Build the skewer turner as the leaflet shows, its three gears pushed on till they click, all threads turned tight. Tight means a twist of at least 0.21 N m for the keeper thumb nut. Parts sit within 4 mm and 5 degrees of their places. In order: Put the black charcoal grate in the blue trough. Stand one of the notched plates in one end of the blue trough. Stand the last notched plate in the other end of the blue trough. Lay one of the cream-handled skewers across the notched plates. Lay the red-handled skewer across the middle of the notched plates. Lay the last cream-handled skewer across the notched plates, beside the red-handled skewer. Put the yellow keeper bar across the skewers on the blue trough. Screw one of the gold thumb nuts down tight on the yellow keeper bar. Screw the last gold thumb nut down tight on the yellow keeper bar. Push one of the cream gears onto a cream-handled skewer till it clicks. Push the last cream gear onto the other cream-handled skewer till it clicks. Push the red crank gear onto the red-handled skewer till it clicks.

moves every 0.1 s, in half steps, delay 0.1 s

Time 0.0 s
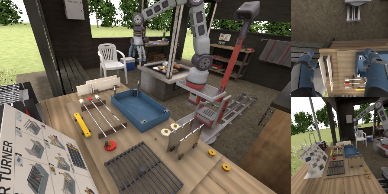C530 R488558510501600500562500422126t518426647i518574647m482574647r482426647e575458514

hold
B504500500
B515500500
B530501500
B543501500
B553501500
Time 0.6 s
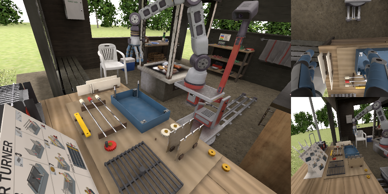C530 R482558504501600500562500422126t518426647i518574647m482574647r482426647e570458510

B559502500
B561502501
B558501501
B551501500
B540501500
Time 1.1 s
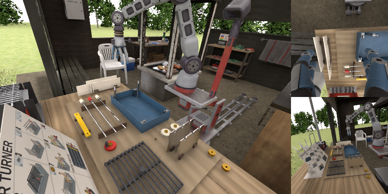C530 R456558483501600500562500422126t518426647i518574647m482574647r482426647e543458487

B527500500
B512500500
hold
hold
hold
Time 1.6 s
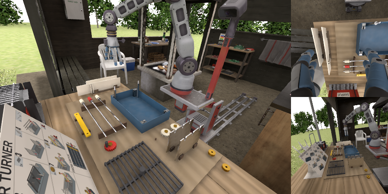C530 R451558479501600500562500422126t518426647i518574647m482574647r482426647e537458483

hold
hold
R507506479500506500500t500503500i500498500m500498500r500502500
R517512454500514500500t500506500i500494500m500494500r500506500
R527520426500522500500t500509500i500491500m500491500r500509500
R533526406500528500500t500510500i500490500m500490500r500510500
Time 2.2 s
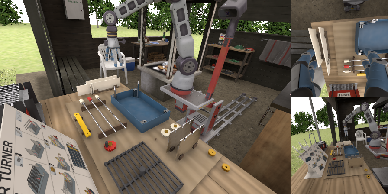C530 R453560472501600500557500418123t518431647i518569647m482569647r482431647e539458480

R539532392500532500500t500509500i500490500m500490500r500510500
R540532388500532500500t500507500i500489500m500489500r500511500
R540532388497532500500t500505500i500489500m500489500r500511500
R540532388497534500500t500505500i500489500m500489500r500511500
R540532388498534499500t500506500i500490500m500489500r500511500
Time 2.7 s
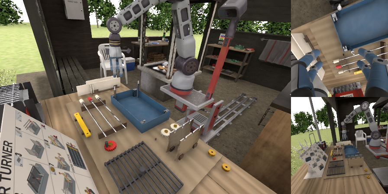C530 R463568443500600501531500405094t518443647i518553647m482553647r482447647e540458470

R541532386498534499500t500507500i500489500m500489500r500511500
R541532386497534500500t500508500i500489500m500489500r500511500
R541532386497534500500t500509500i500489500m500489500r500511500
R539532387498534499500t500509500i500489500m500489500r500512500
R540532388498534499500t500509500i500489500m500489500r500511500
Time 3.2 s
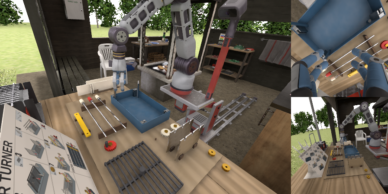C530 R474577413500600500499500400066t518455647i518537647m482537647r482463647e538462457

R540532388500534500500t500509500i500495500m500495500r500505500
R540532388499534502500t500509500i500495500m500495500r500504500
R541532386497534500500t500510500
R540530388498534499500t500506500
R540530388498534499500t500501499i500498499m500498499r500502499
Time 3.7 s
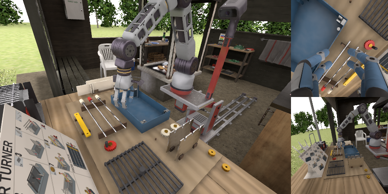C530 R485585383500600501468501405042t518470647i518528647m482527647r482472647e537470439

R541530386497534500500t500502500i500499500m500500499r500501500
R541528386497534500500t500502500
R541528386500534500500m500501500
R541526386500532500500
R541524386498532499500
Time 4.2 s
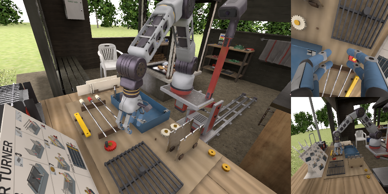C530 R496593353500600501441501420038t518473647i518527647m482527646r482473647e538482419

R538520394497532500500
R536518403497530500500
R526512428497522500500
R515508453498512499500
R507502475500506500500
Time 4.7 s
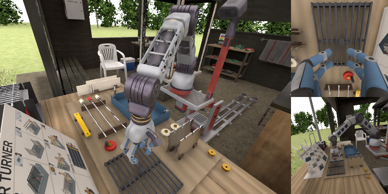C530 R505598328500600500423500437038t518473647i518527647m482527646r482473647e540495406

R503502490
hold
R500500500
hold
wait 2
R500518500498502499500t500502499i500497499m500499500r500503499
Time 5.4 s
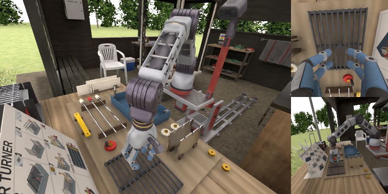C530 R506598326500600501422500438038t518473647i518527647m482527646r482473647e541496405

R500536500t500505499i500492498m500494499r500508498
R499548502t500501500i500499500m500499500r500501500
R499544502
R499538502m500501501
R500530500
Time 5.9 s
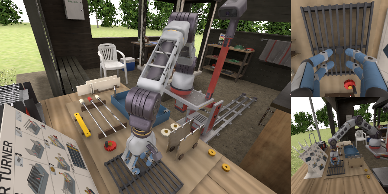C530 R506607326500600500421500439034t518475647i518524647m482525646r482476647e539500402

R502516501
hold
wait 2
Rt500502500i500498500m500498500r500502500
Rt500505500i500495500m500494500r500505500
Ri500495500r500505500
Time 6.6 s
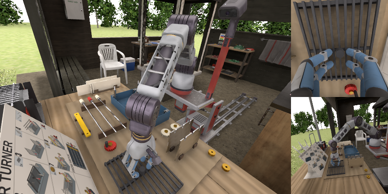C530 R506610326500600500421500439033t518475647i518524647m482524647r482476647e539501402

Rt500505500i500494500m500494500r500505500
Rt500505500i500494500m500494500r500506500
Rt500505500i500494500m500494500r500505500
Rt500505500i500499500m500494500r500506500
Rt500501500m500494500r500506500
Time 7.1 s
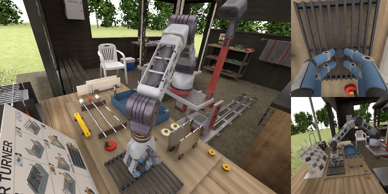C530 R506610326500600500421500439019t518483647i518518647m482515647r482484647e539501402

Rm500494500r500506500
Rt500499500m500494500r500506500
Rm500494500r500506500
Rm500495500r500506500
Rt500507497i500490496m500492496r500508496
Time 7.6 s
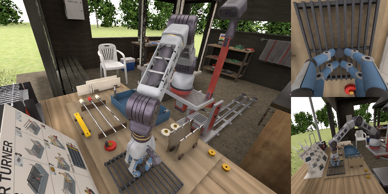C530 R506610326500600500421500439021t518483647i518519647m482508647r482491647e539501402

Rt500515494i500478491m500481489r500518489
hold
Rr500517491
Rt500514494r500517491
Ri500479491m500482490r500518491
Rt500515494i500478491m500481490r500519490
R498496499i500477490m500480489
R500480500t500516493i500476489m500479488r500521488
R500456500t500517493
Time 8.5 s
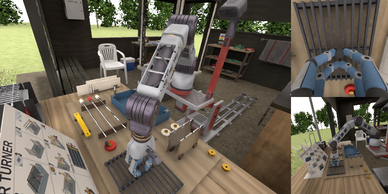C530 R506610326500600500421500439016t518484646i518516647m482505646r482494645e539501402

R500424503500500500500t500520491i500472486m500475485r500525485
R498408512504500498500t500517491i500474486m500472482r500528483
R498402519505500497500t500514492i500479488m500470480r500530481
R497400529507500495500t500494504i500508505m500500501r500499501
R495414553507500495500t500497504i500504505r500501501
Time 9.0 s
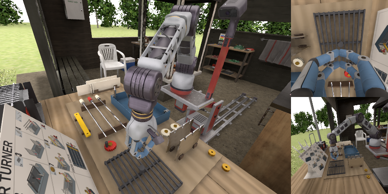C530 R505586330502600503421503439000t518493644i518505643m482505646r482494646e541490409

R493436577507500495500t500498503i500502504r500502501
R494456596508500494500t500503501i500498501
R492474595t500505500i500496500
R496490556504500495500t500505498i500492497m500490496r500510496
R499498517t500515491i500477487m500475486r500525486
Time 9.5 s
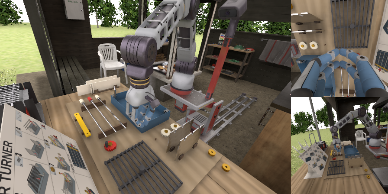C530 R504575351507600507421510439000t518493647i518506647m482506647r482494647e542477423

Rt500512494i500481491m500480490r500520490
Rt500504498i500493497m500491496r500509496
Rt500501499i500496498m500494497r500506497
R501502498i500497498m500495497r500505497
R500516487499500502500t500497499i500502499m500500498r500499498
R502534473497500503500t500487501i500513501m500512500r500487500
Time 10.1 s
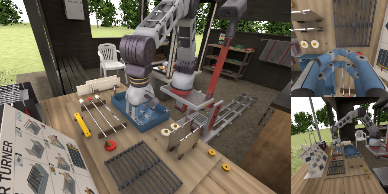C530 R504575350507599508421510439000t518493646i518506646m482506647r482494647e542478422

R504556451495500503500t500481501i500521501m500521500r500479500
R505572437493500505500t500483501i500520501m500520501r500480501
R504578429492500506500m500513500
R507572428492500506500t500497500i500505500r500495500
R506552443493498505500
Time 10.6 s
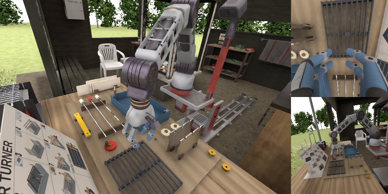C530 R505592335503600503421504439039t518472647i518527647m482527647r482473647e540491409

R505528460496500505500
R503510477497500503500
R502506488t500501500m500499500r500501500
hold
hold
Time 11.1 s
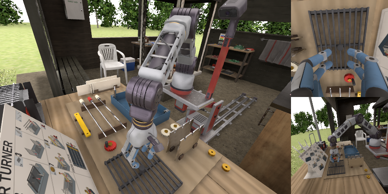C530 R506598327500600501421501438039t518473647i518527647m482528647r482472647e541495405

hold
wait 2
R498518499499500502500t500502499i500497499m500498499r500503499
R497536500t500502500i500498500m500498500r500502500
R497546500t500501500r500501500
R499544502498500499500
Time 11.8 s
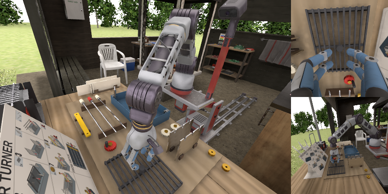C530 R506603328500600500421500438035t518475647i518526647m482526646r482475647e540497404

R500540500
R500530500
R500518500
R500506500
hold
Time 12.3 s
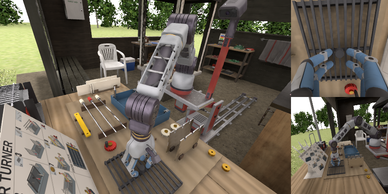C530 R505611327500600499421500438035t518475647i518526647m482525647r482475647e539500403

hold
Rt500502500i500498500m500498500r500502500
Rt500505500i500494500m500495500r500505500
Rt500505500m500495500r500505500
Rt500505500i500494500m500495500r500505500
Rt500505500i500494500m500495500r500505500
Rt500505500i500494500m500495500r500505500
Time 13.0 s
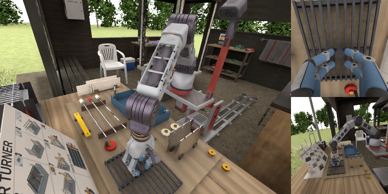C530 R505611327500600499421500438023t518481647i518519647m482520647r482480647e539500403

Rt500505500i500497500m500495500r500505500
Rt500500499i500500499m500495500r500505500
Rt500500499m500495500r500505500
Rm500495500r500505500
Rm500495500r500505500
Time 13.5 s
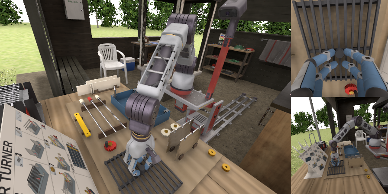C530 R505611327500600499421500438021t518482646i518519647m482512647r482488647e539500403

Rm500495500r500505500
Rm500495500r500505500
Rm500499500r500501500
Rt500510496i500485494m500487493r500513493
Rt500516493i500476489m500479487r500522487
Rt500512495i500482493m500484491r500516491
Rt500512496i500482493m500484492r500516492
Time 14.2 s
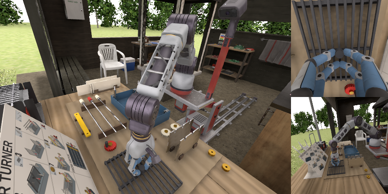C530 R505611327500600500421500438016t518484646i518516646m482505645r482495645e539500402

Rt500513495i500481492m500483491r500517491
Rr500518491
Rt500514494i500480491m500482490r500519490
R500496500t500515494i500478491m500481490
R500486500m500480489r500520489
R500474500t500516493i500477490m500479488r500521488
R500466500t500519491i500473486m500475485r500525485
R500470500t500521489i500470483m500472482r500528482
R499478502t500517491i500473484m500470480r500530480
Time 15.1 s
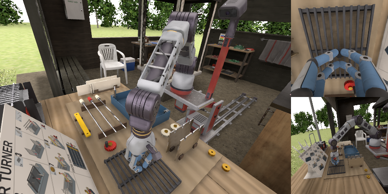C530 R506605327500600499421500438000t519494642i518505641m482505645r482495645e540498404

R500492500t500515492i500478487m500467478r500533478
R500500500i500477487r500534478
Rt500494505i500507506m500500502r500500502
Rt500496504i500505505r500501501
Rt500498503i500502504m500499501r500501501
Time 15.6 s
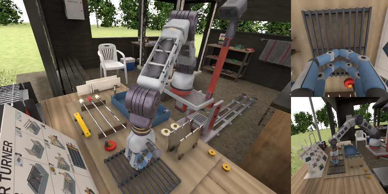C530 R505604327500600499421500438001t519491646i518507645m482507647r482494647e540497404

Rt500503501i500498501
Rt500504500i500496500m500497499
Rt500505500
Rt500510495i500484492m500482491r500518491
R500498500500498500500t500513493i500479489m500477488r500523488
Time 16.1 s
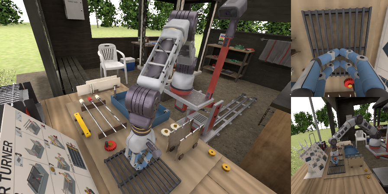C530 R505604327500600499421500438000t519494647i518506647m482506647r482494647e540497404

R500488500500490500500t500505495i500489493m500488492r500512492
R500478500500480503500t500492499i500506499m500506498r500494498
R500478497502464504500t500484501i500517501m500517500r500483500
R501484496502448504500t500485502i500518502m500517501r500483501
R498488496501438506500t500490501
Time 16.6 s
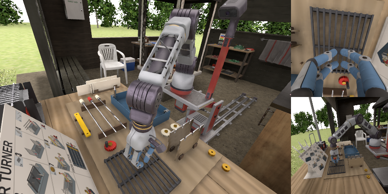C530 R505600327498600500440499420021t519481646i518517646m482517646r482482646e541496405

R497490495501436506500i500505500r500495500
R498494490502436507500t500499500
R497496487502436507500
R497498487503438505500t500501500m500499500
R496500489503446505500
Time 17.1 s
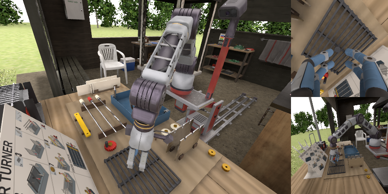C530 R504599325493600499495498400029t519477647i518522646m482523647r482478647e542496404

R499500492502460504500
R499500494502476504500
R500500497502488501500
R498500499500494500500
hold
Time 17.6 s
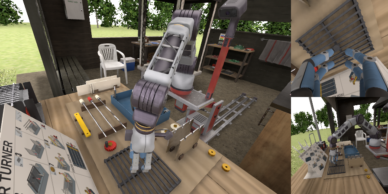C530 R504598323491600498517500401029t519478647i518522646m482522647r482478647e542497404

hold
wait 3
R499518507t500501500i500499500m500499500r500501500
R498536512
R497546510
R496546507500502500500
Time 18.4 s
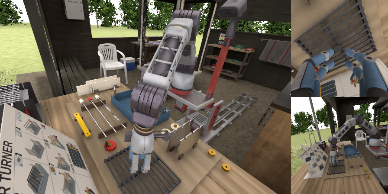C530 R504603325491600498517500401027t519479647i518521646m482521647r482478647e541498403

R498540506
R500530503
R500516500
hold
Rt500499500
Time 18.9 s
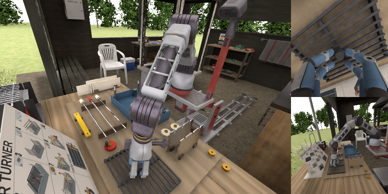C530 R503611326491600499516500401027t519479646i518521646m482521647r482478646e540501402

hold
Rt500501500i500499500m500498500r500501500
Rt500504500i500495500m500495500r500505500
hold
Rt500504500i500495500m500495500r500505500
Rt500504500i500501500m500495500r500505500
Rt500504500i500501500m500495500r500505500
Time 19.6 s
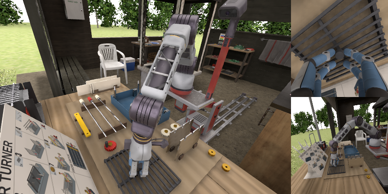C530 R503611326492600499516500401020t519482646i518518647m482516647r482484647e540501402

Rt500499500m500495500r500505500
R501502498m500495500r500505500
Rm500495500r500505500
Rm500495500r500505500
Rm500495500r500505500
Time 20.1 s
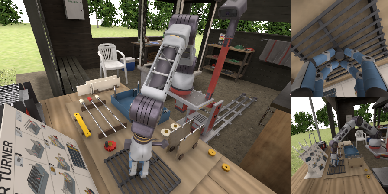C530 R503611325491600499516500401021t519482646i518519647m482509647r482491647e540501402

Rt500504499i500493498m500494497r500506497
Rt500514495i500478491m500480489r500520489
Rt500524489i500466482m500468478r500532479
Rt500526486i500462477m500465474r500535475
Rt500524488i500466481m500468478r500532478
Rt500517492i500475488m500476486r500524486
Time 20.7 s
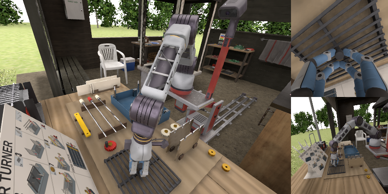C530 R503611325491600498516500401016t519484646i518516646m482505646r482495646e540501402

Rt500511496i500483493m500484492r500516492
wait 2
R500498500
R500494500
R500490500
R500488500t499514494i500480492m500481490r500518490
Rt499517492i500476489m500477487r500522487
Rt499519491i500473487m500474484r500526485
Rt500522489i500470484m500471481r500529482
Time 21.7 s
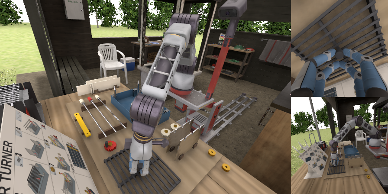C530 R503610325491600498516500401015t518484646i518515646m482505646r482495645e541500402

Rt500524487i500467481m500468478r500532478
Rt500527485i500464478m500465474r500535475
Rm500465475
Rt500526486
R500490500
R500486500
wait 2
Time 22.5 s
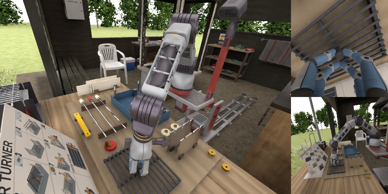C530 R503609325491600498516500401014t518485646i518515646m482505645r482495645e541500402

hold
R502484501
R503474503
R505468504
R505462504
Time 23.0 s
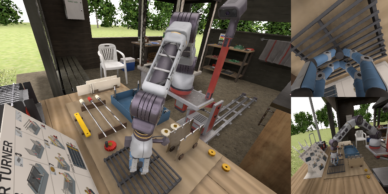C530 R503607326491600498516500401014t518485646i518515646m482505645r482495645e541498403

R503460503
R503464503
R503474503
R503478503
R502484501
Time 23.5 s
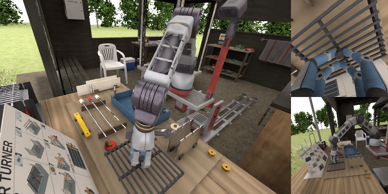C530 R504599326491600498516500401014t518485646i518515646m482505645r482495645e543494406

hold
hold
hold
R500494500
hold
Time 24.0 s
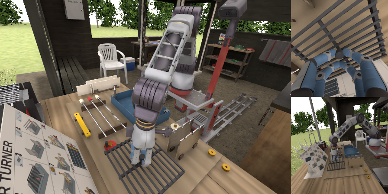C530 R504598326491600498516500401014t518485646i518515646m482505645r482495645e543494406

hold
R494486511
R486476520
R481470526
R480470528
R478472533
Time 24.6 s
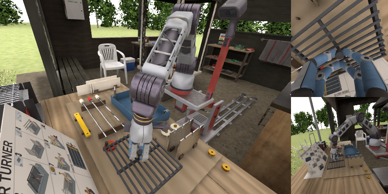C530 R501595330491600498516500401014t518485646i518515646m482505645r482495645e542490410

R476474535
R474478541
R470482546
R470486553
R468490554
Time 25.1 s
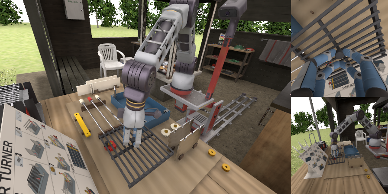C530 R494591341491600498516500401014t518485646i518515646m482505645r482495645e539483417

R467492556
R469494557
R473494558
R476492561
R482492563
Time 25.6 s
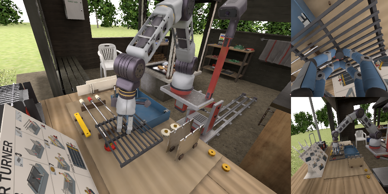C530 R487590355491600498516500401014t518485646i518515646m482505645r482495645e537479424

R489494564
R495494563503498500500
R499494564
R504494565
R509494564
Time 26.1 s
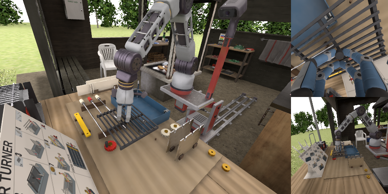C530 R484590373491600499517500401014t518485646i518515646m482505645r482495645e537471436

R513494563
R518494564
R519494562
R519494562
R520496561
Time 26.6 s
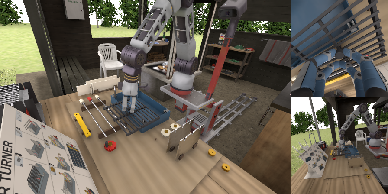C530 R487590389491600499517500401014t518485646i518515646m482505645r482495645e540466444

R522496562
R520496563
R519494562i499464478
R520494561i499464478
R521494559i499464478
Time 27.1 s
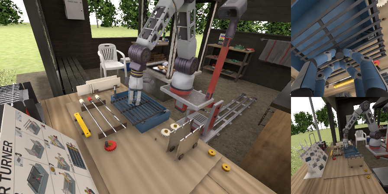C530 R493590407491600499517500401014t518485646i518515646m482505645r482495645e546460455

R518494554i499464478
R513494547i499464478
R511496534i499464478
R508496525i499464478
R505494512i499464478
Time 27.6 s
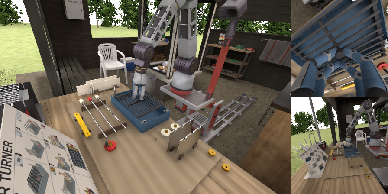C530 R497590419491600499517500401014t518485646i518515646m482505645r482495645e550457462

R502492507i499464478
Ri499464478
Ri498464478
Ri498464478
Ri498464478
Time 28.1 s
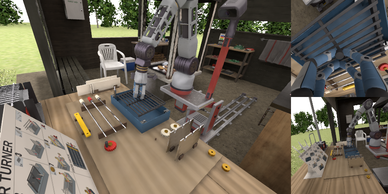C530 R497590420491600499517500401014t518485646i518515646m482505645r482495645e550457462

Ri498464478
Ri498464478
Ri498464478
Ri498464478
R500496500i498464478
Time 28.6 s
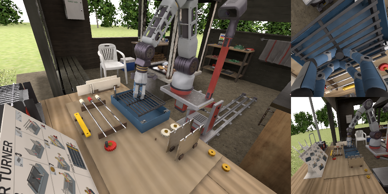C530 R497590420491600499517501401014t518485646i518515646m482505645r482495645e550457462

R495500506i498464478
R490504512i498464478
R490508515501498498500i498464478
R494512511503498500500i498464478
R497512503i498464478
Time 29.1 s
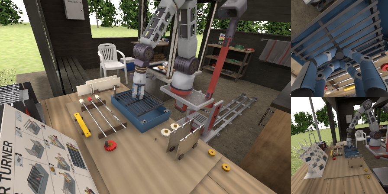C530 R496593423491600499518501402014t518485646i518515646m482505645r482495645e548458461

R498510499i498464478
R498508499i498464478
R498508499i498464478
R498508499i498464478
R500506500i498464478
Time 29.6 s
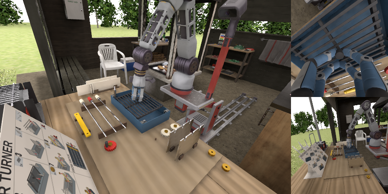C530 R495597422491600500518502402014t518485646i518515646m482505645r482495645e545459459

R500502500i498464478
R500498500i498464478
R500496500i498464478
Ri498464478
Ri498464478
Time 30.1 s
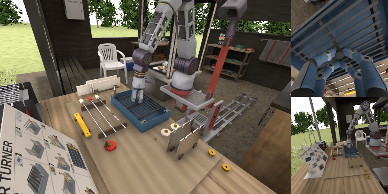C530 R495598422491600500518502402014t518485646i518515646m482505645r482495645e544459458

Ri498464478
Ri498464478
Ri498464478
Ri498464478
Ri498464478
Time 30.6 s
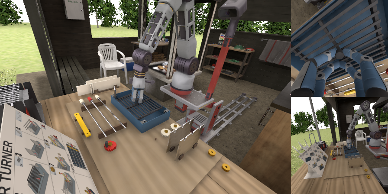C530 R495598422491600500518502402014t518485646i518515646m482505645r482495645e544459458

R500496500i498464478
R502506501499500502500i498464478
R503516503496500505500i498464478
R504524501495500506500i498464478
R504526501493500505500i498464478
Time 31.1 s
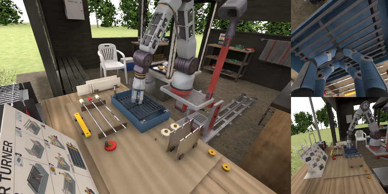C530 R495601423488599498518500402014t518485646i518515646m482505645r482495645e542460457

R503524503495500503500i498464478
R503520503497500503500i498464478
R502514501i498464478
R502510501i498464478
R502504501i498464478
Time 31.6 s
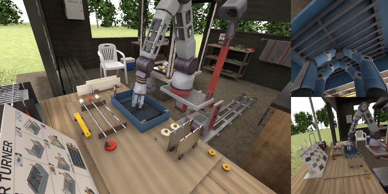C530 R495608423485599495518498402014t518485646i518515646m482505645r482495645e539463454

Ri498464478
Ri498464478
Ri498464478
R500502500t500520490i498471485m500472483r500527483
Rt500507497i499490496m500490495r500510495
Rt500499500i500500501m500500501r500500501
Ri500501500m500501500r500499500
hold
R500502500t500499500i500500499m500500499r500500499
Rt500497499i500502499m500502499r500498499
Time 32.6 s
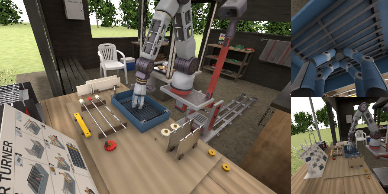C530 R496609423486599495518498402019t518483646i518518646m482507646r482493646e538463454

Rt500492500i500506500m500508500r500492500
Rt500491500i500509500m500513500r500487500
Rt500495501i500506501m500513501r500487501
Rt500499501i500501501m500509501
Rt500502501
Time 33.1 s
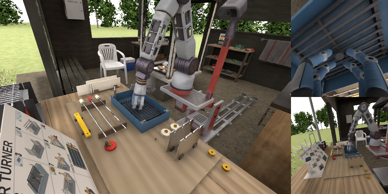C530 R496609423486599495518498402035t518475646i518525647m482520646r482479646e538463454

Ri500498500r500498500
Rt500502500m500501500
Rm500501500
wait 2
R500478500
R503452497
R513428487500494500500
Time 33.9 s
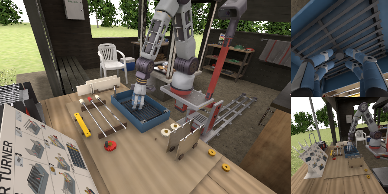C530 R496606423485599495518498402031t518477647i518523647m482523647r482477646e542461457

R524416473501490498500
R537406458503486497500
R547404446504482495500
R559416432504480495500
R570436421504478493500
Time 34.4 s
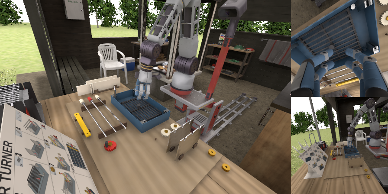C530 R505582413488599496529499404031t518477647i518523647m482523647r482477646e560454466

R578460411504478493500
R582476407502480494500
R583492405502480494500
R584500404504480493500
R584508404504480493500
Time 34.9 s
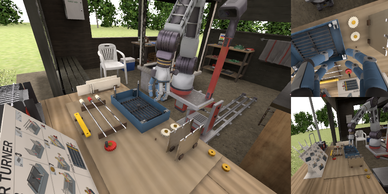C530 R526574389493600497547501412031t518477647i518523647m482523647r482477646e564455457

R583512405502480494500
R579516410502480494500
R572520419502482494500
R552518439499488494500
R533514463501492496500
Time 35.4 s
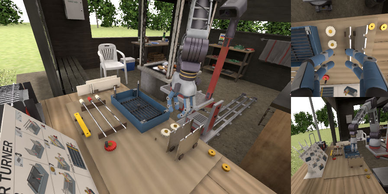C530 R547578366498600500562501421031t518477647i518523647m482523647r482477646e566461441

R516508480500494497500
R509504489
hold
hold
hold
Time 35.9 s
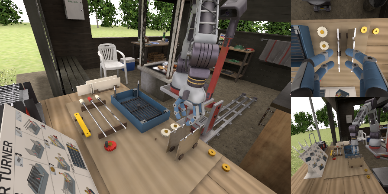C530 R550579362500600500564500423031t518477647i518523647m482523647r482477646e566462438

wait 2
R497518500t500504500i500496500m500496500r500503500
R494536501t500503499i500495499m500495499r500504499
R494546501t500512496i500483494m500483494r500516495
R496542499500502500500t500502500i500498500m500498500r500501500
R498538499t500503500i500495499m500495499r500504500
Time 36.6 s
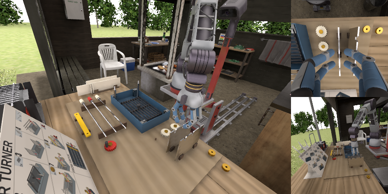C530 R549585362500600500564500423019t518482645i518517645m482516645r482483645e565464435

R500528500500500500500t500496502i500506503m500507503r500494503
R500516500
Rr500497501
hold
hold
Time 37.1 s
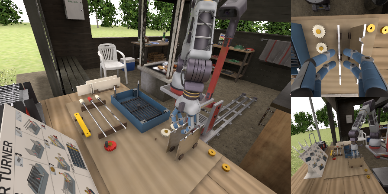C530 R549592362500600500564500423021t518482646i518518647m482518647r482482647e564466431

Rt500503500i500496500m500496500r500504500
Rt500504500i500495500m500495500r500505500
Rt500504500i500495500m500495500r500505500
Rt500504500i500495500m500495500r500505500
Rt500504500i500495500m500495500r500505500
Rt500504500i500494500m500495500r500505500
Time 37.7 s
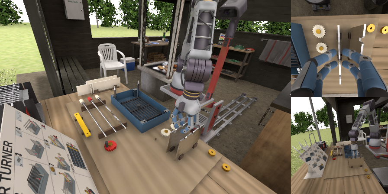C530 R549591362500600500564500423009t518487646i518512647m482513647r482488647e564466431

Rt500504500i500494500m500494500r500505500
Rt500504500i500494500m500494500r500505500
Rt500502500i500499499m500499499r500500499
Rt500509495i500484492m500485492r500515492
Rt500519489i500471482m500472482r500529482
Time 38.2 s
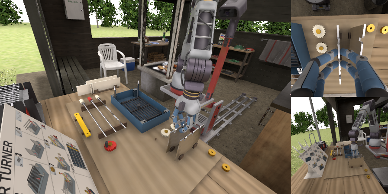C530 R549591362500600500564500423000t518491646i518507647m482508647r482491646e564466431

Rt500526484i500462473m500463474r500538474
hold
Rr500536475
Rt500524485
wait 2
R500478500
R500458500
R500442503
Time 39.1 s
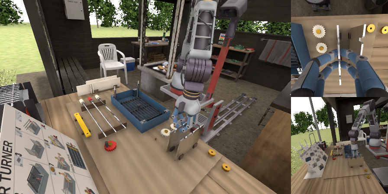C530 R549589362500600500564500423000t518493645i518506646m482506646r482493646e565465434

R495438506
R480426525
R462420546
R451412560
R445412566
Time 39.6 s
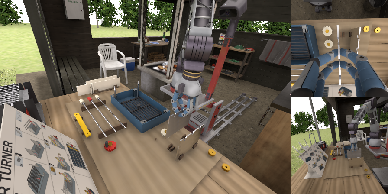C530 R544570369500600500564500423000t518493645i518506646m482506646r482493646e565458449

R438424576
R430440585
R425458591
R423472594
R420486597
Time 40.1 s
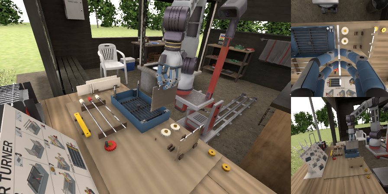C530 R526554390501600499564499423000t518493645i518506646m482506646r482493646e567453469

R419492596
R419498596
R419500596
R419500599
R419500599
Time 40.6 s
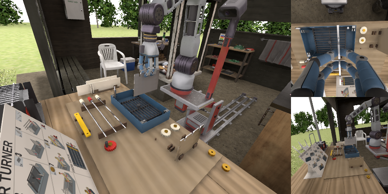C530 R504552416501600499564499423000t518493645i518506646m482506646r482493646e567452477

R419500599
R417500598503502503500
R417502598
R419506596
R421520593
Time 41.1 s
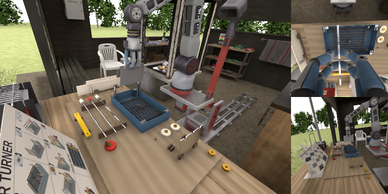C530 R483552442501600499563499422000t518493645i518506646m482506646r482493646e561452478

R429540584
R458568548
R491586508
R509574486
R513546485
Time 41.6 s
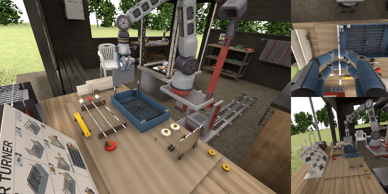C530 R472568455501600500563500422000t518493645i518506646m482506646r482493646e549455477

R510522488m500465476r500535476
R506510492
hold
R500500500
hold
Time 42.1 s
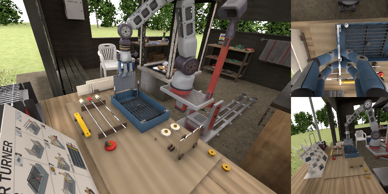C530 R474572453500600500563500422000t518493645i518506646m482507646r482493646e548455476

hold
hold
R500510500
R500522500
R500528500
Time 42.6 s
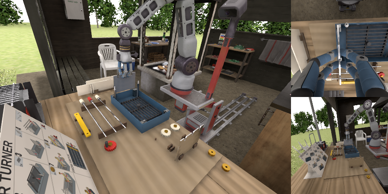C530 R474575453500600500563500422000t518493645i518506646m482507646r482493646e547456475

R500524500
R500528500
R500534500
R500544500
R500548500
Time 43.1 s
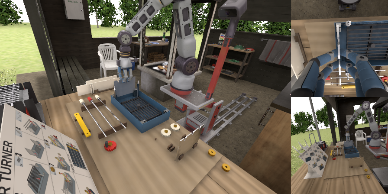C530 R474584453500600500563500422000t518493645i518506646m482507646r482493646e541458474

R498542499
R500528500500500500500
R500514500
hold
hold
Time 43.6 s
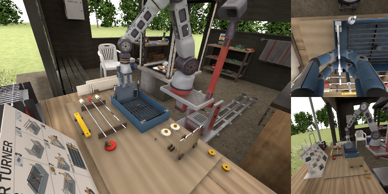C530 R474590453500600500563500422001t518491646i518508647m482508646r482491646e537459472

R500502500t500513493i500479489m500481490r500519490
Rt500501500i500499500m500499500r500501500
Rt500499500i500501500m500501500r500499500
hold
Rt500500499i500500499m500500499r500500499
Rt500499500i500500499m500500499
Rt500495500i500504500m500505500r500495500
Rt500489500i500512500m500511500r500490500
Rt500490500i500513500m500511500r500489500
Rt500495501i500508500m500507501r500493501
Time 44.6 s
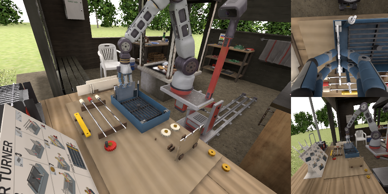C530 R474591453500600500563500422016t518483646i518515646m482515646r482485646e536460472

hold
hold
hold
hold
R500478500t500497500i500503500m500503500r500497500
R503454497
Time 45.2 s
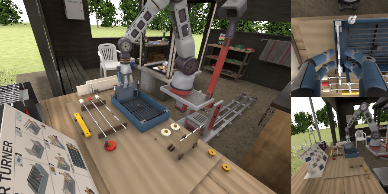C530 R474589453500600500563500422025t518480647i518521646m482521647r482479647e538459472

R516434484
R529430464
R552446437
R571470413
R580486403
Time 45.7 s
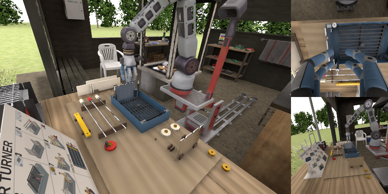C530 R482575443500600500563500422030t518477647i518523646m482523647r482477647e550455474

R583494402
R583500402
R581500401
R581502401498498499500
R582502400
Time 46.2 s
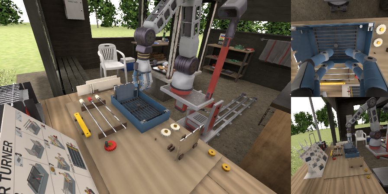C530 R506574414499600501563501423030t518477647i518523646m482523647r482477647e559454468

R582502400
R581500401
R583502402
R581502401
R582506400
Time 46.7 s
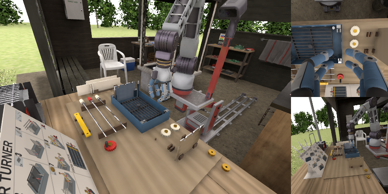C530 R528574388499600501564501423030t518477647i518523646m482523647r482477647e562456457

R582508400
R581510401
R580512403
R576516407
R569518417
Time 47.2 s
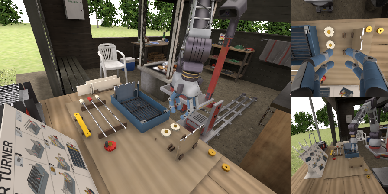C530 R550577362499600501564501423030t518477647i518523646m482523647r482477647e566462439

R551514438497498497500
R533508460
R516504480498500499500
R508504491
hold
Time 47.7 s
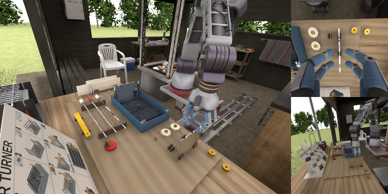C530 R558579352500600500564500423030t518477647i518523646m482523647r482477647e569465431

R501500498
hold
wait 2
R497516500t500504500i500497500m500496500r500504500
R496534499t500503499i500497499m500496499r500504499
R496546499t500512496i500484495m500483494r500517494
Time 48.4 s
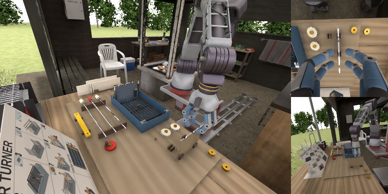C530 R558583352500600500564500423026t518480646i518521646m482521647r482479647e568467430

R497544500t500502500i500499500m500498500r500502500
R498538499t500502500i500497500m500496500r500503500
R498528499t500496502i500505503m500506503r500494503
R500516500
hold
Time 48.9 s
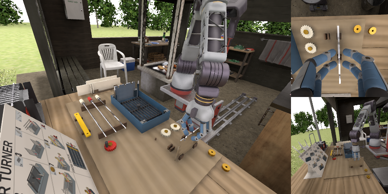C530 R557591352500600500564500423020t518483646i518518646m482517646r482483646e567469425

hold
R500500500
Rt500501500i500498500m500498500r500502500
Rt500505500i500495500m500495500r500505500
Ri500494500m500495500r500505500
Rt500505500i500494500m500495500r500505500
Rt500505500i500494500m500494500r500505500
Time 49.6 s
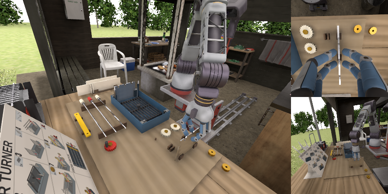C530 R557591352500600500564500423010t518487646i518513647m482513647r482487647e568469425

Rt500504500i500494500m500494500r500505500
Rt500505500i500494500m500494500r500505500
Rt500505500i500494500m500494500r500505500
Rt500501500i500497499m500497499r500502499
Rt500510495i500483491m500483491r500516492
Rt500520488i500470480m500470481r500530481
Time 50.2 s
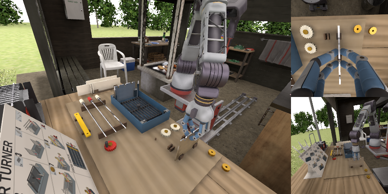C530 R557591352500600500564500423001t518491647i518508648m482508647r482491647e567469425

Rt500527482i500463472m500463473r500538473
Rt500526483i500464473m500464474r500537474
Rt500525484i500464474r500536475
hold
hold
R500480500
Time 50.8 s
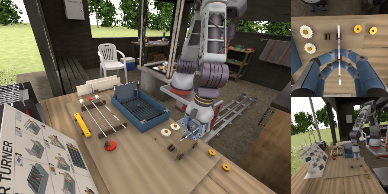C530 R557592352500600500564500423000t518493646i518506646m482506646r482493646e567469425

R500462500
R500450500
R497446503
R486436517
R472432534
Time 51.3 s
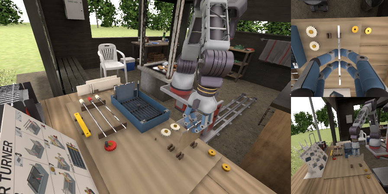C530 R556579353500600500564500423000t518493646i518506646m482506646r482493646e568465433

R456436554
R444448571
R436466582
R432482586
R429498587
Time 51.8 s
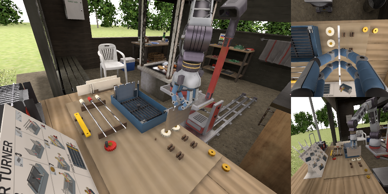C530 R541567372500600500564499423000t518493646i518506646m482506646r482493646e565457451

R430506585500500500500
R435514579
R443518570
R459518549
R475514531
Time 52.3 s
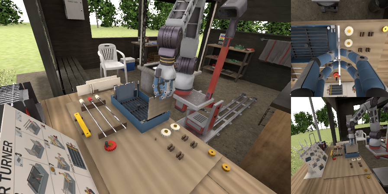C530 R526571391501600499564499423000t518493646i518506646m482506646r482493646e563455460

R487506515
R494502508
hold
hold
hold
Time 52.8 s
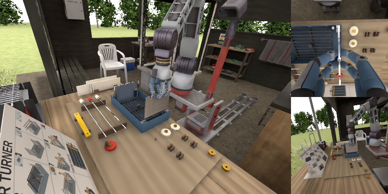C530 R524572393501600499564499423000t518493646i518506646m482506646r482493646e562455461

hold
hold
R499512502500498500500
R499524502498498499500
R499528502
R499526502
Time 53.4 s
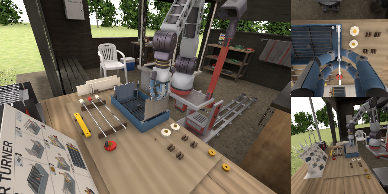C530 R524575393501600499565498424000t518493646i518506646m482506646r482493646e561455460

R500528500
R500534500
R503550503
R506564508
R513566513
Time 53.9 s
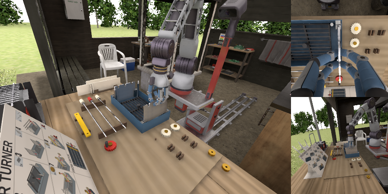C530 R521583391501600498565498424000t518493645i518506645m482506646r482493645e557457454

R516560516
R517552517
hold
hold
hold
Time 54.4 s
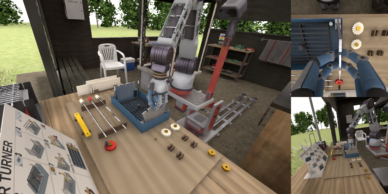C530 R522587392501600498565498424000t518494644i518506645m482506646r482493645e556458451

R508518509
R505508507
R503498505497500503500
R502488504494500508500
R505480504490500512500
R505476504486500517500
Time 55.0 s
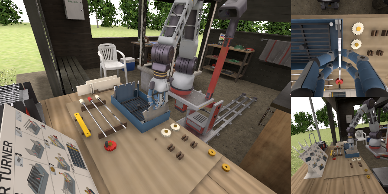C530 R522586392498600496565498424000t518493645i518506645m482506646r482493645e559457455

R508474506484500520500
R506474505484500520500
R508476506484500520500
R509478508485500519500
R508480506486500517500
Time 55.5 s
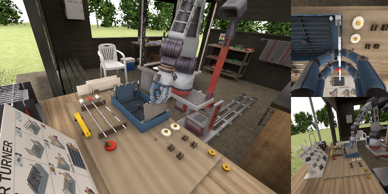C530 R524579394481596481565498424000t518493645i518506645m482506646r482493645e567453467

R506484505490500512500
R505490504494500508500
hold
R500498500499500502500
R500498500
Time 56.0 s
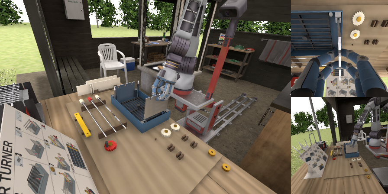C530 R524577394473593475565499424000t518493645i518506645m482506646r482493645e570452472

hold
hold
hold
R500506500500500497500
R497514500501500496500
R497516500501500496500
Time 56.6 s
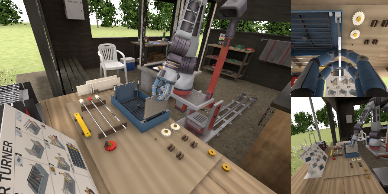C530 R524578394474593475565498424000t518493645i518506645m482506646r482493645e569452470

R500516500
R502514501
R500514500
R500512500
R500510500
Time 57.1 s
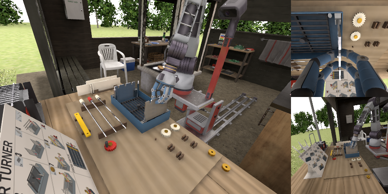C530 R524582394475594475565497424000t518493645i518506645m482506646r482493645e567453467

R502506501
R500504500
hold
hold
hold
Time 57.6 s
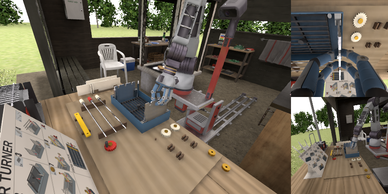C530 R524583394475594475565497424000t518493645i518506645m482506646r482493645e567453466

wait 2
R500508500
R500520500
R499528502
R500528500
R500526500
R502526501
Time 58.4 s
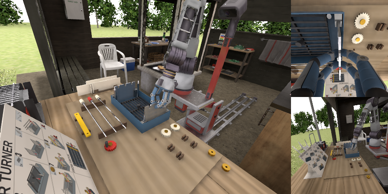C530 R524589394475594475565497424000t518493645i518506645m482506646r482493645e564455460

R502520501
R500516500
R500508500
hold
hold
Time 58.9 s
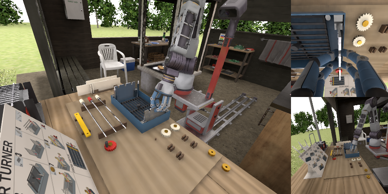C530 R524593394475594475565497424000t518493645i518506645m482506646r482493645e563456457

hold
R500502500t500513494i500480490m500480490r500519491
Rt500501500i500499500m500499500r500501500
Rt500499500i500501500m500501500r500499500
hold
Rt500500499i500500499m500500499r500500499
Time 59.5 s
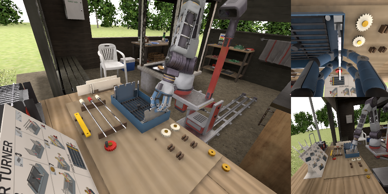C530 R524593394475594475565497424001t518492646i518508646m482508647r482491646e563456457

Rt500499499m500500499
Rt500495500i500504500m500504500r500496500
Rt500489501i500511501m500512500r500490501
Rt500490501i500512500r500488500
Rt500494501i500508501r500493501
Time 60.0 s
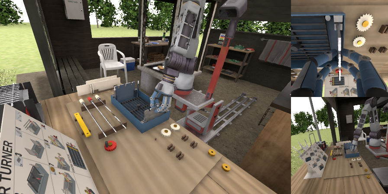C530 R524594394475594475565497424016t518483646i518515646m482515646r482485646e563456457

Rm500503500
hold
hold
hold
hold
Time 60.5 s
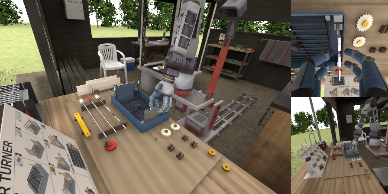C530 R524594394475594475565497424025t518480646i518521647m482520646r482480647e563456457

hold
R500476500t500499500i500501500m500501500r500499500
R499452502t500497500i500503500m500503500r500496500
R497434503500504500500
R491430505501508498500
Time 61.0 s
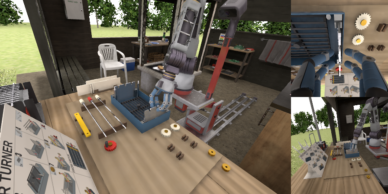C530 R524587395475594475565497424029t518478646i518522647m482522646r482478647e566453465

R461432520503522497500r500499500
R428446537501538496500
R404466551501546496500
R392484556501544496500
R386496560503542497500
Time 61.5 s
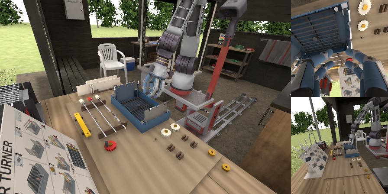C530 R508573403473595483541496409031t518477646i518523647m482523646r482476647e566452472

R385500561501542498500
R385500561501544498500
R385500561501544498500
R386502560501542498500
R386502560503542497500
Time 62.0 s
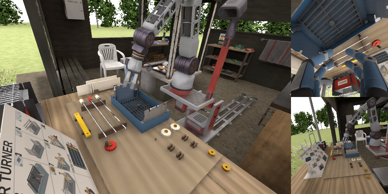C530 R478573420472596495503495400031t518477646i518523647m482523646r482476647e553455468

R384502560503542497500
R384502560501542498500
R386508560501544498500
R389516559503546497500
R395538556503550497500
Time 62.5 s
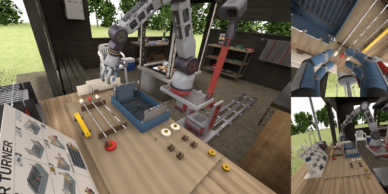C530 R447574436476597506464497407031t518477646i518524647m482523646r482476647e532462465

R405560549501552498500
R430584535501550498500
R453592523503544500500
R475576511503532500500
R489550504500518500500
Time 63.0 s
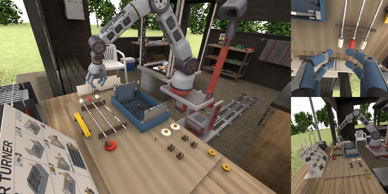C530 R428593446484597517428500431031t518477646i518524647m482523646r482476647e510477461

R497526500499510502500
R500514500
hold
hold
hold
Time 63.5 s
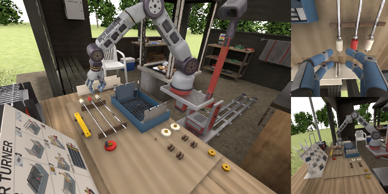C530 R428598446484597518423500436031t518477646i518524647m482523646r482476647e508479460

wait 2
R500516500501500498500
R500534500
R500544497
R501540498
R500536500
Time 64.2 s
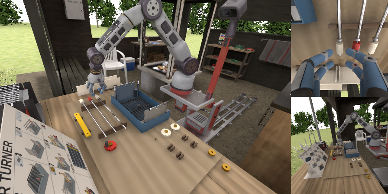C530 R428605446485597519423501436031t518477646i518524647m482523646r482476647e505483459

R500526500
R500516500
hold
hold
Rt500501500i500498500m500499500r500502500
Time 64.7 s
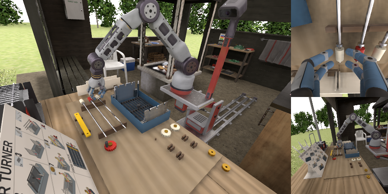C530 R428609446485597519423500436031t518477646i518523647m482523646r482476647e503485458

Rt500505500i500494500m500496500r500506500
Rt500508500i500491500m500492500r500509500
Rt500510500i500495500m500490500r500506500
Rt500505500i500494499m500496500r500506499
Rt500499499i500499499m500496500r500504499
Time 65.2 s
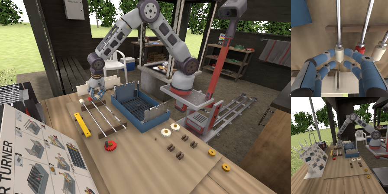C530 R428609446485597519423500436019t518484647i518518647m482515646r482484647e503485458

Rt500506497i500489496m500494497r500509497
Rt500517492i500476489m500480490r500521490
Rt500526487i500465481m500470482r500531482
Rt500529485i500461477m500472482r500528481
Rt500527486m500474484r500526483
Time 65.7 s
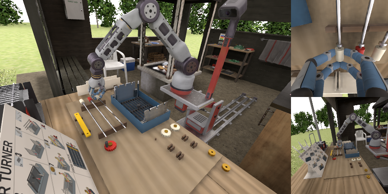C530 R428610446485597519423500436015t518485646i518516646m482505642r482496642e503485458

Ri500462478m500475485r500525484
Rt500525487i500463479m500476486r500524485
Rm500477486
Ri500464480m500477487r500523486
R500498500t500524488i500465480m500478487
R500488500i500465481
R500478500r500522487
R500474500m500478488
R500478500
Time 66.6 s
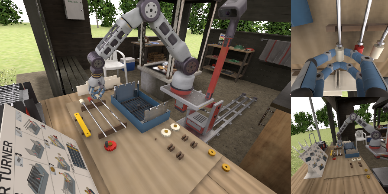C530 R428607446485597519423500436016t518485646i518517646m482505642r482495642e505483459

R500484500
hold
R500498500
hold
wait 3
R502480501
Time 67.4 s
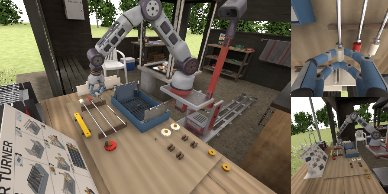C530 R428604446485597519423500436016t518485646i518516646m482505642r482495642e505482459

R504458501
R510434503
R516420506500500500500
R531406513
R546408520502500501500
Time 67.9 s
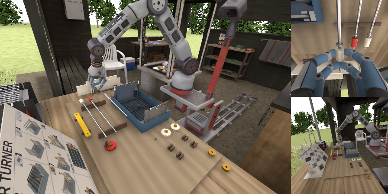C530 R431586448484597519423500436016t518485646i518516646m482505642r482495642e515473463

R567422529
R585444536
R596468540501500498500
R602490542
R604502544501500498500
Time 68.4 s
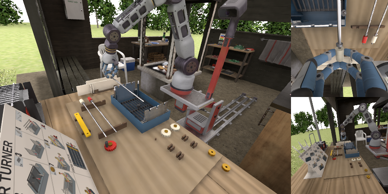C530 R451574456483597520423500436016t518485646i518516646m482505642r482495643e534461469

R602506542
R590512538
R577514532500500500500t500523489i500466482m500479488r500521487
R553512523
R533508514
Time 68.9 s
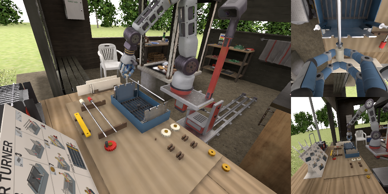C530 R475576466482596520424500435016t518485646i518516646m482505642r482495642e553454476

R518506507
R509502502
R502500501501500498500
R500500500
hold
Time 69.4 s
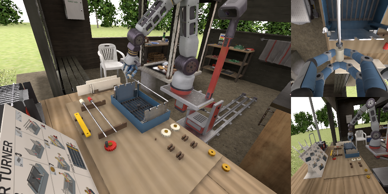C530 R478577468483596521424501435016t518485646i518516646m482505642r482495642e556453477

hold
Ri500467483m500480489r500521488
hold
hold
R501518498498502499500
R503534497497502497500
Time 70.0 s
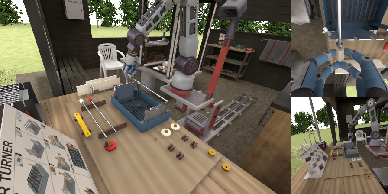C530 R478578468483596521423501436016t518485646i518517647m482505642r482495643e555454477

R501540498t500522489m500481489r500520488
R500534500
R500532500i500467483
R501528498
R501518498
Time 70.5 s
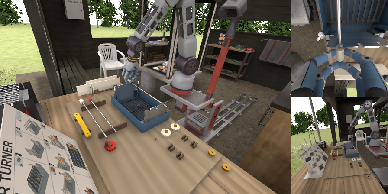C530 R479588467484597520423501436016t518485646i518517646m482505642r482495643e547456474

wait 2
Rt500517492i500474488m500485492r500516491
Rt500506498i500491497m500495498r500506498
Rt500499500i500500501m500500501r500500501
Ri500501500m500501500r500499500
hold
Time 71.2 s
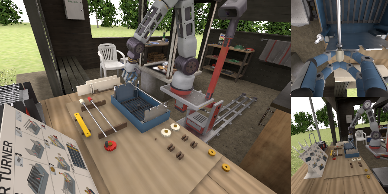C530 R479589467484597520423501436019t518483646i518518647m482507643r482494644e547456474

Rt500500499i500500499m500500499r500500499
Rt500497499i500502499m500502499r500498499
Rt500494500i500505499m500509501r500491501
Rt500494501i500505500m500511503r500488503
Rt500497501i500503500m500511503r500488503
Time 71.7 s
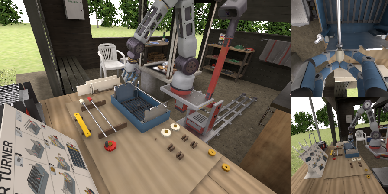C530 R479589467484597520423501436025t518480646i518520646m482510643r482491643e547456474

Ri500500501r500492502
Ri500499500m500505501
Rm500503501
hold
hold
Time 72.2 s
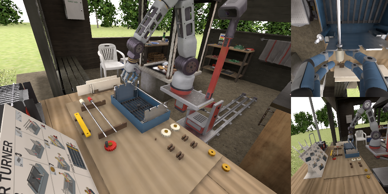C530 R479589467484597520423501436030t518477647i518522647m482522646r482479646e547456474

R500480500t500499500i500501500m500502500r500498500
R496460499
R473452488
R447458477
R418472461
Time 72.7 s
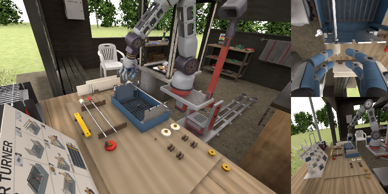C530 R473580465484597520423501436031t518476647i518523647m482524646r482477646e549455475

R399486453
R390498448
R390502448499500502500
R388512447
R391522450
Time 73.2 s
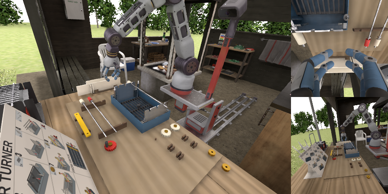C530 R445579451485597520423501436032t518476647i518523647m482524646r482477646e528465466

R397540452499500502500
R405554455
R420564462
R436564471499500502500
R458550481
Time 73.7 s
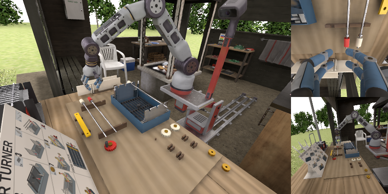C530 R421593440485597520423501437032t518476647i518523647m482524646r482477646e506482457

R475534490
R488518495
R494510498
hold
hold
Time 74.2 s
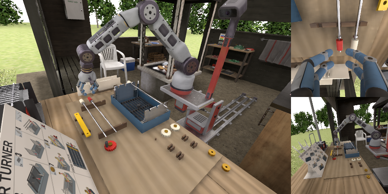C530 R418598439484597519423500436032t518476647i518523647m482524646r482477646e502486456

R502500501498500499500
hold
R500500500
hold
hold
R501516498500498500500
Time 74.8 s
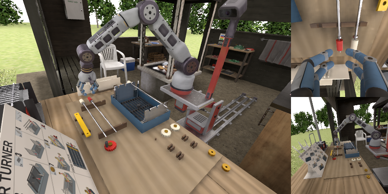C530 R418598439485597518423500436032t518476647i518523647m482524646r482477646e502486456

R501532498
R500542497500498500500
R500540497
R501536498
R500528500
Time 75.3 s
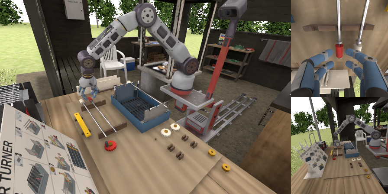C530 R418608438484597518424500435032t518476647i518523647m482524646r482477646e499490454

R500516500
hold
hold
hold
Rt500502500i500499500m500499500r500501500
Rt500506500i500495500m500496500r500504500
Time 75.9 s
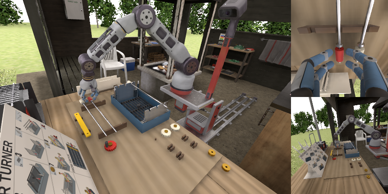C530 R418610438484597518424500435031t518477647i518523646m482524646r482477646e498491454

Rt500509500i500492500m500492500r500508500
Rt500505500i500490500m500490500r500510500
Rt500505500i500495500m500496500r500504500
Rt500500499i500501499m500496500r500504500
Rt500507498i500491497m500494498r500506498
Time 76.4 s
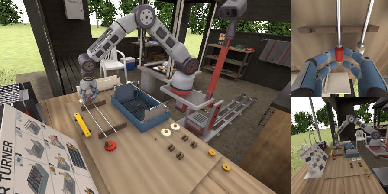C530 R418610438484597518424500435020t518483647i518518647m482515646r482485646e498491454

Rt500517493i500476490m500479491r500521491
Rt500526487i500463480m500469481r500531481
Rt500527485i500461477m500472482r500528482
Rt500525487i500464480m500477486r500524485
Rt500523488i500466481m500480488r500522487
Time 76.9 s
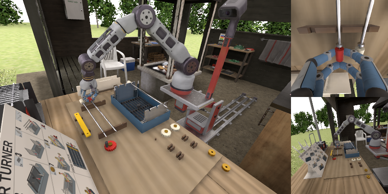C530 R418610438484597518424500435016t518485646i518516646m482505642r482495642e498492454

Ri500466482m500480489r500521488
Rt500522489i500467482
Rm500481489r500520488
R500496500
R500480500
R502460501
R509440505500500500500
R519424508
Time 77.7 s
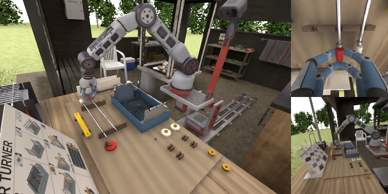C530 R418606438484597518424500435016t518485646i518516646m482505642r482495642e500489455

R531406513
R541396516500500500500
R559402523
R574418530501500498500
R590444538
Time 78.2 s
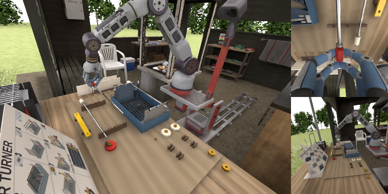C530 R430580443483597519424499435016t518485646i518516646m482505642r482495642e519470462

R604470541502502501500
R609490543
R609502543501500498500
R599512540
R583514534
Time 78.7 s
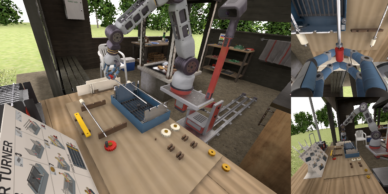C530 R457575454483596520424500436016t518485646i518516646m482505642r482495642e541458471

R558512524
R537510515
R519506508
R509502505
hold
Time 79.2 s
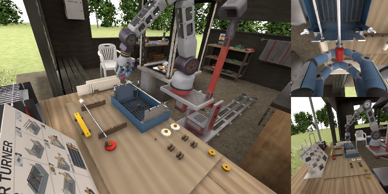C530 R469577459483596520424500436016t518485646i518516646m482505642r482495642e547456473

hold
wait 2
R501500498
hold
R500500500
hold
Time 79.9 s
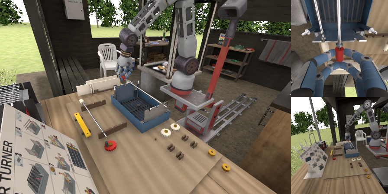C530 R469577459483596520423500436016t518485646i518516646m482505642r482495642e547456473

R500502500
R501516498
R501532498500502500500
R498538499
R500536500
R500532500
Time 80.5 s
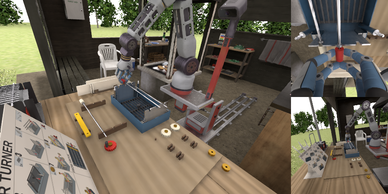C530 R469585459483596521423500436016t518485646i518516646m482505642r482495642e542458471

R500528500
R500516500
R500506500
hold
hold
Rt500511495i500482493m500490495r500510495
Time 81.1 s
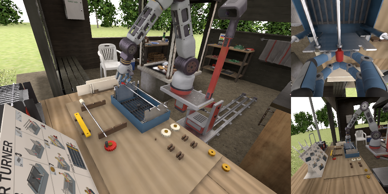C530 R469589459483596521423500436016t518485646i518516646m482505642r482495642e539459470

Rt501500500i500499500m500499500r500501500
Rt500499500i500501500m500501500r500499500
hold
R500500500502500501500t500500499i500500499m500500499r500500499
Rt500499500i500500499m500501500r500499500
Rt500496500i500504500m500505501r500495501
Rt500494500i500506500m500510502r500489502
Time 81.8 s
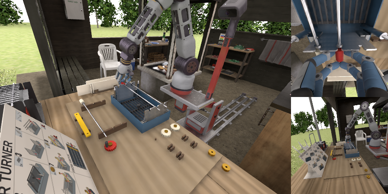C530 R469589459483596521423500436021t518482647i518519646m482508643r482492643e540459470

Rm500511503r500488503
Rt500498500i500502500m500510503r500490502
Rr500494502
Rm500504501
hold
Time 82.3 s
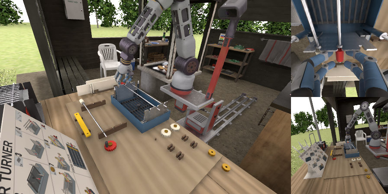C530 R469589459483596521423500436031t518477647i518523646m482521646r482479646e540459470

Rr500499500
Rt500501500
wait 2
R500480500t500499500m500502500r500499500
R497460497
R476450488r500499500
R448456475
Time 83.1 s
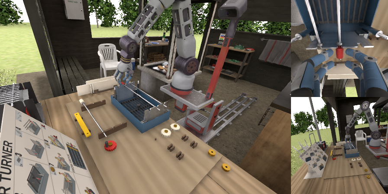C530 R468583459483596521423500436031t518477647i518523646m482523646r482477646e543457471

R417472463498500499500
R397488452
R390498448
R390502448
R388512450
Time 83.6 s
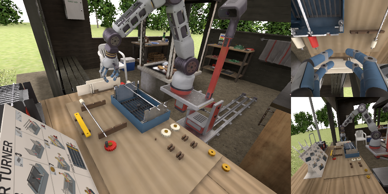C530 R444578447484597521423501436031t518477647i518523646m482524646r482477647e525466463

R391524450497500500500
R397540452
R403552457
R420562462499498502500
R436564471497498500500
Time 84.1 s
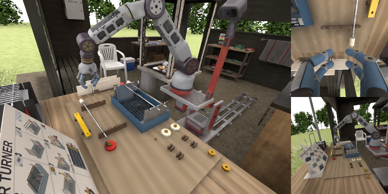C530 R417588434485597519423500436031t518477647i518523646m482524646r482477647e503486454

R458552481
R475534490
R489516494
R494510498
hold
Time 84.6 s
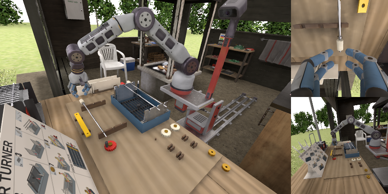C530 R409598430484597518423500436031t518477647i518523646m482524646r482477647e497495451

hold
hold
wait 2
R501516498
R501532498501500498500
R498542499
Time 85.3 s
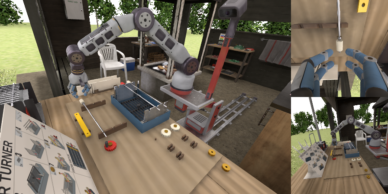C530 R409600430484597518423500436031t518477647i518523646m482524646r482477647e496496451

R498542499
R500536500
R502526501
R500514500
R500506500
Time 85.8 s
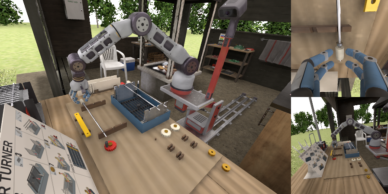C530 R409609430485597519423501436031t518477647i518523646m482524646r482477647e493500450

hold
hold
Rt500502500i500499500m500499500r500502500
Rt500505500i500495500m500495500r500505500
Rt500508500i500492500m500492500r500508500
Rt500505500i500490500m500490500r500505500
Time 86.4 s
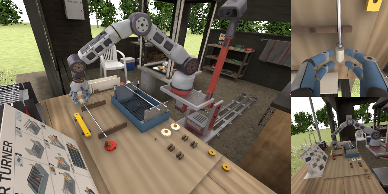C530 R409609430485597519423500436023t518481647i518520647m482520646r482481647e493500450

Rt500505500i500495500m500495500r500505500
Rt500500499i500500499m500495500r500505500
Rt500507497i500491496m500493497r500508497
Rt500517493i500475489m500479490r500521490
Rt500526488i500463480m500469481r500531481
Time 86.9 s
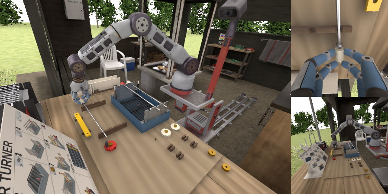C530 R409609430485597519423500436018t518483646i518517646m482510645r482489645e493500450

Rt500527486i500461477m500472482r500528482
Rt500528485
Rt500527486i500462478m500475484r500525484
Ri500463479m500476485r500524485
Rt500526487
hold
R500496500t500525487i500464480m500477486r500523486
R500480500
R500462500
R509442505
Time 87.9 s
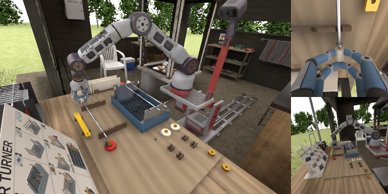C530 R409605430485597519423500436016t518485646i518516646m482505642r482495642e494498450

R519426508
R531404513
R541398516
R558402521500500500500
R572418528
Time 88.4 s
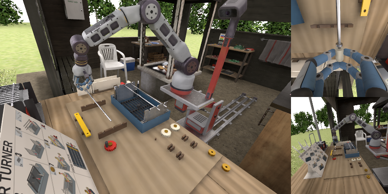C530 R418582434484597519423500436016t518485646i518516646m482505642r482495642e507481456

R592442536
R602470542
R608492545501500498500
R607502543
R598510539
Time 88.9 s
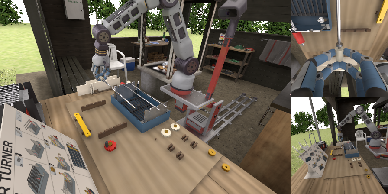C530 R442574444484597519424500435016t518485646i518516646m482505642r482495642e525467463

R584514533
R561514524
R537510515
R518506507
R510502503
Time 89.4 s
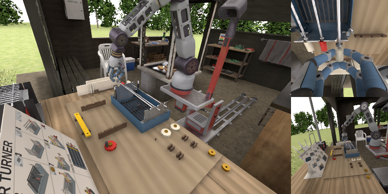C530 R459577451484597520424500436016t518485646i518516646m482505642r482495642e538459468

hold
R500500500
hold
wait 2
R500516500t500525488i500465481m500478487
R499532502498502499500
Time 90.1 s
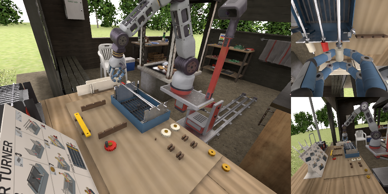C530 R459578451484597520423500436016t518485646i518516646m482505642r482495642e538460468

R497538500
R500534500
R500532500t500524488i500465481r500522487
R500528500
R500516500i500466482m500479488r500521488
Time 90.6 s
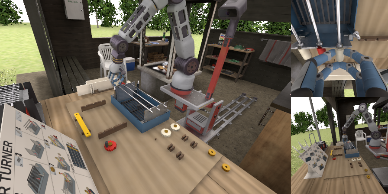C530 R459587451485597519423501436016t518485646i518516646m482505642r482495642e532462466

hold
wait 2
R500500500t500518492i500474488m500484491r500516491
Rt500506498i500491497m500494498r500506498
Rt500499500i500500501m500500501r500500501
Ri500501500m500501500r500499500
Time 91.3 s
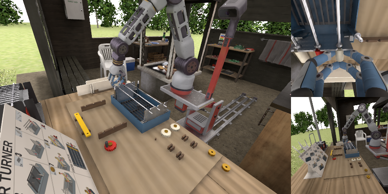C530 R459589451485597519423501436018t518483647i518517647m482506643r482494644e532462466

hold
Rt500500499i500500499m500500499r500500499
Rt500498499i500502499m500502499r500498499
Rt500494500i500505499m500509501r500491501
Rt500494501i500505500m500512503r500489503
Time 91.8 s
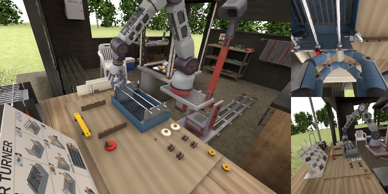C530 R459589451485597519423501436024t518480646i518520646m482509643r482490643e532462466

Rt500497500i500503500m500511503r500489503
Rm500508502r500492502
Rt500501500
Rm500503501
hold
hold
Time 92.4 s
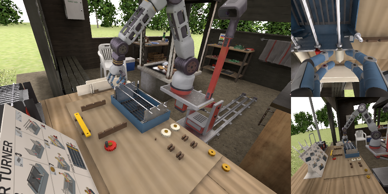C530 R459589451485597519423501436030t518478647i518523646m482522646r482478646e532462466

R500478500t500498500i500502500m500503500r500497500
R498456496t500495500i500504500m500505500r500495500
R487442471497500500500
R474442443496500499500
R465448417494500498500
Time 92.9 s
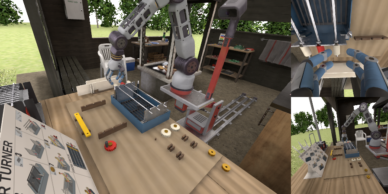C530 R456578445485597517423499436038t518473647i518526646m482527647r482474646e536461466

R458462400491500498500
R452476391491500498500
R451488390491500498500
R452500388490500497500
R454508389490500497500
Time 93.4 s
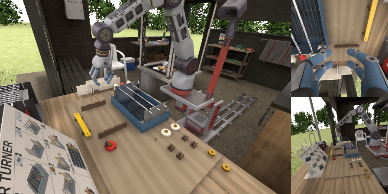C530 R444572416487599510423497437038t518473647i518527646m482527647r482473646e525469454

R454528395488500498500
R455548401488498498500
R460568410488498495500
R464582421488498495500
R471588437488498498500
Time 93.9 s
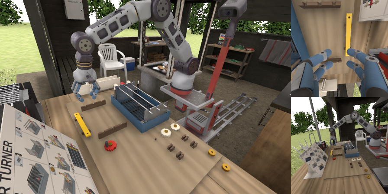C530 R433586391491600501423494436038t518473647i518527646m482527647r482473646e511486440

R478586448488498498500
R484566466
R490544481496500499500
R496522492
R498512496497500500500
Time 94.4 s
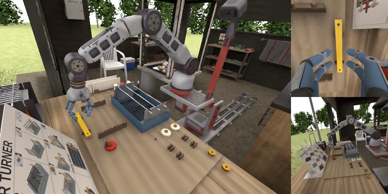C530 R430601382493600495423492436038t518473647i518527646m482527647r482473646e504496434

hold
hold
hold
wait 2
R500516500501500498500t500501500i500498500m500498500r500501500
R499534502t500505499i500493499m500493499r500506499
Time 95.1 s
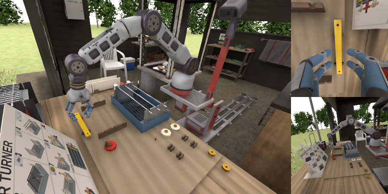C530 R430602382493600494423491436038t518473647i518527646m482527647r482473646e504498434

R497544500t500501500i500499500m500499500r500501500
R500540500498500499500
R500536500
R500526500
R500516500
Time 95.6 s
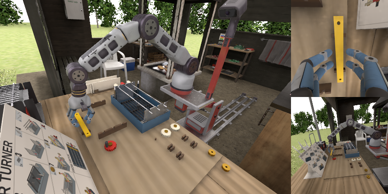C530 R429612382494600494423492436035t518474647i518525646m482525646r482475646e501503432

hold
hold
Rt500502500i500499500m500499500r500500501
Rt500505500i500495500m500495500r500504500
Rt500508500i500492500m500492500r500508500
Rt500510500i500490500m500489500r500511500
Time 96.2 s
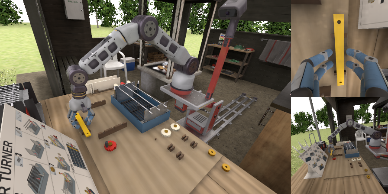C530 R429613382494600494423492436030t518477647i518523646m482523647r482476646e501503432

Rt500503499i500496499m500495499r500504499
Rt500510496i500485494m500485494r500515494
Rt500520490i500472485m500472485r500527485
Rt500526486i500465479m500465479r500535479
Rt500525487i500466481m500466481r500534481
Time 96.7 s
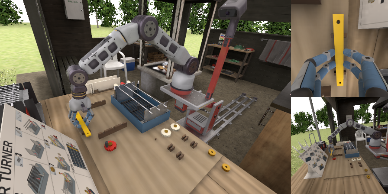C530 R429613382494600494423492436016t518484646i518516645m482516645r482484645e501503432

hold
hold
R500482500
R502460501500502500500
R508438509500512500500
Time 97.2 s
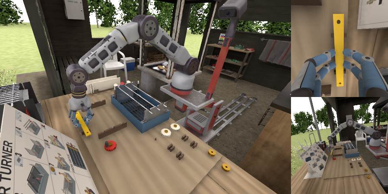C530 R429609382494600494423491437016t518484645i518516645m482515645r482484645e502501433

R518428520501526498500
R526412532501540498500
R535404539501548498500
R543404548501554498500
R551416557501558498500
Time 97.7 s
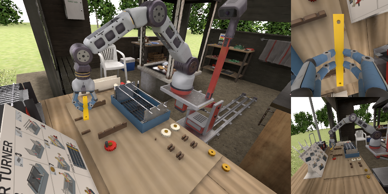C530 R437586391493600498405492469016t518484645i518516645m482515645r482484645e513484441

R559436569501560498500
R567454579501560498500
R571472584501558498500
R574486587501554498500
R577496586501552498500
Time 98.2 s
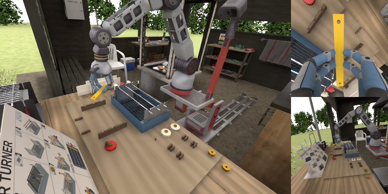C530 R455575412493600502403493522016t518484645i518516645m482515645r482484645e529467455

R577500586500552500500
R574502587502552501500
R574504587503552500500
R569508580501548498500
R561508571500542500500
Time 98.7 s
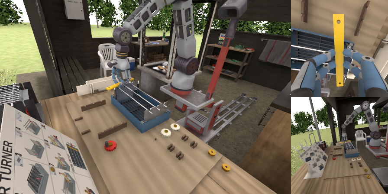C530 R475576435494600505423492564016t518484645i518516645m482515645r482484645e545457468

R545508552502532501500
R529504534502520501500
R513504516500510500500
R506500508501504498500
R502500501501502498500
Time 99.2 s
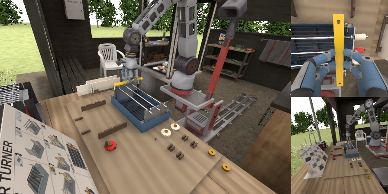C530 R482578443495600507436491576016t518484645i518516645m482515645r482484645e551455472

hold
hold
R500500500
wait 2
R487504513
R478510523500498503500
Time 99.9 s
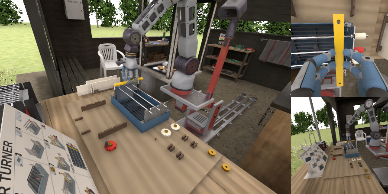C530 R481578444495600507436491576016t518484645i518516645m482515645r482484645e550455472

R478518523
R489520514
R492522506
R499520502
R500522500
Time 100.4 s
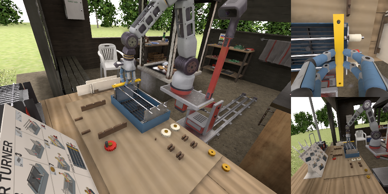C530 R478583448494600507435491576016t518484645i518516645m482515645r482484645e546456471

R500520500i500467482m500468482
R500514500
hold
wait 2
R501498498t500513495i500482493m500482493r500518493
R501496498t500501500i500499500m500499500r500501500
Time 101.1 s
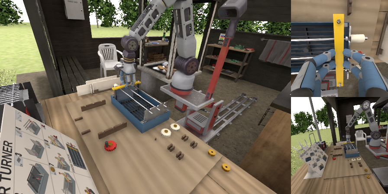C530 R478586448494600507435490576016t518484645i518516645m482515645r482484645e544457470

Rt500499500i500501500m500501500r500499500
R500496500
Rt500500499i500500499m500500499r500500499
hold
hold
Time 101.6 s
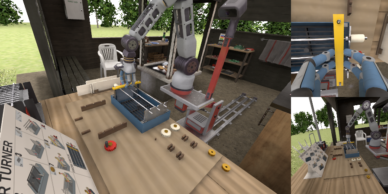C530 R478586448494600507435490576021t518482646i518518645m482518645r482481645e544457470

hold
Rt500499501i500501501m500501501r500500501
Rt500498501i500502501m500503501r500498501
Rt500497501i500503501m500503501r500498501
Ri500502501r500498501
R501496498t500497501i500503501m500503501r500497501
R501478498
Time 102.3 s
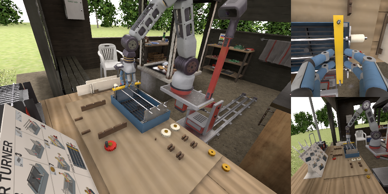C530 R478585447494600507435490576026t518479646i518521646m482521646r482479646e545457470

R507460495500496500500t500498500
R531464471500480500500
R561480441501460498500i500501500m500501500r500499500
R583494424501446496500
R591498417501440496500
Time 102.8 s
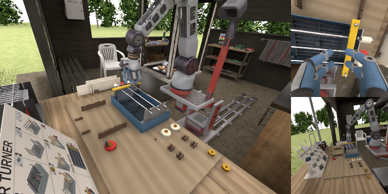C530 R489579437493600506418491557030t518477646i518523646m482523647r482477647e555454471

R594500414500438497500
R595500412498436496500
R595500412499438494500
R595502412501438496500
R594502414501436496500
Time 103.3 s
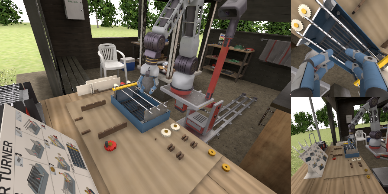C530 R515578414493600503400493503030t518477646i518523646m482523647r482477647e563453468

R594500414499436494500
R594500411499438494500
R595500410501438496500
R594502411501438496500
R595504412499436494500
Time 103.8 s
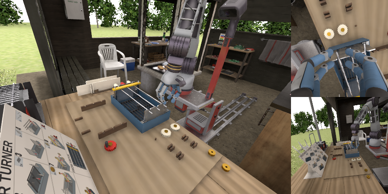C530 R540579391495600501415496448030t518477646i518523646m482523647r482477647e567455459

R594510411499436494500
R592518413500436497500
R591530414500434497500
R588542417501432496500
R584556419501434496500
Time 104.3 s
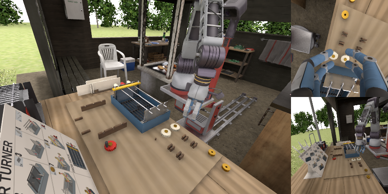C530 R564585369497600501460499408030t518477646i518523646m482523647r482477647e572461441

R579564423498436496500
R573568430498440496500
R562568440500444497500
R546554457500458497500
R529534474498474499500
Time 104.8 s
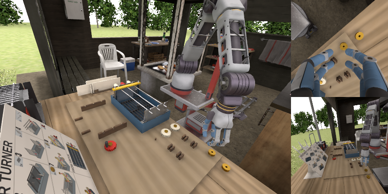C530 R582601352500600501511501401030t518477646i518523646m482523647r482477647e579473420

R514516486498488499500
R506508492
R501502498500498500500
hold
R500500500
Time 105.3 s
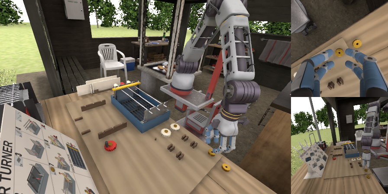C530 R584603350500600500517500401030t518477646i518523646m482523647r482477647e580475418

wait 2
R500506500500488500500i500499500m500499500r500501500
R500512500500476500500t500505499i500493498m500493498r500507498
R499516502500466500500t500501500i500499500m500499500r500501500
R497518500500462500500t500503499i500496499m500496499r500504499
R498524499500464500500t500499501i500502501m500502501r500498501
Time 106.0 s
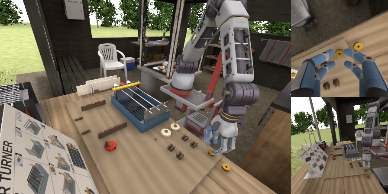C530 R584606350500600500535500406025t518479646i518520646m482520646r482480646e580476416

R498530499500468500500
R500534500500480500500
R500532500
R500520500
hold
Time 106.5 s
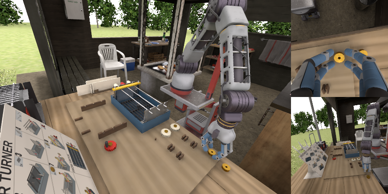C530 R584614350500600500552500415027t518479647i518521646m482521647r482479647e580480412

hold
hold
Rt500504500i500497500m500497500r500503500
Rt500506500i500495500m500495500r500505500
Rt500506500m500495500r500505500
Rt500506500i500495500m500495500r500505500
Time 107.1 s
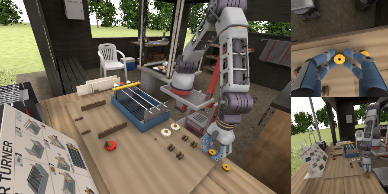C530 R584614350500600500552500415018t518484647i518517647m482517647r482483647e580480412

Rt500506500i500495500m500495500r500505500
Ri500495500m500495500r500505500
Rt500501500i500499500m500499500r500501500
Rt500504498i500495498m500494498r500506498
Rt500506497i500492496m500491496r500509496
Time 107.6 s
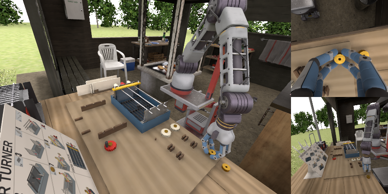C530 R584614350500600500552500415007t518489647i518512646m482513647r482487647e580480412

Rt500504498i500495498m500494497r500505497
Rt500503499m500494498r500505498
Rt500503499i500496499m500494498r500505498
Ri500495498r500506498
Rt500505498i500494498m500493497r500507498
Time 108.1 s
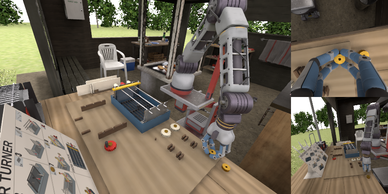C530 R584614350500600500552500415002t519492646i518509645m482510646r482490645e580480412

hold
R500488500
R500470500
R488448508500494500500
R467432522500488500500
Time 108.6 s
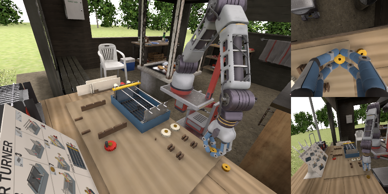C530 R583608351500600500554500416001t519492646i518509645m482510645r482491646e579477415

R448418532500482500500t499505498i500493497m500492497r500508497
R440412539500478500500t499506498i500492497m500491497
R433410544500474500500t499506497i500491496m500490496r500509496
R427414548500474500500m500491496
R418426552502474501500t499505498i500493498m500492497r500507497
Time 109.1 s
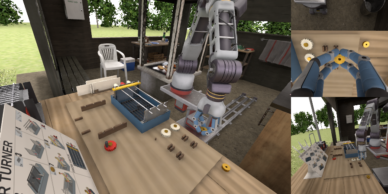C530 R566586361501600499570499428000t519493645i518508645m482509645r482491645e572463435

R410440556502474501500t499504498i500494498m500493497
R405454559500474503500
R402466562500474503500
R400480562502474501500i500495498r500506498
R397492566502474501500
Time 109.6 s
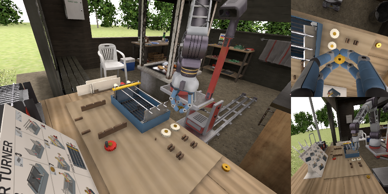C530 R541574377501600499585499447000t519493645i518509645m482510646r482491645e565457451

R397496566502474501500
R397500566502474501500t499504499m500494498
R395500564500476503500
R394500566500476503500
R397500566502476501500t500503498i500496498m500494498r500505498
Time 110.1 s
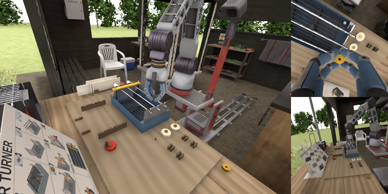C530 R513574394501600499595499468000t519492646i518509645m482510646r482491646e557456458

R397502566502474501500t500502499i500498499m500496499r500503499
R397502566500474503500t500501499i500499499m500497499r500502499
R395504564500476503500t499502499i500498499
R395504564502476501500i500497499r500503498
R395506564502474501500t499503499i500495499m500495498r500506498
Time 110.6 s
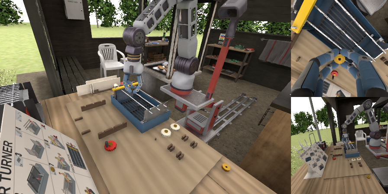C530 R486574412501600499600499490002t519492646i518510645m482510646r482490646e546458461

R400506562500476503500t500504498i500494498m500493497r500507497
R408508559500478503500
R425506547502482501500r500506498
R448504532502488501500i500495498m500494498
R469502519500492503500
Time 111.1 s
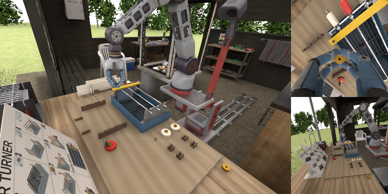C530 R464576426501600500600499509000t519493645i518509645m482510646r482491646e534462463

R484502510
hold
Rt499503499r500505498
Ri500496498
R500500500m500495498
hold
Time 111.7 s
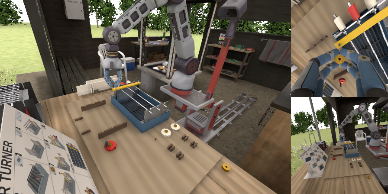C530 R462576427500600500599500510001t519492646i518509645m482510646r482491646e533462463

Ri500497499r500504498
Rt499503499m500496498
hold
hold
R499502514
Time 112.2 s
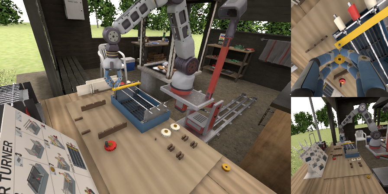C530 R462576427500600500599500510001t519492646i518509646m482510646r482490646e533462463

R499506530
R496510536
R499514530
R498518519t500502499i500497499m500497499r500503499
R499518507i500498499r500502499
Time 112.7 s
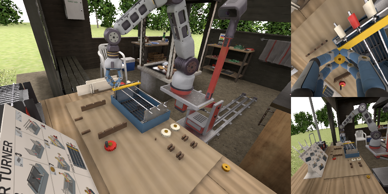C530 R461579434500600499599500510001t519492646i518509646m482510646r482491645e533462465

R500518500
R501514498
R500512500i500496499m500496499r500504499
Ri500496498m500496498
Rt499503499
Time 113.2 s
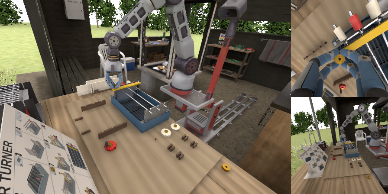C530 R461583434500600499599500510001t519492646i518509646m482510646r482490646e531463465

Rm500495498r500505498
R500498500501502498500i500496499r500506498
R500500500501516498500m500494498
R502502501500534500500m500495498
R502502501500566500500i500497499r500504498
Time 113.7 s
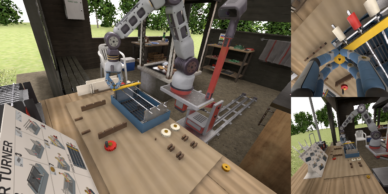C530 R461583434500600500600500498000t519492646i518508645m482510646r482490646e531463465

R502500501498594499500t500502499i500498499m500496498
R499500502498606499500i500499499m500497499r500503499
R499500502498608499500
R502500501500610500500i500498499
R502500501500610500500t499503499i500496499m500494498r500504498
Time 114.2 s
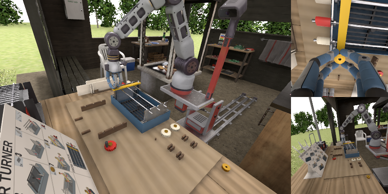C530 R461583434500600499558500418001t519492646i518509645m482511646r482491646e531463465

R500500500498610499500r500505498
R500500500498610499500
R500500500498610499500
R500500500498610499500i500497499m500495498r500503499
R499500502500610500500t500502499i500498499m500496498
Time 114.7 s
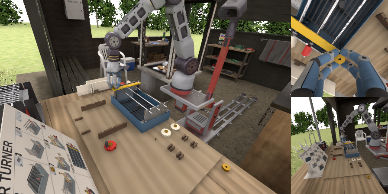C530 R461583434500600499462499408001t519492646i518509646m482511646r482491645e531463465

R499500502500610500500r500502499
R500500500498610499500t499501499i500498499
R499500502498610499500m500496499
R499500502500610500500t499503499i500496498m500495498r500504498
R499500502500610500500t500505498i500494497m500492497r500506497
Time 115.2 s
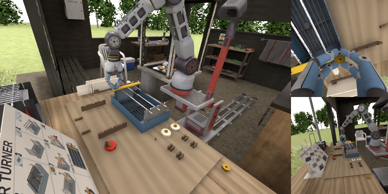C530 R461583434500600500401499483002t519492646i518509645m482511646r482491645e531463465

R500500503498610499500t500507498i500493497m500491497r500508497
R500500503498610499500
R500500503500608500500i500493497
R500500503500608500500t499504498i500494498m500493497r500506498
R502500501498610499500t499503498i500497499m500496498r500504498
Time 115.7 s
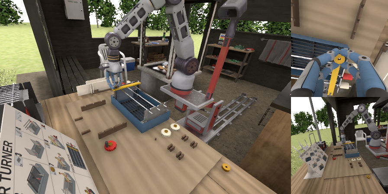C530 R461583434499600500433500574000t520493646i518508645m482509646r482491645e531463464

R502500501498610499500t499502499i500498500m500497499r500503499
R502500501500610500500t499501499i500499500m500499499r500502499
R502500501500610500500
R502500501498610499500
R502500501498610499500t499504499i500498499m500496499r500504499
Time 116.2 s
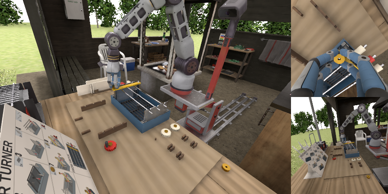C530 R461583434500600500527500596002t519491646i518508645m482510646r482490646e531463465

R500500500498610499500t499506498i500495498m500493498r500507498
R500500500500602500500i500494497m500492497r500508497
R500500500500564500500i500495498m500494498r500507498
R500500500500524500500t499503498i500498499m500496498r500504498
Rt499502499i500499500m500497499r500503499
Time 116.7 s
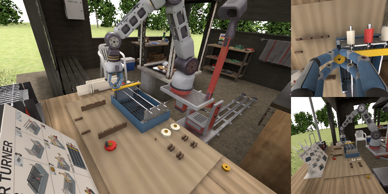C530 R461583434500600500582500557000t519492646i518508645m482509646r482491646e531463465

Ri500501500m500498499r500502499
Rt499501500m500498500r500501500
R502500501500496500500t500499500i500502500m500501500r500499500
R502500501500492500500t500494500i500506501m500505500r500495500
R500500500500484500500t500491500i500509501m500507500r500493500
R500500500500470500500t499492500i500508501m500508500r500493500
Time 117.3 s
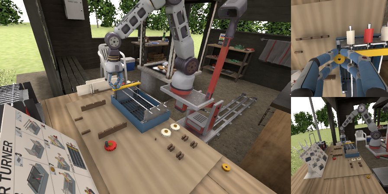C530 R462583434500600500580500560008t519488646i518512646m482512646r482488646e531463465

R500500500500438500500m500505501r500494501
R500500500502406501500r500497500
R498500499502392501500r500499500
R500500500502390501500
R500500500502388501500m500499500
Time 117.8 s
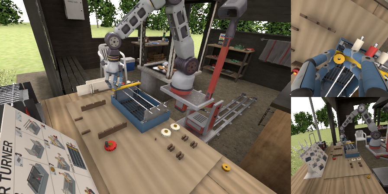C530 R461583434499600500530500596021t518482646i518518647m482519647r482481646e531463464

R500500500502388501500
R500500500500388500500
R500500500500388500500
R500500500502388501500
R500500500502388501500
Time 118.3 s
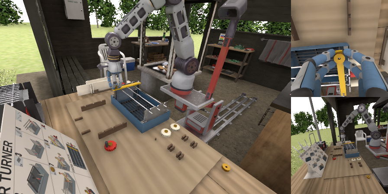C530 R461583434499600499426500567021t518482646i518518647m482518647r482482646e531463465

R500500500502388501500
R500500500502388501500
R500500500502388501500
R500500500500388500500
R500500500500388500500
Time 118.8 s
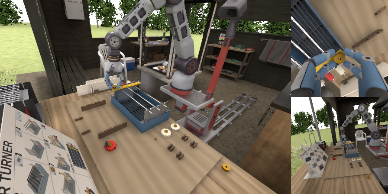C530 R461583434499600499404499471021t518482646i518518647m482518647r482482646e531463465

R500500500502388501500
R500500500502388501500
R500500500502388501500
R499500502502390501500
R500500500502390501500
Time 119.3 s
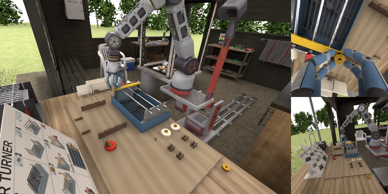C530 R461583434499600499475499403021t518482646i518518647m482518647r482482646e531463465

R500500500502388501500
R500500500502388501500
R500500500502388501500
R500500500502388501500
R500500500503388500500
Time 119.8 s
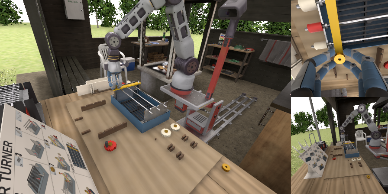C530 R461583434500600499570500429021t518482646i518518647m482518647r482482646e531463465

R500500500503388500500
R500500500500388500500
R500500500500396500500
R500500500502434501500
hold
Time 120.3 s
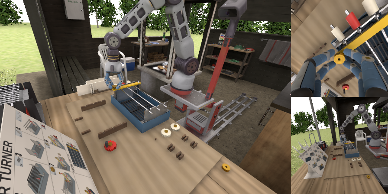C530 R461583434500600500598500518021t518482646i518518647m482518647r482482646e531463464

R500500500500496500500
hold
hold
R500500500500502500500t500501500i500498500m500498500r500501500
R500500500500504500500t500504500i500495500m500494500r500504500
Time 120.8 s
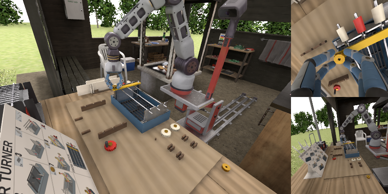C530 R461583434500600500598500522021t518482646i518518647m482518647r482482646e531463464

R500500500500508500500
R500500500500512500500t500504500i500495500m500495500r500504500
R500500500500520500500t500504500i500496500r500504500
R500500500500536500500t500504500r500504500
R500500500498566499500t500502499i500496498m500494497r500504498
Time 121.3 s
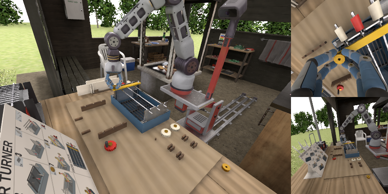C530 R461583434500600500600500509009t518488646i518512647m482512647r482486646e531463464

R500500500497594500500t500504497i500492496m500489495r500508496
R500500500500608500500t500503498i500494497m500491496r500505497
R500498500500610500500
R500498500498610499500t500503499m500492497r500506498
R499498502498612499500t500504499i500494498m500491497r500507498
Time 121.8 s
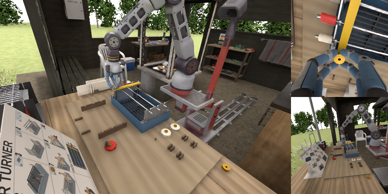C530 R461583434500600500570500429004t518489645i518509645m482510646r482489645e531463465

R499498502498612499500t500505498m500490496r500508497
R500498500498610499500t500505498i500492497m500489496r500508497
R502498501498610499500t500505498m500488495
R500498503500612500500
R500498503500612500500
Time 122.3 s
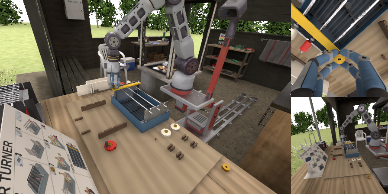C530 R461583434500600499476499403003t519490645i518509645m482509646r482490645e531463465

R502498501498610499500i500492497
R502498501498610499500
R502498501498612499500
R502498501498612499500
R502498501498610499500
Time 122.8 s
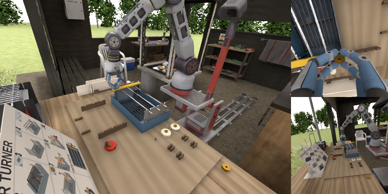C530 R461583434499600499405499470003t519490645i518509645m482509646r482491645e531463465

R502498501498610499500
R502498501500610500500
R502498501500612500500
R502498501498612499500
R500498500498610499500
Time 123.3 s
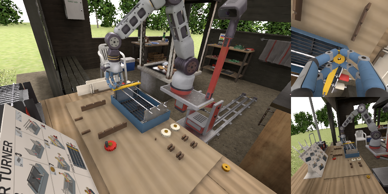C530 R461583434499600500425499566003t519490645i518508645m482508646r482491645e531463465

R500498500498610499500
R501498498498612499500t499506498m501491497
R501498498498612499500t499505498i501493497m501492497r501505498
R500498500498610499500t499506498i501492497m501491496r501506498
R500498500500610500500i501492497m501490496r501506498
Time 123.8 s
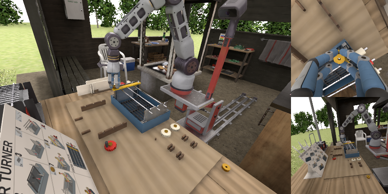C530 R461583434500600500516500599002t519490646i518508645m482508646r482491645e531463465

R500498500500612500500i501492497m501490496r501507498
R500498500498604499500t499505498i501494498m501492497r501505498
R500498500498566499500i501494497m501492496r501505498
Rt499503499i501496499m501494498r501503499
Rt500502499i501498499m501496498r501501500
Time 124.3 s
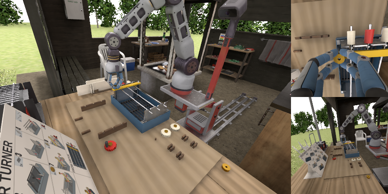C530 R461583434500600500582500557002t518490646i518508646m482508646r482490646e531463465

Ri501499499m501496498r501500500
Rt500501499i501499499m501497499r501500500
R500498500500496500500t500501500i500499500m500499500
R500498500500492500500t499500500i500499500m500500501
R500500500500484500500t500499500i500501500m500501500r500500499
R500500500502470501500r500499500
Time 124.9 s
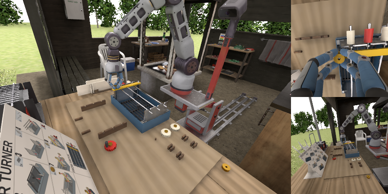C530 R461583434500600500580500561005t519489646i518510646m482509647r482489646e531463465

R500500500502438501500t500498500m500502500
R500500500502408501500t500496500i500502500m500504500r500497500
R500500500500392500500t499493501i500507500m500509500r500494500
R500500500500388500500t499493500i500508500m500510499r500492500
R500500500502388501500t500497500m500506499r500496500
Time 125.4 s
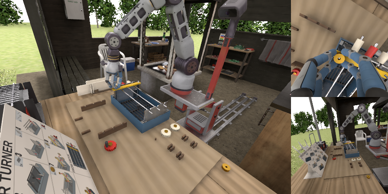C530 R461583434500600500520500598016t518483647i518515646m482515647r482484646e531463465

R500500500502388501500i500502500m500502500
R500500500500388500500
R500500500500388500500t500501500m500499500
R500500500502390501500m500499500
R500500500502390501500
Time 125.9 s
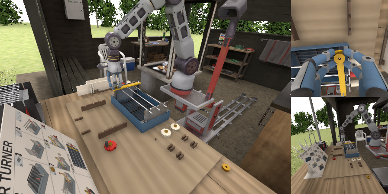C530 R461583434500600500426500567021t518482646i518519646m482519646r482481646e531463465

R500500500502388501500
R500500500500388500500
R500500500500388500500
R500500500502388501500
R500500500502388501500
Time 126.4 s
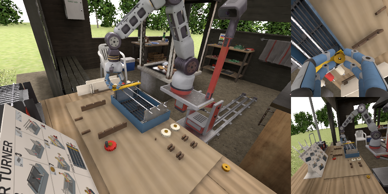C530 R461583434500600499404499472021t518482646i518518646m482518646r482481646e531463465

R500500500502388501500
R500500500500388500500
R500500500500388500500
R499500502502390501500
R500500500502390501500
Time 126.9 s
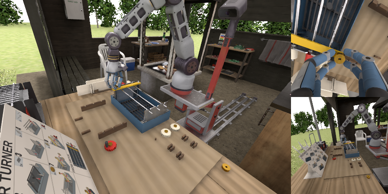C530 R461583434500600499475499403021t518482646i518518646m482518646r482481646e531463465

R500500500502388501500
R500500500502388501500
R500500500502388501500
R500500500502388501500
R500500500502388501500
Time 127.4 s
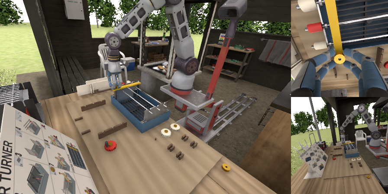C530 R461583434500600499570500428021t518482646i518518646m482518646r482481646e531463465

R500500500502388501500
R500500500500388500500
R500500500500396500500
R500500500502434501500
hold
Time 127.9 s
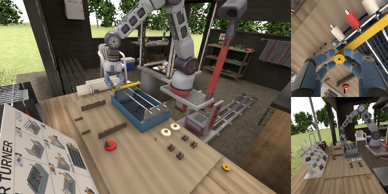C530 R461583434500600499599500517021t518482646i518518646m482518646r482481646e531463465

hold
hold
R500500500500502500500t500503500i500497500m500497500r500502500
R500500500500504500500t500504500i500495500m500495500r500504500
R500500500500508500500t500504500
R500500500500510500500t500504500i500495500m500495500r500504500
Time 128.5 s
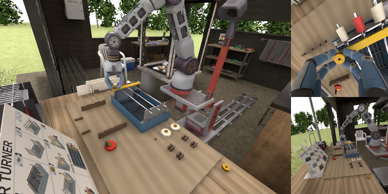C530 R461583434500600500598500519015t518485646i518515646m482515646r482484646e531463465

R500500500500520500500t500504500i500496500m500496500r500504500
R500500500498536499500r500504500
R500500500498566499500t500501499i500498499m500497499r500502499
R500500500498594499500t500504498i500494497m500492497r500506498
R500500500500608500500t500504498i500493497m500491496r500506497
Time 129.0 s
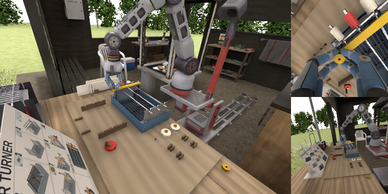C530 R461583434500600499598500481006t518489646i518511646m482512647r482488646e531463465

R500500500500612500500t500505498i500493497r500506497
R500498500498612499500t500505498i500493497m500492496r500506497
R502498501498610499500m500492496r500507497
R502498501498610499500t500506498i500492497m500491496
R502498501498610499500r500507497
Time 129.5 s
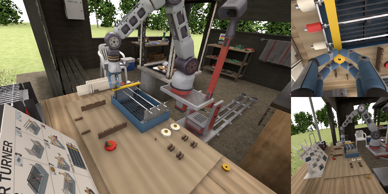C530 R461583434500600499535500406002t519491645i518508645m482509645r482490645e531463465

R500498503498612499500r500508497
R502498501498612499500m500490496
R500498500498610499500
R500498500498610499500
R502498501500610500500
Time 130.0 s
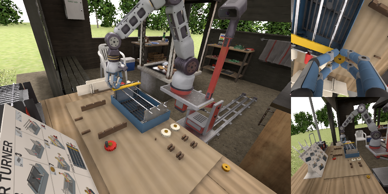C530 R461583434500600499439499421000t519492645i518508645m482509645r482491645e531463465

R502498501500612500500
R502498501498612499500
R500498500498610499500
R502498501498610499500
R502498501498610499500i500491496r500507498
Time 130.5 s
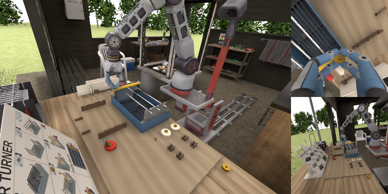C530 R461583434499600500401499510001t519492645i518508645m482509646r482491645e531463465

R502498501498612499500
R502498501498612499500
R502498501500610500500i500492497m500491497r500506498
R502498501500610500500i500493497m500492497
R502498501498612499500m500494498r500505498
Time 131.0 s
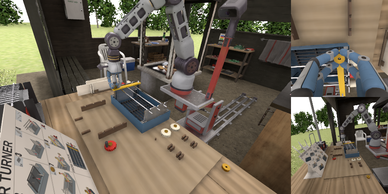C530 R461583434499600500448500585001t519491646i518508645m482509645r482491645e531463465

R502498501498612499500t499504499i500494498r500504498
R500498500498610499500t499503498i500495498m500495498
R501498498498610499500t499503499i500496499m501496499r500503499
R500498500498612499500t499503499i501498499m501497499r501502499
R500498500500604500500r501503499
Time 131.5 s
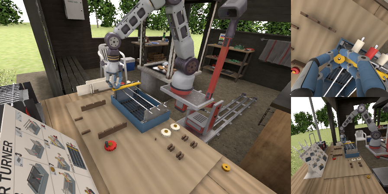C530 R461583434500600500554500584002t519490646i518508646m482509646r482490646e531463465

R500500500500566500500t500503499r501503499
Rt500502499i501498499m501498499r501502499
Rt500501499i501499499r501501499
Ri501500500m501499500r501500500
Rt500501500
R500498500500496500500m500499500
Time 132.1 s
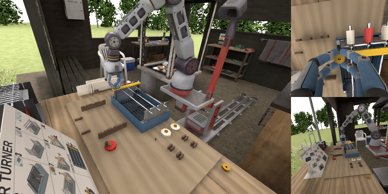C530 R461583434500600500582500557003t519490646i518509646m482510646r482489646e531463465

R500498500500492500500t500500501m500500499
R500500500500484500500t500499500i500501500m500501500r500499500
R500500500500470500500
R500500500502438501500t500498499i500501499m500502500r500499499
R500500500502406501500t500496500i500503500m500504500r500497500
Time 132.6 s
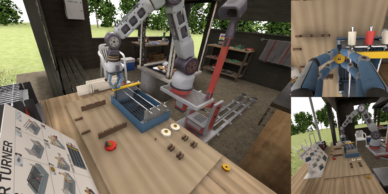C530 R461583434500600500570500571006t519489646i518511646m482510646r482488646e531463465

R500500500502392501500t500492500i500507500m500509500r500493500
R500500500500390500500t499492500i500508500m500509500
R500500500500388500500t499496500i500505500m500505500r500496500
R500500500502388501500m500501500r500499500
R500500500502388501500t500501500
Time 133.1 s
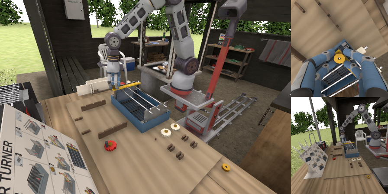C530 R461583434500600500479500598022t518481646i518518646m482519646r482481646e531463465

R500500500502388501500
R500500500502388501500
R500500500502388501500
R500500500500388500500
R500500500500388500500
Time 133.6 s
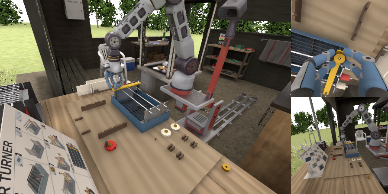C530 R461583434499600500405499532021t518482646i518518646m482518646r482481646e531463465

R500500500502388501500
R500500500502388501500
R500500500502388501500
R500500500502388501500
R500500500502388501500
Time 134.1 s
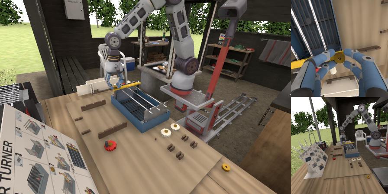C530 R461583434499600499424499435021t518482646i518518646m482518646r482481646e531463465

R500500500500388500500
R500500500501390498500
R500500500502390501500
R500500500502388501500
R500498500502388501500
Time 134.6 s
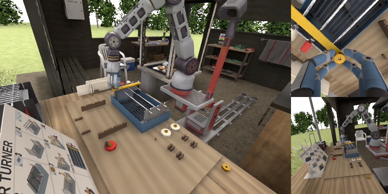C530 R461583434500600499515499401021t518482646i518518646m482518646r482481646e531463465

R500500500502388501500
R500500500502388501500
R500500500502388501500
R500500500502388501500
R500500500500388500500
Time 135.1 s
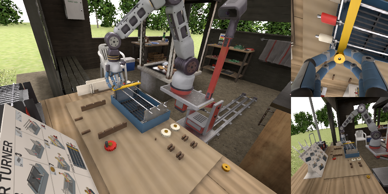C530 R461583434500600500593500463021t518482646i518518646m482518646r482481646e531463465

R500500500500396500500
R500500500502434501500
hold
R500500500500496500500
hold
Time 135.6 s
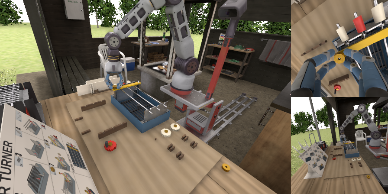C530 R461583434500600500598500522021t518482646i518518646m482518646r482481646e531463465

hold
R500500500500502500500i500499500m500499500
R500500500500504500500t500504500i500496500m500496500r500504500
R500500500500508500500
R500500500500512500500t500504500i500496500m500496500
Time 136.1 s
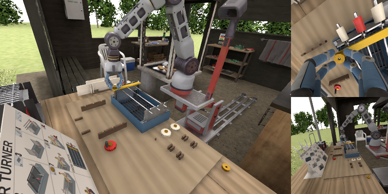C530 R461583434500600500598500521019t518483646i518517646m482517646r482482646e531463465

R500500500500520500500t500504500i500496500m500496500r500504500
R500500500500536500500t500504500i500496500m500496500
R500500500498566499500r500504500
R500500500498594499500t500501499i500498499m500497499r500502499
R500500500498608499500t500504498i500494497m500493497r500506497
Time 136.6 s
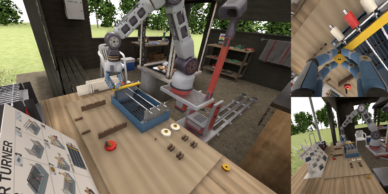C530 R461583434500600499598500481007t518489646i518511646m482512647r482488646e531463465

R500500500500610500500t500506497i500491496m500490495r500509496
R500500500500610500500m500491496r500507497
R500498500498612499500t500506498m500491497r500507498
R500498500498612499500
R500498500498610499500r500507497
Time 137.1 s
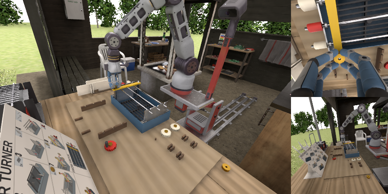C530 R461583434500600499535499406003t519491645i518509645m482510645r482490645e531463465

R500498500498610499500i500492497m500491496r500508497
R502500501498612499500t500506498
R500500500498612499500m500491496
R500498500498610499500
R500498500498610499500
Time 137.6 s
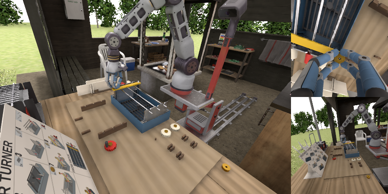C530 R461583434500600499439499421002t519491646i518509645m482509645r482491645e531463465

R500498500500612500500
R500498500500612500500
R500498500498610499500
R500498500498610499500
R500498500498612499500
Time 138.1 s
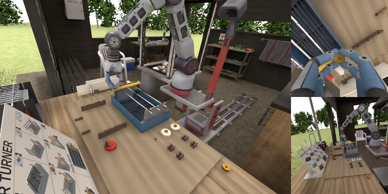C530 R461583434500600500401500510002t519491646i518509645m482509645r482491645e531463464

R502498501498612499500i500493498m500492497r500506498
R502498501500612500500
R500498500500610500500
R500500500498610499500t499505498m500493498
R500500500498612499500t499503499i500496498m500495499r500503499
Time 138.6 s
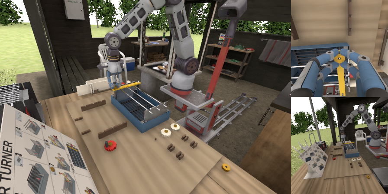C530 R461583434500600500457500590002t519491646i518509646m482509646r482491645e531463464

R500498500500612500500
R500500500500610500500i501497499m501496498
R500500500498610499500t500502498i501498499m501497498r501502499
R500500500498610499500t500502499i501499500m501498499r501500500
R500500500500604500500t500501500m501499500
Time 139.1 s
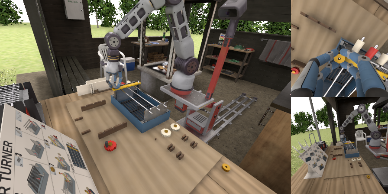C530 R461583434500600500554500584003t519490646i518509646m482510646r482490646e531463464

R500500500500566500500t499504498i501495498m501494498r501504498
R500500500500526500500t499505498r501505498
Rt499503499i501497499m501496499r501502499
Ri501498499m501497499
R500498500500498500500t500502499m500498499
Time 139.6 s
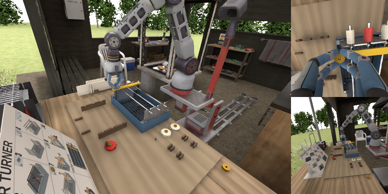C530 R461583434500600500583500556003t518490646i518509646m482510646r482490646e531463464

R500500500500494500500t500501500i500499500m500499500r500501500
R500500500500490500500t500500499i500500499m500500499r500501500
R500500500500484500500t500499500i500501500m500501500r500499500
R500500500500470500500
R500500500500438500500t500498500i500501500m500502500r500499499
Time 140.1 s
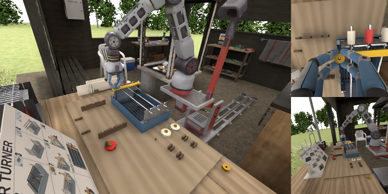C530 R461583434500600500577500564006t519490646i518511646m482510646r482489646e531463464

R500500500502408501500t500496500i500503500m500504500r500497500
R500500500502392501500t500493500i500506500m500508500r500494500
R500500500502388501500t500492500i500506500m500509500r500493500
R500500500500388500500t500496500m500505500r500496500
R500500500500388500500r500499501
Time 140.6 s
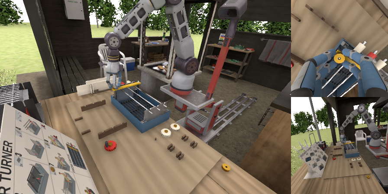C530 R461583434499600500499500600019t519482646i518517646m482518646r482483646e531463464

R500500500502388501500m500499501r500500501
R500500500502388501500
R500500500500388500500
R499500502500388500500
R500500500502388501500
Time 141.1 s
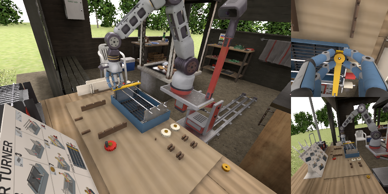C530 R461583434500600500414500551021t519481646i518518646m482518647r482482647e531463465

R500500500502388501500
R500500500500388500500
R500500500500388500500
R500500500502388501500
R500500500502388501500
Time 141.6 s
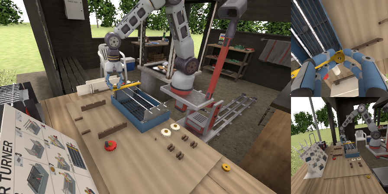C530 R461583434500600499412499452021t519481646i518518646m482518647r482482647e531463465

R500500500502388501500
R500500500500388500500
R500500500500388500500
R500500500502388501500
R500500500502388501500
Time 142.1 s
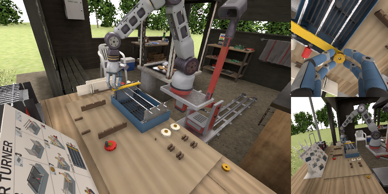C530 R461583434500600499496499400021t519481646i518518646m482518647r482482647e531463465

R500500500502388501500
R500500500502388501500
R500500500502388501500
R500500500502388501500
R500500500502388501500
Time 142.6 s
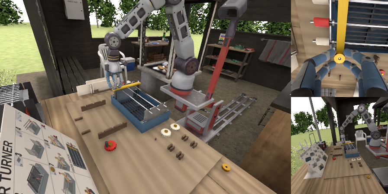C530 R461583434500600500584500445021t519481646i518518646m482518647r482482647e531463465

R500500500500388500500
R500500500500396500500
R500500500502434501500
hold
hold
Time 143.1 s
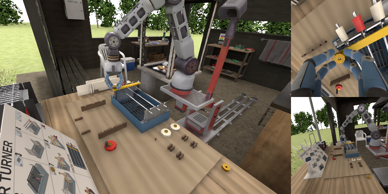C530 R461583434500600500597500522021t519481646i518518646m482518647r482482647e531463464

hold
R500500500500502500500t500502501i500497501m500496500r500504500
R500500500500504500500t500504501i500496501m500494500r500505500
R500500500500506500500t500504500i500495500m500494500r500505500
R500500500498510499500t500506500i500494500m500495500r500505500
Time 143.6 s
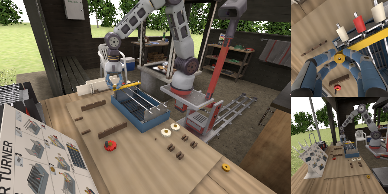C530 R461583434500600500598500520014t519485647i518515647m482513647r482486647e531463464

R500500500498522499500t500503499i500496499m500496499r500503499
R500500500500538500500t500505498i500492497m500492496r500508497
R500500500500566500500t500505497i500491496m500490495r500509496
R500498500500594500500t500503498i500494497m500493496r500506497
R500498500498608499500m500495498
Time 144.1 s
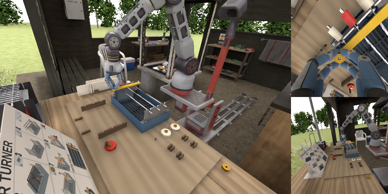C530 R461583434500600500596500472003t519490645i518509645m482509645r482491645e531463464

R500498500498612499500i500496498m500494498r500505498
R499498502498612499500t500503499i500495497m500493497r500506497
R499498502498612499500t500502500i500496498m500494498r500505498
R499498502498612499500t500503499i500495497m500493497r500506497
R500498500500612500500i500493497m500492497r500507497
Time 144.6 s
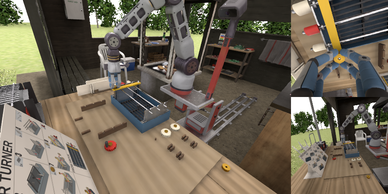C530 R461583434500600499525499403003t519490645i518509645m482509645r482491645e531463465

R500498500500612500500t499504499r500508497
R500496500498612499500
R502496501498612499500
R502498501498612499500t500503498
R500498500498612499500m500492496
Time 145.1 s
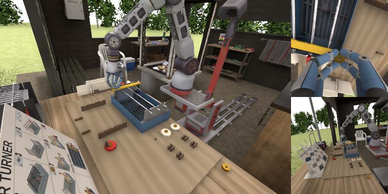C530 R461583434499600499430499428002t519491645i518509645m482509645r482492645e531463465

R500498500498612499500
R500498500498612499500
R500496500498612499500
R500496500500612500500
R500498500500612500500
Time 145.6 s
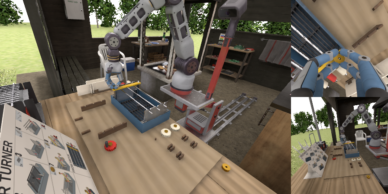C530 R461583434500600500403500523002t519491645i518508645m482508645r482491645e531463464

R500498500498612499500
R500496500498606499500t500501500i500497499m500496499r500503499
R500496500500568500500
Rr500504498
R500498500499504502500i500496498m500494498
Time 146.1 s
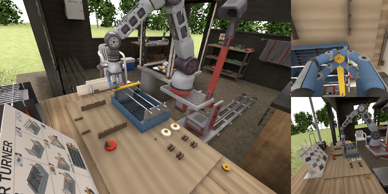C530 R461583434500600500441500581003t519490645i518508645m482509646r482491646e531463464

Rt499503499i500495497m500493497r500506497
Rt499504498i500494497m500492496r500507497
Ri500493497m500492496
Rt500504498
R501496498
R501494498i500494497
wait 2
R500496500500532500500
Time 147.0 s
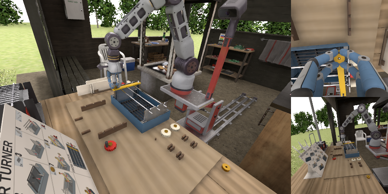C530 R461583434499600500441500581002t519490645i518508645m482508645r482492645e531463465

R500496500500566500500
R500496500498580499500t500505499i500492497m500491497r500508497
R500496500498580499500
R500496500500580500500t500505498m500490496
R500496500500574500500t499506498m500489496r500508497
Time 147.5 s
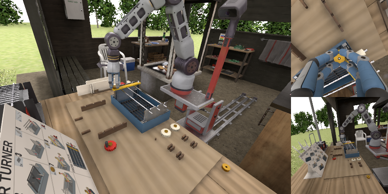C530 R461583434500600500504500600000t519490646i518506645m482509646r482493645e531463464

R500496500500548500500t499505498i500495498m500491497r500506498
Rt499504499i500496498m500492497r500505498
R500496500500504500500t500503499i500498499m500494498r500503499
Rt500502499i500499499m500495498r500501499
R500496500500506500500t500501500i500501500m500497499r500499500
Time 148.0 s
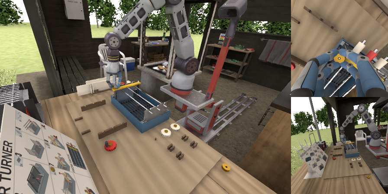C530 R461583434500600500525500597001t519490646i518506645m482509646r482493646e531463464

R500496500500528500500i500502500r500499500
R500496500500550500500t500501500m500498499r500498500
R498498499500562500500t500501499
R498498499500562500500i500503501m500499499
R500496500500540500500
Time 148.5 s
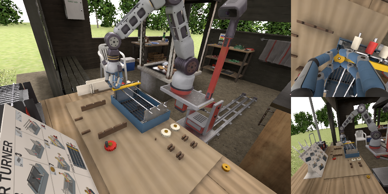C530 R461583434500600500561500579002t519488646i518506645m482510646r482494645e531463464

Rt499503500i500501501m500497499r500499501
Rt499505499i500498500m500493498r500502499
Rt500506498i500497499r500503498
Rt500504498i500498499m500494498r500502499
R498498499499500502500t500501499i500502500m500498499r500498500
R498498499499496502500t499495500i500508501m500505500r500492501
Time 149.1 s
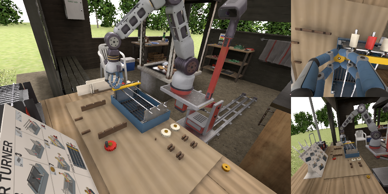C530 R461583434500600500565500576000t519490646i518506645m482509646r482494646e531463464

R500498500500494500500t499492500i500512501m500509500r500487501
R500496500500494500500t500491500i500513501m500509500r500486501
Ri500514502m500508500r500486501
Rt500498500i500507501m500503500r500494500
R500502500i500501500r500499500
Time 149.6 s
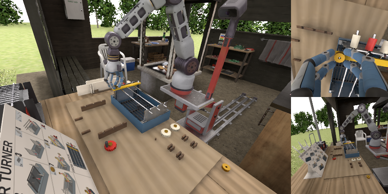C530 R461582434499600500561500579025t519480646i518521646m482520646r482479646e531463465

Ri500499500
Ri500498500r500502500
hold
hold
R502502501
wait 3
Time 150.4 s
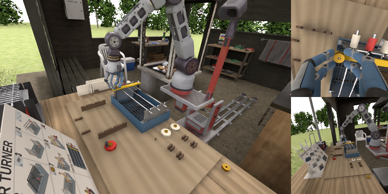C530 R461583434499600500561500579023t518480646i518519646m482519646r482481646e531463465

R501478498500498500500t500497500i500504500m500504500r500496500
R508458494500494500500
R537458471500478500500
R569472448501460498500
R591480433500446500500t500499500
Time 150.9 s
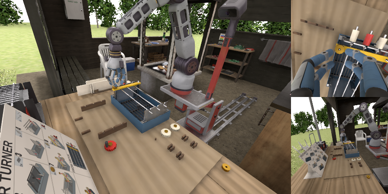C530 R469575428499600500548500588029t518478646i518523646m482523646r482477646e539460465

R598484428500442500500
R601486425500442500500
R601490425500442497500
R601492425500440497500
R601496425498440499500
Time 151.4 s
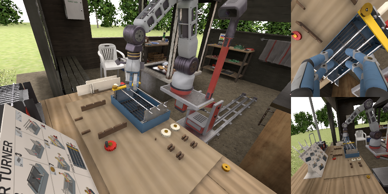C530 R496572408500600501496499600030t518477646i518523646m482523646r482477646e553456462

R602498423498442499500
R602500423501442498500
R601500425501440498500
R601500425498440499500
R601500425498442499500
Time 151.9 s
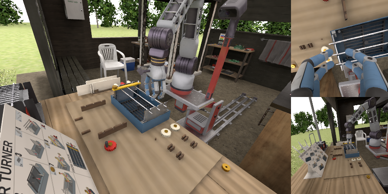C530 R523572388499600501444499583030t518477646i518523646m482523646r482477646e561456457

R602500423498442499500
R599500423500442497500
R599502423500442497500
R601508425498440499500
R601514425498440499500
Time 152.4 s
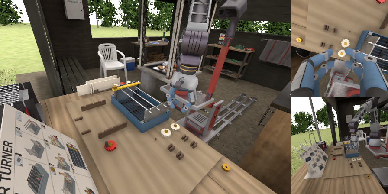C530 R550572368499600500409499541030t518477646i518523646m482523646r482477646e567459446

R596526427500438500500
R595540428500436500500
R591554433498436499500
R585564435500438497500
R578576440498440499500
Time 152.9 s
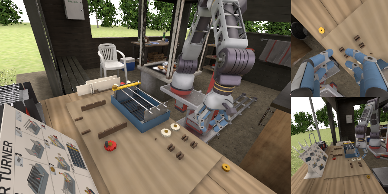C530 R575584350499600501401500484030t518477646i518523646m482523646r482477646e575468427

R574584444498440499500
R567582449498444499500
R558578454500450500500
R544558469500464500500
R528538479498476499500
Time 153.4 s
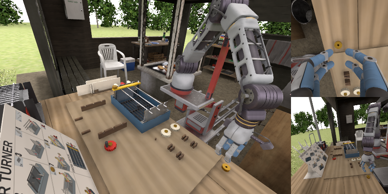C530 R591604337499600501420500441030t518477646i518523646m482523646r482477646e584482410

R515518489498488499500
R505508494498494499500
R501502498
hold
hold
hold
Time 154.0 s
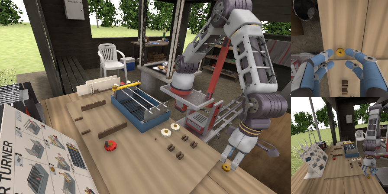C530 R593607336500600500424500436030t518477646i518523646m482523646r482477646e585484408

hold
R500514500500494500500
R498530499500488500500t500505499i500492498m500493498r500507498
R497540497500488500500t500501500i500499500m500499500r500501500
R498538499500492500500t500503499i500496499m500496499r500504499
R500534500500496500500t500509497i500488496m500488496r500512496
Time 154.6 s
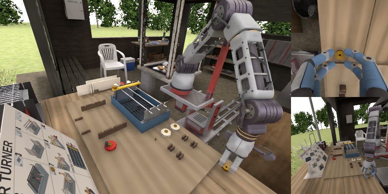C530 R593614335500600500429500430025t518479646i518520646m482520646r482480646e585487405

R500524500t500501500i500499500m500499500r500501500
R500514500t500497502i500504502m500504502r500496502
Rm500508503
hold
Rm500501500
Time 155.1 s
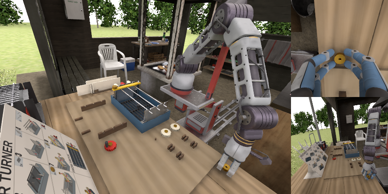C530 R593617335500600500429500430025t518479647i518520647m482521646r482480646e585489403

Rt500502500i500498500m500498500r500501500
Rt500506500i500495500m500495500r500505500
Ri500495500
Rt500506500i500495500m500495500r500505500
Rt500506500i500494500m500495500r500505500
Ri500495500m500495500r500505500
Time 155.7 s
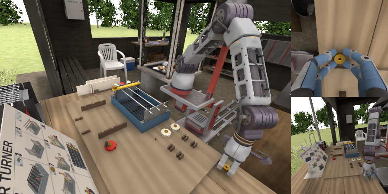C530 R593617335500600500429500430011t518487647i518514647m482515647r482485647e585489403

Rm500495500r500505500
Rt500503498i500496498m500496498r500503498
Rt500506497i500491496m500492496r500508496
Rt500508496i500489495m500490495r500510495
Ri500490496m500489496r500511496
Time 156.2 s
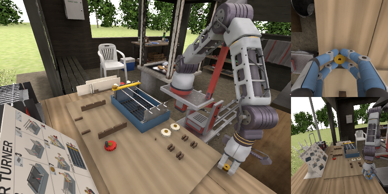C530 R593617335500600500429500430001t518492645i518508645m482511645r482489645e585489403

Rt500507497i500490496m500489496r500511496
hold
hold
R499480502i500491496
R496458505500496500500
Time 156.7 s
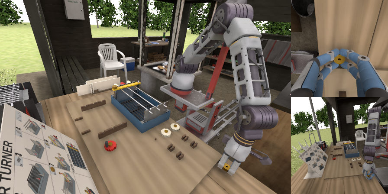C530 R593616335500600500429500430000t519493645i518507645m482510645r482490645e585488404

R484436520500484500500
R468426539500470500500
R457414553500460500500
R453410560502454501500
R448408563502452501500
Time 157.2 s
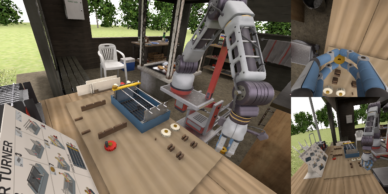C530 R585596346500600500451500413000t519493645i518507645m482510645r482490645e580473419

R445414566502452501500
R440426573500450500500
R437438580502448501500
R430452585502448501500
R426464590502450501500
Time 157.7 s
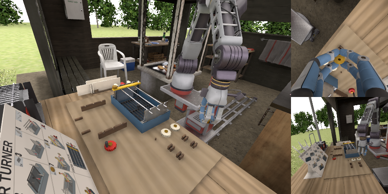C530 R568577366500600500496500400000t519493645i518507645m482510645r482490645e573459443

R424478593502452501500
R424490593502452501500
R423498594502452501500
R423498594502452501500
R423500594500452503500
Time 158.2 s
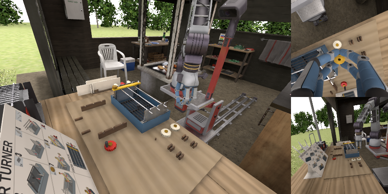C530 R548574391501600500539499408000t519493645i518507645m482510645r482490645e569454463

R423500594500452503500
R423500594503452503500
R421500593503454503500
R420502595502454501500
R421502596502452501500
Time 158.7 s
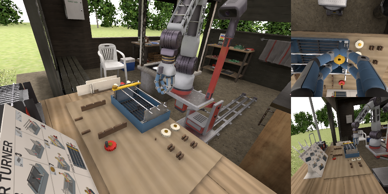C530 R527574416500600499574499433000t519493645i518507645m482510645r482490645e570452476

R423502594503452503500
R423504594503452503500
R420506595503452503500
R420506595503454503500
R425506588503456503500
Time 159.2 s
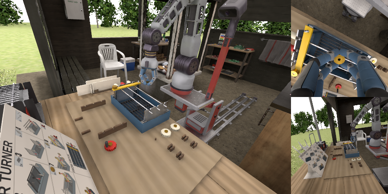C530 R507575441500600500596500471000t519493645i518507645m482510645r482490645e569452480

R432506579502460501500
R449506559502470501500
R467504537502482501500
R482502519503490503500
R490500510502496501500
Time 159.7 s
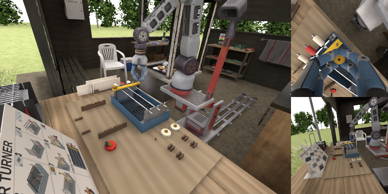C530 R496577455500600500600500495000t519493645i518507645m482510645r482490645e563452480

hold
hold
hold
hold
hold
R500502516
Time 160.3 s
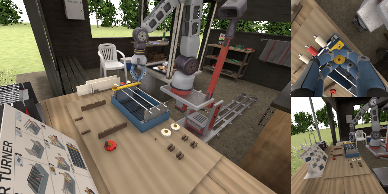C530 R495577456500600501600500495000t519493645i518507645m482510645r482490645e563452480

R502504530
R502506535
R503510528
R502516517
R501518506
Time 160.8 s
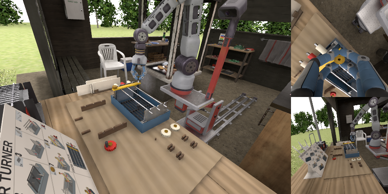C530 R495579463500600500600500495000t519493645i518507645m482510645r482490645e563452481

R499518502
R500514500
R500510500
R500510500
hold
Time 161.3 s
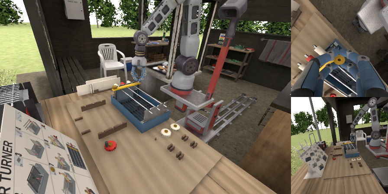C530 R495581463499600500600501495000t519494645i518507645m482509645r482491645e561452480

hold
R500508500t499504498i500493497m500492497r500508497
R500506500t499497500i500501499m500500499r500500499
Rt499489501i500510501m500508501r500492501
Rt499487502i500513502m500510502r500489502
R500506497t499487502i500513502m500511502r500489502
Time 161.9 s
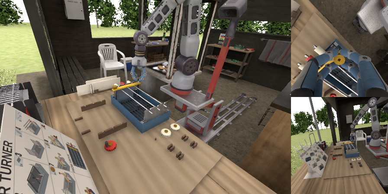C530 R495581463500600500600500495014t518485646i518514645m482515645r482485645e561452480

R501502496t500495501i500510502r500494501
R501500493i500503501m500503501
R501500493i500499500m500500501
Rm500499500r500501500
hold
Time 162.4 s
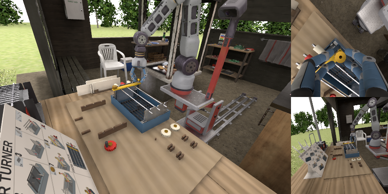C530 R495582461500600501600500495026t518479647i518521647m482521647r482479646e560452480

hold
hold
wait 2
R500498500
R498496499
R498496499
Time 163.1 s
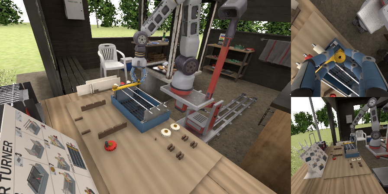C530 R495581461500600501600500495025t518479647i518520646m482520647r482480646e561452480

hold
R500498500
hold
R500498500
hold
hold
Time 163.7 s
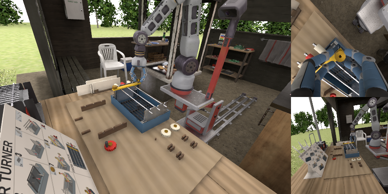C530 R495581461500600501600500495025t518479647i518520646m482520647r482480646e561452480

hold
R498500499
R497498497
hold
R498498499
R498498499
hold
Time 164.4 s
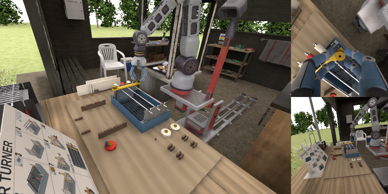C530 R495580461500600501600500495025t518479647i518520646m482520647r482480646e561452480

hold
hold
R502510504
R505518507
R503514505
hold
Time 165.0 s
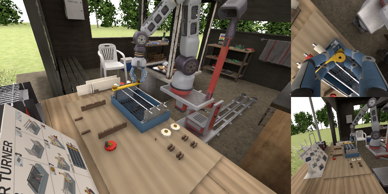C530 R495583462500600501600500495025t518479647i518520646m482520647r482480646e560453480

hold
hold
Rt500504500i500497500m500497500r500503500
R500500500500504500500t500507500i500495500m500495500r500505500
R500500500500506500500t500505500m500495500
R500500500500510500500t500505500i500495500m500495500r500505500
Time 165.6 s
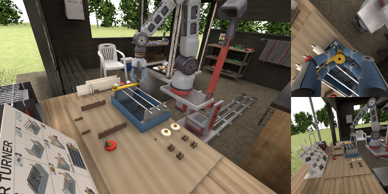C530 R495583462500600501600500493016t518485647i518516646m482516647r482484646e559453480

R500500500500520500500t500504500i500495500m500495500r500505500
R500500500498536499500i500495500m500495500
R500500500498566499500t500504498i500495498m500495498r500505498
R500500500500592500500t500506498i500493497m500492497r500507497
R500500500500604500500t500505498
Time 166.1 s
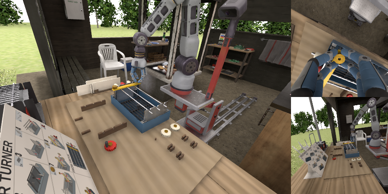C530 R495583462500600500585500448006t518489646i518511646m482511646r482490646e559453480

R500500500500608500500t500506498i500493497m500492497r500507497
R500500500500610500500t500505498i500494498m500494498r500506498
R500500500500608500500i500493498
R500498500497608500500t500506498i500493497m500493497r500507498
R500498500497608500500t500505498i500494498r500505498
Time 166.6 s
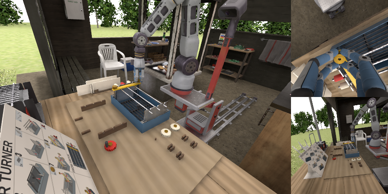C530 R495583462500600500503500400004t519490646i518510646m482510646r482491646e559453480

R500500500500608500500m500494497
R500500500500608500500i500495498m500494498
R500498500498608499500
R500498500498608499500i500494498r500506498
R500500500500608500500m500492497
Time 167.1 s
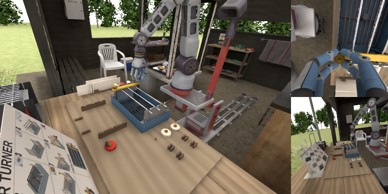C530 R495583462501600500418500443004t519490646i518510646m482510646r482491646e559453480

R500500500500608500500m500493497
R500500500500608500500
R500500500500610500500i500495498m500494498r500505498
R500498500499608502500t499504499m500495498
R500498500497608500500i500496498r500504498
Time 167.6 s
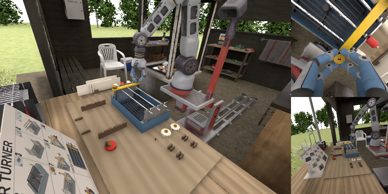C530 R495583462500600500407500538004t519490646i518510646m482510646r482491646e559453480

R500500500498608499500m500495498
R500500500500608500500t500503499i500497499m500496499r500503499
R500498500500608500500t500502499i500498499m500497499r500502499
R500498500500608500500i500499500m500498499r500501500
R500500500500608500500t500501499m500498499
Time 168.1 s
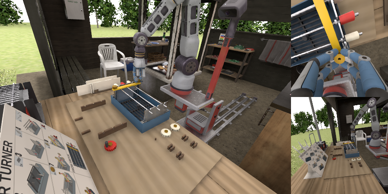C530 R495583462500600500481500598005t519490647i518510646m482510646r482490646e559453480

R500500500500608500500i500499500r500501500
R500500500500608500500
R498500499500608500500t499503499i500496499m500496499r500504499
R498500499499608502500t499504499i500495498m500495498r500505498
R500500500499602502500
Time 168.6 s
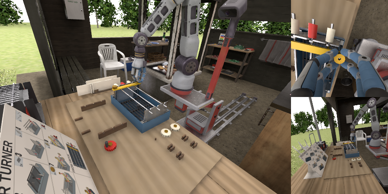C530 R495583462500600500572500570004t519490646i518510646m482511646r482491646e559453480

R500498500498566499500t500503499r500503499
Rt500502499i500497499m500497499r500502499
R500500500500504500500t500501499i500498499m500498499r500501499
Ri500499499
Rt500501500r500501500
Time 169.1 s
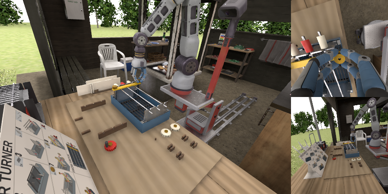C530 R495583462500600500589500546005t519490646i518510646m482511646r482490646e559453480

Rr500501500
R500498500500496500500t500501500i500499500m500499500
R500498500500490500500t500500499i500500501m500501500r500500499
R500500500500482500500t500499500r500499500
R500500500500470500500t500498500i500501500m500501500
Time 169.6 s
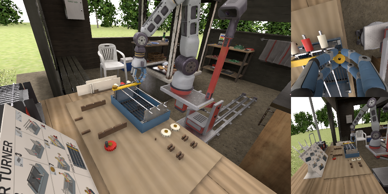C530 R495583462500600500585500552007t519490646i518512647m482511646r482489646e559453480

R500500500500440500500t500498500m500502500r500499500
R500500500500408500500t500496500i500503499m500504500r500497500
R500500500502392501500t500494500i500506499m500507500r500494500
R499500502502388501500i500506499
R500500500500388500500i500504500m500503500
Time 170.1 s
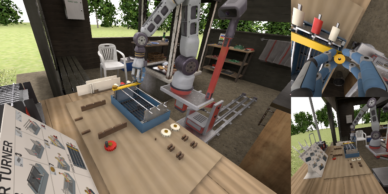C530 R495583462500600500522500598018t519483646i518517646m482517646r482484646e559453480

R500500500500388500500t499499500
R500500500502390501500
R500500500502390501500
R500500500500388500500i500499500
R500500500500388500500
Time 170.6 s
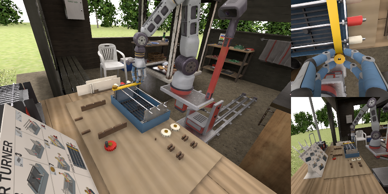C530 R495583462500600500428500569021t518482646i518519646m482518646r482483646e559453480

R500500500500388500500
R500500500503388500500
R500500500502388501500
R500500500500388500500
R500500500500390500500
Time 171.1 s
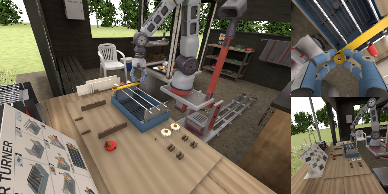C530 R495583462500600500401500484020t518482646i518518646m482518646r482483646e559453480

R500500500500390500500
R500500500502388501500
R500500500502388501500
R500500500503388500500
R500500500501388498500
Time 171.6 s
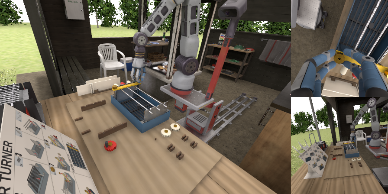C530 R495583462500600500472500404020t518482646i518518646m482518646r482483646e559453480

R500500500500388500500
R500500500500390500500
R500500500502390501500
R500500500502388501500
R500500500500388500500
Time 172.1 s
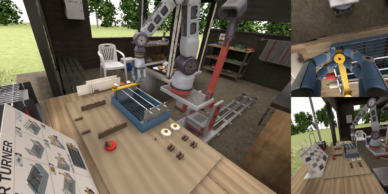C530 R495583462500600500568500426020t518482646i518518646m482518646r482483646e559453480

R500500500500388500500
R500500500502388501500
R500500500502396501500
R500500500500434500500
hold
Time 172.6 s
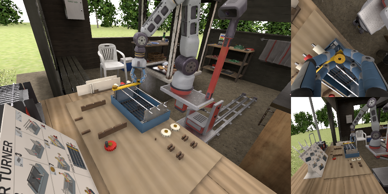C530 R495583462500600500600500504020t518482646i518518646m482518646r482483646e559453480

hold
hold
R500500500500502500500t500503500i500498500m500497500r500503500
R500500500500504500500t500505500i500496500m500495500r500504500
R500500500500506500500r500504500
R500500500500510500500t500505500i500496500m500495500r500504500
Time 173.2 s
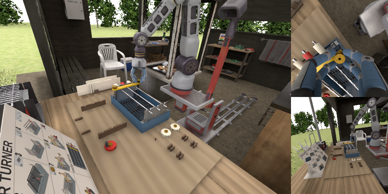C530 R495583462500600500600500506014t518486646i518515646m482515646r482485646e559453480

R500500500500522500500i500496500m500496500r500504500
R500500500500538500500t500502499i500497499m500497499r500503499
R500500500500566500500t500505498i500493497m500493497r500507497
R500500500500594500500
R500500500500608500500i500495498m500493497
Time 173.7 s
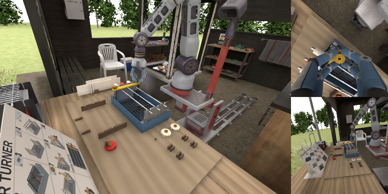C530 R495583462500600500595500468006t518489646i518511645m482511646r482490646e559453480

R500500500498610499500t500505498i500494498m500492497r500506498
R500498500498610499500t500506498i500493498m500491497r500507498
R500498500498612499500t500507497i500492497r500508497
R500500500500612500500m500491496r500508497
R500500500500612500500t500508497i500491497m500490496r500508497
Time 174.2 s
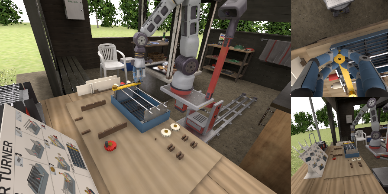C530 R495583462500600500522500402004t519490646i518510645m482510646r482491645e559453480

R500498500500610500500t500507497r500509496
R500498500498610499500
R500498500497612500500
R500498500500612500500t499505498i500493497m500492497r500507497
R500498500500610500500i500494497m500493497
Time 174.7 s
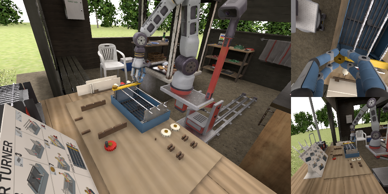C530 R495583462500600500428500430001t519492645i518509646m482509646r482492645e559453480

R500498500500610500500t499504499i500495498r500505498
R500498500500612500500t499502499i500497499m500495498r500504499
R500500500498612499500i500498499m500496499r500503499
R500500500497612500500t499502499r500503499
R500498500499610502500
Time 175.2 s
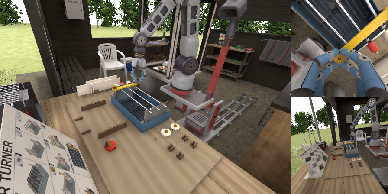C530 R495583462501600500403501525003t519491646i518510646m482510646r482491646e559453480

R500498500500610500500
R500500500500612500500
R500500500500612500500
R498498499500610500500m500496498r500503499
R498498499498610499500
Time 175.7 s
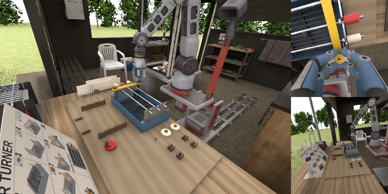C530 R495583462500600500470500595003t519491646i518510646m482510646r482491646e559453480

R500500500499612502500
R500500500499612502500
R498498499500610500500
R498498499498610499500
R500498500500604500500
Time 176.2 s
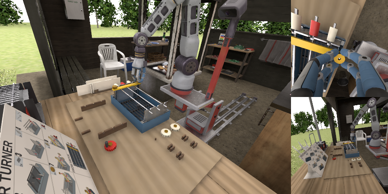C530 R495583462500600500565500576004t519491646i518510646m482510646r482491646e559453480

R500498500500566500500i500496499
R500500500500526500500
hold
hold
R500498500500496500500i500497499m500496499
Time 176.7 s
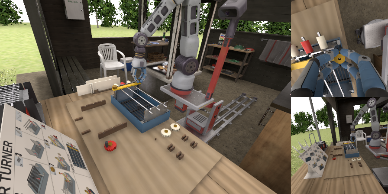C530 R495583462500600500590500544003t519491646i518510646m482510646r482491646e559453480

R500498500500490500500t500499500i500500499m500499500r500500499
R500498500500482500500t500494500i500504500m500504500r500495500
R500500500500470500500t500491501i500507501m500507501r500492501
R500500500500438500500t499492501i500507501m500508500r500492501
R500500500500406500500i500506501m500505500r500494501
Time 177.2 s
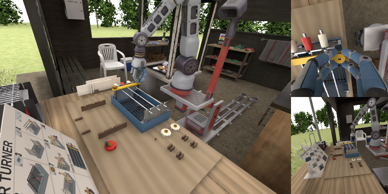C530 R495583462500600500580500560015t519484646i518515646m482515647r482486646e559453480

R500500500500392500500t500499500i500502500r500497500
R499500502502390501500r500499500
R500500500502388501500
R500500500500388500500
R500500500500388500500
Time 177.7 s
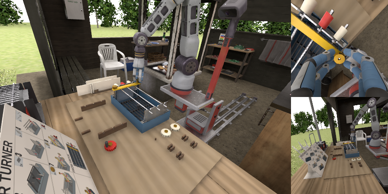C530 R495583462500600500493500600020t519482647i518518647m482518647r482482647e559453480

R500500500500388500500
R500500500502388501500
R500500500502388501500
R500500500500388500500
R500500500500388500500
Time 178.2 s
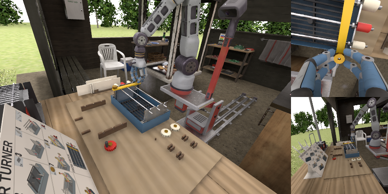C530 R495583462500600500411500545020t519482647i518518647m482518647r482482647e559453480

R500500500500388500500
R500500500502388501500
R500500500502388501500
R500500500501388498500
R500500500501388498500
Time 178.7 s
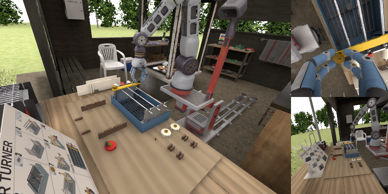C530 R495583462500600500410500456020t519482647i518518647m482518647r482482647e559453480

R500500500502388501500
R500500500502388501500
R500500500500388500500
R500500500500388500500
R500500500500388500500
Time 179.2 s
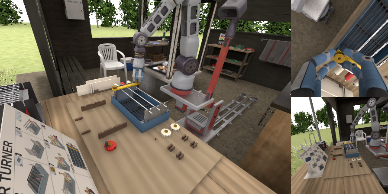C530 R495583462500600500502500400020t519482647i518518647m482518647r482482647e559453480

R500500500502388501500
R500500500502388501500
R500500500502388501500
R500500500501388498500
R500500500501388498500
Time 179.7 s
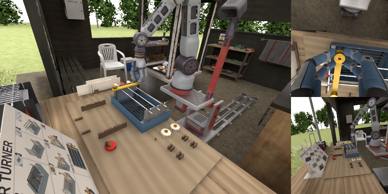C530 R495583462500600500587500450020t519482647i518518647m482518647r482482647e559453480

R500500500500396500500
R500500500499434502500
R500500500500474500500
hold
hold
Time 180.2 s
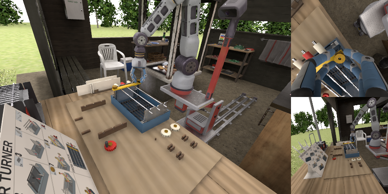C530 R495583462500600500600500509020t519482647i518518647m482518647r482482647e559453480

R500500500500504500500t500502500i500498500m500498500r500502500
R500500500500506500500t500505500i500495500m500495500r500505500
R500500500500506500500t500505500i500495500
R500500500500510500500t500505500i500495500m500495500r500505500
R500500500500522500500t500502499i500498499m500498499r500502499
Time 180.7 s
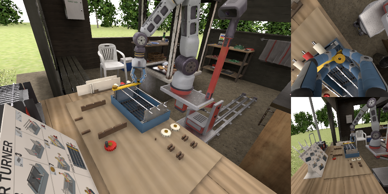C530 R495583462500600500600500505012t519487647i518514647m482514647r482486647e559453480

R500500500500536500500t500505498i500492497m500493497r500507497
R500500500500566500500t500507497i500489496m500490496r500510496
R500500500500594500500t500504499i500494498m500494498r500506498
R500500500500608500500t500503499i500495498m500494498
R500498500500612500500t500503499i500494498m500494498r500505498
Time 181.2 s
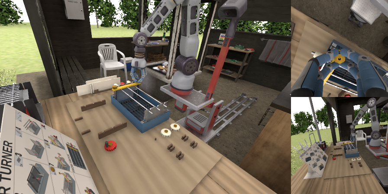C530 R495583462500600500587500450002t519491645i518509645m482510645r482491645e559453480

R500498500500612500500t500504498i500493497m500493497r500507497
R498498499499610502500t499505498i500492497m500492497r500508497
R498500499499610502500i500492496m500491497
R499498502498612499500m500492497
R499498502498612499500
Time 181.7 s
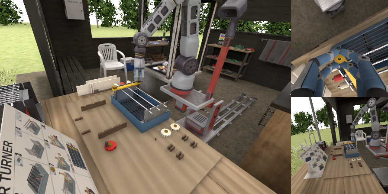C530 R495583462500600500503500400000t519492645i518508645m482509645r482491645e559453480

R500498500500612500500
R498498499500612500500
R500498500498610499500
R499498502497610500500
R499498502500612500500
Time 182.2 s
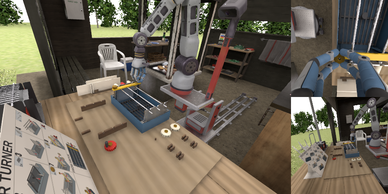C530 R495583462501600500416500445000t519492645i518508645m482509645r482491645e559453480

R500498500500612500500
R500498500500612500500
R500498500500610500500
R500498500498610499500
R500498500499612502500t500503499i500494498m500495498r500506498
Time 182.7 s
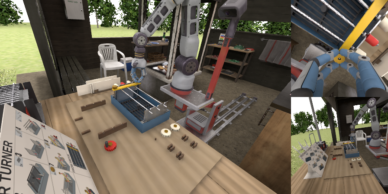C530 R495583462500600500410500543000t519492645i518508645m482509645r482491645e559453480

R500498500499612502500t500502499i500496498m500496498r500505498
R500498500500610500500t500503499i500494498m500495498r500506498
R500498500498612499500t500504498m500494497r500506497
R500498500500612500500i500493497m500493497r500507497
R500498500500612500500t499503499i500495498m500495498r500505498
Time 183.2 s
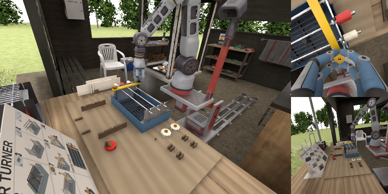C530 R495583462500600500480500598001t519492645i518508646m482509645r482491645e559453480

R500498500500610500500i500494497m500494498r500506498
R500498500499610502500
R500498500499612502500m500494498
R500498500500604500500t500502499i500496498m500496498r500504498
R498498499500566500500
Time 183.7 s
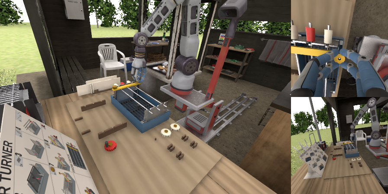C530 R495583462499600500579501561001t519491646i518508646m482509645r482491646e559453480

R498498499500524500500t500501499i500498499m500498499r500502499
R500498500i500498499r500501499
Rr500502499
Ri500497499m500496499
R500498500500496500500t500499500i500499499m500499499r500500499
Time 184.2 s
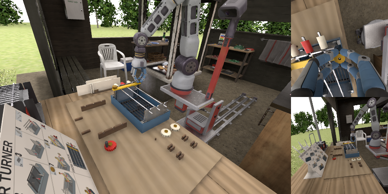C530 R495583462500600500590500544002t519491645i518509646m482510645r482491645e559453480

R498498499500492500500t500494501i500505500m500504501r500495501
R497498500500484500500t500491501i500508501m500508501r500492501
R500500500500470500500i500508501m500508501r500492501
R502500501500438500500i500506501m500507501
R500500500500408500500i500503500
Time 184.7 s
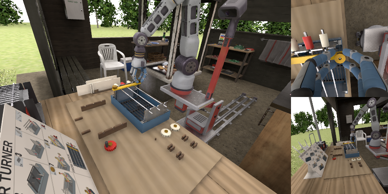C530 R495583462500600500575500567020t519482646i518517647m482518647r482483646e559453480

R500500500500392500500i500501500m500501500
R500500500502388501500m500499500
R502500501502388501500
R500500500500388500500
R500500500500388500500
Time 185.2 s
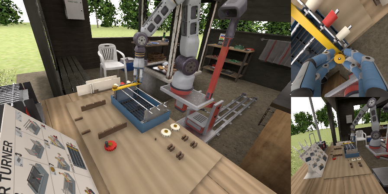C530 R495583462500600500483500599021t519482646i518518647m482518647r482482646e559453480

R500500500502388501500
R500500500502388501500
R500500500500388500500
R500500500501388498500
R500500500502388501500
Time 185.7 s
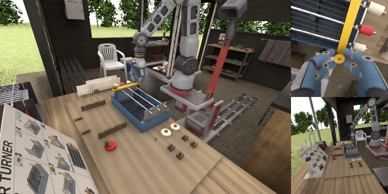C530 R495583462500600499411500545021t519482646i518518647m482518647r482482646e559453480

R500500500502388501500
R500500500500388500500
R500500500501388498500
R500500500500388500500
R500500500500388500500
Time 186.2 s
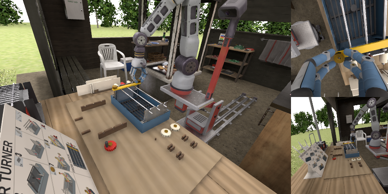C530 R495583462500600500421500438021t519482646i518518647m482518647r482482646e559453480

R500500500502388501500
R500500500502388501500
R500500500500388500500
R500500500500388500500
R500500500502388501500
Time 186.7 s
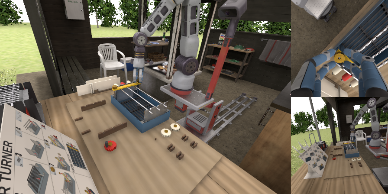C530 R495583462500600500512500401021t519482646i518518647m482518647r482482646e559453480

R500500500502388501500
R500500500503388500500
R500500500501388498500
R500500500500388500500
R500500500500388500500
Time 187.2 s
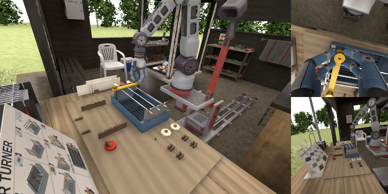C530 R495583462500600500592500460021t519482646i518518647m482518647r482482646e559453480

R500500500502396501500
R500500500500434500500
R500500500500476500500
hold
hold
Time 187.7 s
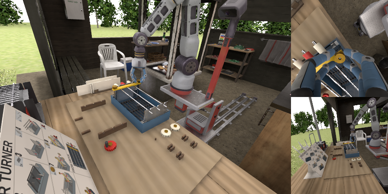C530 R495583462500600500600500508021t519482646i518518647m482518647r482482646e559453480

R500500500500502500500t500501500i500498500m500498500r500501500
R500500500500504500500t500504500i500495500m500495500r500504500
R500500500500506500500i500495500m500495500
R500500500500510500500t500504500i500495500m500495500r500504500
R500500500500522500500t500504500i500496500m500496500r500505500
R500500500500538500500t499500500i500498499m500498499r500501500
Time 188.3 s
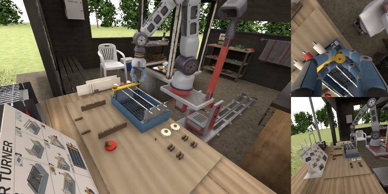C530 R495583462500600500600500502011t519487646i518513647m482513647r482486646e559453480

R500500500500566500500t500503499i500494497m500493497r500505498
R500500500500594500500t500506497i500489495m500489495r500509496
R500500500500608500500m500489495r500509496
R498500499499610502500t500505498i500491497m500489496r500509497
R497498500497610500500
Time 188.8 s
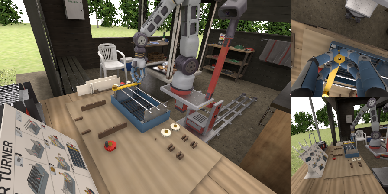C530 R495583462500600501574500433003t519490645i518509645m482510645r482491645e559453479

R497498500498610499500r500507498
R497498500500612500500t499505498i500491496r500507497
R500498500500612500500m500490496
R499498502499610502500
R499498502498610499500
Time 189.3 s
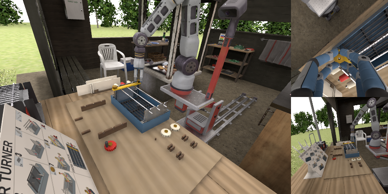C530 R495583462500600500482500402002t519490645i518508645m482509646r482491645e559453480

R499498502498612499500
R499498502500612500500
R500498500500610500500
R500498500500610500500
R500498500500612500500
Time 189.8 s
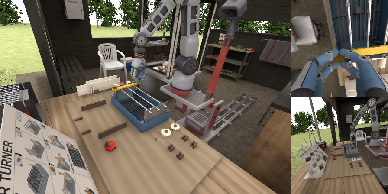C530 R495583462500600500407500463002t519490645i518508645m482508646r482491645e559453480

R500498500499612502500t500504499i500492497m500492497r500506498
R500498500497610500500t500505498i500491496m500491496r500507497
R500498500498610499500
R500498500500612500500t500504498i500493497m500492497r500506498
R500498500500612500500t500503499i500495498m500494498r500505499
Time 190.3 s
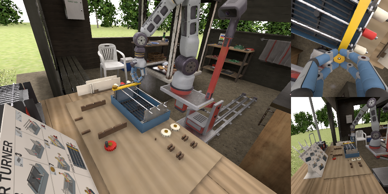C530 R495583462500600500420501560002t519490645i518508645m482508646r482491645e559453480

R498498499500610500500t499504499i500493497m500492497r500506498
R498498499500610500500t499503499i500494497m500493497r500505498
R498498499499612502500t499504498r500506497
R498498499499612502500t500504498i500493497
R498498499500610500500
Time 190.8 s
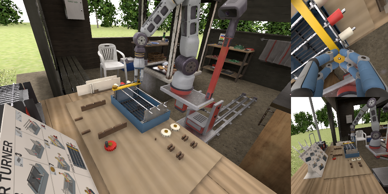C530 R495583462500600500510500600002t518490646i518508645m482509646r482491645e559453480

R498498499500610500500
R498498499499612502500m500491496
R498498499499604502500
R497498500500566500500
Ri500492496
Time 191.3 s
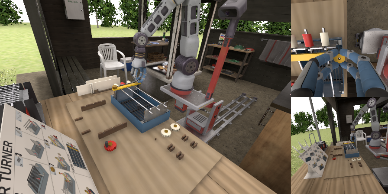C530 R495583462500600500587500549002t519490645i518508646m482509646r482491645e559453480

hold
hold
R498498499499496502500t500502499i500496498m500495498r500503499
R498498499499490502500t500501500i500500501m500499500r500501500
R499498502500482500500t500499500i500501500m500501500r500499500
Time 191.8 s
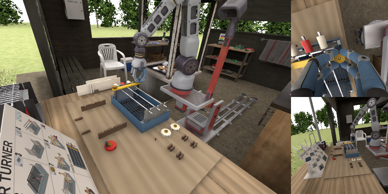C530 R495583462500600500588500547003t519490645i518509646m482509646r482491646e559453480

R499498502500470500500
R500500500500438500500t500498500i500500499m500501500r500499500
R500500500502406501500t500498500i500500499m500502500
R500500500502390501500t500494500i500504499m500506499r500495499
R499500502500388500500t500493501i500507500m500509500r500493500
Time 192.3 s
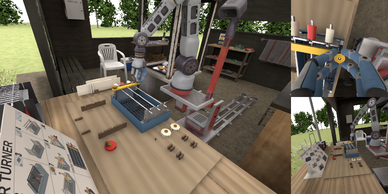C530 R495583462499600500542500591010t519487645i518512646m482512646r482488646e560453480

R499500502500388500500i500507500m500509500r500493500
R500500500500388500500t500498501i500504501m500505501r500496501
R501500498502388501500m500501501r500499501
R500500500502388501500
R500500500500388500500m500498500
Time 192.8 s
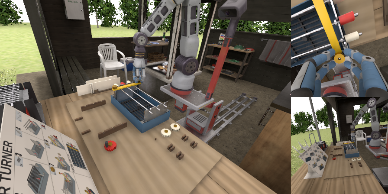C530 R495583462500600500444500583021t519482647i518519647m482519647r482482646e559453480

R500500500501388498500
R500500500502388501500
R500500500502388501500
R500500500500388500500
R500500500500388500500
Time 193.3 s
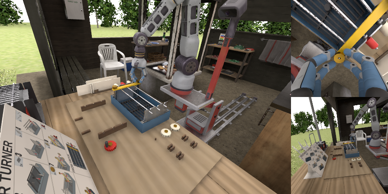C530 R495583462500600500400500495021t519482647i518519647m482518647r482482647e559453480

R500500500500388500500
R500500500502388501500
R500500500502388501500
R500500500501388498500
R500500500501388498500
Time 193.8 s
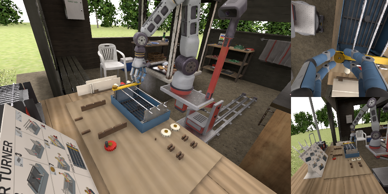C530 R495583462500600500453500412021t519482647i518519647m482518647r482482647e559453480

R500500500500388500500
R500500500502388501500
R500500500502388501500
R500500500500388500500
R500500500500390500500
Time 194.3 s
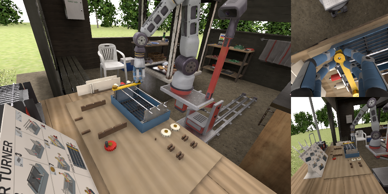C530 R495583462500600500552500414021t519482647i518519647m482518647r482482647e559453480

R500500500502390501500
R500500500502388501500
R500500500500388500500
R500500500500396500500
R500500500500434500500
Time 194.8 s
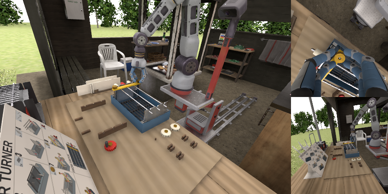C530 R495583462500600500600500498021t519482647i518519647m482518647r482482647e559453480

R500500500500474500500
hold
hold
R500500500500504500500t499502500i500498500m500498500r500502500
Rt499505500i500495500m500495500r500505500
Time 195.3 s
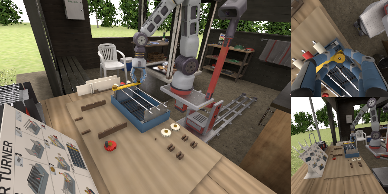C530 R495583462500600500600500508020t519483647i518518647m482518647r482482647e559453480

R500500500500506500500t500505500m500495500
R500500500500510500500t500505500i500495500m500495500r500505500
R500500500500522500500t500501499i500498499m500498499r500502499
R500500500500536500500t500505498i500493497m500493497r500507497
R500500500500564500500t500508496i500489495m500488495r500511495
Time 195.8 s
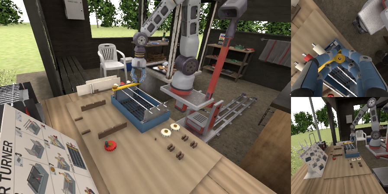C530 R495583462500600500600500492008t518488646i518512646m482512646r482489646e559453480

R500500500500590500500t500507498i500491497m500490497r500509497
R500500500500602500500
R500498500500604500500m500492497
R500500500498604499500t500505498i500493497r500507497
R500500500498604499500t500506498i500492497m500491496r500508497
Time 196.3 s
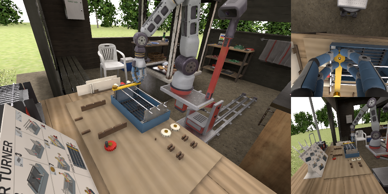C530 R495583462500600500556500417003t519491646i518509645m482509646r482491645e559453480

R500500500500604500500r500509497
R500500500500604500500i500492497m500490496
R500500500498606499500m500491497r500508497
R500500500498606499500t499505498i500494498m500492497r500507497
R500500500500604500500t499503499i500495499m500494498r500505498
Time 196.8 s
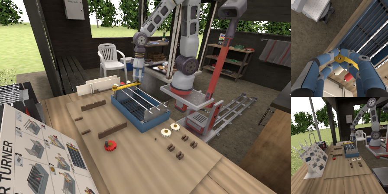C530 R495583462501600500464500407002t519492646i518509645m482509646r482492645e559453480

R500500500500604500500i500497499m500495498r500504499
R498500499500604500500t500502499i500497499m500496499r500502499
R500500500500604500500t500501499i500499499m500498499r500502499
R500500500499604502500r500501500
R500500500497604500500t500501500i500501500m500499500
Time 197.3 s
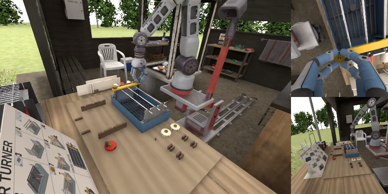C530 R495583462500600500403500476004t519490646i518510646m482510646r482491646e559453480

R500500500498606499500t500503499i500497499m500496498r500504498
R500500500500606500500t499505498i500495498m500493497r500506497
R500500500500604500500t499503499i500496499m500495498r500504498
R500500500500604500500i500497499r500503499
R499500502500604500500
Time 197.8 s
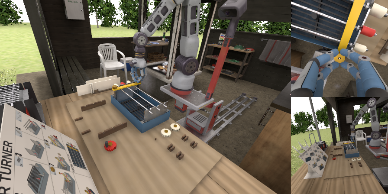C530 R495583462500600500425500566003t518490646i518509646m482510646r482491645e559453480

R500500500499598502500i500498499
R500500500499562502500
R500500500500524500500
Ri501500500m500496499r500501500
Rt500503499m500497499
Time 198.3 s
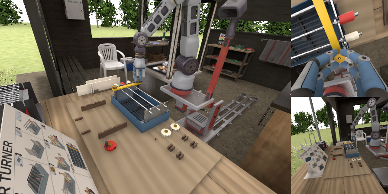C530 R495583462500600500463500593003t518490647i518509645m482510646r482492646e559453480

R500500500500506500500i500501500
R500500500500540500500m500497499r501500500
R499500502498578499500t500502499i500501500m500498499r500499500
R499500502498598499500i500502501
R500500500500594500500r500498501
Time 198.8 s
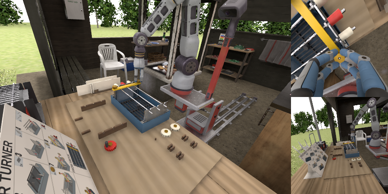C530 R495583462500600500509500600003t519489647i518508645m482511646r482492645e559453480

R498500499502560501500i500501500m500496499r500500501
R498500499500524500500t500503499i500499500m500496499r500501500
R497500500
Rr500498500
R497500500499506502500t500503499i500499500m500499500r500497501
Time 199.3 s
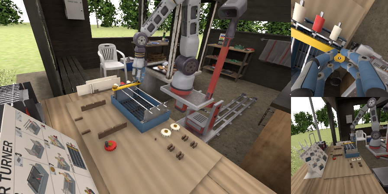C530 R495583462500600500535500594005t519489647i518509646m482509646r482495645e559453480

R497500500499542502500t500502499r500496501
R497500500500580500500i500501500
R497500500500598500500m500499500r500495502
R497498500500596500500i500503501r500493503
R497498500500562500500i500502501m500498499r500493503
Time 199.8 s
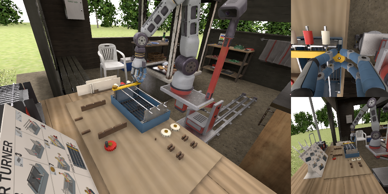C530 R495583462500600500584500554004t519488647i518508645m482510647r482497644e559453480

R497498500500526500500
Ri500501500m500498499r500494502
Ri500502500
Rm500499499
R497498500500500500500t500500499i500504501m500501500r500492503
R499498502500496500500t500496500i500508501m500505500r500487503
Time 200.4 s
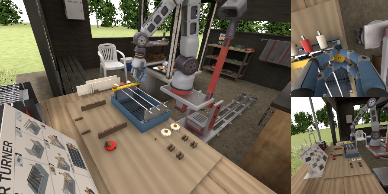C530 R495583462500600500588500547005t519488647i518509645m482511646r482497644e559453480

R499498502500492500500t500493500i500510501m500508500r500484503
R499498502499492502500t499493500i500511501r500483503
Ri500508501r500486502
Rt500499500i500503501r500494501
Rr500499500
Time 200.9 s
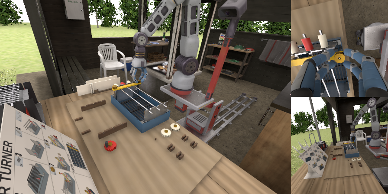C530 R495583462500600500586501551024t518480647i518520647m482519646r482479647e560453480

Ri500499500r500502500
R500496500t500498500i500501500m500503500r500499500
R500478500501498498500t500494500i500505500m500506500r500496500
R504462493501496498500t500491500i500509500m500509500r500492500
R521468458499484494500t500489500i500511500m500511500r500490500
R541484422498468490500t500489500i500512500m500512500r500489500
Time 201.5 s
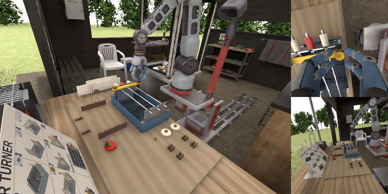C530 R496578460501600500585500553036t519474647i518526647m482525647r482475647e564452480

R551494400499458486500t500491500i500510500m500510500r500490500
R556498394497456485500
R557500389497454485500
R557500389496454483500
R557500389496454483500
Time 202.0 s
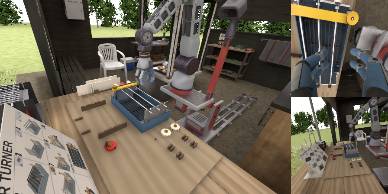C530 R510576434512599502558491581058t519463647i518537647m482537647r482464647e561453473

R557500389496454483500
R559500388496454483500
R559500388497456482500
R559500388498456483500
R557502389497454485500
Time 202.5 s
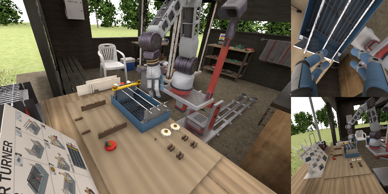C530 R526576404525596508519487597058t519463647i518537647m482537647r482463647e555457456

R557510389496450483500
R555520395495446481500
R544544415496442476500
R531564440496442476500
R511584470495446478500
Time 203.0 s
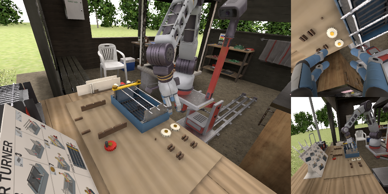C530 R540582379535591521468491594058t519463647i518537647m482537647r482463647e550469432

R498590499495452481500
R493574512497466485500
R493546512499480492500
R492524509500490497500
R496512505498496499500
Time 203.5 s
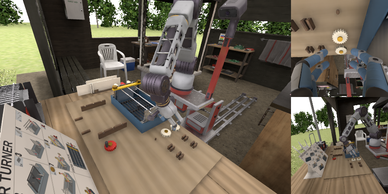C530 R540599379539587531439499579058t519463647i518537647m482537647r482463647e544479420

hold
hold
hold
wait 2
R498516499
R498534496503500500500
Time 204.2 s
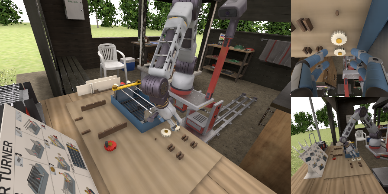C530 R539601379539587531438500578058t519463647i518537647m482537647r482463647e544479420

R498544496
R498542496
R498536499
R498528499
R500516500
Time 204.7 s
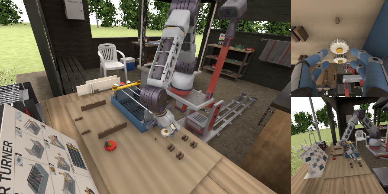C530 R539610379539586532438499578058t519463647i518537647m482537647r482463647e542485415

hold
hold
hold
Rt500504500i500496500m500497500r500504500
Rt500507500i500493500m500493500r500507500
Rt500510500i500490500m500490500r500510500
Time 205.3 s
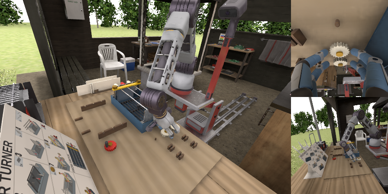C530 R539612379539586532438499578052t519466647i518534647m482534647r482466647e541486414

Rt500511500i500489500m500489500r500511500
Rt500508498i500488497m500490497r500511497
Rt500517494i500473491m500477492r500523492
Rt500527488i500459481m500467484r500533484
Rt500528488i500460481
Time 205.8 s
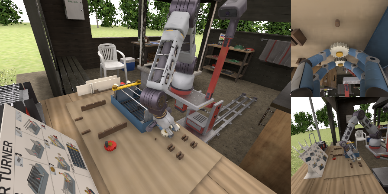C530 R539612379539586532438499578042t519472646i518529647m482508639r482493639e541486414

Rt500531488i500456480m500482492r500518492
Rt500529489i500459482m500487495r500513495
Rt500527490i500460483m500489496r500511495
Rt500526491i500463485m500491496r500510495
Rt500524493i500465487m500493497r500507497
R501488498t499522493i500468489m500495498r500505498
R503468497498500499500t499521493i500469489m500496498r500504498
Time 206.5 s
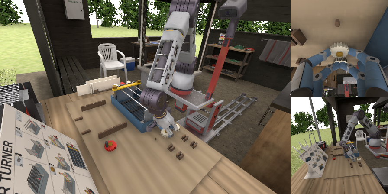C530 R539611379539586532438499578042t519472647i518529647m482506640r482495640e541485414

R513444487494496495500t500520494i500471491m500498499r500502499
R528424472487490487500t500519495i500473492m500499500r500501500
R543410460481486482500t500518495i500474492m500499500r500501500
R548402457478484479500t500517495i500474492m500501500r500499500
R535398470472478480500t500516495i500476493m500501500r500499500
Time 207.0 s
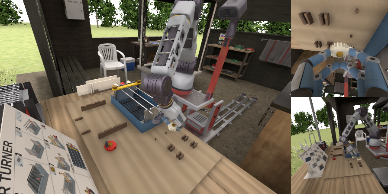C530 R547591371546585525432517571042t518472647i518530647m482507641r482493641e548476422

R509398492462472480500t500515496i500477494m500502501r500498501
R473414527457472483500m500502501r500498501
R439446559456474490500
R417474579458478497500
R411490587462482500500
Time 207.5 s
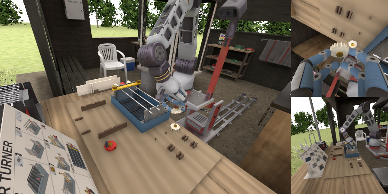C530 R538572379553585504422546541043t518472647i518530647m482509642r482491642e548464441

R411498590465482502500
R409502589466482503500
R409502589465484505500
R409502589465484505500
R412500588468482505500
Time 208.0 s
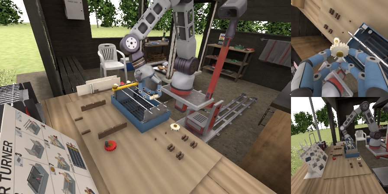C530 R514572402552584483416554512043t518472647i518530647m482510642r482491642e541461458

R411502587468482505500
R411502587466482503500
R411500587466482503500
R411502587466484503500
R411502587466484503500
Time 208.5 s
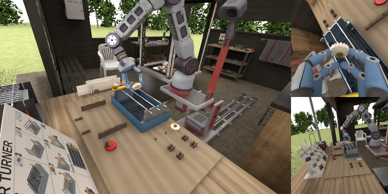C530 R490572425553577465416551482043t518472647i518530647m482510642r482491642e527464469

R409502586466484503500
R411502587466482503500
R411504587465482505500
R411508587465484505500
R412520585464484506500
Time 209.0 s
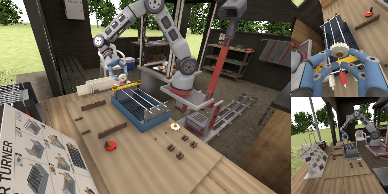C530 R466573448557565450419537455043t518472647i518530647m482510642r482491642e507477482

R416536581460482511500
R427554570457484514500
R444574555459488518500
R465576536468492517500
R483558517479496513500
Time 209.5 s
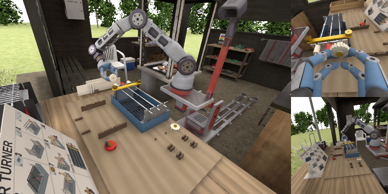C530 R449587464557552436423507437043t518472647i518530647m482510642r482491642e488498495

R493534505488498508500
R499518502
R500508500499500502500
hold
hold
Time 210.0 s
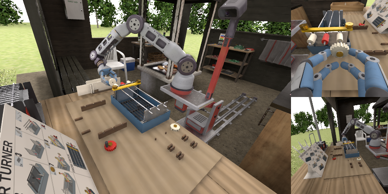C530 R448592465556550434423500436043t518472647i518530647m482510642r482491642e486502497

hold
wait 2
R509504489500502500500
R516506477498502499500
R517504476
R515502481
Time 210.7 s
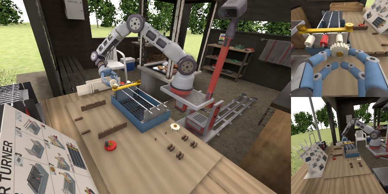C530 R451593461555549433423500436043t518472647i518530647m482510642r482491642e487500495

R514500486
R511500486
R510500488
R510500488t500511498i499483496m500505502r500495502
R510500488t500508498i499487497m500510503r500491503
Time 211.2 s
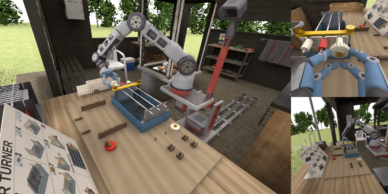C530 R454593458555550433423501436043t518472647i518530647m482510642r482490642e488498493

R509498489i499487497
R506498492i499487497m500505501
Rt500511497i499482496m500497499r500502499
Rt501515496i499476494m500490497r500509497
Rt501519494i499471490m500486494r500514494
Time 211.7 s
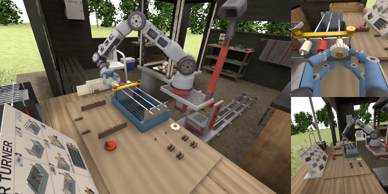C530 R455593457555550433423500437043t518472647i518530647m482515643r482486644e489497492

R503500497t501522492i499467488m500485493r500515493
R499500502i499466488
R494500508t500521494i499469490m500496499r500504499
R490500512t500519494i499471490m500498500r500502499
R490500512t500518494i499472491m500499500r500501500
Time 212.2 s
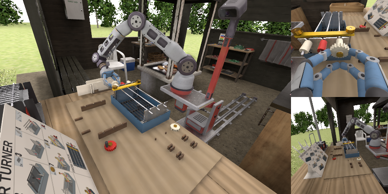C530 R454593458556549433423501436042t519472647i518530647m482507640r482494640e488498493

R494500508t500517495i499474492m500500501r500500501
Rt500516495i499475492m500501500r500499500
Ri499476493m500501501
Rt499515496i499477493m500502501r500498500
Ri499477494r500498501
R500498500i499477493
R504498495t500515496i499477494
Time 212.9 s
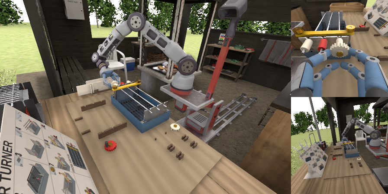C530 R454593458556550433423501436042t518472647i518530647m482509642r482491642e488498493

Ri499478493m500501500
Rt500514496i499478494r500499500
R500500500i499478494m500501500
Ri499478494
Rt500511497i499483496
Rt500504499i500494499
Rt500499500i500501500
hold
Rt500499500m500501500r500499500
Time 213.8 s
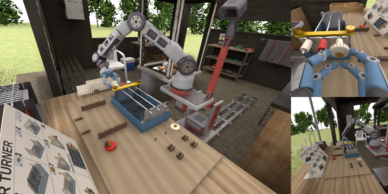C530 R454593458555549433423501436046t518470647i518532647m482510642r482490642e488498493

Ri500501500m500502500r500498500
Rt500497500i500503500m500504501r500496501
Rt500494499i500506499m500512502r500488502
Rt500492500i500508500m500520504r500479504
Ri500505499m500520503r500480503
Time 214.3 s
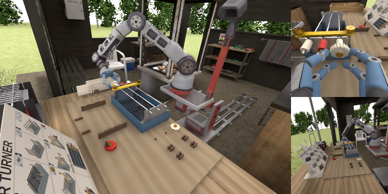C530 R454593458555549433423501436057t518464647i518537647m482521644r482479644e488498493

Rt500498500i500502500m500514502r500485502
Rt500501500i500499500m500508501
Ri500498500r500496501
Ri500498500
Ri500498500
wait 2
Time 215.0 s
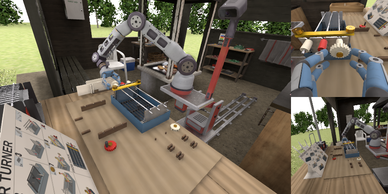C530 R454593458555549433423501436058t518463647i518537647m482536647r482464647e488498493

R486500517m500501500r500499500
R475490531503500500500
R478454523514496493500
R497414503527490489500
R520394482537490489500
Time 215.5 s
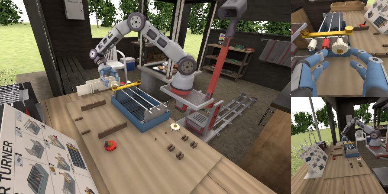C530 R450584462560553440425510434058t518463647i518537647m482537647r482463647e490495492

R539394468542490490500
R565418450541492497500
R586448433537494505500
R599470426535496511500
R601486425533498514500
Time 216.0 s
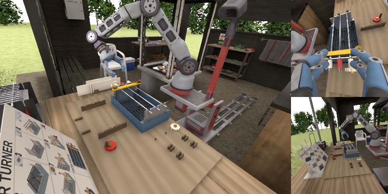C530 R469566449562571467429533438058t518463647i518537647m482537647r482463647e511473478

R603494424529498516500
R603498424527498514500
R603498424527498514500
R603498424527498517500
R605498423527498517500
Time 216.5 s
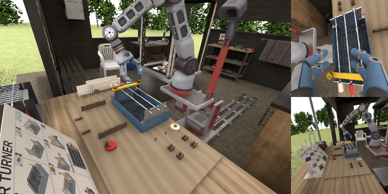C530 R496566429551586489424538447058t518463647i518537647m482537647r482463647e537460468

R603498424527500517500
R602498423527500514500
R603498424527498514500
R603500422527498514500
R605498423526500516500
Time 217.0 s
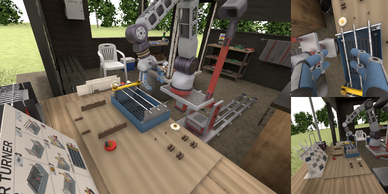C530 R521566412538592511420539454058t518463647i518537647m482537647r482463647e552456462

R603500424526500516500
R603500424527500514500
R605504423529500516500
R602512426529498518500
R592538436527498527500
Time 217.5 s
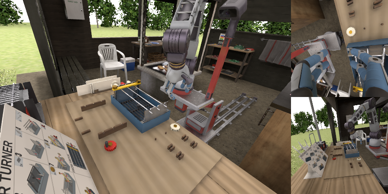C530 R551566390520590538414535464058t518463647i518537647m482537647r482463647e563460443

R572566447525498533500
R529592480515496535500
R485608511505494535500
R462604531497494532500
R458590533494494526500
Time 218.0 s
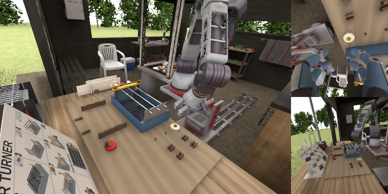C530 R555590387490587549408510463058t518463647i518537647m482537647r482463647e569470425

R464564528495496519500
R476542517497498510500
R488522508498498506500
R495508506
R499502502
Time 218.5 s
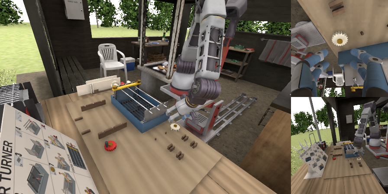C530 R549600392480587546408500461058t518463647i518537647m482537647r482463647e568472422

hold
hold
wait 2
R501516498
R501534496
R499544494
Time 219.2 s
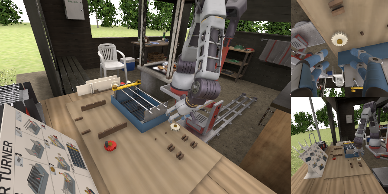C530 R549603391480587546408500461058t518463647i518537647m482537647r482463647e568474419

R498542496
R498536499
R500528500
hold
R502504501
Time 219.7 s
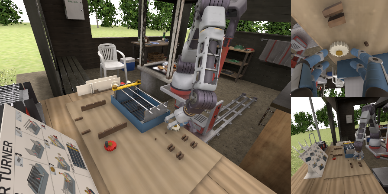C530 R549612391480587546408500461058t518463647i518537647m482537647r482463647e567479413

hold
hold
Rt500502500i500498500m500498500r500502500
Rt500506500i500495500m500495500r500505500
Rt500509500i500491500m500491500r500509500
Rt500510500i500489500m500489500r500511500
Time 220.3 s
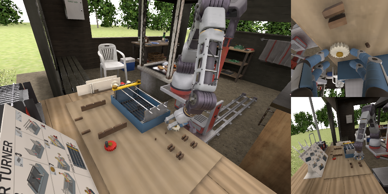C530 R549612391480587546408500461048t518469647i518532647m482532647r482467647e567478414

Rt500506500i500494500m500495500r500506500
Rt500500499i500500499m500495500r500505500
Rt500507498i500490497m500493498r500507498
Rt500518494i500474491m500478492r500522492
Rt500528489i500461484m500466484r500534484
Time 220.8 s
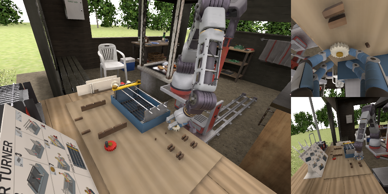C530 R549612391480587546408500461042t518472647i518530646m482518644r482481644e567478414

Rt500531487i500458481m500469484r500531484
Rt500530488i500458482m500483492r500517492
Rt500527490i500462485m500488495r500511495
Rt500524492i500465487m500491497r500509497
Rt500522493i500468489m500494498r500506498
Rt500521493i500470490m500495498r500505498
R498496499t500519495i500473492m500498499r500502499
R501480498t500518495i500474493m500499500r500501500
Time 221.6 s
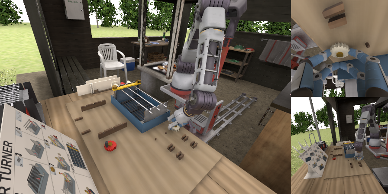C530 R549612391480587546408500460041t518473646i518529646m482506641r482494641e567478414

R505458494501502498500t500517495i500476493
R518434478503504490500t500516495i500477493m500501500r500499500
R530420463507504479500t500515496i500478494m500502501r500498501
R538408454507504472500t500514496i500480495m500503501r500497501
R537402455505506468500
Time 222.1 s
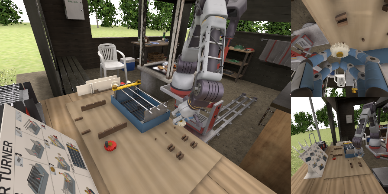C530 R555594384493587549408513463042t518473647i518530647m482508642r482491642e568473420

R517396476498506465500t500513497i500481495m500502501r500498501
R492400506490506461500
R458426545480504465500t500514496i500480495
R432458574474502471500
R418482591471502479500
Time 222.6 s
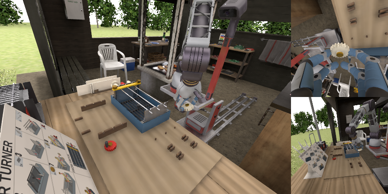C530 R551573389522590538415537463042t518473647i518530647m482510643r482490643e561463439

R417496592470502483500t500513496i500481495m500501500r500499500
R417500595471502484500i500482495
R415500594473500486500
R415500594472500487500i500481495
R417500592472500487500t500514496i500480494m500499499r500501499
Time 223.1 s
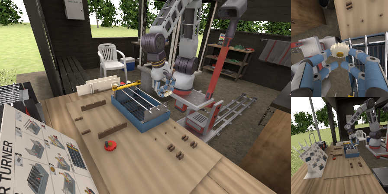C530 R529572413537592512420538454042t518473647i518530647m482511643r482489643e555456461

R417500592472500487500i500479494m500498499r500502499
R417502592473500486500
R417502595473500486500t500515496i500478494r500502500
R415502594471502484500m500499500
R417500592470502486500
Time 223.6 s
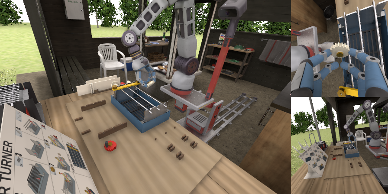C530 R507572437550586486424535445042t518473647i518530647m482509642r482491642e543457471

R418502593473500486500t500514496i500479494m500501500r500499500
R418502593473500486500t500513497i500480495r500498501
R417504592473500486500i500481496m500502501r500497501
R418508593470500486500t500512497m500502501
R420514592469502487500i500482495
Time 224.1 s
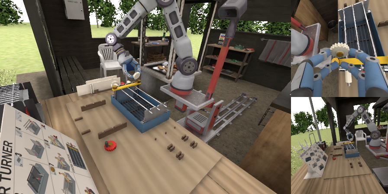C530 R485573461560571464428529437042t518473647i518530647m482510642r482489643e520467484

R422530589465504492500m500502501r500498501
R428546581463506495500i499483496
R443566567460506501500
R461578548464508506500t501511497r500499500
R481566526474508507500i499483496
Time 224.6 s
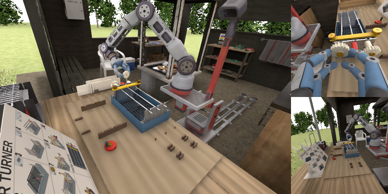C530 R468586480559553439425508434042t518473647i518530647m482512643r482487644e498487502

R491546511484506507500
R497524503
R500512500497502503500t500512496i499482495r500501499
hold
R500500500i500481495m500499499
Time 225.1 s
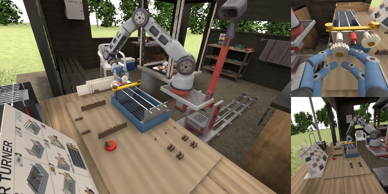C530 R467592481555550433423500436042t519473647i518530647m482512643r482488643e495492506

Rt499514496i500479494m500497498r500503499
Rt499516496i500476493m500495498r500505499
R500500500t500516495i500475492m500495498r500505498
Ri500476493
Rt500515496i500477494m500499500r500501500
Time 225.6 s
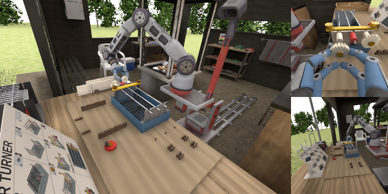C530 R467592481555550433423500436042t519473647i518530647m482507641r482492641e495492506

Rt500514496i500479494m500502501r500498501
R501500498t500513497i500480495m500503502r500497502
R510502488i500481495m500504501r500497501
R518504478500498500500t500512497i500482495m500503501r500497501
R519504477m500503501r500497501
R515504481i500483496
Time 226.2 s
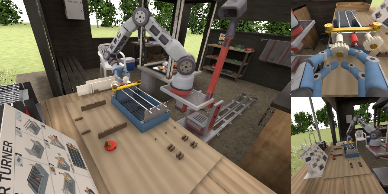C530 R470593477556550434423500436042t519472647i518530647m482511643r482488643e496491504

R513500485i500482495m500501500r500499500
R511500486t500513496i500481495m500499499r500501499
R511500486
R511500486t500514496i500480494m500498499r500502499
R510500488t500515496i500478494m500497499r500503499
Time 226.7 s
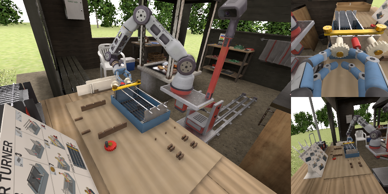C530 R473593473556550434423500436042t518473647i518530647m482511642r482489642e497489502

R509500489i500477494m500496499r500504499
hold
Ri500478494m500499500r500501500
Rt500513496i500480495m500502501r500498501
Ri500482495m500504501r500496501
Rt500511497i500483496m500505502r500495502
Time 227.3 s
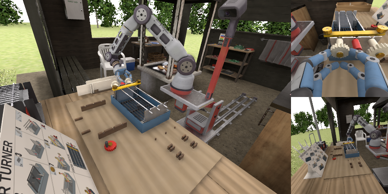C530 R474593472556550434423500436042t518473647i518530647m482509642r482490642e497488502

R499500502
R494500508t500513497i500480495m500499500r500501500
R491500511t500515496i500478494m500496498r500504498
R490500512
Ri500479494m500498499r500502499
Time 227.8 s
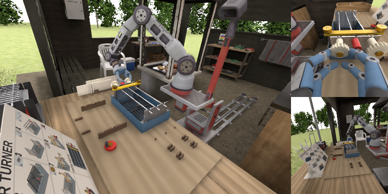C530 R473593474556550434423500436042t518472647i518530647m482509642r482490642e496489502

Rt500514496i500480494m500501500r500499500
R496498505
Rt500513496i500481495m500502501r500498501
hold
R500500500t500514496i500480494m500500501r500500501
R504500495m500499500r500501500
hold
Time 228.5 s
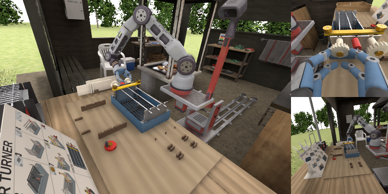C530 R473593474556550434423500436042t518472647i518530647m482510643r482489643e496489502

R501498498
Rt500513496i500482495m500501500r500499500
hold
Rt500509497i500487497m500502500r500498500
Rt500503499i500495499m500500501r500500501
Rt500499500i500500501m500499500r500501500
Ri500501500m500499500r500501500
Rm500501500r500499500
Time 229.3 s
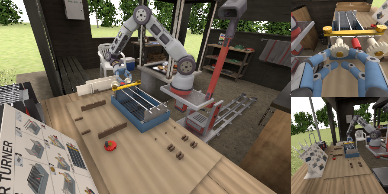C530 R473593473556550434423500436045t518471647i518532648m482510643r482489643e497489502

Rt500499500i500501499r500498500
Rt500497500i500502500m500504500r500496500
Rt500493500i500506500m500511502r500489502
Rt500492500i500508500m500520503r500480503
Rm500520503r500480503
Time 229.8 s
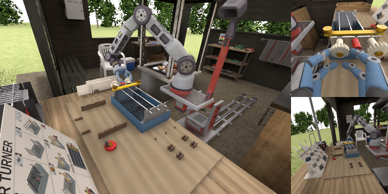C530 R473593473556550434423500436054t518466647i518535647m482517644r482482644e497489502

Rt500498500i500503500m500515502
Rt500501500r500493501
Ri500500499m500504500r500496500
Rr500498500
hold
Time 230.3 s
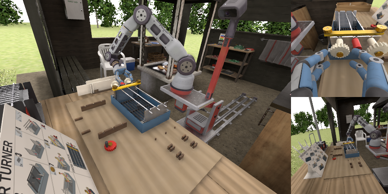C530 R473593474556550434423500436060t518463647i518539647m482536647r482464646e497489502

Ri500499500
hold
Ri500498500
R499500502m500501500r500499500
R487500515
R476494529503502497500
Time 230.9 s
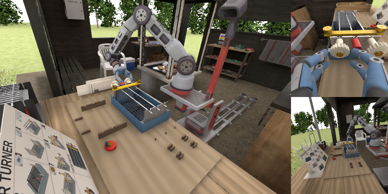C530 R473593474556550434423500436059t518463647i518538646m482536646r482464646e496489503

R479462519516512487500
R490428500531522479500
R498408480541528472500
R501410470545530470500
R504422451545534470500
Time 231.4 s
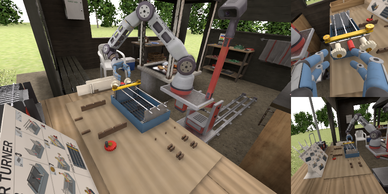C530 R469578475554556437416528453058t518463647i518537646m482537646r482463646e506478498

R505442437544538469500
R505460421543540470500
R504472410541540472500
R504484400540542473500
R504492394540542473500
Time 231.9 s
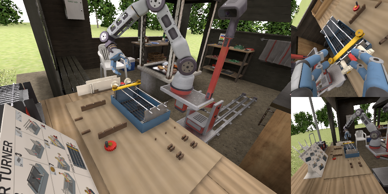C530 R470566455550566445420560500058t518463647i518537646m482537646r482463646e517469486

R505496390540544473500
R505498387539546475500
R506498386536548475500
R506498386536550475500
R506500386535550477500
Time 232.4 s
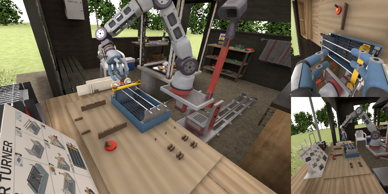C530 R471566426545574451447567552058t518463647i518537646m482537646r482463646e521467471

R506498386533550478500
R506500386531552479500
R506502386531554479500
R505508390528556479500
R504516394526556480500
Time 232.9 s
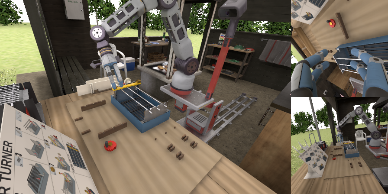C530 R473566395539581455493551586058t518463647i518537646m482537646r482463646e523469458

R504528400525558479500
R506538404525558479500
R504550410523558478500
R504562416521558478500
R504574423519558480500
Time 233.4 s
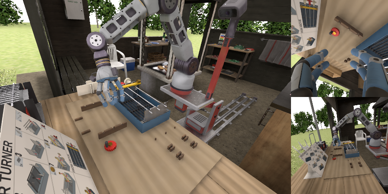C530 R474576369532584457546526585058t518463647i518537646m482537646r482463646e520477443

R504580429516558480500
R503582433515556481500
R501576442514552483500
R501558457510538488500
R503536474506524492500
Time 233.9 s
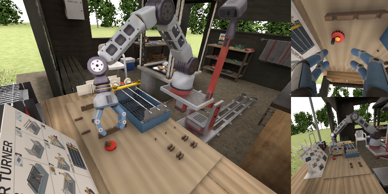C530 R475597352525586456584503554058t518463647i518537646m482537646r482463646e516488430

R501518486503512497500
R499508494501506498500
hold
hold
R500500500
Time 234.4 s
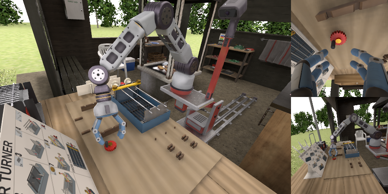C530 R475600349523587456588500547058t518463647i518537646m482537646r482463646e516489429

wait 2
R499518502500496500500
R497534503500494500500
R496546502500494500500
R497544503500494500500
R499538502
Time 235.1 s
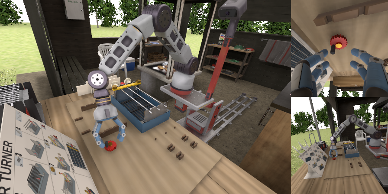C530 R474608349525587457587500550058t518463647i518537646m482537646r482463646e513495426

R499528502
R500516500
hold
hold
hold
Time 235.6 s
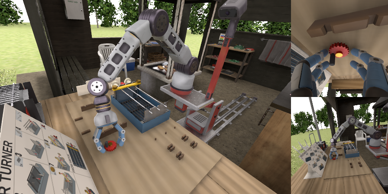C530 R474613350526587457586500551058t518463647i518537646m482537646r482463646e511497425

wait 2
Rt500504499i500497500m500497500r500503500
Rt500507499i500493500m500493500r500507500
Rt500510499i500490500m500490500r500510500
Rt500510500i500489500m500489500r500511500
Rt500503499i500495499m500495499r500505499
Rt500512497i500481495m500483495r500517495
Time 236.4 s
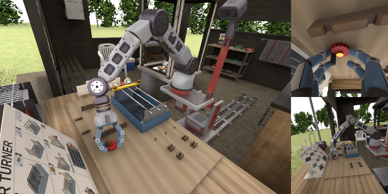C530 R474613350526587457586500551044t518471647i518531647m482526646r482474646e511497425

Rt500523492i500466487m500471488r500529488
Rt500528489i500461483m500468485r500532485
Rm500480490r500520490
Rt500530489i500459483m500486494r500514494
Rt501528490i500462485m500489496r500512496
Rt501526491i500463486m500490496r500510496
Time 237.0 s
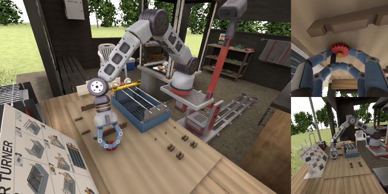C530 R474613350526587457586500551041t518473646i518529646m482505639r482495639e511497425

Rt500523492i500466488m500492497r500508497
R499488502499498502500t500520494i500470491m500496499r500503499
R499468504497496503500t500518495i500472492m500498500r500501500
R499450514492484506500t500517496i500474493m500499500r500500499
R496440527484468513500t500516495i500476493m500501500r500499500
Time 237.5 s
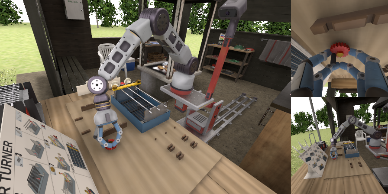C530 R474610350525587457585501552041t519473646i518530647m482507641r482494641e512495426

R493434541476454519500t500514496i500479494m500503501r500497501
R493428546474446522500t500513497i500481495m500505502r500496502
R492426548473444524500t500512497i500482496m500505502r500495502
R492426548473444524500
R491430549473444524500i501483496
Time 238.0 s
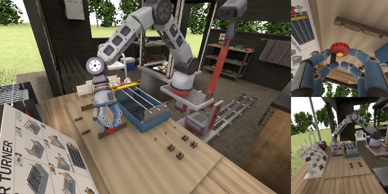C530 R473592360530582450556527578042t519472647i518530647m482511643r482490643e515484437

R491436552471446526500i501482495
R490442556470448527500t500514496i501480495m500499499r500501499
R490450559470448527500i501479494m500498499r500502499
R489460564469450529500i501479494
R488470568466452532500t500515495i501479494m500498499r500502499
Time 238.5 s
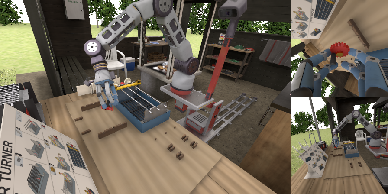C530 R470575374536575445504557582042t519473647i518530647m482512643r482488642e516477449

R489478574465454533500i501478494
R488488578464458535500t500515496i501479494
R487496582462460536500i501478494m500499500r500501500
R487500582462458536500i501477494m500498500r500502500
R487502582462458536500i501477494
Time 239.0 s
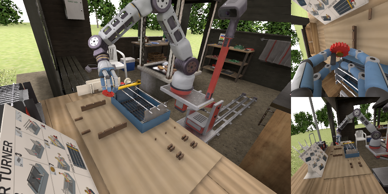C530 R467569396538566435451573547042t519473647i518530647m482510642r482490642e515473464

R487502582461460538500i501478494m500499500r500501500
R486502584461464541500t500514496i501480495m500502501r500498501
R487502582463466542500t500513496i501481495m500504501r500497501
R487502582463466545500i501482495m500504501r500496501
R488502581465468546500t500512497i501483496m500503501
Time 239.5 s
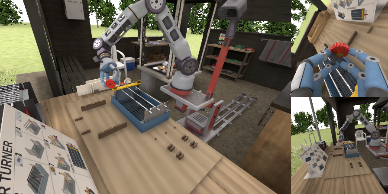C530 R463569418539556427418557500042t519473647i518530647m482511643r482490642e511474476

R488502581463472548500t500513496i502481495m500501500r500499500
R489502579464476550500t500515496i502478494m500497499r500503499
R488502578464478550500t500516495i502477493m500496498
R489502576464480550500i502477493m500496498r500504498
R489504576464480553500i502477493m500498499r500502499
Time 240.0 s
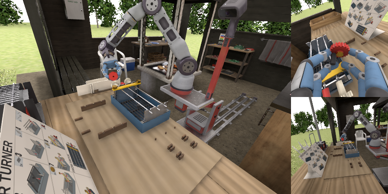C530 R460570439533546418406510467042t519473647i518530647m482510642r482490642e507476489

R489502576464482553500t500515496i502478494m500500501r500500501
R489506574465482552500i502479494m500501501r500499501
R488514568466482555500t500514496i502479494m500502501r500498501
R490522559467484556500t500513496i502480495
R492530553467488556500i502481496m500503501r500497501
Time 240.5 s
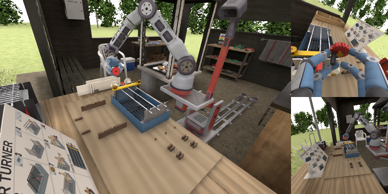C530 R457571458528532409422453459042t519473647i518530647m482510642r482490642e502483502

R495538547469490557500i502482496
R494548539469492557500i502481495m500501500r500499500
R496552530471494557500i502480494r500501499
R497558523473496555500t500514496i502478494m500498499r500502499
R497550516479498545500t500515496i502477493m500497499r500503499
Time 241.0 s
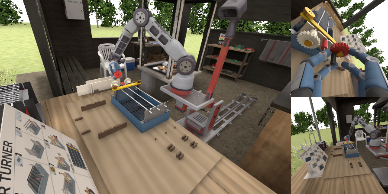C530 R455583469522518404461412475042t519473647i518530647m482511642r482489642e494496512

R500536510486500530500i502476493m500497499r500503499
R501520506492500519500i502477493
R499510502497500510500i503478494r500501500
R500504500t499514496i503479495m500501501r500498501
Ri503480495m500503501r500497501
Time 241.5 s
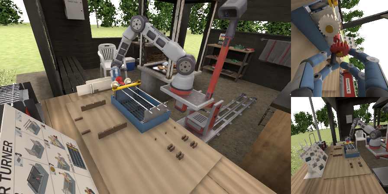C530 R455589471519512403481403484042t519473647i518530647m482509642r482492642e491502515

Rt500513496i503481495r500497501
Rt500512497i503482495m500503501r500497501
Rt500513496i503481495m500501500r500499500
Rt500514496i503479494m500499499r500501499
Rt500515496i503478494m500497499r500503499
Rt500516495i503477493m500497499r500503499
Ri503477493
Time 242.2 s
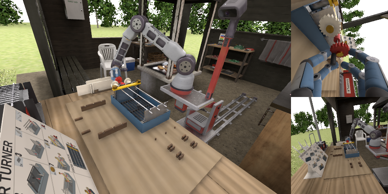C530 R455590471519513403481403484042t518473647i518530647m482510642r482491642e491502515

R505504494497500500500i503477494
R514512483t500515496i503478494m500501500r500499500
R520516475498502499500t500514496i503479494
R521510478i503480495m500502501r500498501
R517502483i502480495
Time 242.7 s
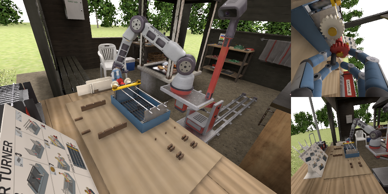C530 R458592467518511402480403485042t518473647i518530647m482510642r482490642e490502513

R513500485i502479494
R513500485i502479494m500499500r500501500
R511500486i502479494
R511500486i502479494m500500499r500501500
R511500486i502480494m500501500r500499500
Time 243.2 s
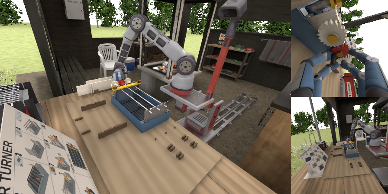C530 R462592463518511402480403485042t518473647i518530647m482510642r482490642e491500511

R509500489t501513496i502481495
R508500491i502480495
Rt501515496i502478495m500499500r500501500
Rt501517495i502475493m500496498r500504498
Rt500518495i502473492m500494498r500506498
R504500495i502474492
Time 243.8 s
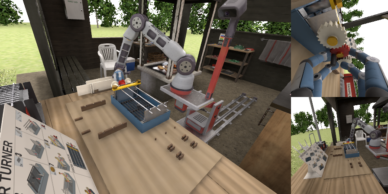C530 R462592462518511402481403485041t518473647i518530646m482508641r482493641e491500511

R499500502i502475493m500498500r500502500
R495500506t501517495i502476493m500501500r500500499
R492500509t501516495i502477493m500501500r500499500
R492500509t501515496i502478494m500502501r500498501
Ri502479494m500502501r500498501
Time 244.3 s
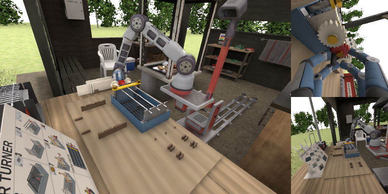C530 R461592464518511402480403485042t518473647i518530647m482508641r482492641e491500512

Rt500514496i502479495r500498501
Ri502479494
Ri502479494m500501500
R501500498i502479494r500499500
R505500494i502479494
R505500494i502479494
R504500495t500515496i502478494m500499500r500501500
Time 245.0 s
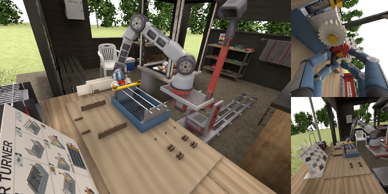C530 R461592463518511402480403485042t518473647i518530647m482510642r482490642e491500512

Rt500516495i502476493m500498499r500502499
Ri502476493
Ri502477494
Rt500508498i501488497
Rt500499500i500499500m500501501r500499501
Ri500501500
Rm500502501r500498501
Rt500499500i500501500m500502500r500498500
Rm500503500r500497500
Rt500495500i500504500m500506501r500494501
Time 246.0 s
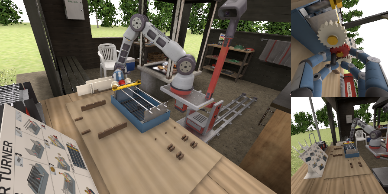C530 R462592463518511402480403485047t518470647i518533647m482511642r482489642e491500511

Rt500492500i500507500m500516503r500484503
Rt500492500i500508500m500521504r500479504
Rt500496500i500505500m500519503r500481503
Rt500499500i500501500
Rt500501500i500499500m500506501r500494501
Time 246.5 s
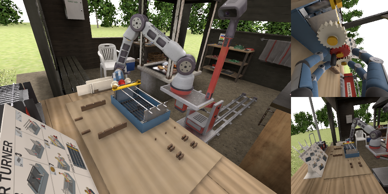C530 R462592463518511402480403485062t518462647i518540647m482533646r482467646e491500511

Ri500498500
Ri500497499m500502500r500498500
hold
Ri500498500
hold
R492500509t500497500i500503500m500504500r500496500
R481500523t500496500i500504500m500505500r500495500
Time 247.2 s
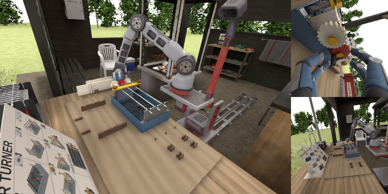C530 R461592463518511402480403485059t518463647i518537647m482537646r482463646e491500512

R472482537509500502500i500504500r500496500
R473448542527500504500m500502500
R479420545543500507500
R481412542549500509500
R484424536542500509500
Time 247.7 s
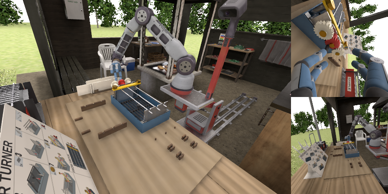C530 R455579474517538409485410460066t518459647i518540647m482541646r482459646e503484510

R488446524529500506500
R494470513517500501500
R498486506510500500500
R499494502
hold
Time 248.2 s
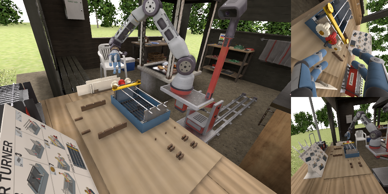C530 R453571478516552416487417446066t518459647i518541647m482541646r482459646e511476507

R500500500
hold
hold
hold
hold
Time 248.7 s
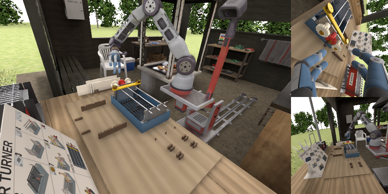C530 R453571478516552416487417446066t518459647i518541647m482541646r482459646e511476507

hold
hold
hold
hold
hold
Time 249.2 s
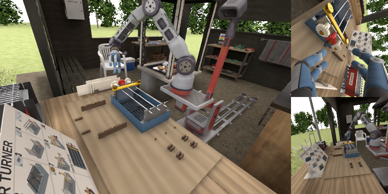C530 R453571478516552416487417446066t518459647i518541647m482541646r482459646e511476507

done
